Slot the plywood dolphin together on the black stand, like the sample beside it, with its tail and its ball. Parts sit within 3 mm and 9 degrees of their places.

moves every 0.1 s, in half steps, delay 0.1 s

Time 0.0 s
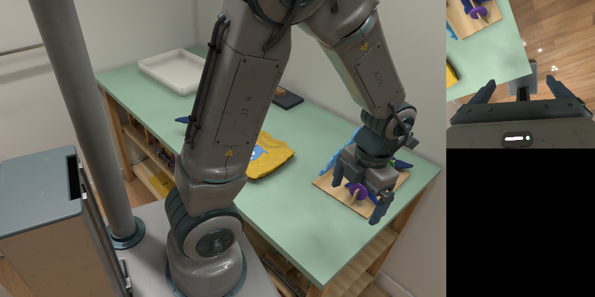C539 R572636371501600500541500409110e512517348

hold
B500500502
B499500506
B499500513
B498500520
B498500527
B497500533
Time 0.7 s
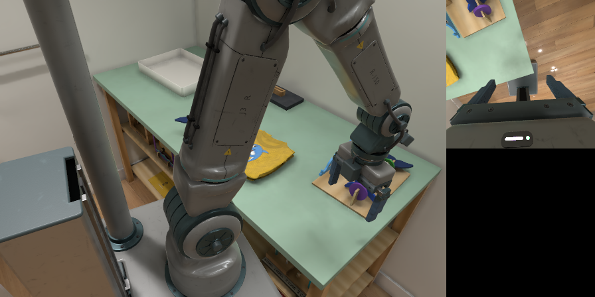C539 R570636373501600500544500410110e511517349

B497500538
R498500501 B496500543
B496500549
B496500554
B495500559
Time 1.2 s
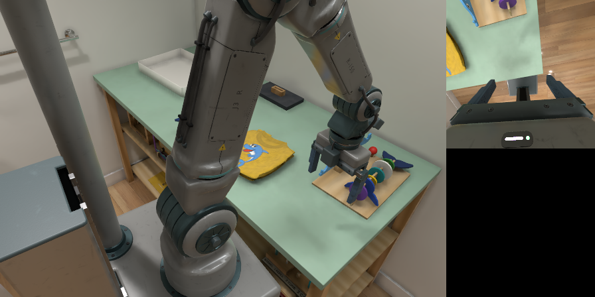C539 R561636386501600500557500418110e507517353

B494500563
B494500568
B494500572
R501500502 B494499575
B493499578
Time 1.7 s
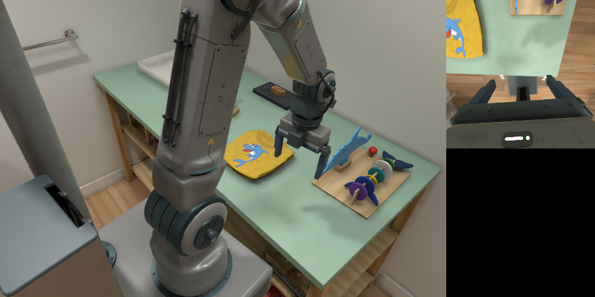C539 R543636404500600500575500434110e498517358

B493499581
B493499583
B493499585
B492499586
B492499587
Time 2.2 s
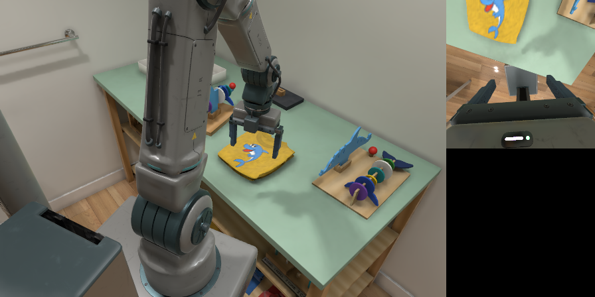C539 R516636419500600500591500459110e486517362

R499500498 B493499587
B493499586
B493499585
B493499584
B493499582
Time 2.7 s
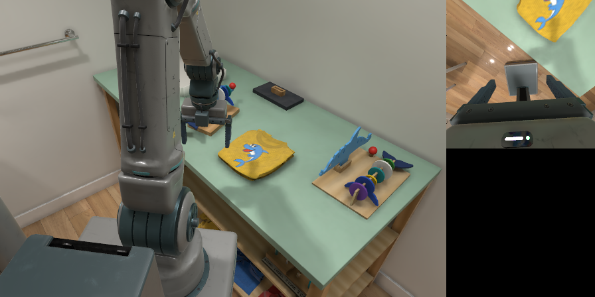C539 R482636425500600501600500490110e473517362

B493499579
B493499577
B494499574
B494499570
B495499566
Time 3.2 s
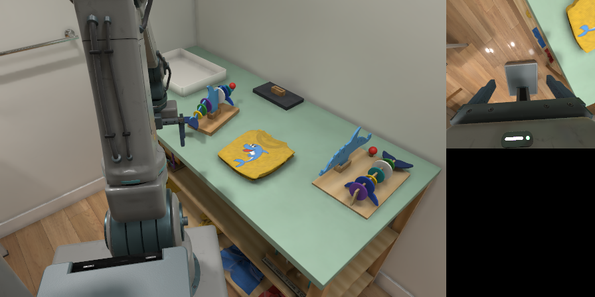C539 R452636421500600501598500520110e461517358

B495499562
B495499557
B495499552
B496499547
R501500502 B497499542
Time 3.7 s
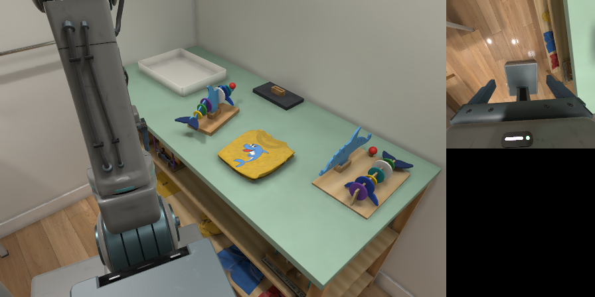C539 R430636412500600501591500542110e453517352

B497499536
B498499530
B498499524
B499499518
R501500502 B499499512
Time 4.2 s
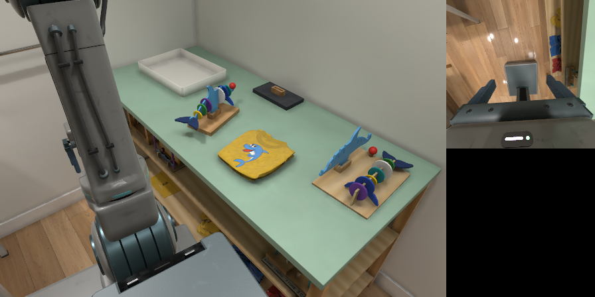C539 R419636404500600501585500553110e450517349

hold
B505499501
B516499499
B530500501
R498502504 B542500507
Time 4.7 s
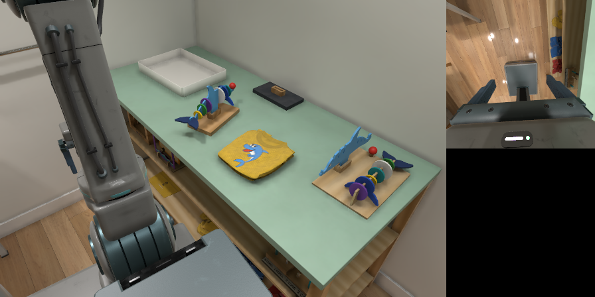C539 R417636406500600501584500554110e448517350

B552500508
B558501507
B562501507
B563501506
B561501504
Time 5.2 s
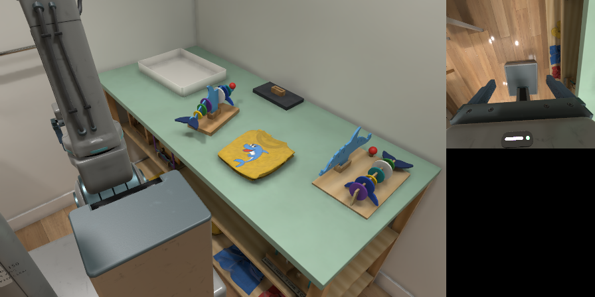C539 R401636429500600501584500555110e433517374

B555501504
B547501503
B537501502
B525501501
B511501500
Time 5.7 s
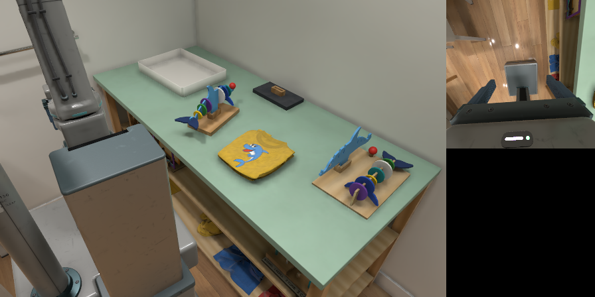C539 R385636453500600500584500555110e417517397

B502501497
B501501491
B503501482
B505501473
R501500502 B507501467
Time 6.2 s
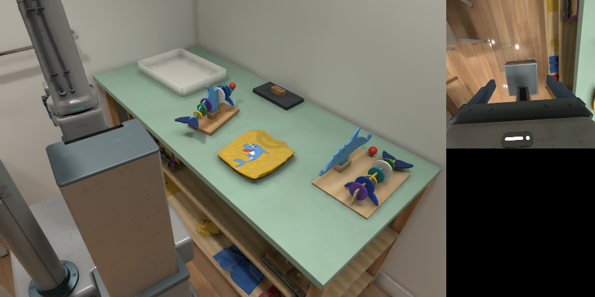C539 R385636456500600501584500554110e416517401

B508501462
B510501456
B511501449
B512501444
B513500438
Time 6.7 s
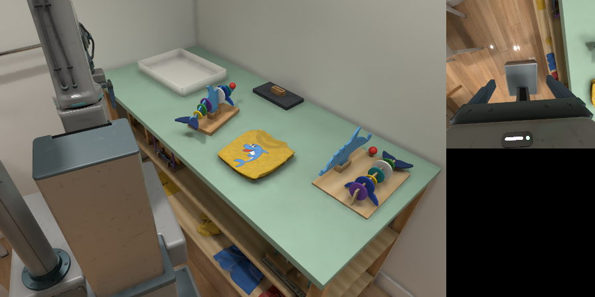C539 R397636467500600501591500541110e419517407

R502500499 B515500433
B516500427
R501500502 B516500423
B517500419
B518499416
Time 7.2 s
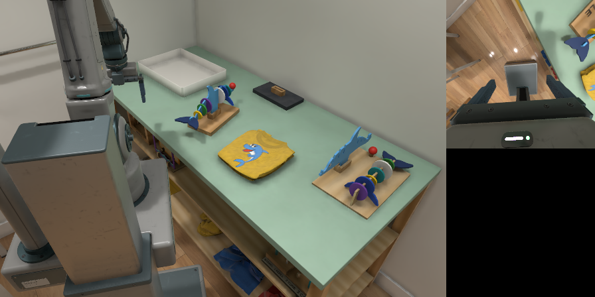C539 R419636481500600501598500518110e426517417

B519499412
R502500499 B519499410
B519499410
B519499409
B519499409
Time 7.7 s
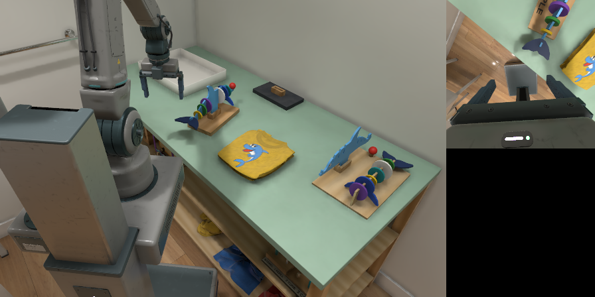C539 R450636490500600501599500487110e438517427

B519499409
B519499411
B519499413
B518499416
B518499418
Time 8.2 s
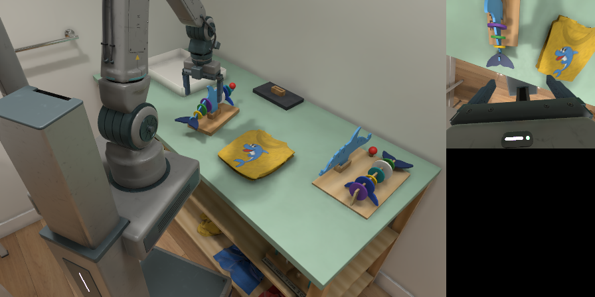C539 R484636488500600501590500457110e453517433

B517499422
B516499427
B514499432
R500500500 B513499438
B512499444
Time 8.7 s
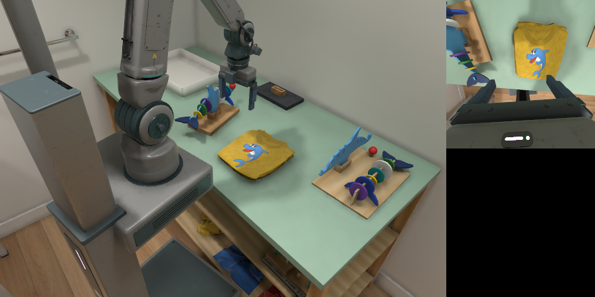C539 R511636479500600500575500434110e466517434

B511499451
B510499458
B509499465
R498500501 B507500472
B505500479
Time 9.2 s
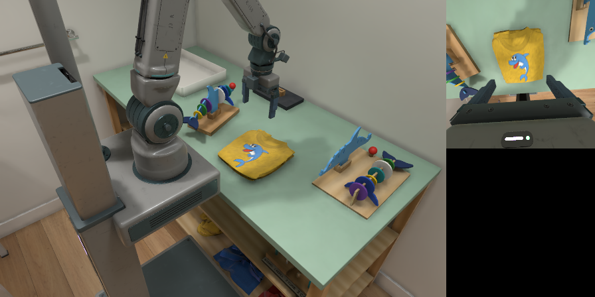C539 R527636469500600500563500422110e475517432

B503500487
R498498501 B501500494
hold
hold
hold
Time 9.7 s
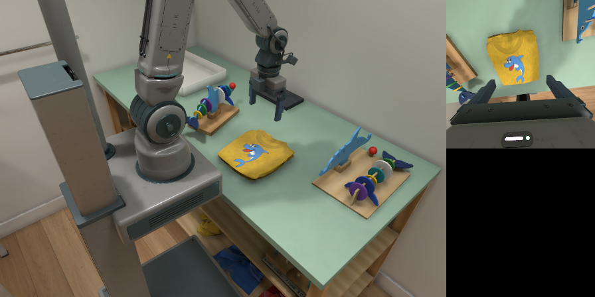C539 R531636466501600500559500419110e477517432

R504500512 B500500500
R507502527502500499497
R516512555504500495500
R523522582507498492494
R527530604506498491500
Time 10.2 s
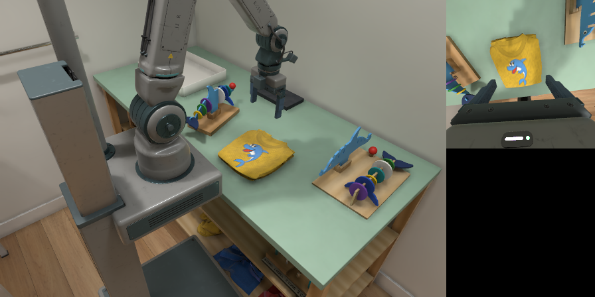C539 R532637473502600502559500419107e480518435

R531536614507498490496
R531538616507498490500
R531538616510498490497
R531538616510498490500
R532538615507498490497
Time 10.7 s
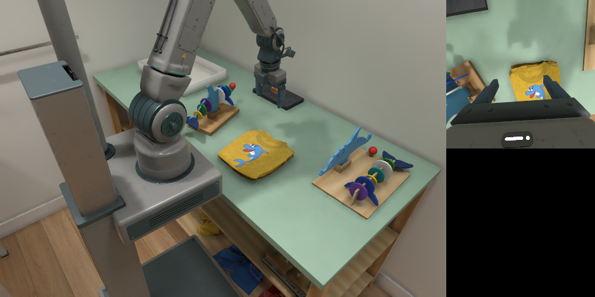C539 R540646503511599508561500420097e491527452

R532538615507498490500
R532536615509498489497
R532536615509498489500
R533536617509498489497
R533538617510498490500
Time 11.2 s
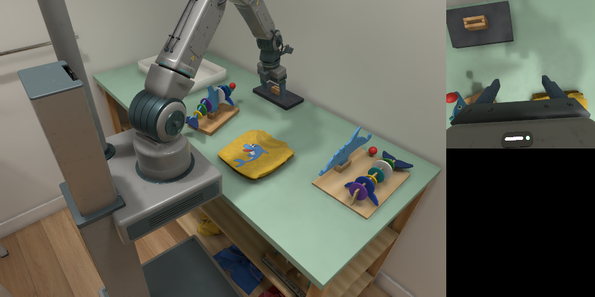C539 R549656534519597515562500422091e497542473

R534538614510498490497
R534536614509498489500
R533536617509498489497
R533534612507498490500
R532532601507498490500
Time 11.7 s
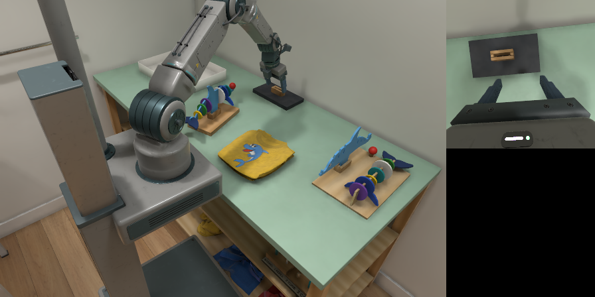C539 R557666566527593523563500423082e499565491

R524524577507498492500
R515514551505500494500
R509504523
hold
hold
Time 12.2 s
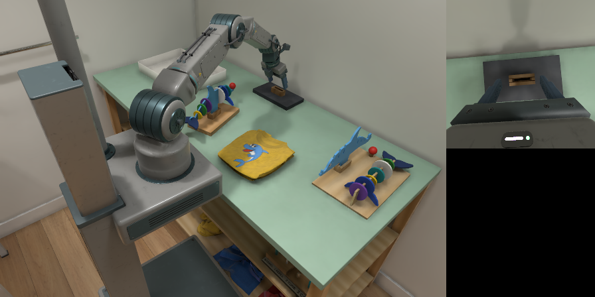C539 R562672584532591527564500423082e500584499

R502500499
hold
R503506500
R504514499
R506526498
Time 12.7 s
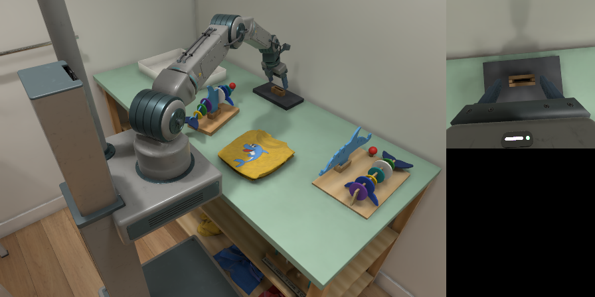C539 R562672584533591527564500423082e500585499

R504534499
R502532499
R502528499
R502518499
R502512499
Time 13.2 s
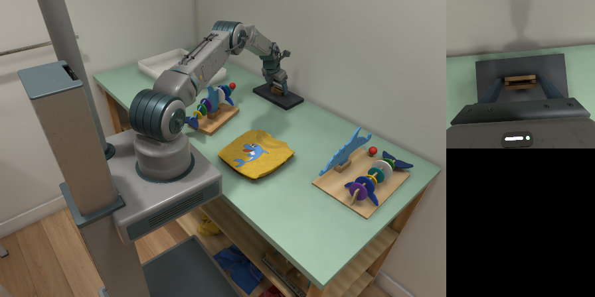C539 R563680584533591527564500423082e501590500

hold
hold
hold
hold
R498500501500500500490
R497500502500500500460
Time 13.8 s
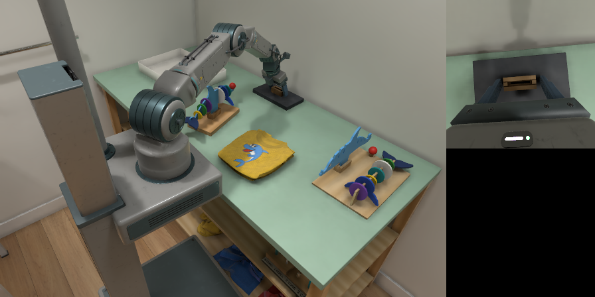C539 R563682584533591527564500423082e501591500

R498500501500500500460
R500500500500500500490
R500500500500500500490
R500500500500500500490
R498500497500502500500
R494498492500506500500
R488498484500514500500
R483498477500522500500
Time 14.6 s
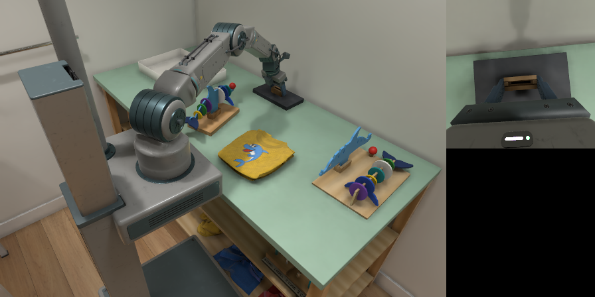C539 R563682584533591527563500423065e501591500

R480498473498526501500
R480496470496526501500
R480496470496526501500
R483494473498524501500
R488492477497518500500
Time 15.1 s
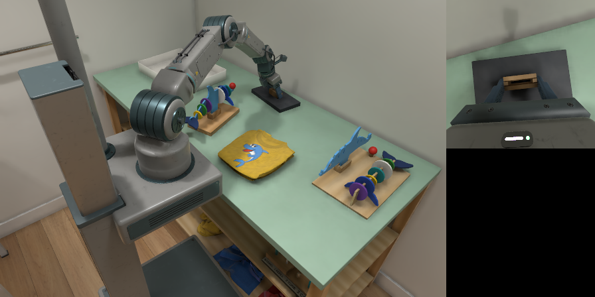C539 R558683578537591521548500412065e494586503

R491492481497512500500
R495492489500508500500
hold
hold
hold
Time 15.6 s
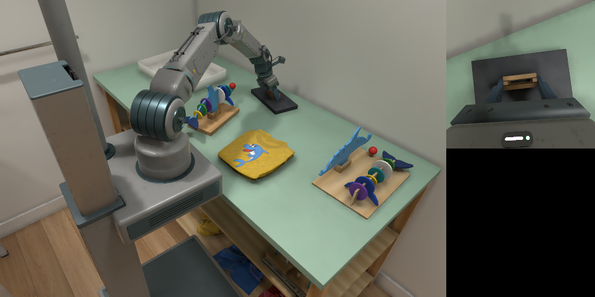C539 R556683575538591517540500408065e491584503

R502492499499502498516
hold
hold
hold
hold
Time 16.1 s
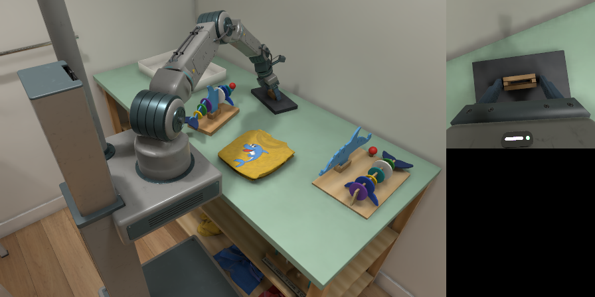C539 R557682575539591516539500408081e491584503

R499500498
hold
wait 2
R500490500
R500478500
R501460494
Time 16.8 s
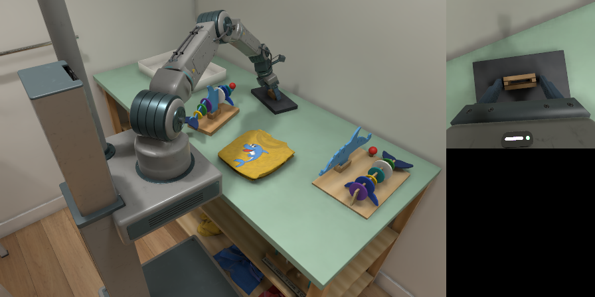C539 R557680575539591516539500408081e490583504

R507448485500498503494
R516448461496498508500
R526456434493496510487
R534464411491494514500
R539468397489492518493
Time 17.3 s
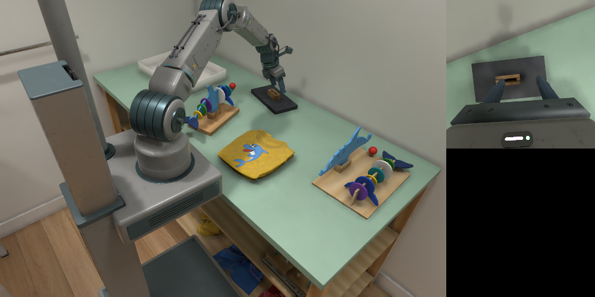C539 R560668565534593514541499409068e494571497

R542470392489492518500
R542472392489492518493
R541472393489492518500
R541472393489492518494
R540470392487492517500
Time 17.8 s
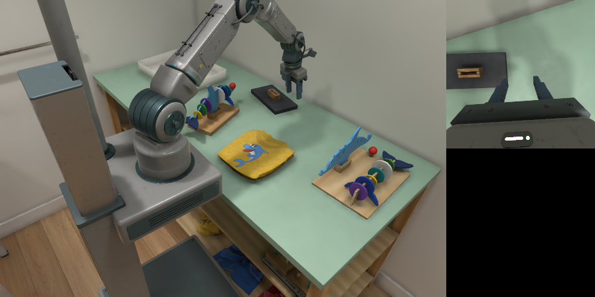C539 R572660536517598506549497413048e508558481

R541470393487492517493
R541470393489492518500
R542472392489492518493
R542470392489492518500
R542470392487492517493
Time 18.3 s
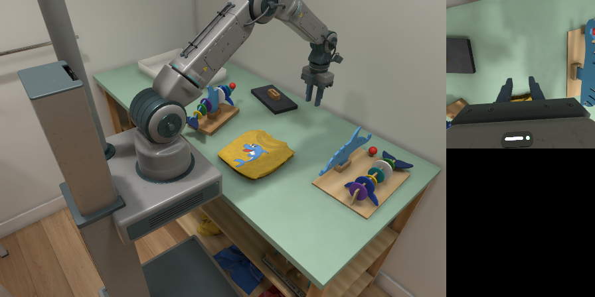C539 R583653506501600496556496417034e518553465

R542470392487492517500
R542470392489492518495
R542474392489492518500
R541480390489492518500
R539488394489494518500
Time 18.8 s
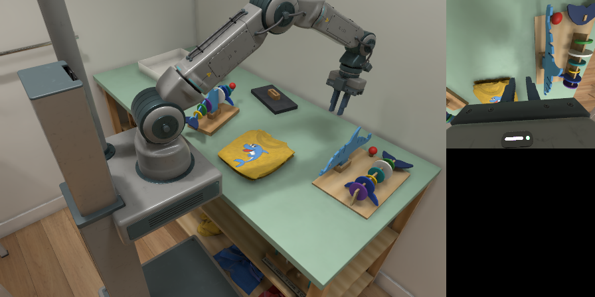C539 R594645477485598485563497422022e527556453

R538496403490494517500
R530502426492494513500
R519504451496496508500
R508502477
hold
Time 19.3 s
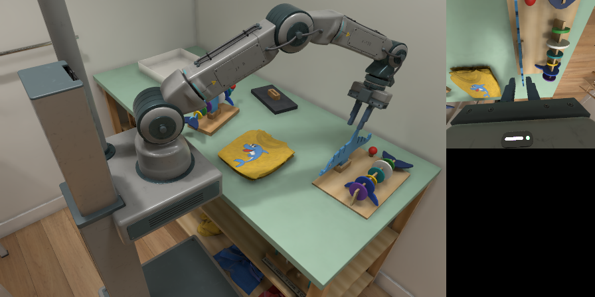C539 R602644457475594478567500425022e536564445

hold
hold
R499510498
R496522498
R496538498
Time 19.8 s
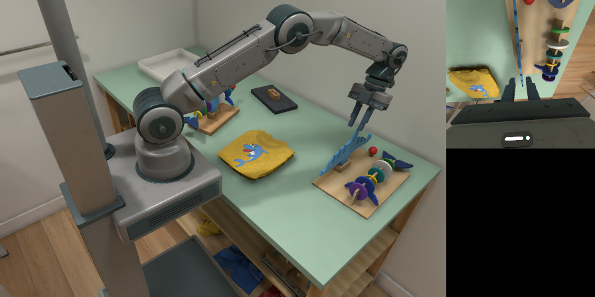C539 R602646456475594478567500426022e537565445

R496552498
R498558497
R499556498
R499548498
R500538500
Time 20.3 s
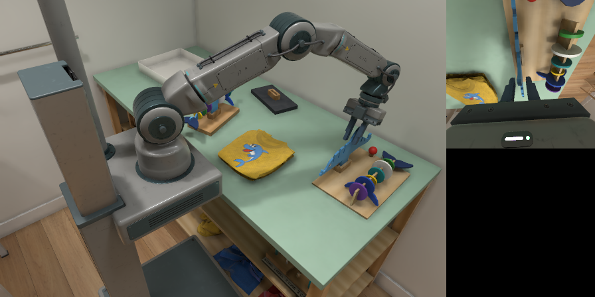C539 R601660456475594477567500425022e539569446

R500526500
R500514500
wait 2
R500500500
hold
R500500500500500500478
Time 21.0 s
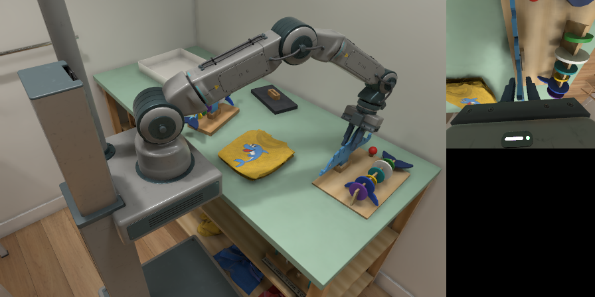C539 R602664456475594477567500425022e540572446

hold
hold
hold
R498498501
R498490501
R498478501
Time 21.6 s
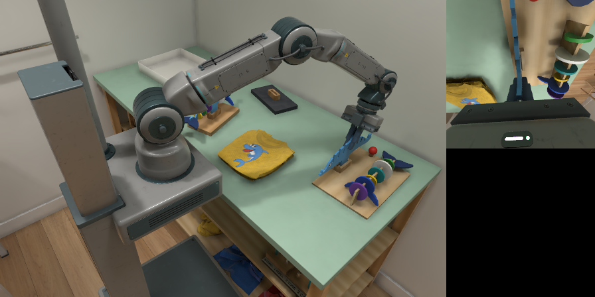C539 R601664456475594477567500425006e540572446

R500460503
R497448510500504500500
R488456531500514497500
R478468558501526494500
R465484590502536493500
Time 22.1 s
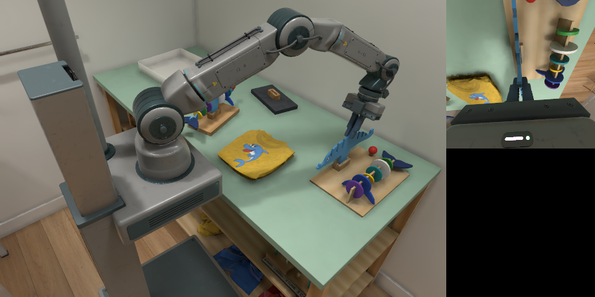C539 R600654460475595479561498421006e537567447

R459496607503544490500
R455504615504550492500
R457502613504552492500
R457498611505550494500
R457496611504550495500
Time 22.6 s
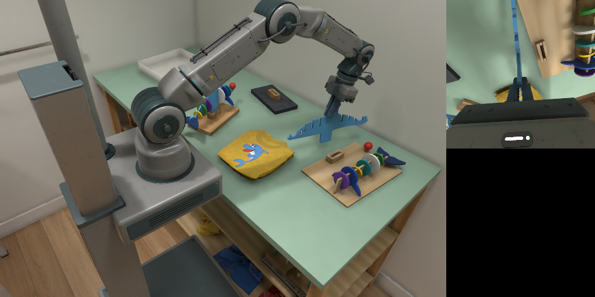C539 R589653489477597492522497403005e530563457

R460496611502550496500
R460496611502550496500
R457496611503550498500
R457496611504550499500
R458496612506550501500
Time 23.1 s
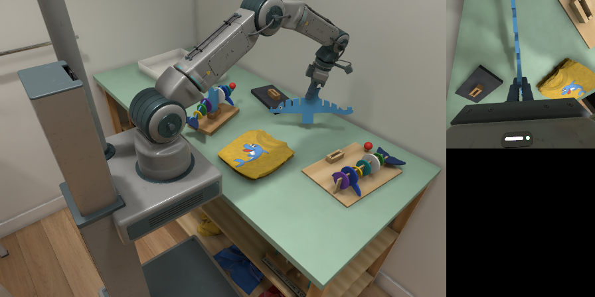C539 R577652519479598505476500403005e523563469

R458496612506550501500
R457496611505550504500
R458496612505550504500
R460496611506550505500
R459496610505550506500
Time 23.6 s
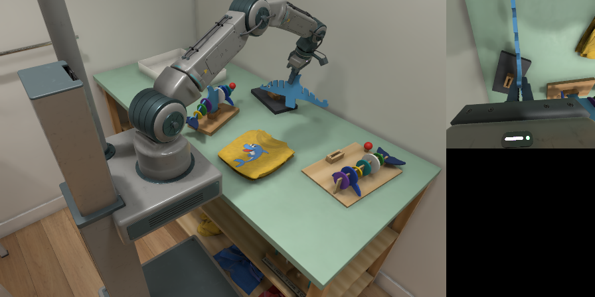C539 R566651550482596519434503425005e515568481

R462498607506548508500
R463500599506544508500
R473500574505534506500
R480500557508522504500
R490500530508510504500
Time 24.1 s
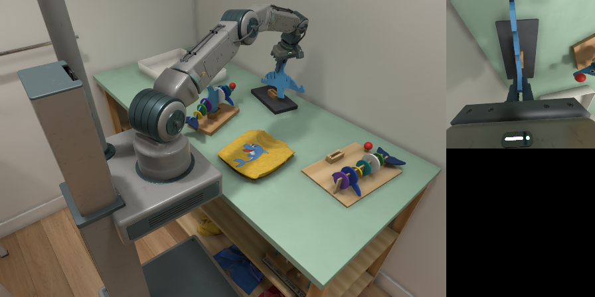C539 R557651574486595527411500455006e509579491

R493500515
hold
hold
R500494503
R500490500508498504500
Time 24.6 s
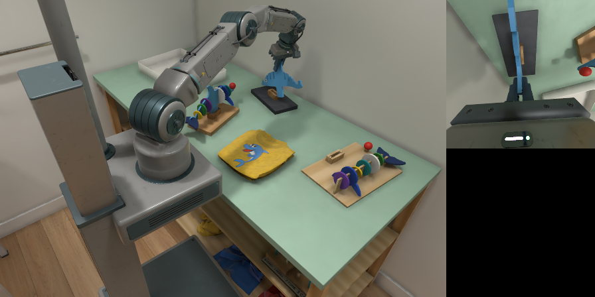C539 R556651576486595529410500457006e509580493

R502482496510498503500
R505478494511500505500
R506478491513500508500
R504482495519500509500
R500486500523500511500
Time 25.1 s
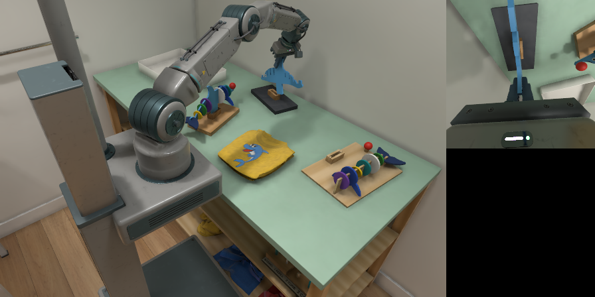C539 R556646575481591538410500457006e510575489

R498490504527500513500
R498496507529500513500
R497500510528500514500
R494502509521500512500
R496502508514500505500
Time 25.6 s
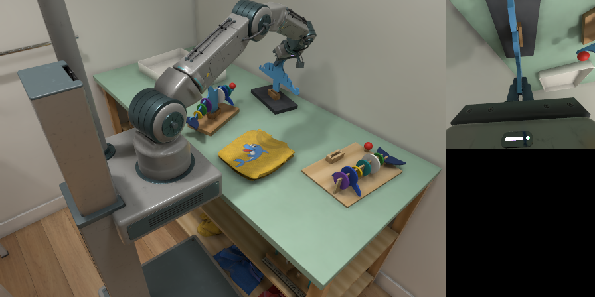C539 R556645577472576559410500457006e517571482

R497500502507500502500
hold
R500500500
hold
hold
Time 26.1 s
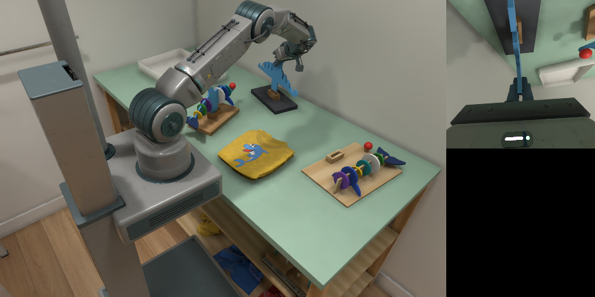C539 R555645578470573562410500457006e519571480

R502502499502498499500
R502506499
R500510497
R499510498
R500510500502500499500
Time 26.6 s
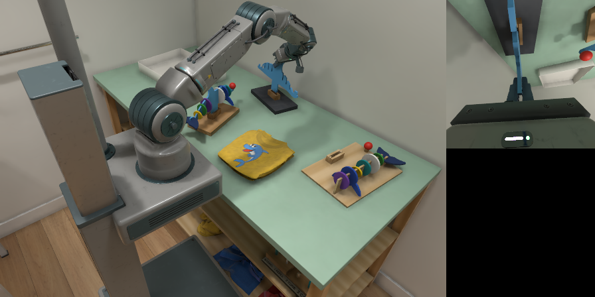C539 R555647578470572562410500456006e519572480

R500510500
R500512497
R499512498
R500512500
R501512502
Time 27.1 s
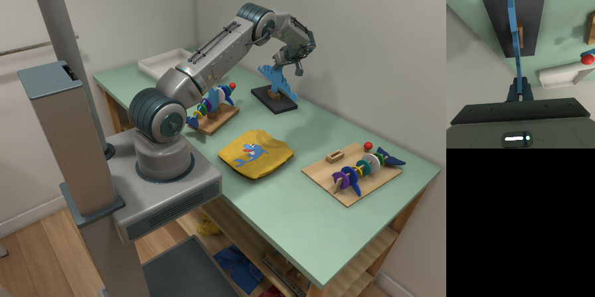C539 R555650577470572562410501456006e520573480

R500512503
R500510500
R498510501
R501510502
R501508502
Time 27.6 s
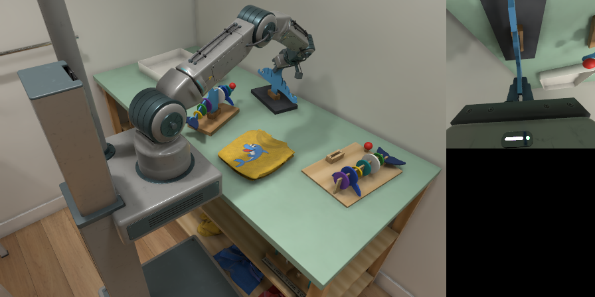C539 R555653577470572562410501456006e520575480

R498506501
hold
hold
R501500502501500502512
hold
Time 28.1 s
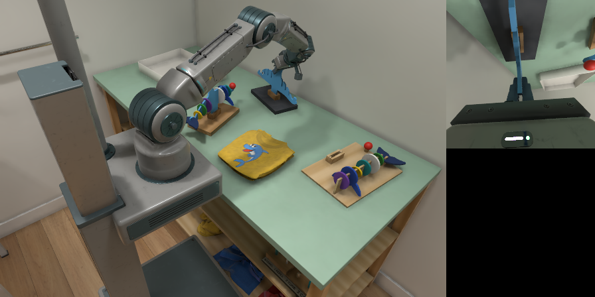C539 R555654578471572562410501456011e520575481

hold
hold
R499500498
hold
hold
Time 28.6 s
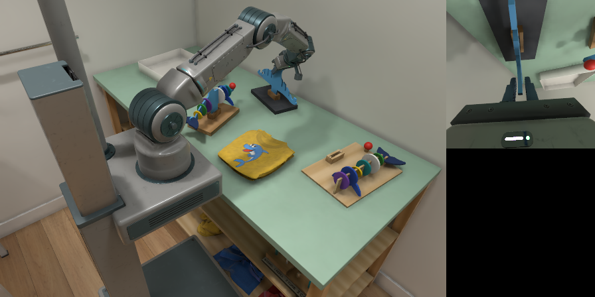C539 R555654578470572563410501456018e521576480

hold
R500490500
R500476500
R502458499
R502444493500500500503
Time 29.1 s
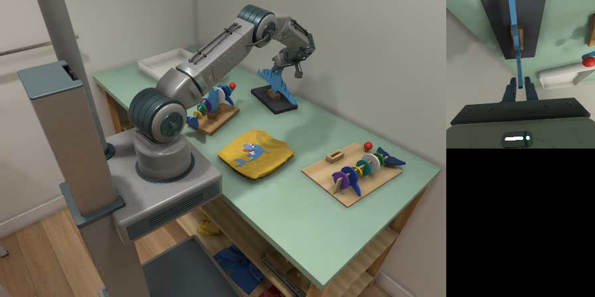C539 R555651578470572563410501456018e520574480

R509444471499500498500
R515452447496498498503
R526472417496498498500
R532492398496498498500
R535506385495496496500
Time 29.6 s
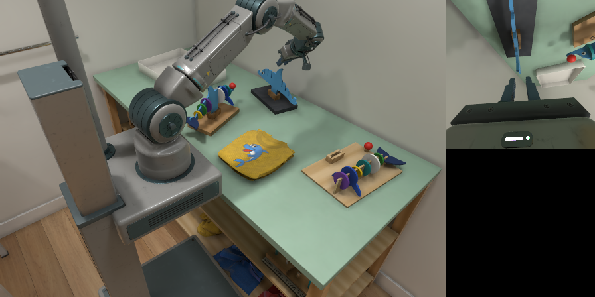C539 R560640564471574561410501456022e519563473

R534514384493496498500
R534520384493496498500
R535520385493496498500
R537518384493496498500
R535520382493496498500
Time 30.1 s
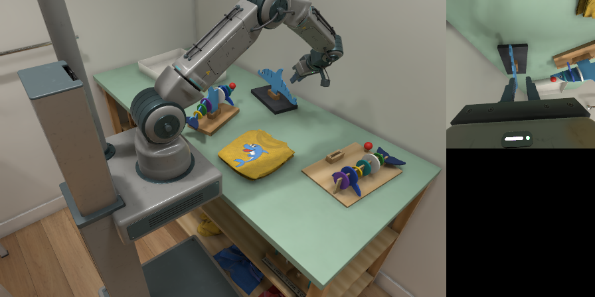C539 R569644532471578556412502453022e523554458

R534520384495496496500
R535520385495496496500
R535520385493498498500
R537520384493498498500
R534518384493496498500
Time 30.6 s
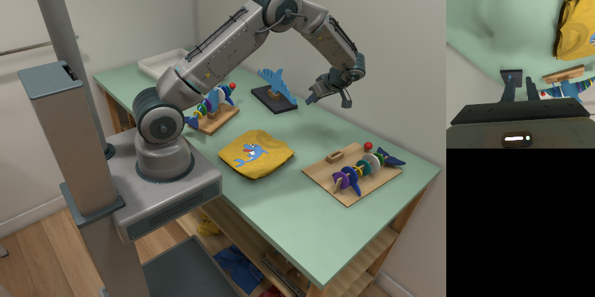C539 R579649501472581551413502450022e528552445

R534520384493496498500
R535520385493496498500
R537520384495496496500
R537520384495498496500
R535520385493498498500
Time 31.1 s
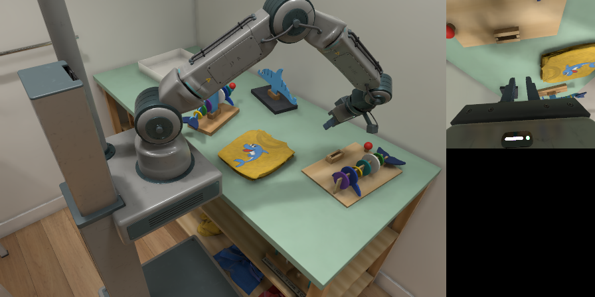C539 R589654469473585546415502447022e533554433

R535520385493496498500
R535520385495496496500
R535518388495498496500
R532516398495498496500
R523514423496498498500
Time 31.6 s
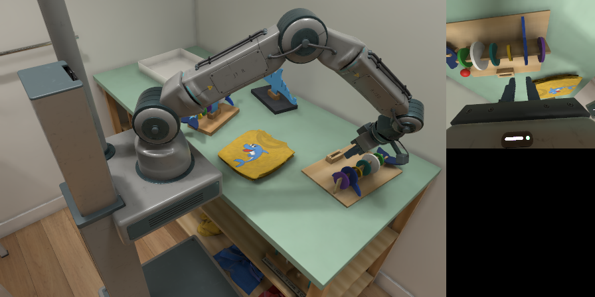C539 R598660438475588541416501445022e539560421

R515510449496498498500
R506504478
R501500494
hold
hold
R500510500
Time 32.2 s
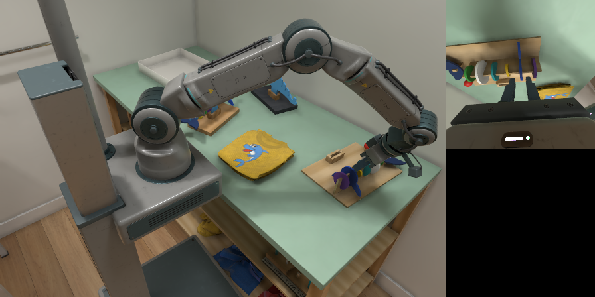C539 R601661429475589538417501444022e541564416

R500522500
R500540500
R500550500
R500550500
R500542500
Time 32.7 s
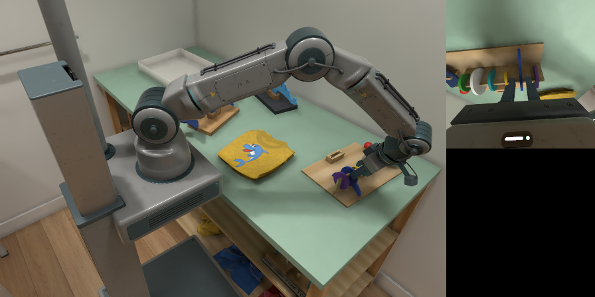C539 R601670429475589538417501444022e543568416

R500526500
R500514500
R500506500
hold
hold
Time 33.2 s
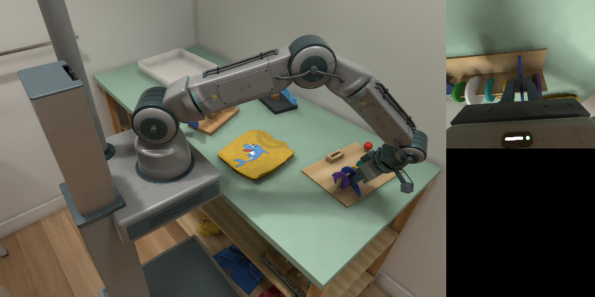C539 R601676429475589538417501444022e545573416

hold
R497500500500500500491
R496500498500500500478
hold
hold
hold
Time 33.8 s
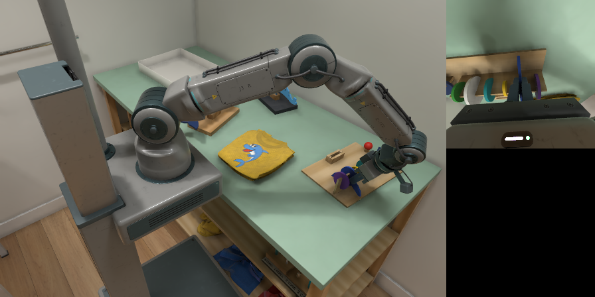C539 R601676429475589538417501444005e545572416

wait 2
R499488498
R499476498
R500456500
R501442502
R499436506500496497500
R494442512501492494500
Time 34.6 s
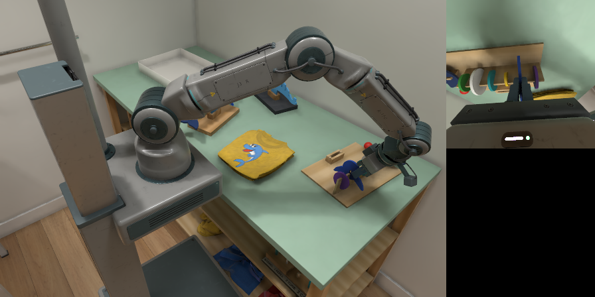C539 R601667429475589538417501444005e542567416

R488456528505480489500
R486470545507468482500
R483480555508460477500
R478484561510456473500
R477486564510454473500
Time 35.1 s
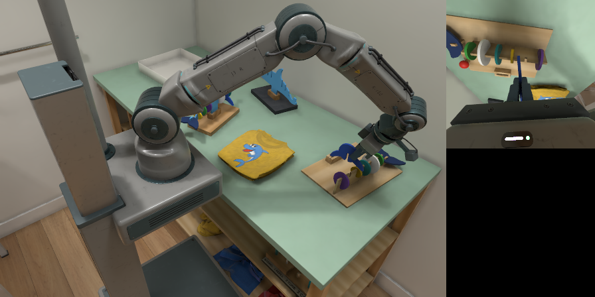C539 R597657437479590537432514428005e536556419

R479488563507454472500
R479488563506454474500
R479486563506454474500
R479486563506454474500
R479486563506454474500
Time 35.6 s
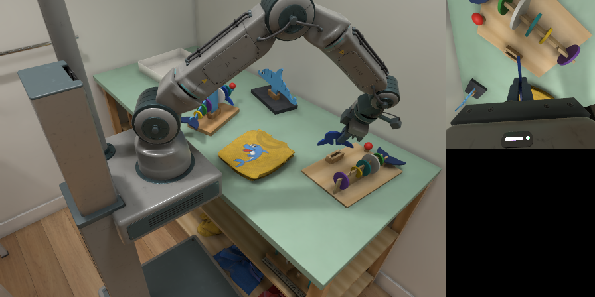C539 R592653455486592536475532408005e529548423

R479486563504454475500
R477486564504452475500
R477486564504452475500
R479486563501454474500
R480486561501454474500
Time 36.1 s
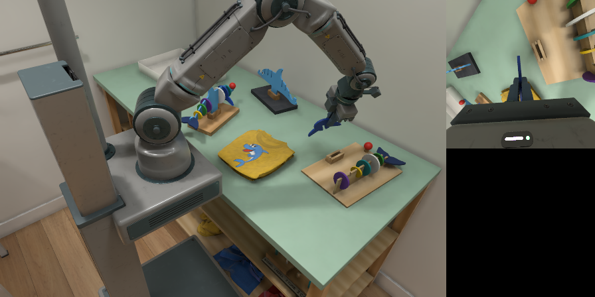C539 R586650472493594535525535410005e524542427

R477486564501452474500
R479486563499452476500
R479486563498452474500
R479486563497452475500
R478486561497452475500
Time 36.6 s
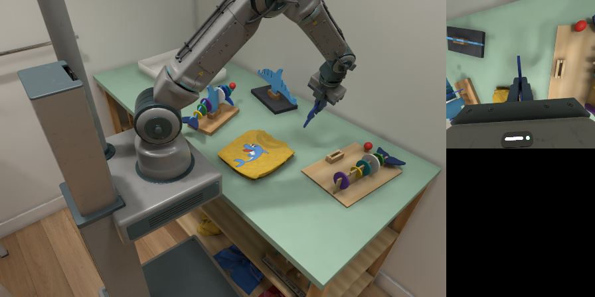C539 R580646489501594533569523431005e519538432

R479486563497454475500
R479486563495454476500
R479486563495452476500
R479486563495452476500
R479486563493452478500
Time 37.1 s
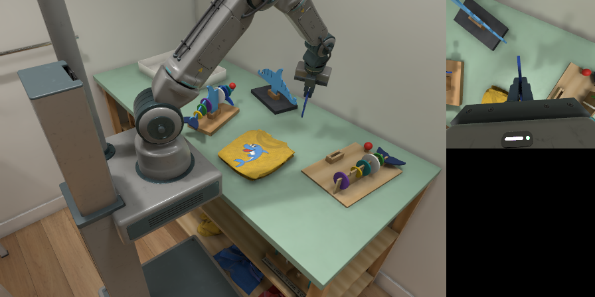C539 R574642506508595531595502468005e515537439

R479486563491452477500
R479488563491452477500
R479486563492452476500
R478486561491452477500
R478486561489454478500
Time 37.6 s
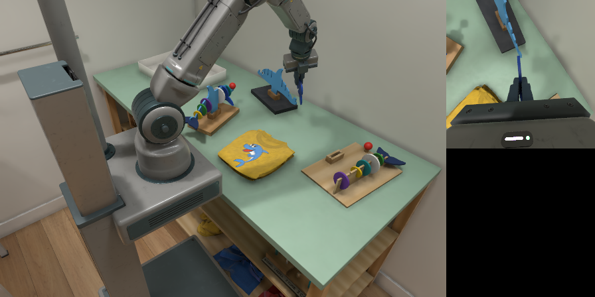C539 R568638523516594529597480514005e512537448

R479486563489454478500
R479488563488452477500
R479488563486452478500
R479486563486454478500
R479484563486454478500
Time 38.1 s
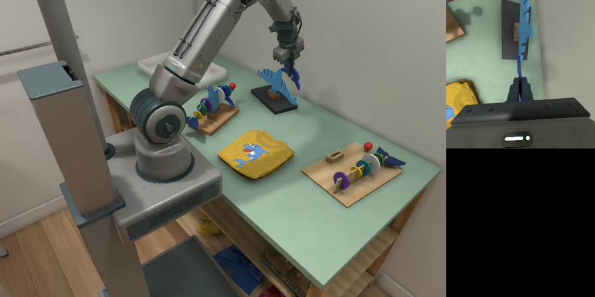C539 R562635540523594527575466557005e509540457

R479486563485454479500
R479486563485452479500
R479488563485452479500
R479490563483454480500
R479498563481454481500
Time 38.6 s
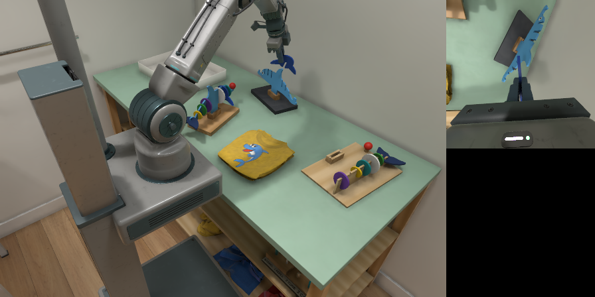C539 R556631557530592525535465587005e507545468

R479510563480454480500
R478520561480454480500
R476530562480454480500
R479538563479456481500
R480542561480458483500
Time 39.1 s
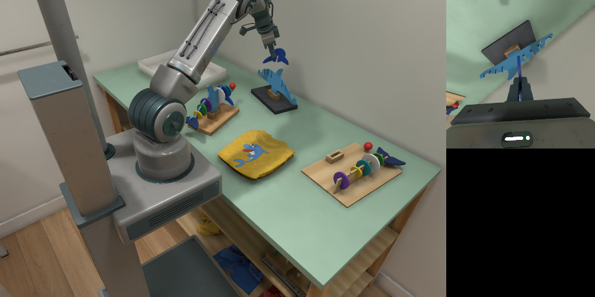C539 R550634574537590522489481598005e504556481

R481540556481460484500
R485530541486468488500
R491518524491480491500
R497508512
R500502503499498498500
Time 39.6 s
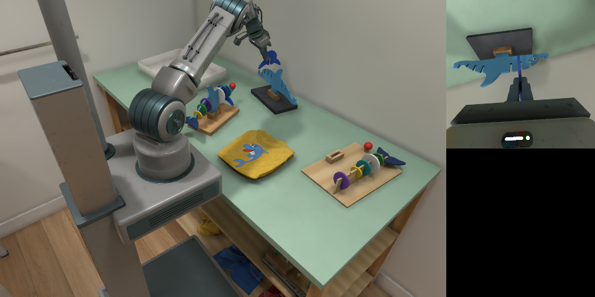C539 R546643587542589520458500591005e501569492

hold
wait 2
R500500500
R500502500
R499508498
R499516498
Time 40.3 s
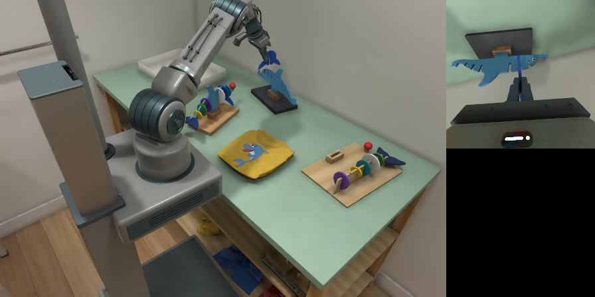C539 R546644587542588520457500590005e501570493

R500524497
R502530499
R502532499
R500534500
R499534498
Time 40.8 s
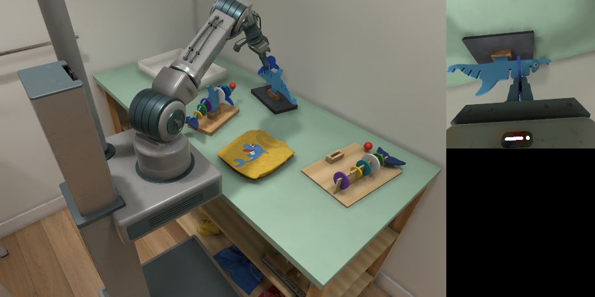C539 R546651587542588520457500590005e501572494

R499534498
R500532500
R500532500
R500532500
R500528500
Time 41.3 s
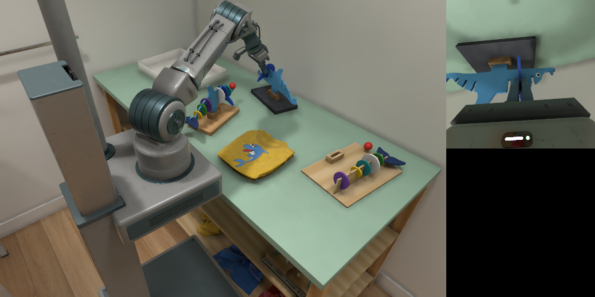C539 R546660587542588520457500590005e502576496

R500520500
R500514497
R500508497
R500504500
hold
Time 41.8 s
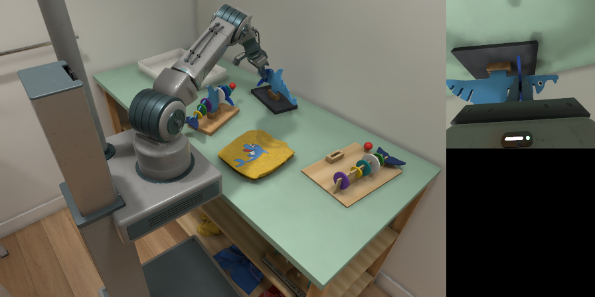C539 R546665587542588520457500590005e502579497

R500500500
hold
hold
R500500500501500502510
hold
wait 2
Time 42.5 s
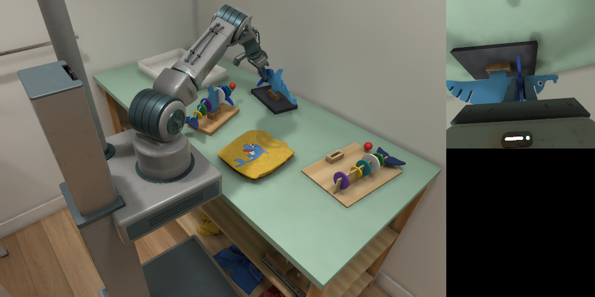C539 R546665587542589520457500590015e502579496

hold
hold
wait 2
R500490500
R500476500
R502456499
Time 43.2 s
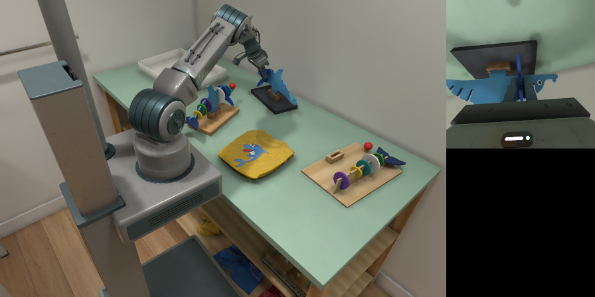C539 R546664587542588520457500590015e502579496

R502442499
R502434499
R502432496500502500537
R510436483504508505500
R518444464510518510540
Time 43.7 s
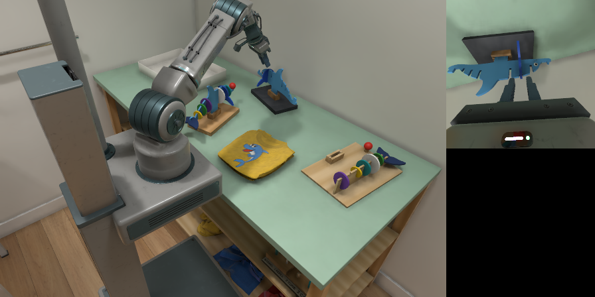C539 R546648586542589520458499591039e501571493

R532458442516530515530
R538472427519538519500
R543486419519542523500
R544496418519544523500
R546506417519546523500
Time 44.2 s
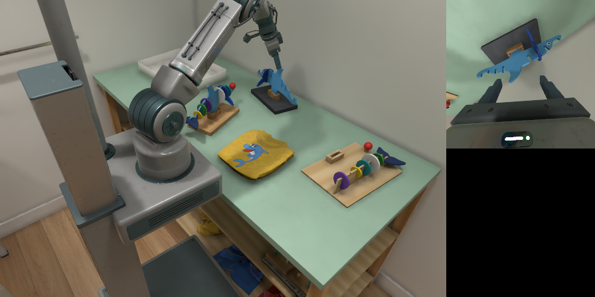C539 R556639569534591523490479597082e507557479

R544510418518546524500
R544512418518544524500
R544512418515544524500
R543512417513546525500
R544512418513546525500
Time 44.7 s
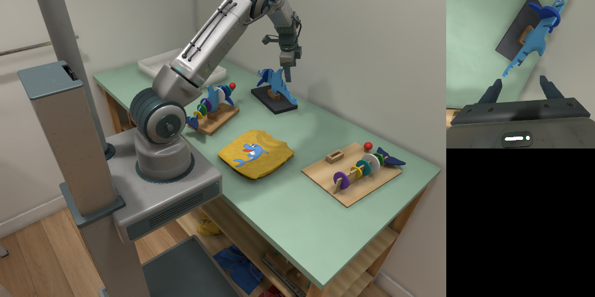C539 R568642546524594526536467587082e515549463

R544512418513544525500
R543512417511544525500
R544510418511546525500
R543512419509546526500
R544512418507546527500
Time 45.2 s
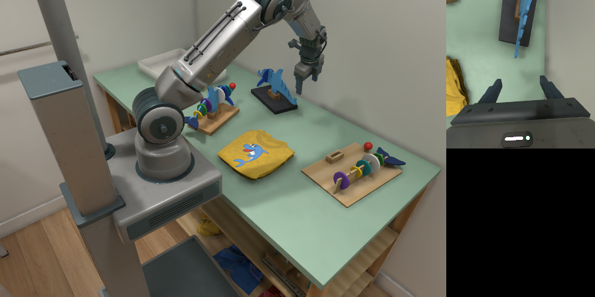C539 R580646524513595529576471559082e523548448

R546512417507546527500
R544512418506546525500
R543512417504546526500
R544512418503546528500
R544512418503544528500
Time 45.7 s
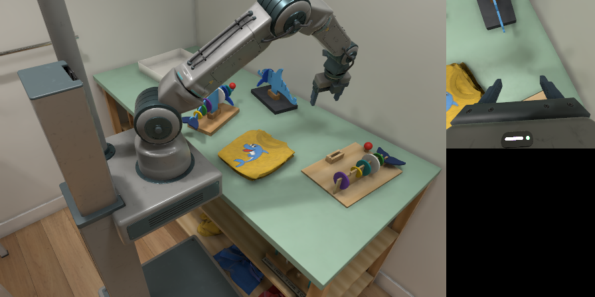C539 R592649502503595531598491519082e530551435

R544512418502544526500
R544512418500546527500
R544512418498546528500
R544512418498546528500
R544512418498544528500
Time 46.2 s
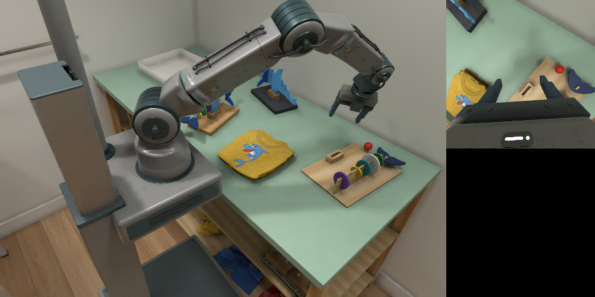C539 R604652479492594533596517476082e537558426

R544512418496544528500
R544514418494544529500
R544514418494544529500
R543516419494542526500
R538518427493538525500
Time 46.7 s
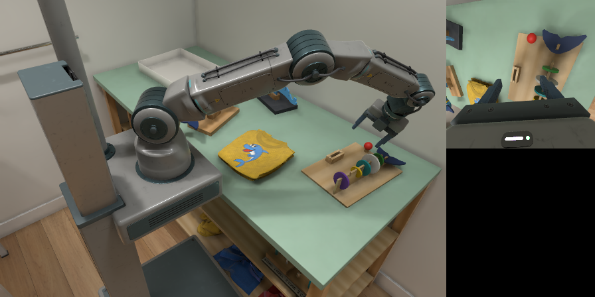C539 R616655457481591536570538439082e545572420

R530518446494530519500
R520514466497520512500
R508506484
R502502496498502501500
R500500500
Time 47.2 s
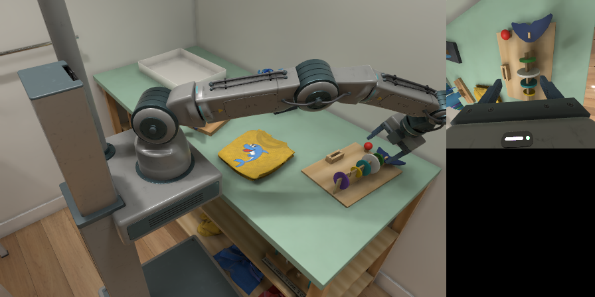C539 R622659446476590537551544426082e550588417

hold
R500500500
R500508500
R499522498
R499540498498502501500
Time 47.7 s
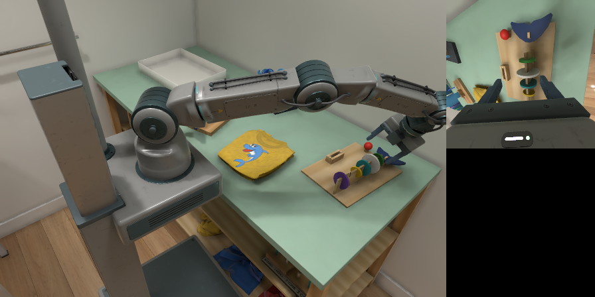C539 R622660446476590536551543426082e550589417

R497554500
R497554502
R496546505
R493536508
R493528510
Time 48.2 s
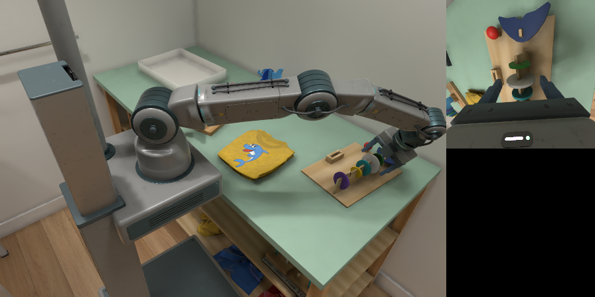C539 R621673447476590536550543425082e551595418

R496518508
R496512505
hold
hold
hold
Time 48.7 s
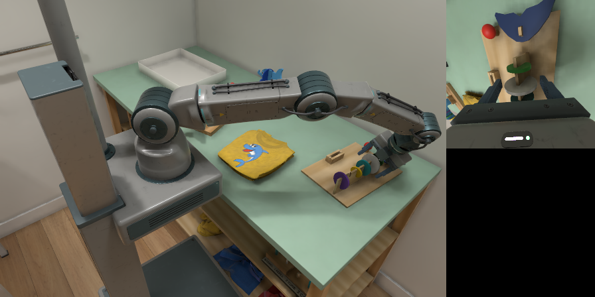C539 R620677448476590536550543425082e551595418

R500500500500500500460
R500500500500500500460
R500500500500500500460
R500500500500500500490
R500500500500500500490
R500500500500500500490
hold
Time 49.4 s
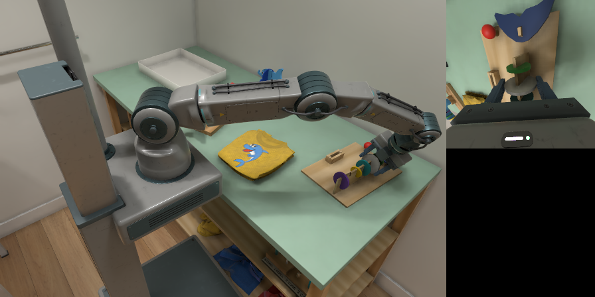C539 R620677448476590536550543425065e551596418

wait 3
R500490500
R500476500
R500456500
R500442500
R496436505500502500500
R490438517498506501500
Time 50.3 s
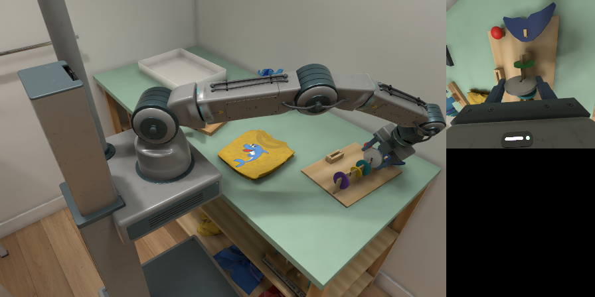C539 R620668448476590536550543425065e550590418

R477448544496514501500
R466464569494524499500
R456474592492532499500
R450478601490536500500
R450480604492538499500
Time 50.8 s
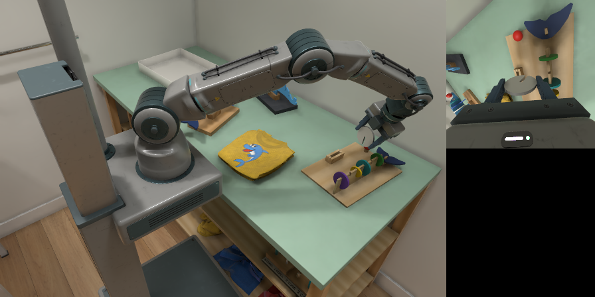C539 R613656462483592536537540416065e544570424

R450480604492538499500
R448478602493538498500
R450476604493538498500
R450476604494538499500
R450476604496538498500
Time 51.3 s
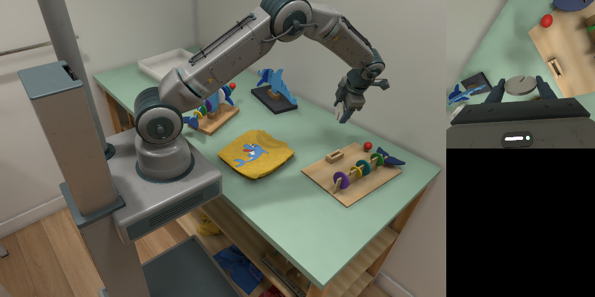C539 R599651490497594533504533406065e531553440

R450476601498538497500
R450474601498538497500
R450476604499538496500
R450476604499538496500
R450476604502538496500
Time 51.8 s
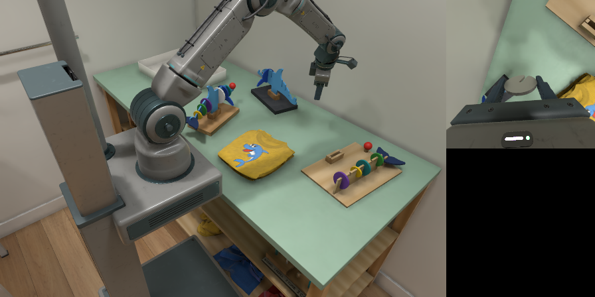C539 R585644519510595530472531409065e515546459

R451476603502538496500
R451476603502538496500
R450476604504538495500
R450476604505540494500
R451480603505540494500
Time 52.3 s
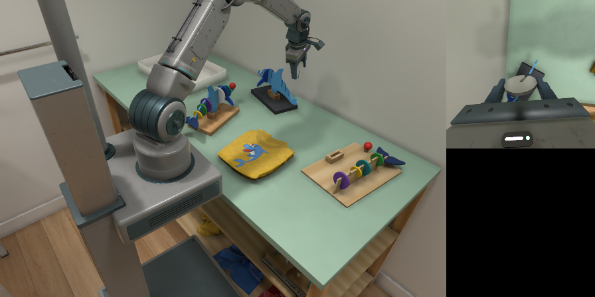C539 R572637547523594526443535425065e498548478

R451490603506538495500
R452504600508536494500
R456524592508534494500
R462540580508530494500
R473542557506520495500
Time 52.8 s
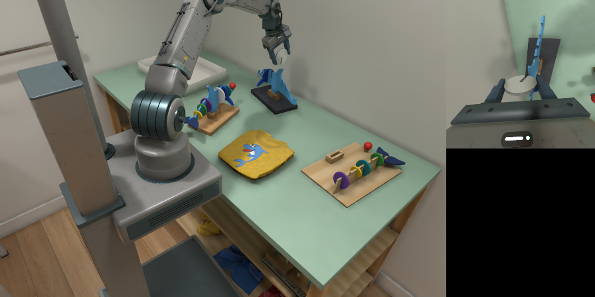C539 R558637574536591521423541451065e483561496

R485532533505512496500
R495516514
hold
hold
R499498498
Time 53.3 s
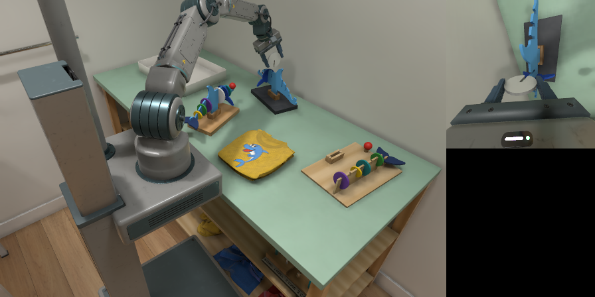C539 R554644583540589520420545461065e480571502

R499500498
R499504498
R500510500
R500520500500500503500
R499528498
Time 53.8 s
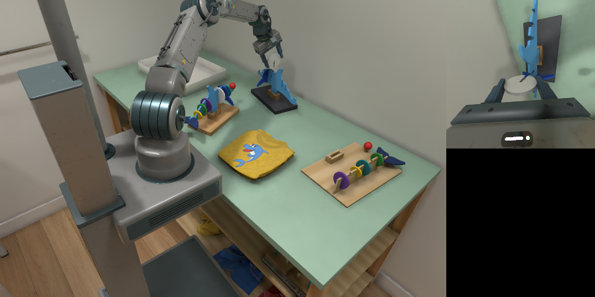C539 R554645583540589520420545461065e480571502

R499534498
R499534498
R500534500
R502534499
R502534499
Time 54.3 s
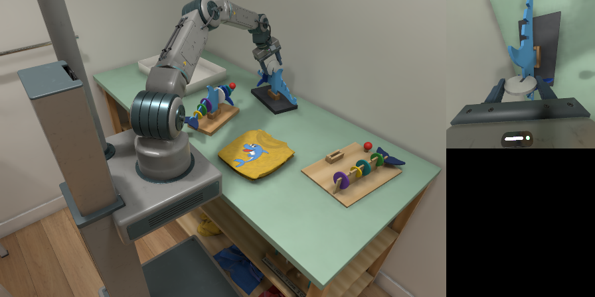C539 R554654583539590520419544461065e480575504

R500532500
R499532498
R500532497
R500526500
R500518500
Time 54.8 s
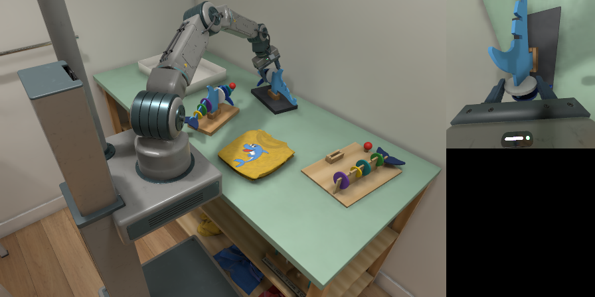C539 R554663582539590520419544461065e481579505

R500510500
R500506500
hold
hold
hold
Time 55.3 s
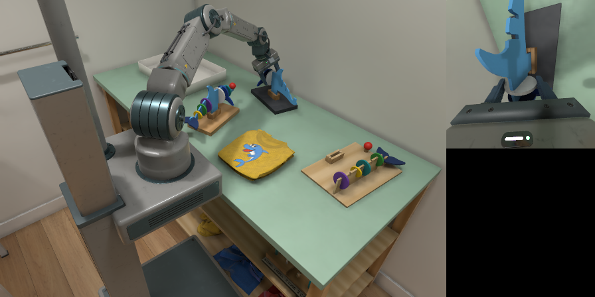C539 R554665583539590520419544461065e481581506

R500500497500500500513
hold
hold
hold
hold
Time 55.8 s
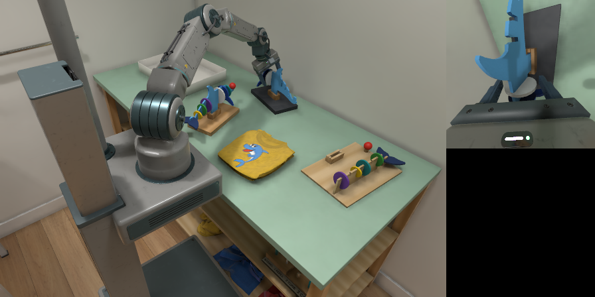C539 R554666582539590520419544461078e481581506

hold
hold
hold
hold
hold
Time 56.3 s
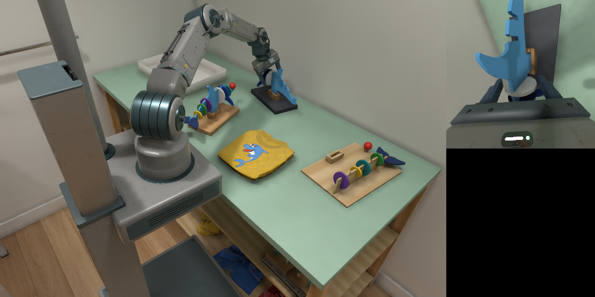C539 R554666582539590520419544461078e481581506

hold
hold
hold
hold
R497494500
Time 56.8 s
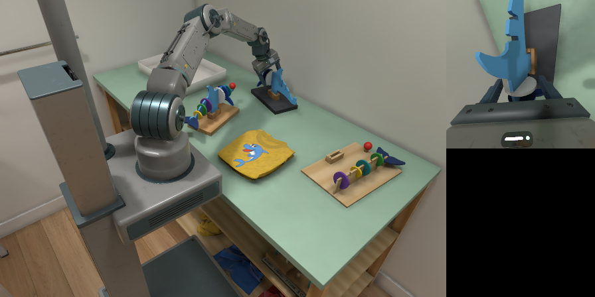C539 R554666582539590520419544461078e481581506

R495484496
R491470494
R488458494
R492446496
R496438495500500500497
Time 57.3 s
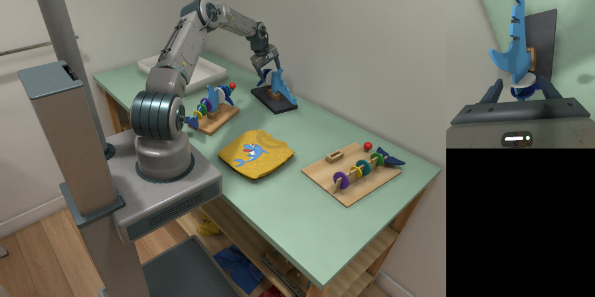C539 R552658581539590520419544461078e479576505

R503434483496496501500
R508436467494490502497
R517446438488482504500e519432459
R522462412483474507500e529428449
R526482394481470509500
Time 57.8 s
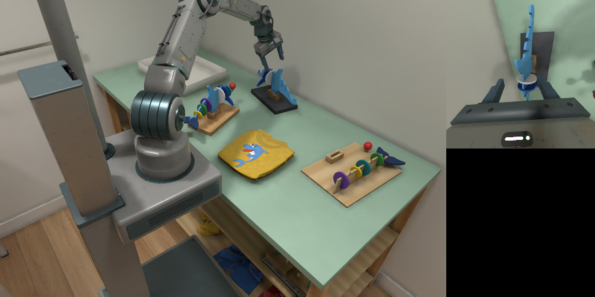C539 R554643571536592518423540450072e480562498

R527498388480468510500
R528510386481466511500
R529516384481464511500
R529518384484464512500
R528518386484464512500
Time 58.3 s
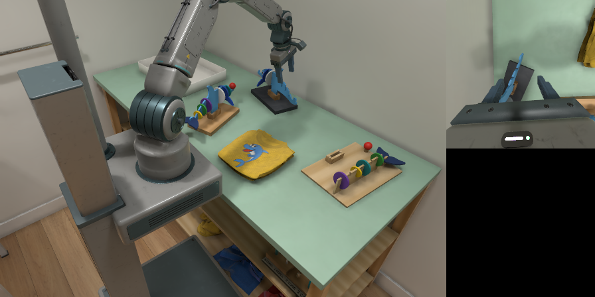C539 R562644541523597511441522423072e490548483

R528518386484466512500
R528518386485466513500
R528518386486464515500
R529518384488464514500
R528518386489464515500
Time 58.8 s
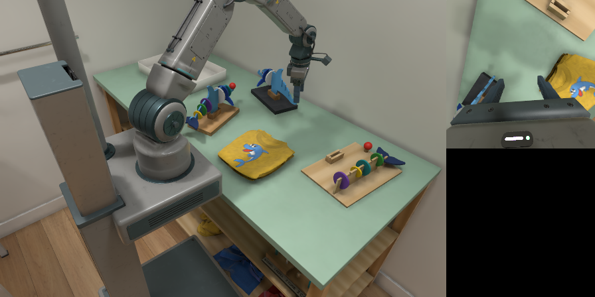C539 R569649510509600502468505405072e502542469

R528518386489464515500
R528518386492464516500
R528518386492464516500
R528518386493464518500
R529518387493464518500
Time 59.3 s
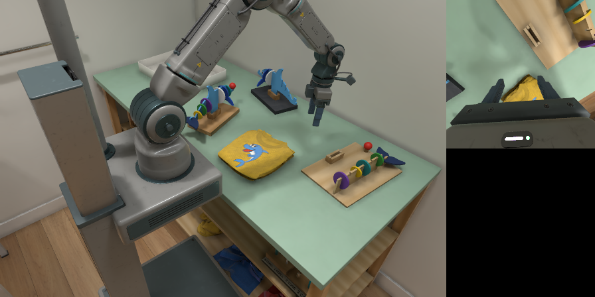C539 R577654478495600494502495400072e514542455

R531518386496464518500
R528516386496464518500
R528518386497464520500
R529516387499464518500
R529516390499466518500
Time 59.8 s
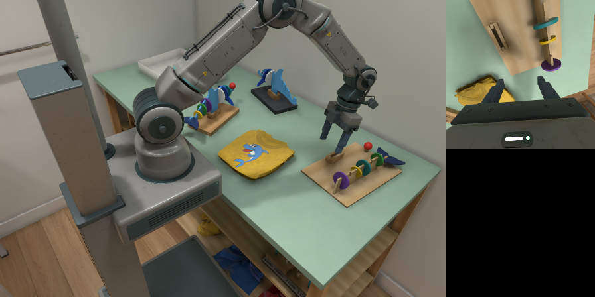C539 R585659448481597487536494407072e526548441

R524514398500468517500
R519512424499476513500
R512508452499486508500
R506504478498492504500
R502500493
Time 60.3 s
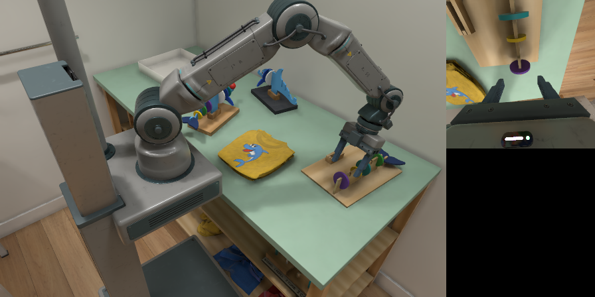C539 R590662427473594481556500417072e535555431

hold
hold
R500510503
R498524504
R498540504501502502500
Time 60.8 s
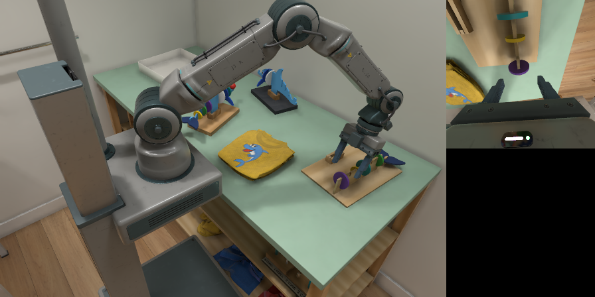C539 R590663427473594481556499417072e535556431

R498550504
R500550503
R500542503
R500528500
R500516500
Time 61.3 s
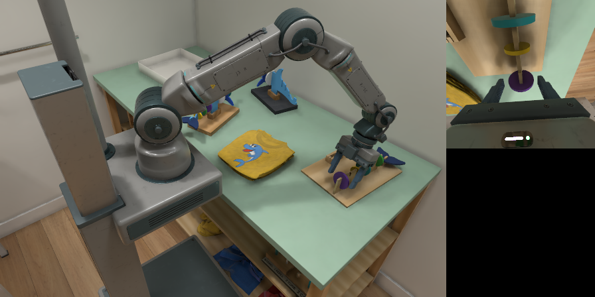C539 R590675428472594481556500417072e539563431

R500506500
hold
hold
R500500500500500500460
R500500500500500500460
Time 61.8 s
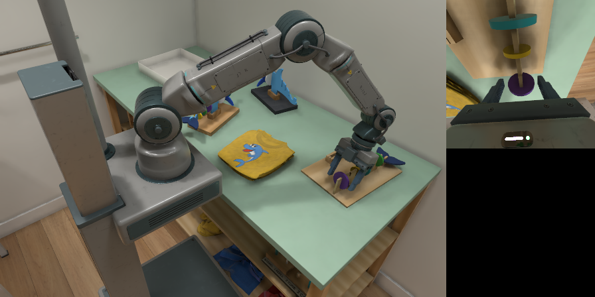C539 R590676427472594481556500417069e540564431

R500500500500500500460
R500500500500500500490
R500500500500500500490
R500500500500500500490
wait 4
R500488500
R500476500
R500456500
R500442503
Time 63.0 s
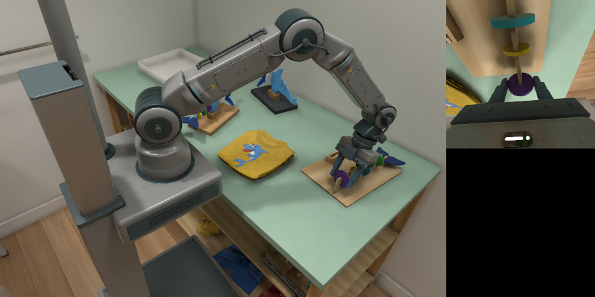C539 R590674427472594481556500417054e539563431

R497438512500504500500
R492444530500510497500
R486456562499522496500
R481468593501534494500
R477478611501540494500
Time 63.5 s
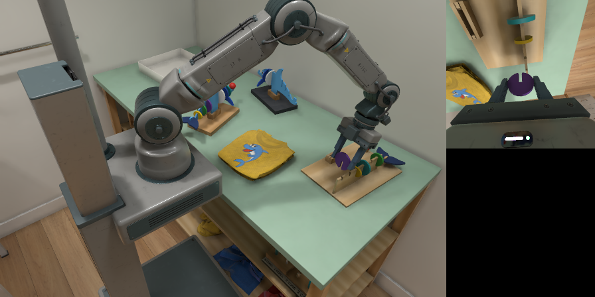C539 R588659434473595484548499412054e533554434

R476482619501542492500
R474482621501544492500
R474478621501544494500
R476476619502544496500
R476478619502544496500
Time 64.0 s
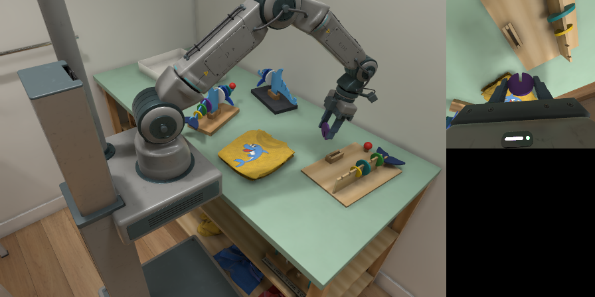C539 R582654466475597495511498401054e526550446

R476478619503544498500
R477476621503544498500
R476476619503544498500
R474476621504544499500
R474478621506544501500
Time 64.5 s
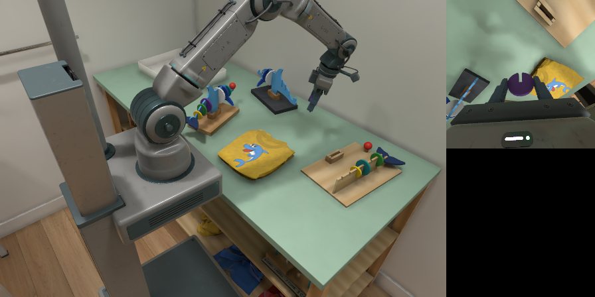C539 R575647499478597507470500405054e519549459

R477478621504544502500
R477476621504544502500
R476476619505544504500
R476476619505544504500
R477476618505544506500
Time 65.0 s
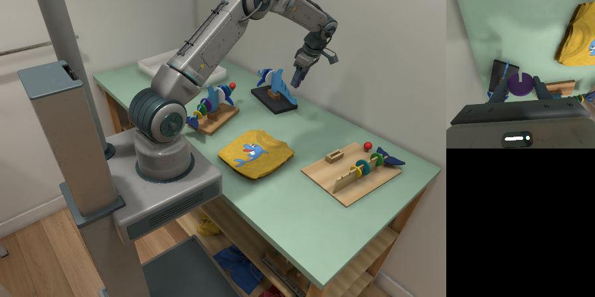C539 R568641532481596519434502425054e513554471

R476478617505542506500
R479480607506538505500
R483484579505530504500
R489488550502520503500
R496494525
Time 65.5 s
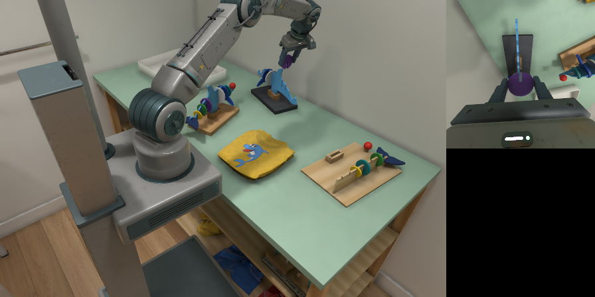C539 R562635560485594529412501453054e509563483

R500498507503502500500
hold
R500498497
hold
hold
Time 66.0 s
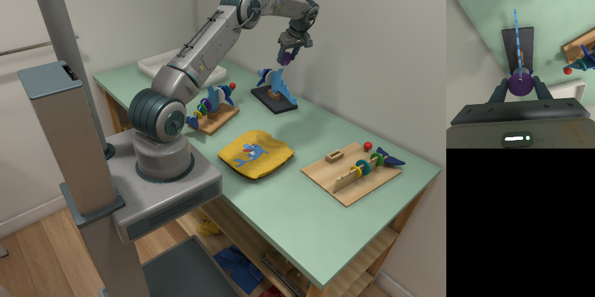C539 R562634564485594531410501456054e509564484

R500508497
R500520497
R502538499
R502552499500500497500
R502558499
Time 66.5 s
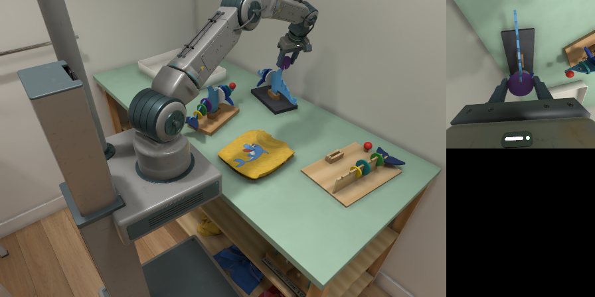C539 R562640563486594531410501456054e510565484

R500554500
R502548499
R502540499
R500534500
R500534500
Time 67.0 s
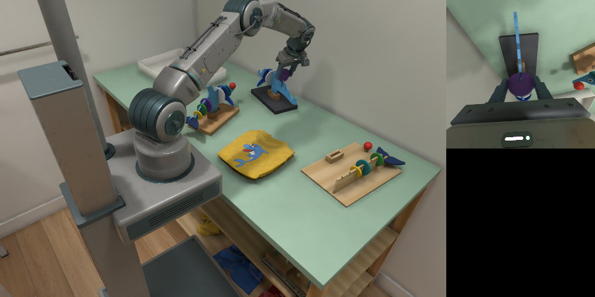C539 R562653563487594531410502456054e511570486

R500534500
R500532500
R500532500
R500530500
R500524500
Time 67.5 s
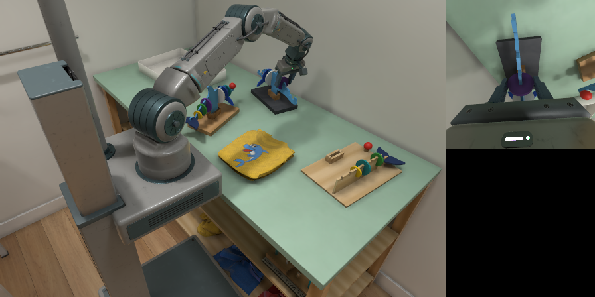C539 R562663563486594531410502456054e512574487

R500518500
R499512498
hold
R500500500
hold
hold
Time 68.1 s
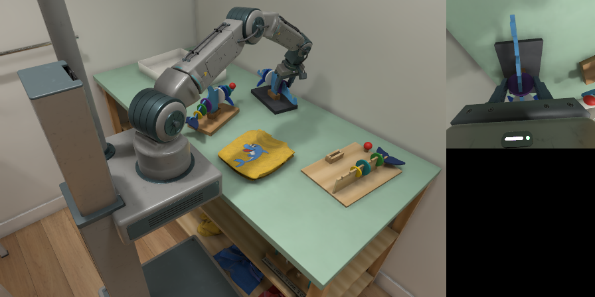C539 R562666563487594531410502456054e513576488

R500500500500500500513
hold
hold
hold
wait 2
R500490500
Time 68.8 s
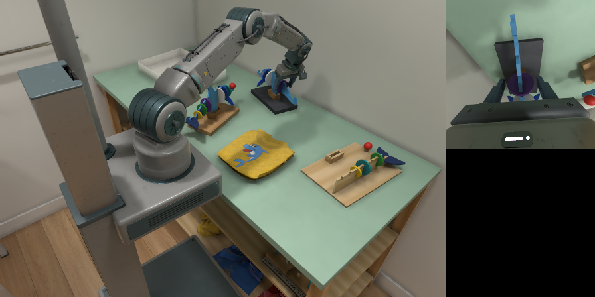C539 R562666563487594531410502456067e513577488

R500478500
R500458500
R500442500
R500432500
R500432500
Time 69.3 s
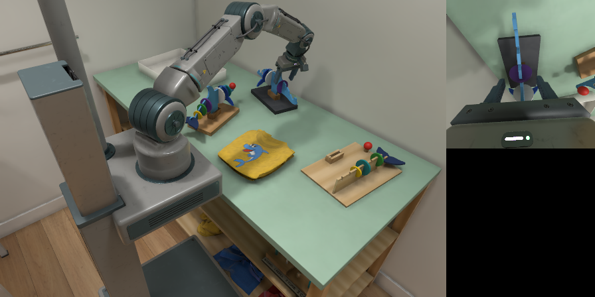C539 R562656563487594531410502456067e512572487

R503432498
R507438490499496498497
R519458469499488496500
R531484445499478491500
R547506421499466488500
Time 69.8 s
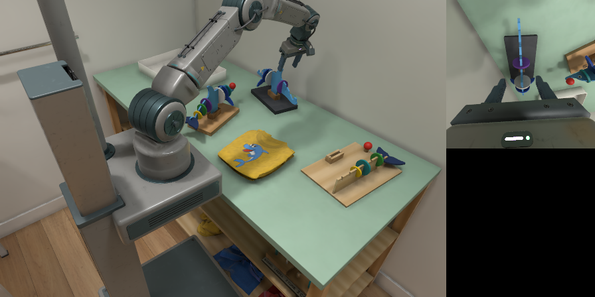C539 R565641559487594530413504451064e511565483

R556520404498460487497
R559526397497458485500
R559526397497456485500
R559522397497454485500
R560522396495454486500
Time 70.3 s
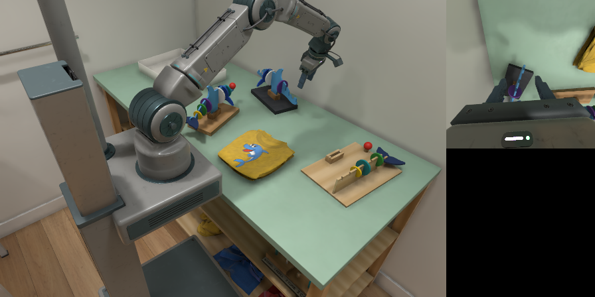C539 R580647533490597523439512422061e518560473

R560522396495456486500
R560522396496456488500
R560522396495454489500
R560522396495454489500
R560522399495456489500
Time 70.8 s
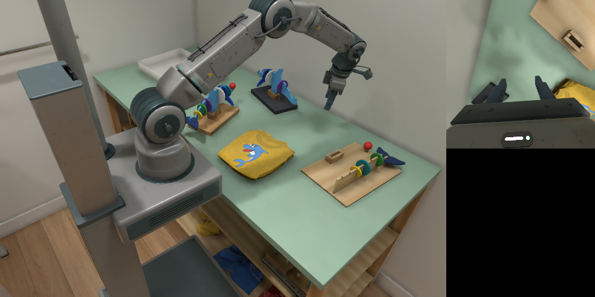C539 R597653505493599515478513403061e527561460

R559522397493456490500
R559522397494454492500
R562520398494454492500
R562522398492454493500
R560522399492454493500
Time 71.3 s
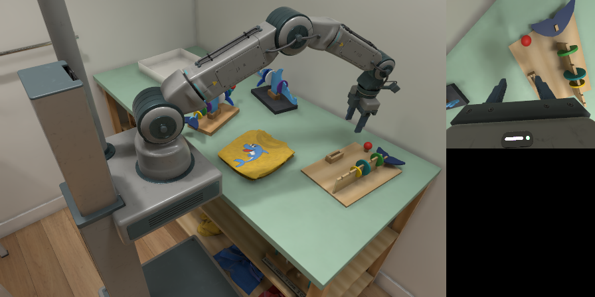C539 R613659477497600507521508403061e537567448

R557522401492456493500
R554518408494460495500
R541514430495470496500
R525510457496480498500
R511504482498490497500
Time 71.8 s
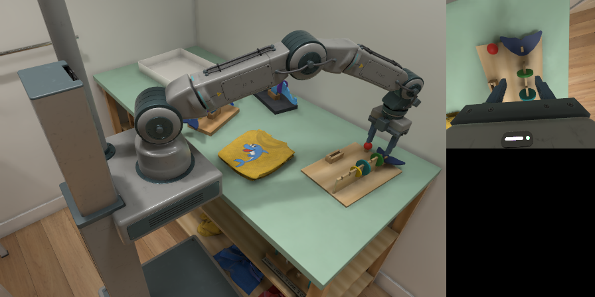C539 R627664454499600501554501416061e545578437

R504500495
hold
R500500500
R500502500
R500510500
R500520500
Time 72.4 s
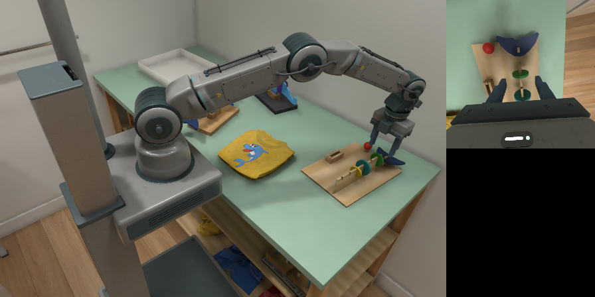C539 R628664452500600500556500417061e545579436

R500534500498500501500
R500542500
R498542501
R500534500
R500522500
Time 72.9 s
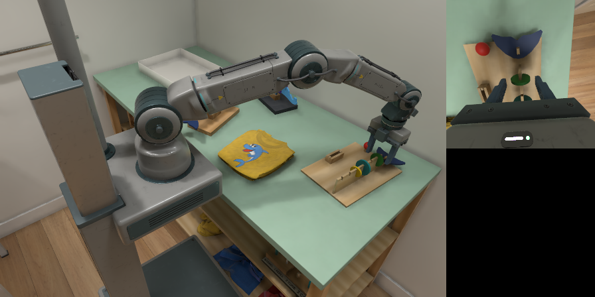C539 R628673453500600499556500417061e547584436

R500514500
hold
hold
hold
R500500500500500500460
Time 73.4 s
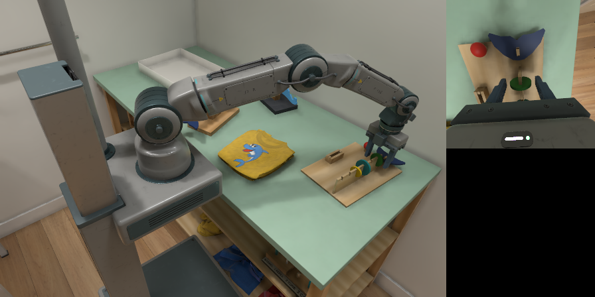C539 R628676453500600499556499417061e547586437

R500500500500500500460
R500500500500500500460
R500500500500500500490
R500500500500500500490
R500500500500500500490
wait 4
R500490500
R500476500
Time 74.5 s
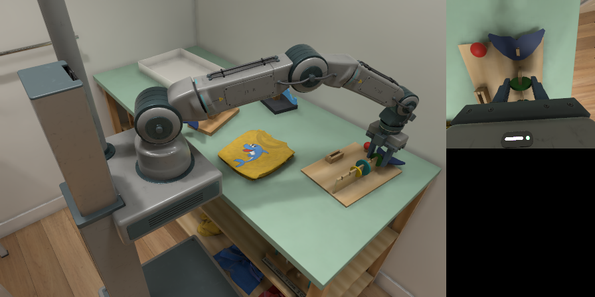C539 R628676453500600499556500417044e547586437

R500458500
R500444503500502500500
R491442514500508500500
R481450531500514500500
R465468560500526500500
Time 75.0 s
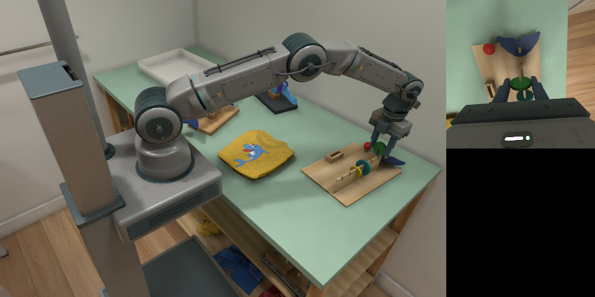C539 R626664455500600500552499415044e545579437

R451482583500538500500
R442490594500544500500
R440490598500546500500
R440490601500548500500
R441488603500548500500
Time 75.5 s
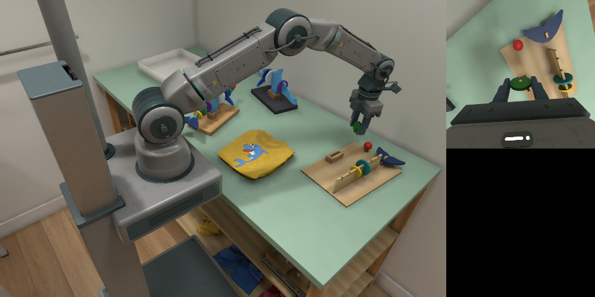C539 R613659478500600500518500402044e537568450

R440488601500548500500
R440486601500548500500
R439486599501546502500
R440486601501546502500
R442488600500548500500
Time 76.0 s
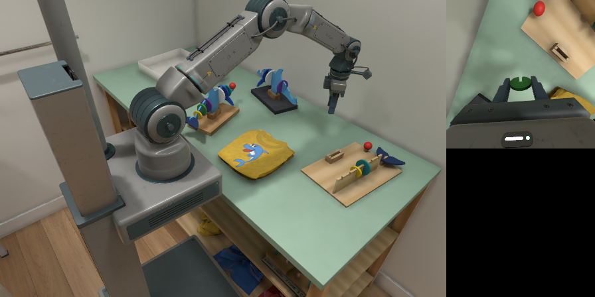C539 R596656505500600500474500404044e526564466

R440488601500548500500
R440488601500548500500
R442488600500548500500
R442488600502548499500
R442486600502546499500
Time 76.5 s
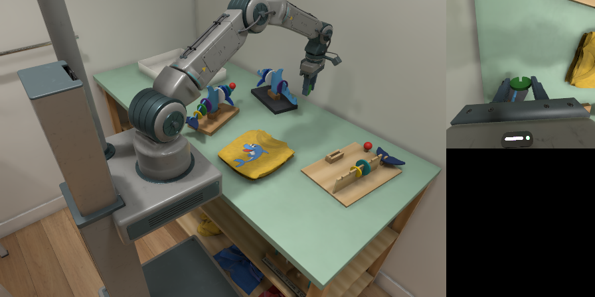C539 R580653533500600500434500425044e515566481

R442488597500546500500
R449490589500542500500
R461494568500532500500
R475494541502520499500
R489496518503510500500
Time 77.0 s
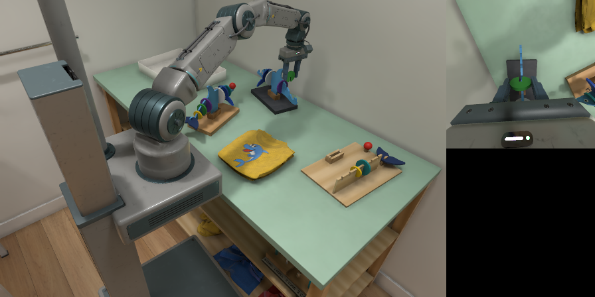C539 R566650555501600500412501453044e507575492

R496498505
hold
hold
R500504500
R500510500
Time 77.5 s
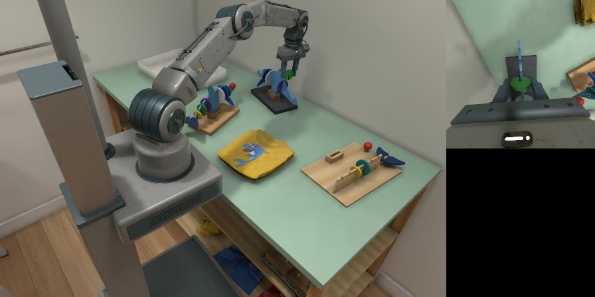C539 R566650557500600502411501455044e506576493

R499518498
R499524498498500501500
R499528498
R502530499
R500530497
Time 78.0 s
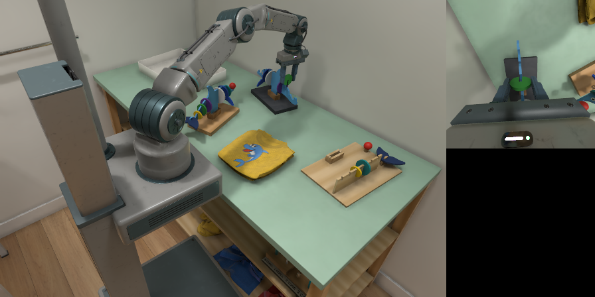C539 R565656557500600501411500455044e506579494

R500528500
R500530500
R500530500
R499528498
R500524500
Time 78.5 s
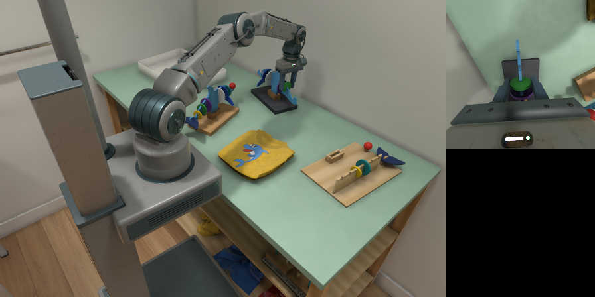C539 R565664557500600501411500455044e507582494

R500518500499502498500
R499514498
R499508498500502500500
R499504498
R500502500
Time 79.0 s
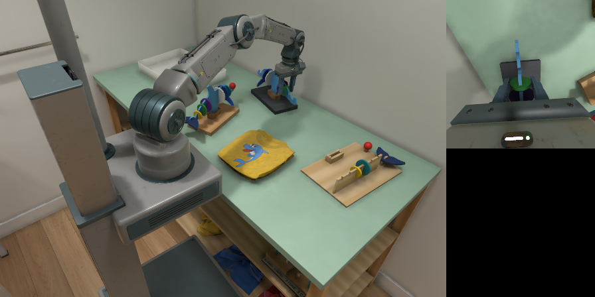C539 R565668556500600500410500456044e507584495

hold
hold
hold
R500500500500500500513
hold
hold
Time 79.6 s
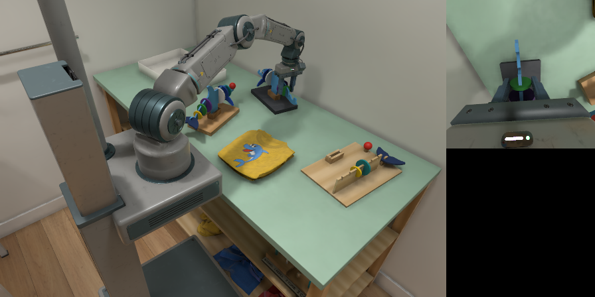C539 R565668556500600500410500456056e507584495

hold
hold
hold
R500498500
R500490500
R500478500
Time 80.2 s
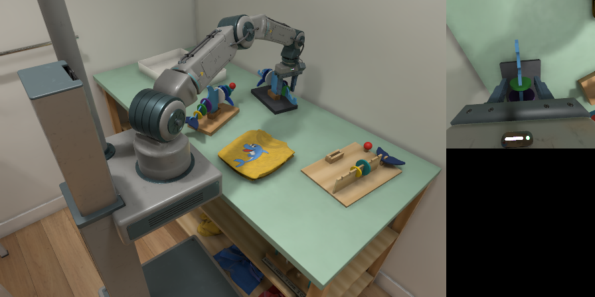C539 R565668557500600500410500456057e507584495

R502460499
R500446497
R504440492501496502500
R507446480501492502506
R520466456505482504500
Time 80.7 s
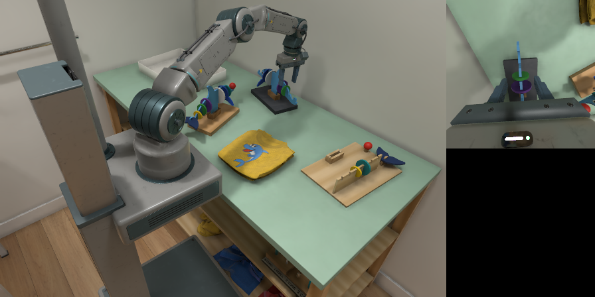C539 R566655555500600501411500455057e506578494

R528486430506470505511
R537500408508460507500
R541508400509456509500
R543510397510454510500
R545508395510454507500
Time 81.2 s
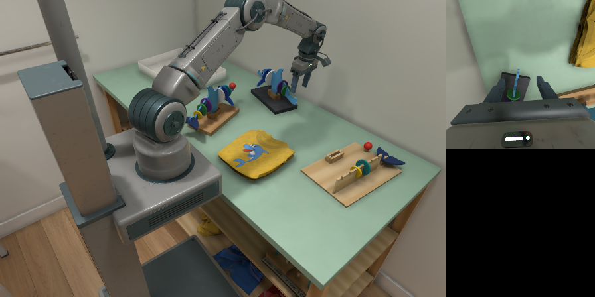C539 R575654534493600506430500429068e512565482

R545506395512454506500
R543504397512454506500
R543506397512456506500
R545504395515456507500
R545504395516456505500
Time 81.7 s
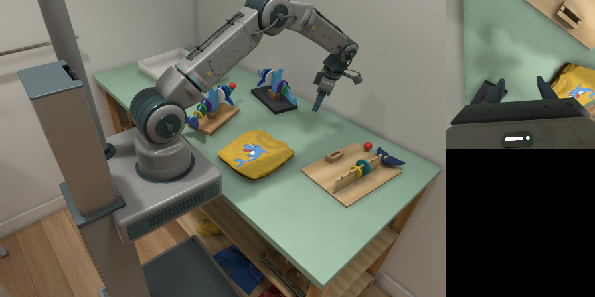C539 R587655506483598512465506406068e525560463

R543506397517456503500
R543506397517456503500
R543504397517456503500
R545506395520456503500
R543506397521456502500
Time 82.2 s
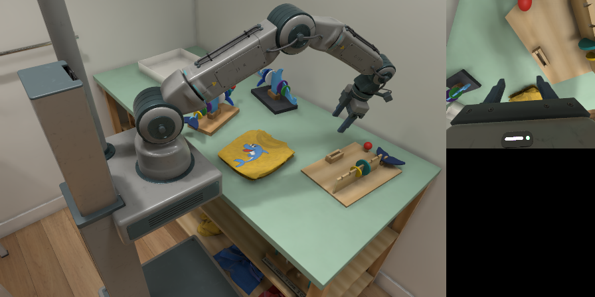C539 R599656477474595519505521402068e537564443

R543506397520456500500
R544506398520458500500
R544510401520460500500
R540512409520464500500
R528512433516474498500
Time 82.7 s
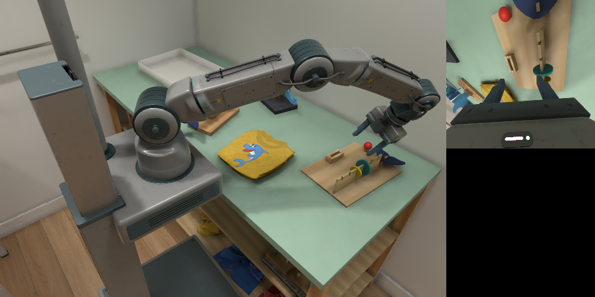C539 R611659449465590525541539418068e547579425

R516512458512482499500
R506506481
R502504493500498500500
hold
hold
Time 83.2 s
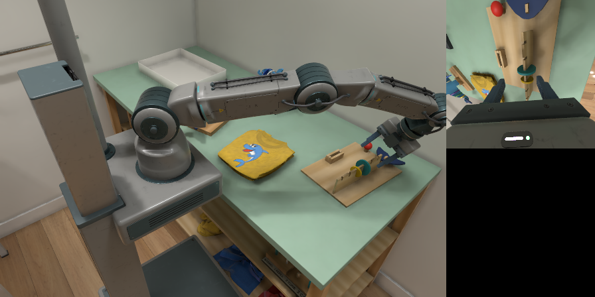C539 R614660441462589527550544426068e550591419

hold
hold
R501508502
R500520503
R500538503
R498548501
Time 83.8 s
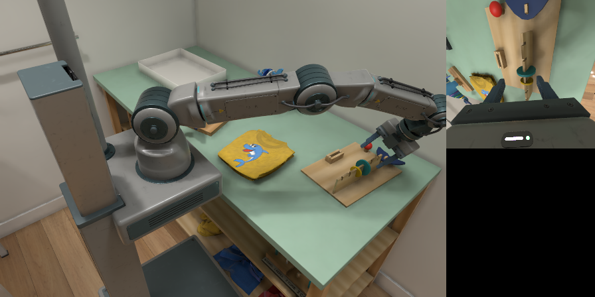C539 R614662442462589526550544425068e551592420

R497550502
R494540505
R490532507
R490524507
R494516505
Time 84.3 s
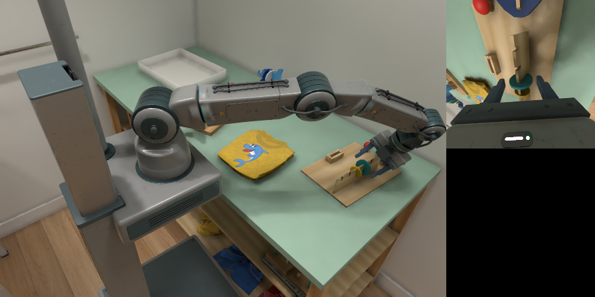C539 R613674443462589526550544425068e551597420

R495510504
hold
hold
hold
R500500500500500500460
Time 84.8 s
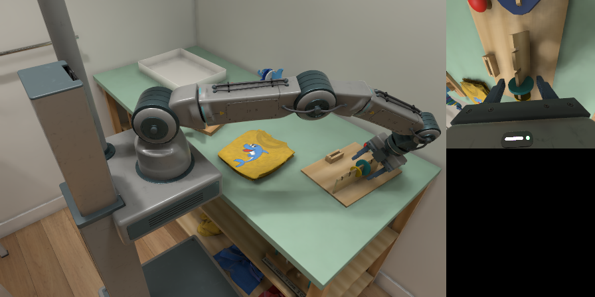C539 R612677444462589526550544425068e551596420

R500500500500500500460
R500500500500500500460
R500500500500500500490
R500500500500500500490
R500500500500500500490
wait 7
R499490498
R499476498
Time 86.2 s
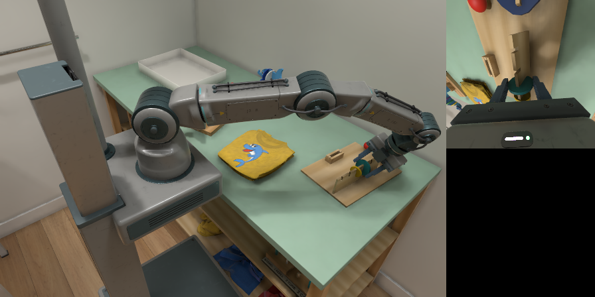C539 R612677444462589526550544425051e551596420

R500458500
R500444503
R495438511500504500500
R487442527497508500500
R476456555496516498500
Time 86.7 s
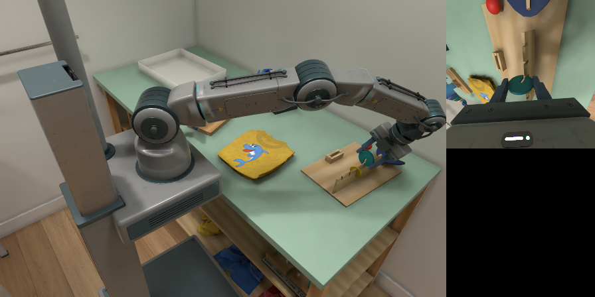C539 R612665444463589527550543425051e550588420

R466470582493524498500
R458478598492530496500
R457480603492534496500
R455480605492534496500
R455480605494534495500
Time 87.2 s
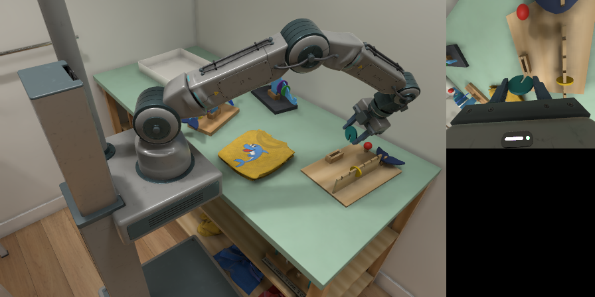C539 R602657466472591529532537413051e541567429

R455480607495534496500
R454478606496534498500
R455478605498534497500
R455476605496534495500
R455476605498534497500
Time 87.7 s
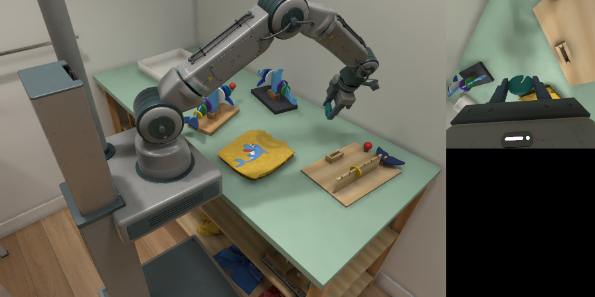C539 R590651495485594532503533406051e530553444

R456476606498534497500
R456476606500534497500
R455478605502534496500
R455478605502534496500
R455478605500534497500
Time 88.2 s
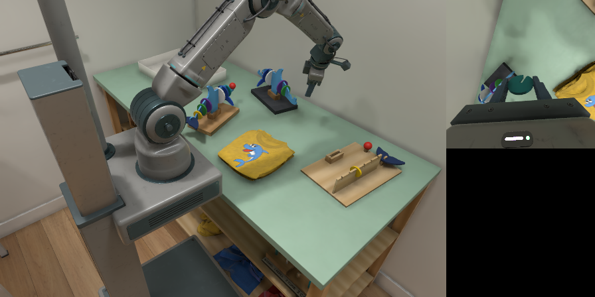C539 R578645523498594534474532409051e516547459

R456476606503536498500
R455476605505536496500
R457476603505534496500
R455480605505534496500
R456488606506534498500
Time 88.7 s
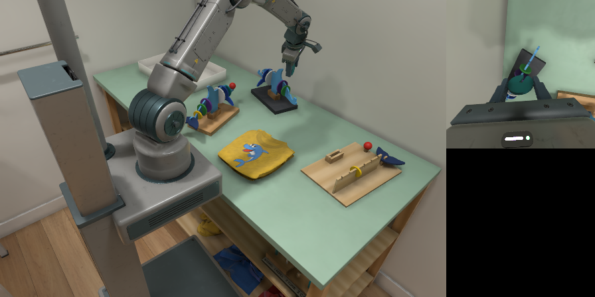C539 R566638552512593535447536423051e502548476

R455496605508534497500
R458514602508534497500
R457530601509532499500
R459540597510530497500
R464538586510528497500
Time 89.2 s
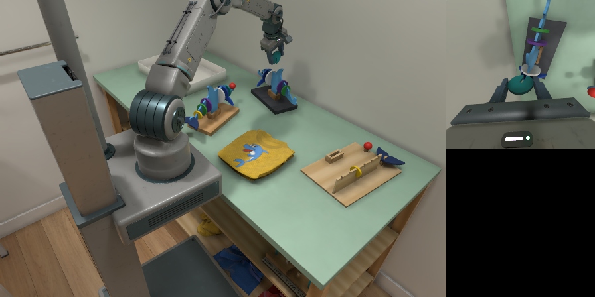C539 R553640580524590535427541445051e488560494

R473528564508522497500
R484520542504514499500
R493510520
R498502504502502499500
hold
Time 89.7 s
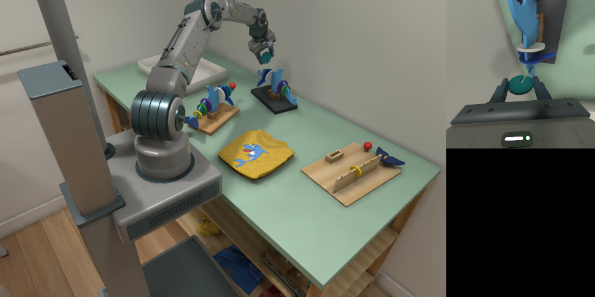C539 R547647596531588535420544461051e482575503

hold
hold
hold
hold
R503498500
hold
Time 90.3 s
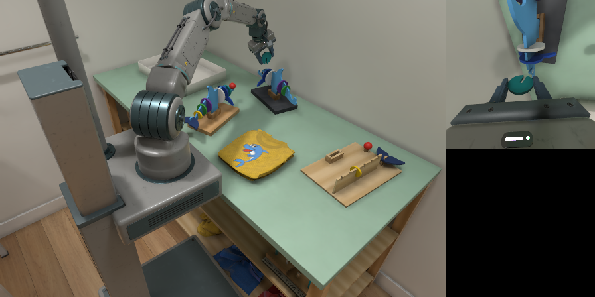C539 R547647596532588536420545461051e481574503

R502500499
hold
hold
R500504500
R501510502
R501520502498500501500
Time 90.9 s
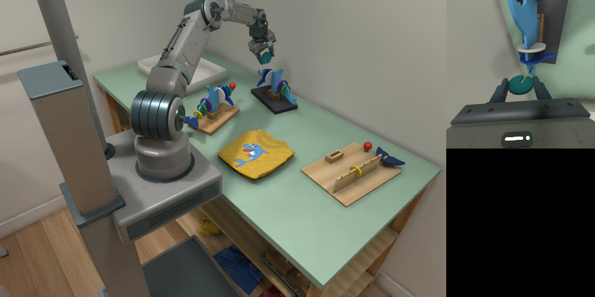C539 R547647596532588536420545461051e482574503

R501528502
R501532502
R500532500
R500532500
R500530500
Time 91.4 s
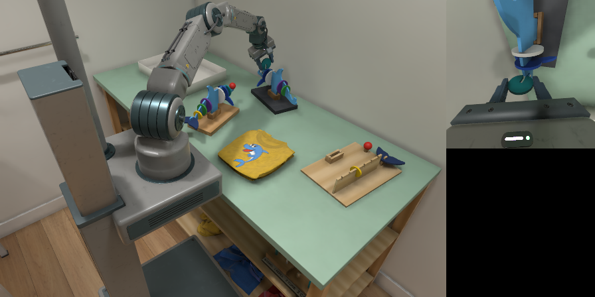C539 R547655596531588535419544461051e483579505

R500530500
R500532497
R500532497
R500528500
R500524500
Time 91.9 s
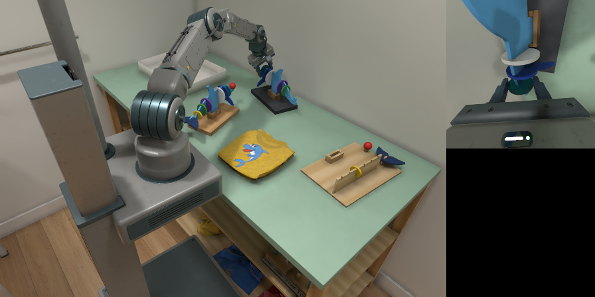C539 R547664596531588535419544461051e483583506

R500516500
R500508500
R500504500
hold
hold
hold
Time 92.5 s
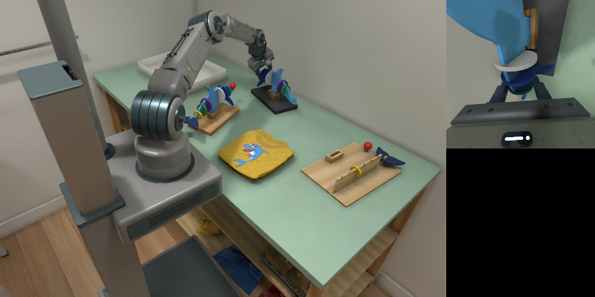C539 R547667596532588535419544461051e484586507

R500500497500500500513
hold
hold
hold
hold
hold
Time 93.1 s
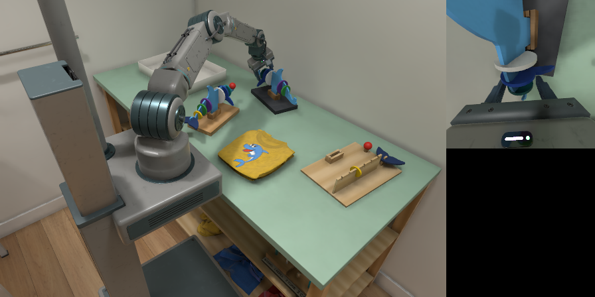C539 R547667596532588535419544461064e484585506

R499494498
R496484495
R491470491
R490456490
R494442492
R499434491
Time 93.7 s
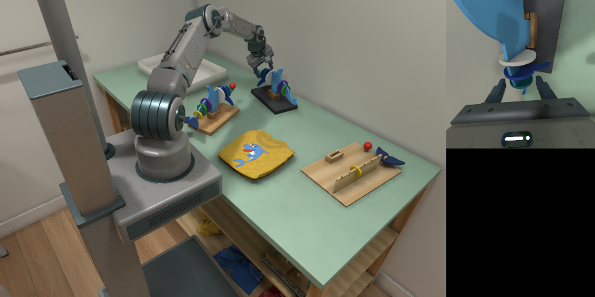C539 R546661595532588535420545461064e482579505

R504436482497496500500
R513440463493490500495
R526450434488482501500
R536458407484474499497
R540470392482470499500
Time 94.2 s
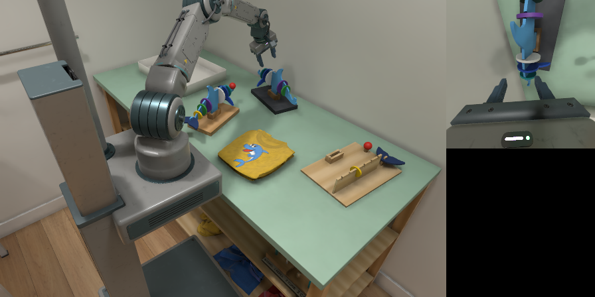C539 R548645586529590533423542453059e482565499

R542480388481468501500
R544496384481466501500
R544508384481466501500
R542518385482466503500
R543522387484466502500
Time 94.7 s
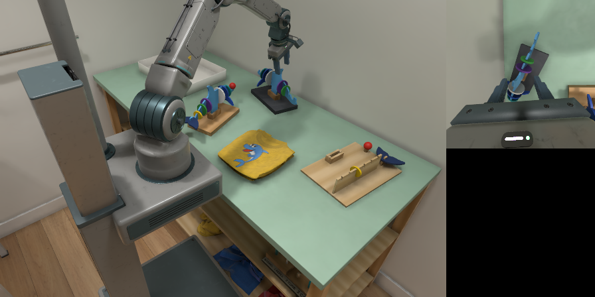C539 R560642555521594525442533426056e492549484

R544524384485466503500
R544522384485466503500
R544522384485466503500
R542524385486466505500
R542524385486464505500
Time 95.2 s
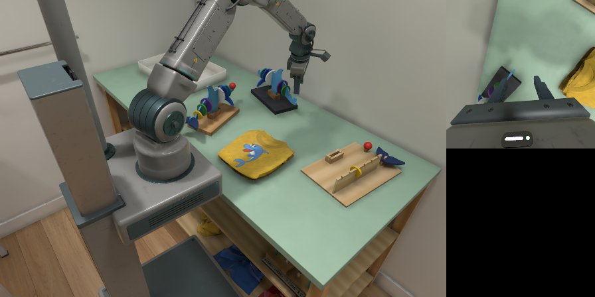C539 R572648524512598517468520407056e505545469

R544524384488464507500
R544524384488464507500
R542524385488464507500
R542522385489464508500
R543522387491466509500
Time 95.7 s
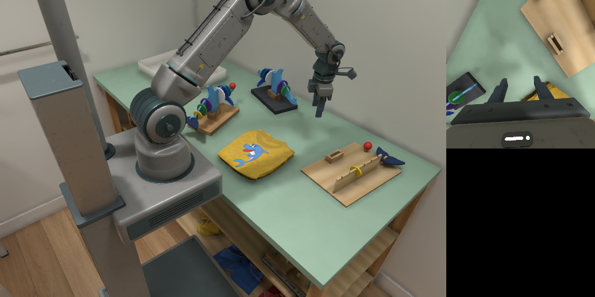C539 R584654493503600507500507400056e518546456

R545524385491466509500
R544524384491464509500
R543522387493464510500
R543522387493464510500
R542522388493466510500
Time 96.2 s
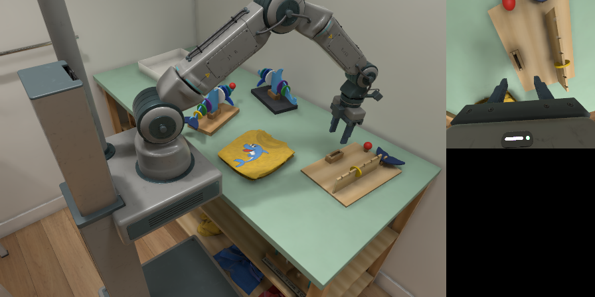C539 R596661462493600499533501406056e530553442

R537520398494470509500
R529514424496476508500
R519510451496484505500
R509504476
hold
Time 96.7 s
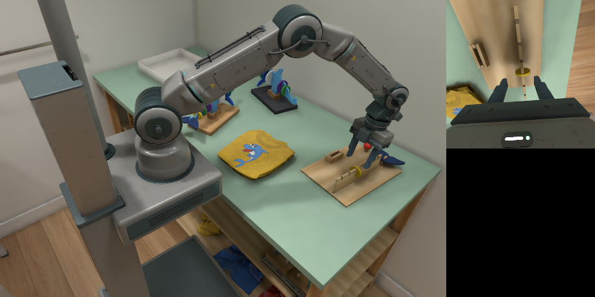C539 R605665438486599491555501417056e538562432

R500500500
hold
hold
hold
R498500501
hold
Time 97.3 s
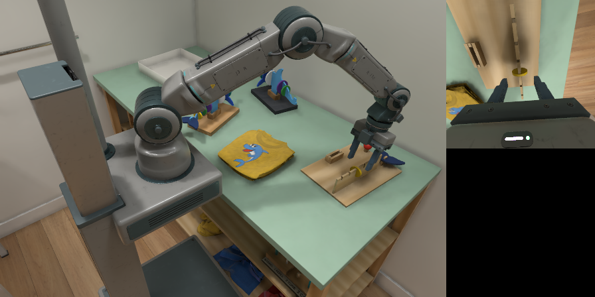C539 R605665437486599491555500417056e539562432

hold
hold
R498508501500498500500
R498518501
R500530503
R501538502498500501500
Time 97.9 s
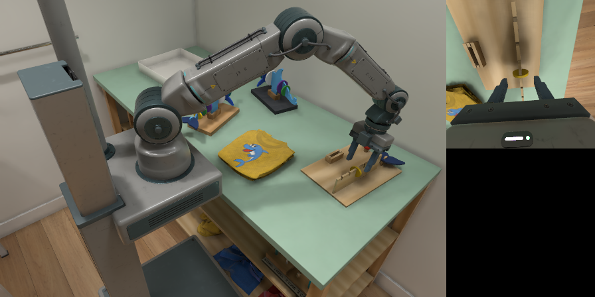C539 R605668438486599491556500417056e539563432

R500536500
R500530500
R500518500
R500512500
hold
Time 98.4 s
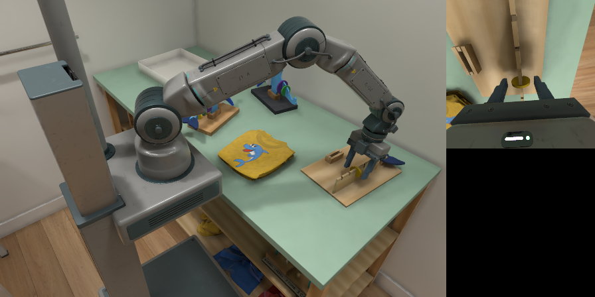C539 R605676438486598490556500417056e542568433

hold
hold
R500500500500500500460
R500500500500500500460
R500500500500500500461
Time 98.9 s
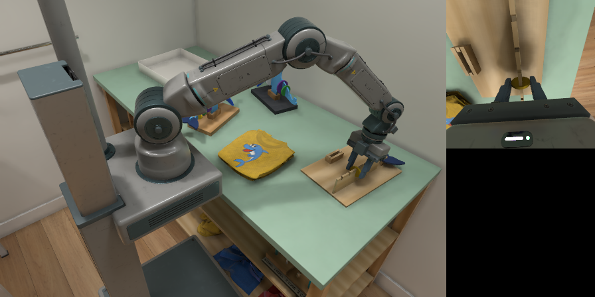C539 R605676438486598490556500417038e542569433

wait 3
R500490500
R500476500
R498456501
R496446508500502500500
R491448529502512499500
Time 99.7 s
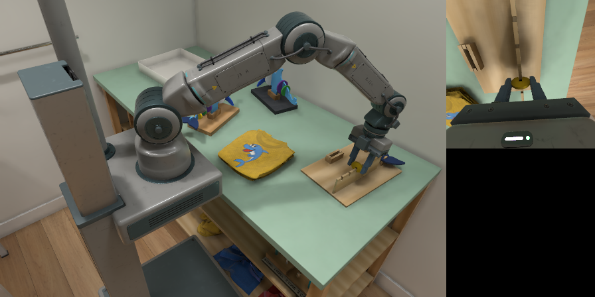C539 R605670438486598490556500417038e540566433

R483460555500524497500
R473476584499536496500
R464490606499546496500
R462494614500550497500
R462494617502552496500
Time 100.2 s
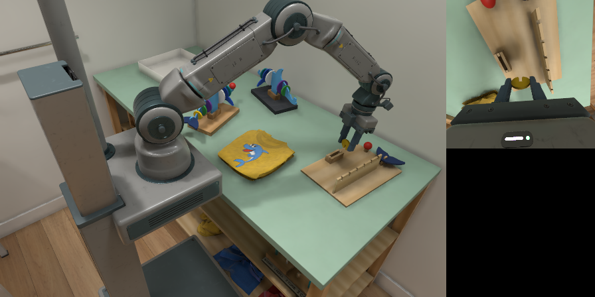C539 R598662458487599494528498404038e534558441

R463492619502552496500
R462490617500552497500
R462490617502552499500
R462490617502552499500
R462490617503552500500
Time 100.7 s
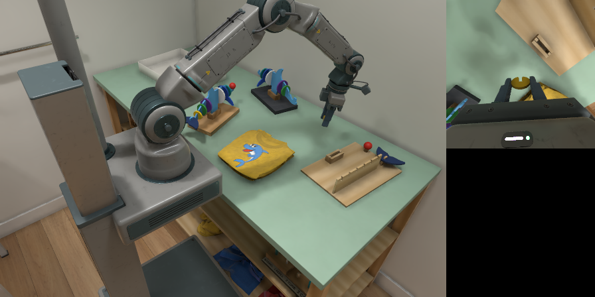C539 R587660490488599502480500402038e526557457

R462490617503552500500
R462490617503552500500
R463488619503552500500
R463490619504552502500
R462490617504552505500
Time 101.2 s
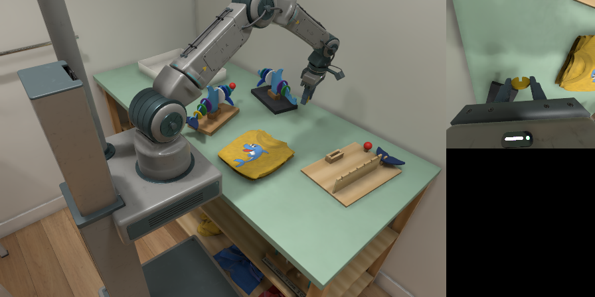C539 R577657523490599510436502423038e517559472

R464490613504550505500
R467492604502546503500
R475494578504536502500
R485496551504522502500
R494496522501512502500
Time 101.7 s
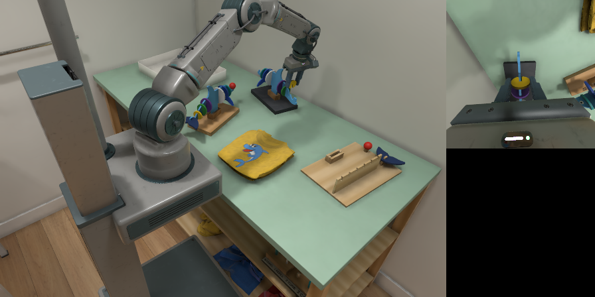C539 R568655549492598516411501454038e510567485

hold
hold
R500500500
hold
hold
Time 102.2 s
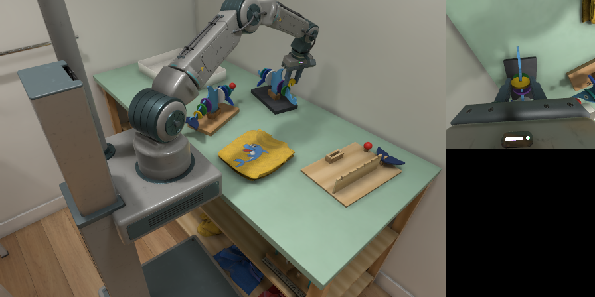C539 R568654551492598517410500457038e510568486

R500504500
R502510499
R502518499
R500526497500500497500
R500532497
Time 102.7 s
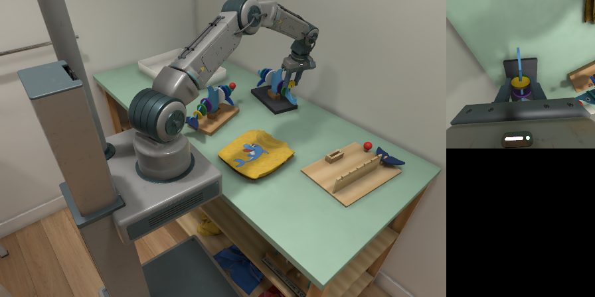C539 R568657551492598517410500457038e510570486

R502532499
R503530500
R500530500
R500528500
R500526500
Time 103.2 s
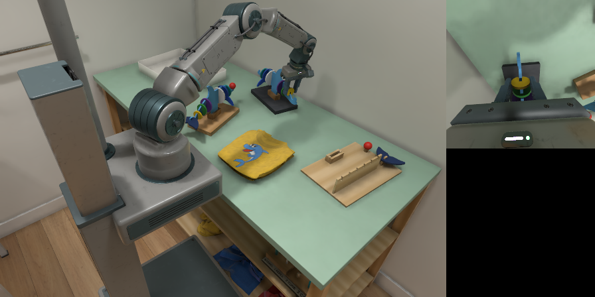C539 R568666550493598517410501457038e511573488

R500520500
R499516498
R499510498
hold
R500502500
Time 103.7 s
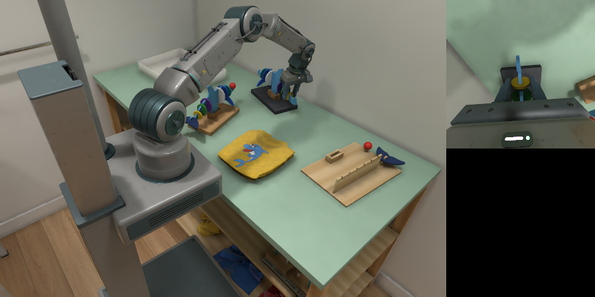C539 R568670550493598517410501457038e512576488

hold
hold
hold
R500498500500500500514
hold
R500500500
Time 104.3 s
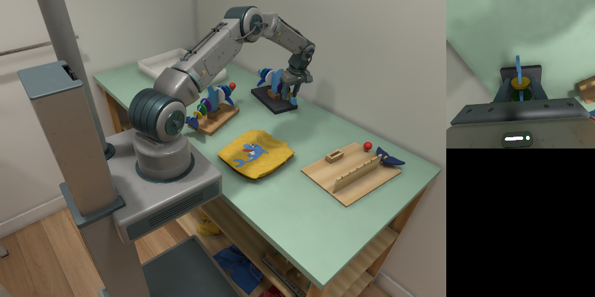C539 R568670550493598517410501457052e512576488

hold
hold
hold
hold
hold
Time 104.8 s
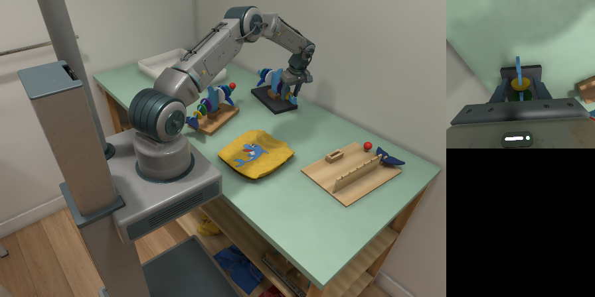C539 R568670550493598517410501457052e512576488

hold
hold
hold
hold
R500488500
R500476500
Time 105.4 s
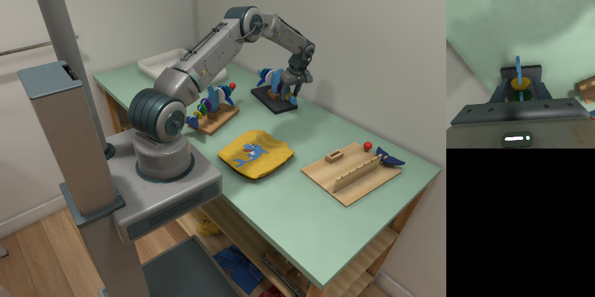C539 R568670550493598517410501457052e512576488

R500458500
R500444500
R504442495500494500500
R511452487499486498500
R521472477500474493500
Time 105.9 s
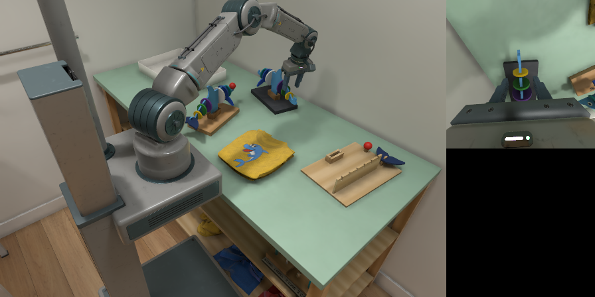C539 R569658550493598517411502454052e510570487

R528492467500460490497
R534502458499452488500
R535508457497450490500
R537508456497448490500
R536508458499448488500
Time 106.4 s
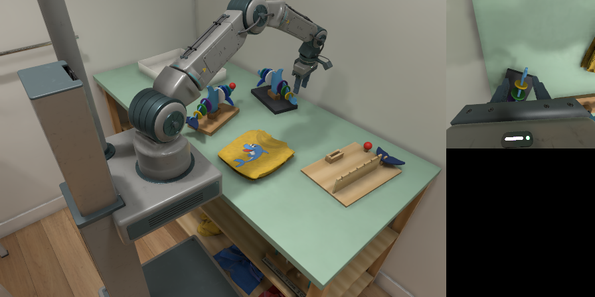C539 R577657540497599513437508423049e514567482

R537506456499448488500
R537504456497448490500
R537504456495448489500
R535504457495448489500
R535504457496448491500
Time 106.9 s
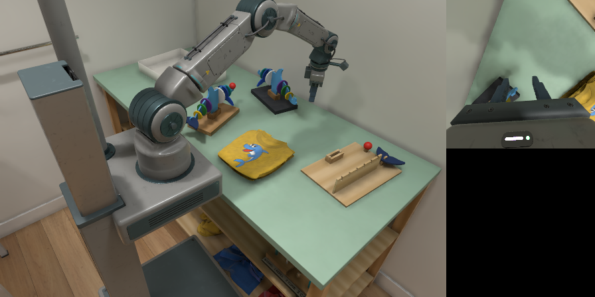C539 R587658528501600510482510402049e520566475

R537504456496448491500
R538506457494446492500
R538506457494446492500
R537504456494448492500
R537504456494448492500
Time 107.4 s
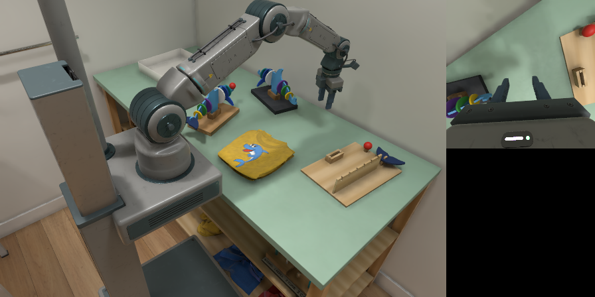C539 R597659516506600507532504405049e526567469

R535504457492448493500
R535506457491448491500
R537506456491448491500
R537504456491448494500
R538504457491448494500
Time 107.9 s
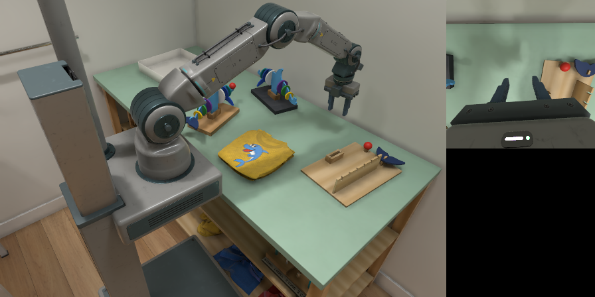C539 R607661504511599503573494431049e531568462

R538504457491448494500
R535504457489448495500
R537504456489448495500
R536506458489448495500
R536504458489448495500
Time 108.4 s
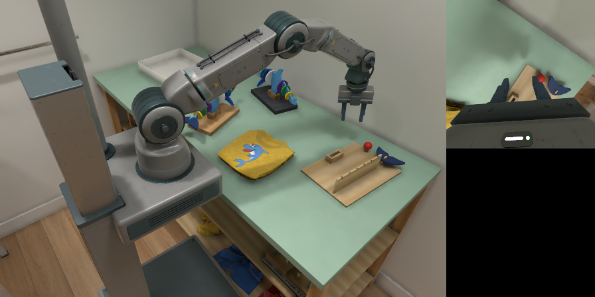C539 R617662493515599499596486475049e536572455

R537504456488448497500
R537506456488448497500
R536504458488448497500
R537504456485448496500
R537504456486448498500
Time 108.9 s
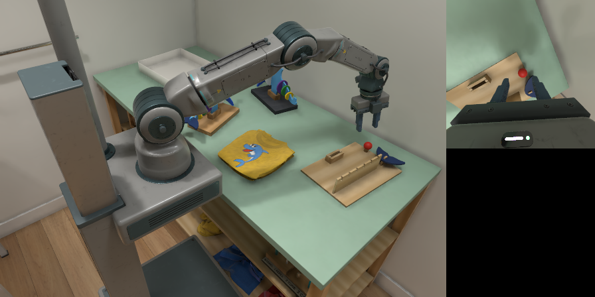C539 R627663481519598496595483525049e541576448

R537504456486448498500
R537506456486448498500
R536504458484450499500
R538506457484450499500
R536512458484448499500
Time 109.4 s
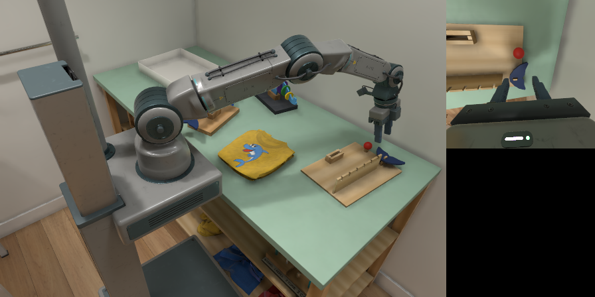C539 R637664469523597492572489568049e545583442

R535524457484450499500
R533534461484456499500
R526536471487466499500
R517528483493478500500
R507514492497490500500
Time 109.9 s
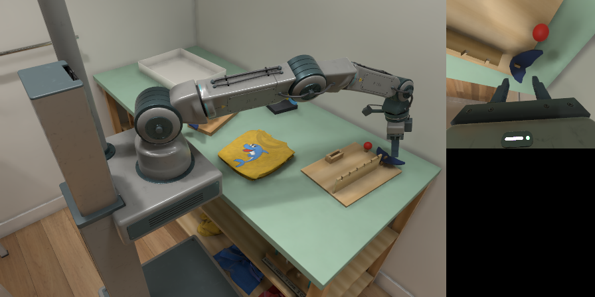C539 R646672459527596489540499591049e549594438

hold
hold
R500506500
R499516498
R499526498
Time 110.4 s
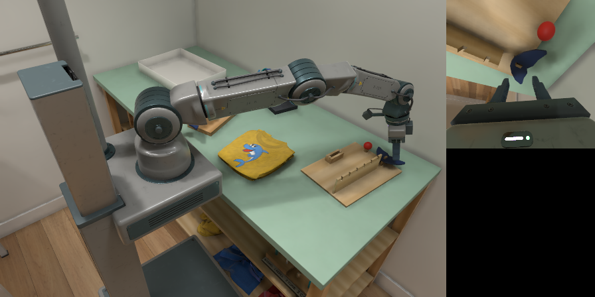C539 R646674459527596489538500592049e549597438

R500530497
R499528498
R499522498
R500512500
R500508500
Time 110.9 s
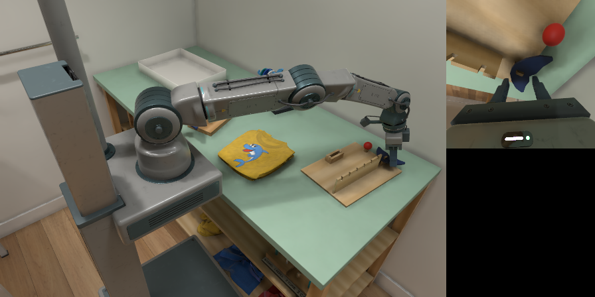C539 R646681458527596489538500592049e550601438

R500504500
hold
hold
R500500500500500500460
R500500500500500500460
R500500500500500500462
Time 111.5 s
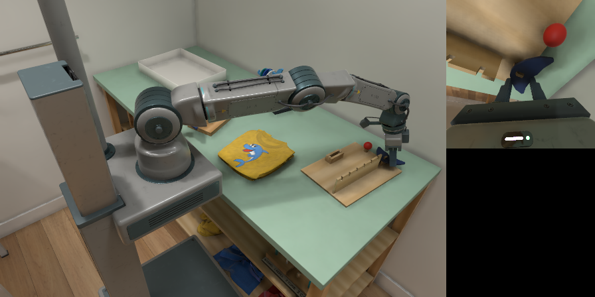C539 R646681458527596489538500592037e550601438

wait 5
R500490500
R498478501
R494460505502504499500
R487446512502508499500
R470440530506518498500
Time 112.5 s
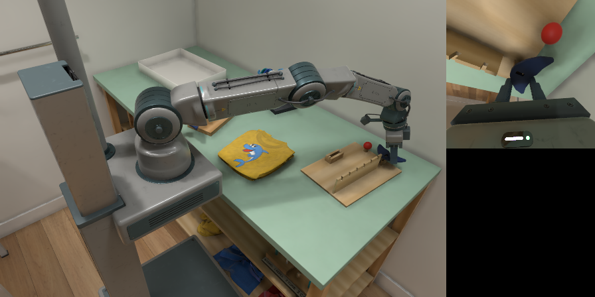C539 R646677458528595489539499592037e549597438

R451446548509530499500
R437460563512540496500
R427474573515544497500
R422486577515546497500
R422490577515548497500
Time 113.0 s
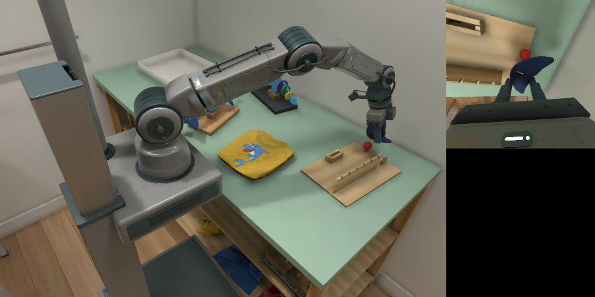C539 R632665472528596490564489576037e542576444

R422492579515550497500
R423492578515550497500
R422494577515548497500
R422494577515548497500
R421492578516548498500
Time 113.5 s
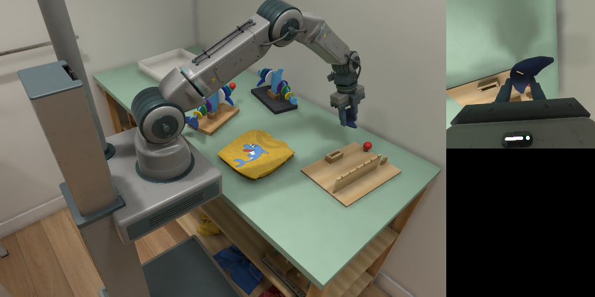C539 R611663493527596492590478538037e531563458

R422492579516548498500
R423492578515550497500
R423494578513550498500
R423494578513548498500
R425494577515548497500
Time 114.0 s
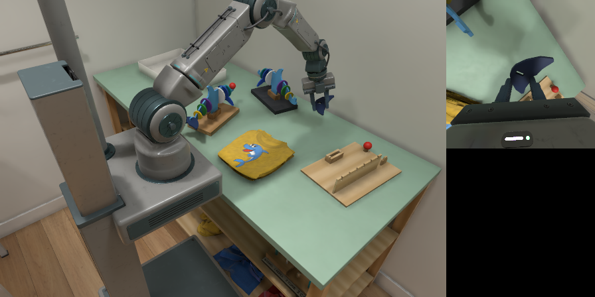C539 R590661515526596493596473491037e517558472

R426494574516546498500
R431498568514544499500
R448502551509534499500
R468504534506520498500
R485500516504510499500
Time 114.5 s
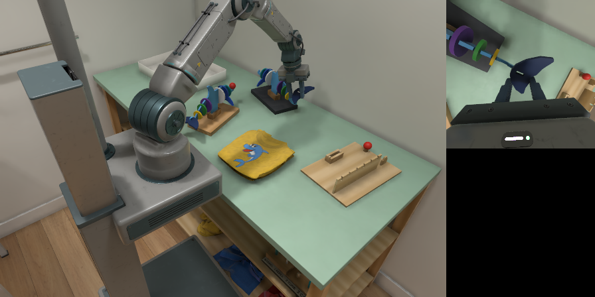C539 R571660533526596495584475452037e504558483

hold
hold
hold
hold
hold
R502512499
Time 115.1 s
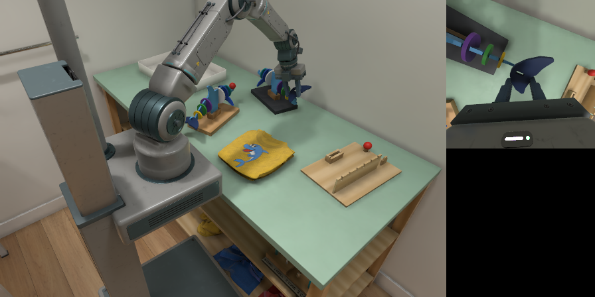C539 R569660536526596496581476447037e502558484

R500522497
R500528497
R500526497
R500520497
R502512499
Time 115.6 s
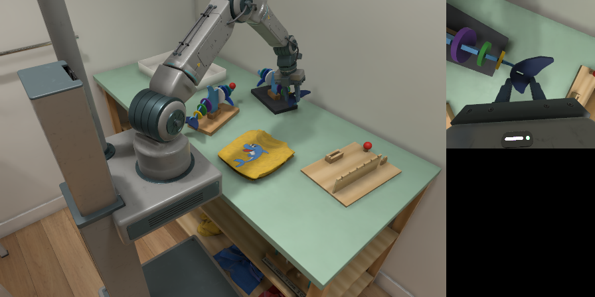C539 R569666535526596496582476447037e503560485

R500508500
R500508500
hold
hold
R502500499
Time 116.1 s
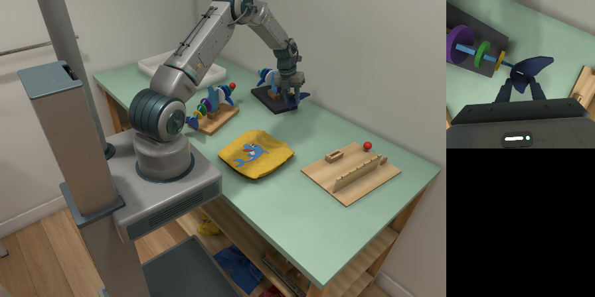C539 R570668535526596496582476447037e504562486

R503500500498500501500
R503500500497500502500
R501498502496500508500
R500498503492500516500
R501496502489500525500
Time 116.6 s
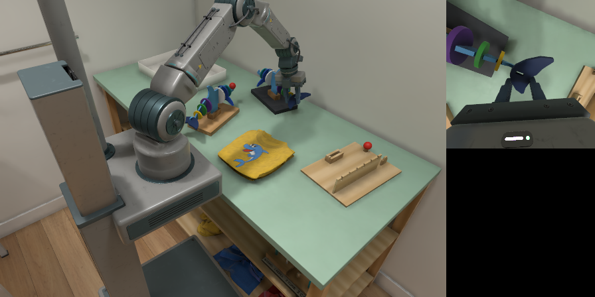C539 R570668535522597493583478448037e505563486

R502496499485500531500
R499496498485500531500
R498496501485500531500
R500496500487500529500
R500498497491500519500
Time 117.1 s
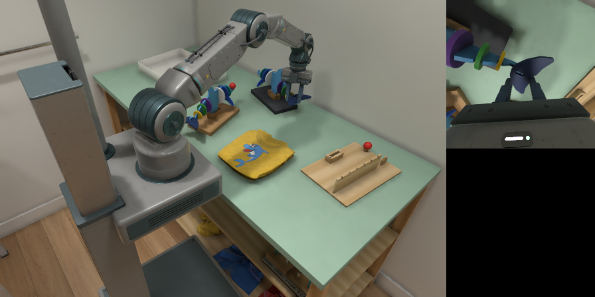C539 R570667535495598480587494450037e516578486

hold
hold
hold
R500502500498500501500
R497504500498500504500
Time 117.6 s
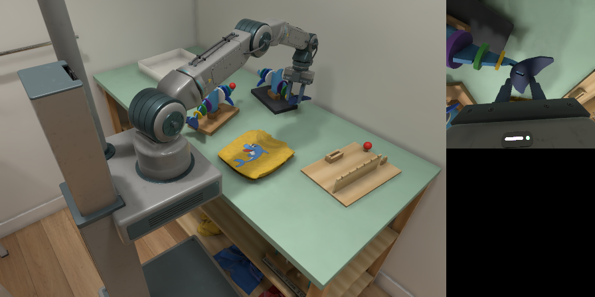C539 R570667535489597477587498450037e519585486

R497508500498500507500
R499510498498500507500
R499512498
R500508500
R500508500
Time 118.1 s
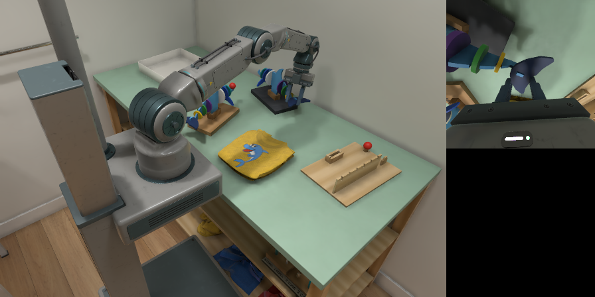C539 R569669535485596476587501450037e520590487

hold
hold
hold
hold
R499500498
R496500498
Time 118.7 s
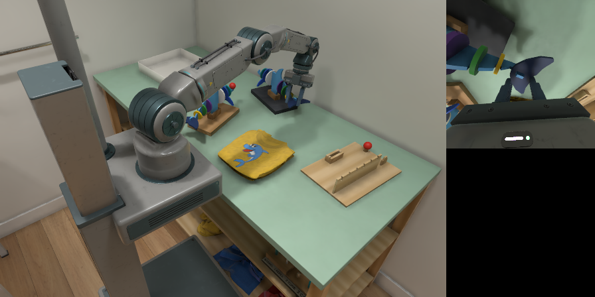C539 R569670535485596476587501450037e520591487

hold
R500498500500500500513
R500500500
hold
hold
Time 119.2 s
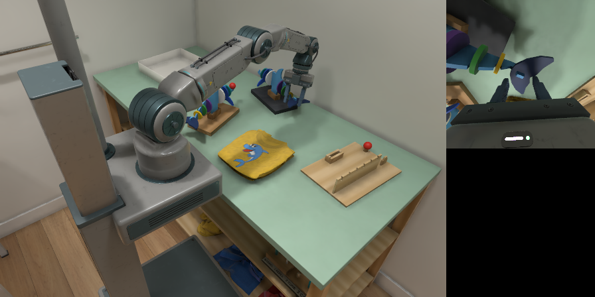C539 R569670535485596476587501450050e520590487

hold
hold
hold
hold
hold
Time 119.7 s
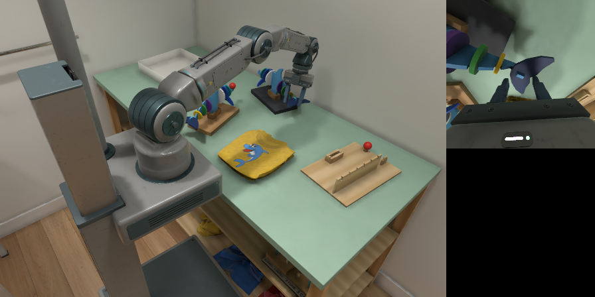C539 R569670535485596476587501450050e520590487

hold
R500490500
R502476499
R505462494500502497500
R513456488501502494497
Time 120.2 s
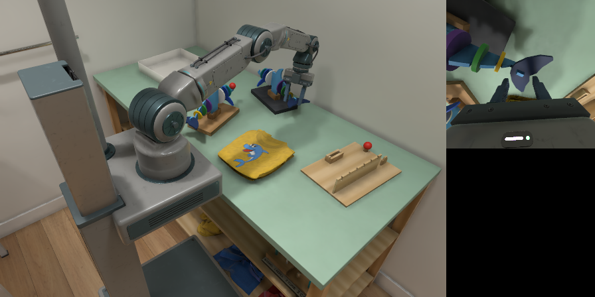C539 R569667535485596476587501450050e520589487

R534466468503506488500
R557484446503508480500
R576500427506512474500
R585512420509514471500
R589516418509514469500
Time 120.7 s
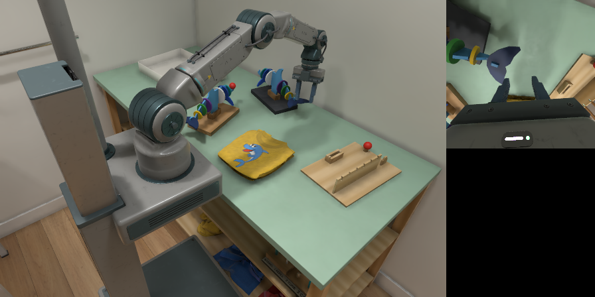C539 R580661524498598479583490445047e520575481

R590518417509512469500
R590516417509512469500
R589516415509514469500
R590514417509514469500
R589514415509514469500
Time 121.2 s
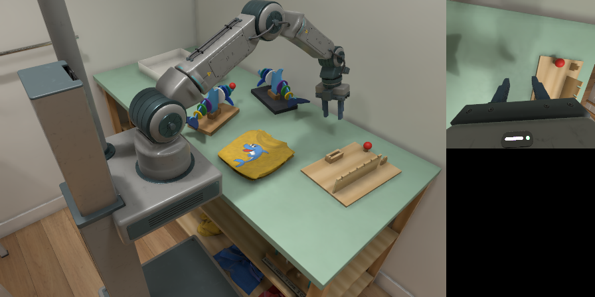C539 R605666501524596486569473433047e524567471

R586514417509512469500
R579512425509512471500
R559508445506508478500
R538506464505506486500
R517502483
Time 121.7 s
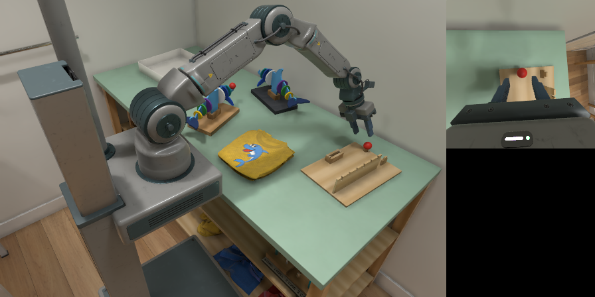C539 R626669481546588490553463424047e529569466

R505500494
R500500500499500498500
hold
hold
R501508502
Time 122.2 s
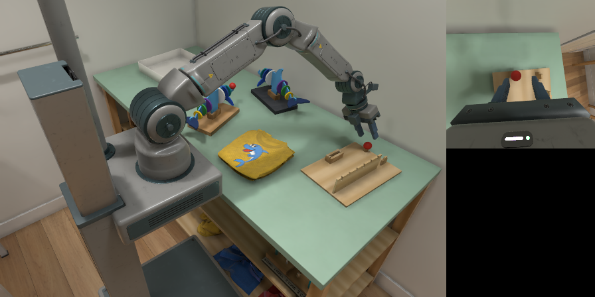C539 R629669479549587490551462423047e530570465

R501518504
R502530506
R505536506500500503500
R507536502
R509530499
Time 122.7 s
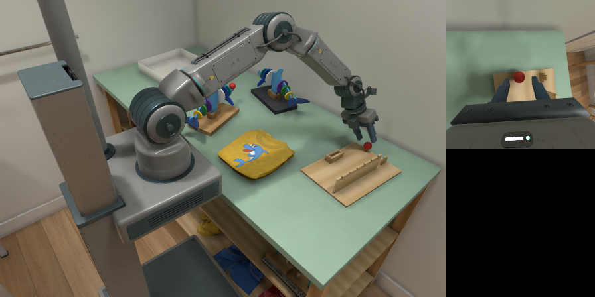C539 R629675480548587489551462423047e531575467

R510524497
R510518497
R509514499
R504508499
R502504499
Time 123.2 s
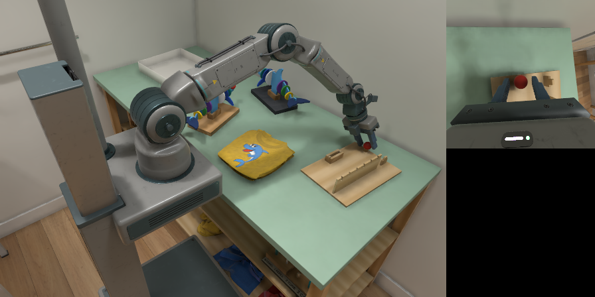C539 R632682480548587489551463423047e534581466

hold
hold
hold
R500500500500500500460
R500500500500500500460
R500500500500500500468
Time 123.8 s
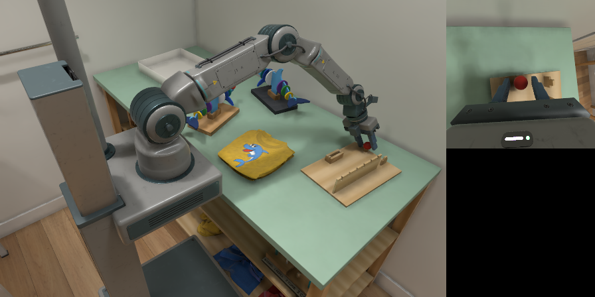C539 R632682479548587490551462423032e534581466

hold
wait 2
R500490500
R498478501500498500500
R491462514500494500500
R478452531500490503500
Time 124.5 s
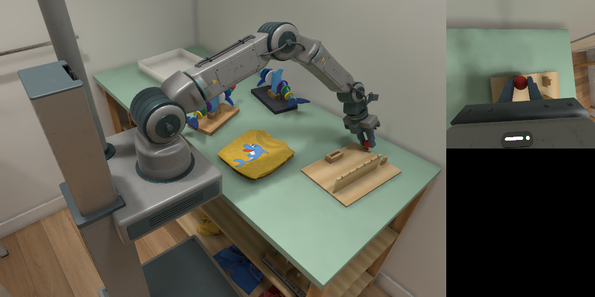C539 R632679480548587490552462423028e534580466

R458452558498482504500
R443458579499476506500
R436460592500472507500
R434460596499470508500
R432462594498470507500
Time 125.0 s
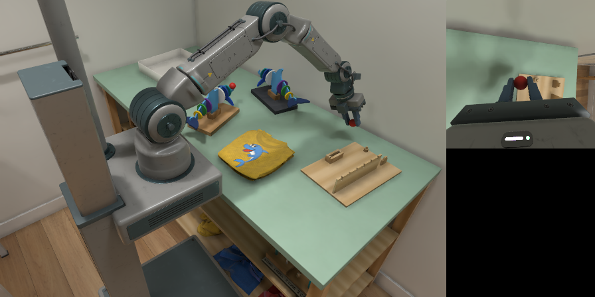C539 R618667499545589499568465436028e526567468

R432460597499470506500
R431460595501470504500
R432458594501468504500
R432458594501468504500
R434458596501470504500
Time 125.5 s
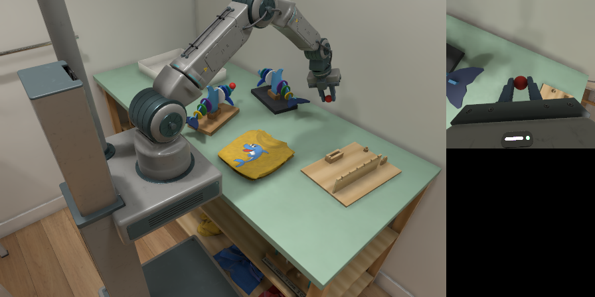C539 R600656524540591510585468459028e517559472

R434456596502470503500
R432458594503468500500
R432458594503468500500
R434456596503470500500
R432462594503470500500
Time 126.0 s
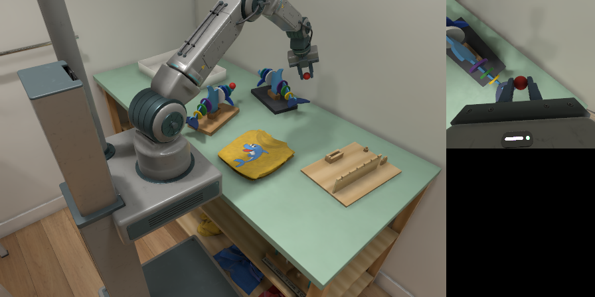C539 R581644550533591523594469485028e511555475

R431470595503468500500
R430484598504468499500
R430500598506468498500
R431520595505468496500
R431532595505470496500
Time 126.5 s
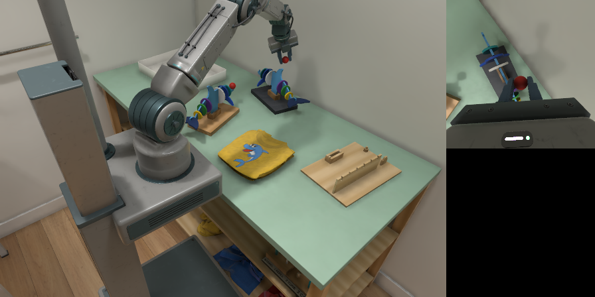C539 R563640576526590534594468512028e507559482

R431540595506470495500
R434542593506470495500
R438546585506472495500
R447552576506476495500
R461544556505484496500
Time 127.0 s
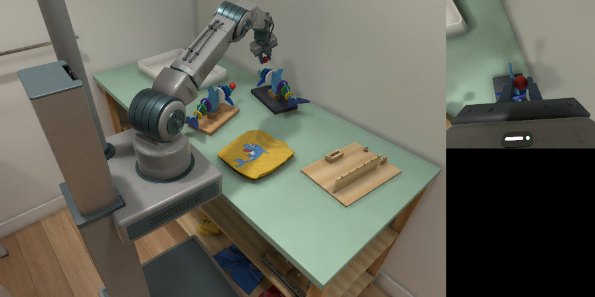C539 R545652601519588544586464535028e503576495

R475532533503490498500
R488514514
hold
hold
hold
hold
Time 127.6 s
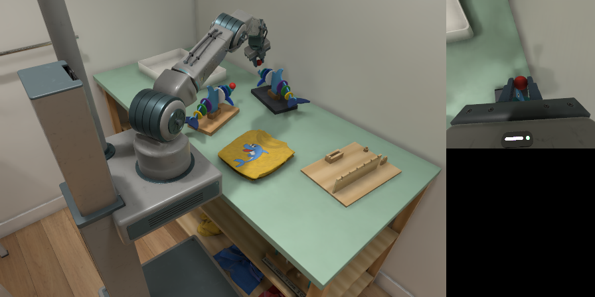C539 R540657607517586547583462540028e501586499

hold
hold
R502498499
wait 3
R503504500
R504510502
R505516504499502498500
R505518504497502500500
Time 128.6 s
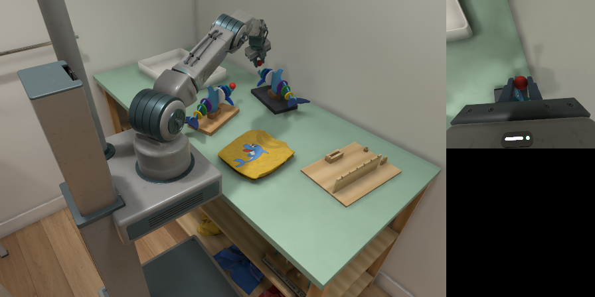C539 R541658607517587547583462540028e501587500

R505514504
R504510502500502500500
hold
hold
hold
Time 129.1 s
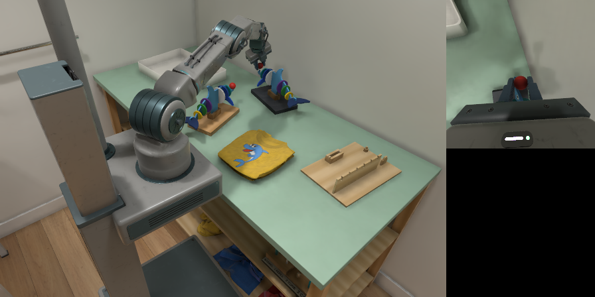C539 R542662608518587546584462539028e500591501

hold
R500502500
R500506500
R500512500
R500516500
R499516498
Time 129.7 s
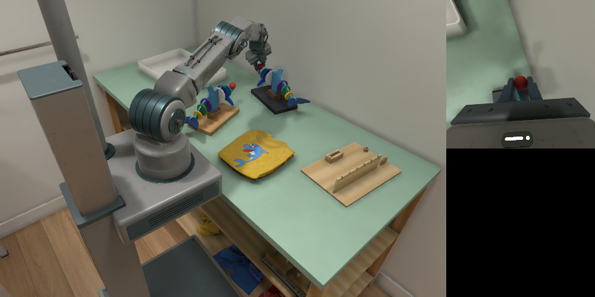C539 R542663608518587546584462539028e500592501

R499514498
R500510500
R500506500500498500500
hold
hold
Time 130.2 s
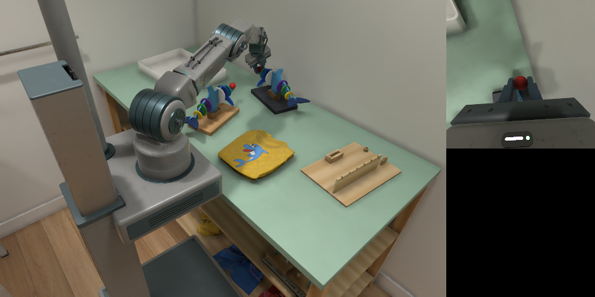C539 R542666608518587546583462540028e500594501

hold
hold
R500500500500500500514
hold
hold
hold
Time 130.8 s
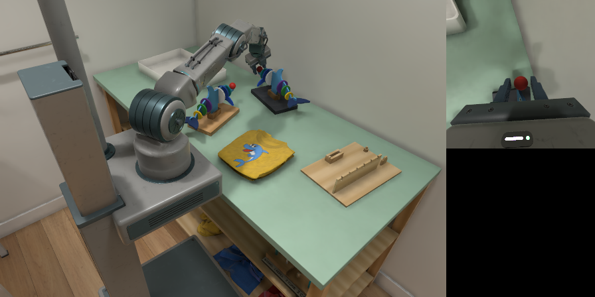C539 R542666608518587546583462540042e501594501

R500496497
R498492494
R497482492
R496470488
R496458488500500500505
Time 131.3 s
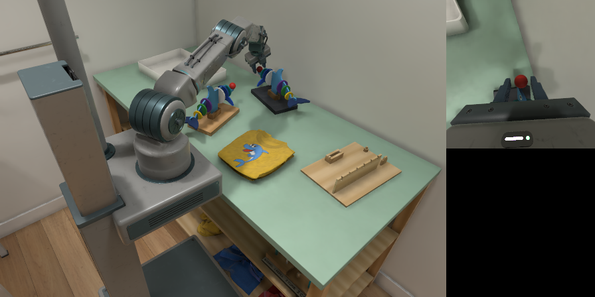C539 R541664607518587546583462540042e501591501

R497450490
R498444494498500501520
R499440498
R501438502500500500524
R500440500
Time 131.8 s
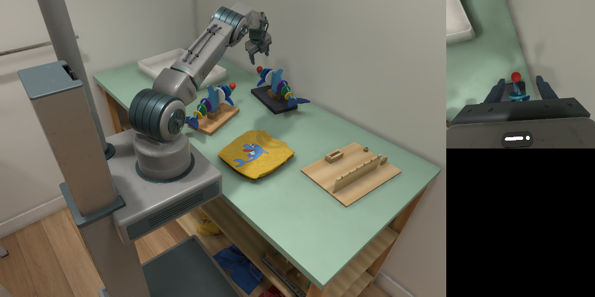C539 R541649605518587546583462540082e500581498

R500450500500500500509
R500464500
R500482500
hold
R500498500
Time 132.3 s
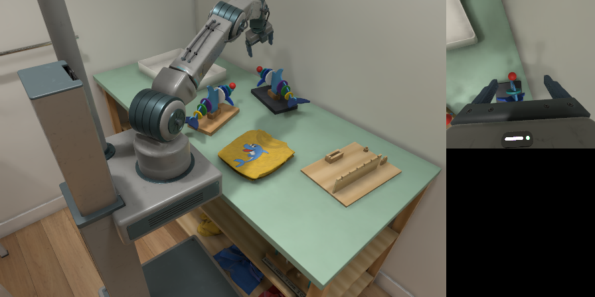C539 R541639605518587546583462540099e500577497

hold
hold
hold
hold
hold
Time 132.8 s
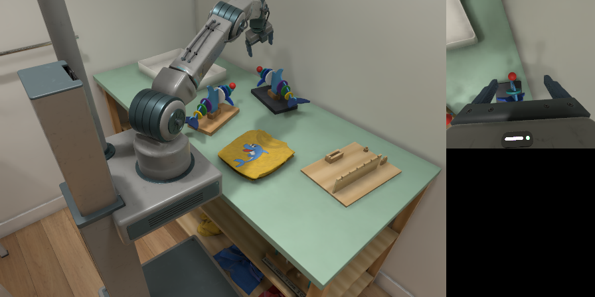C539 R541639605518587546583462540099e499577497

hold
hold
hold
hold
hold
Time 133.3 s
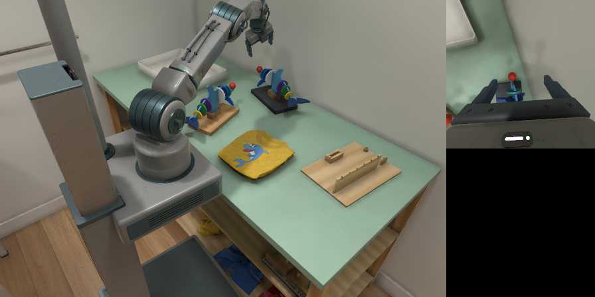C539 R541639605518587546583462540099e499577497

done
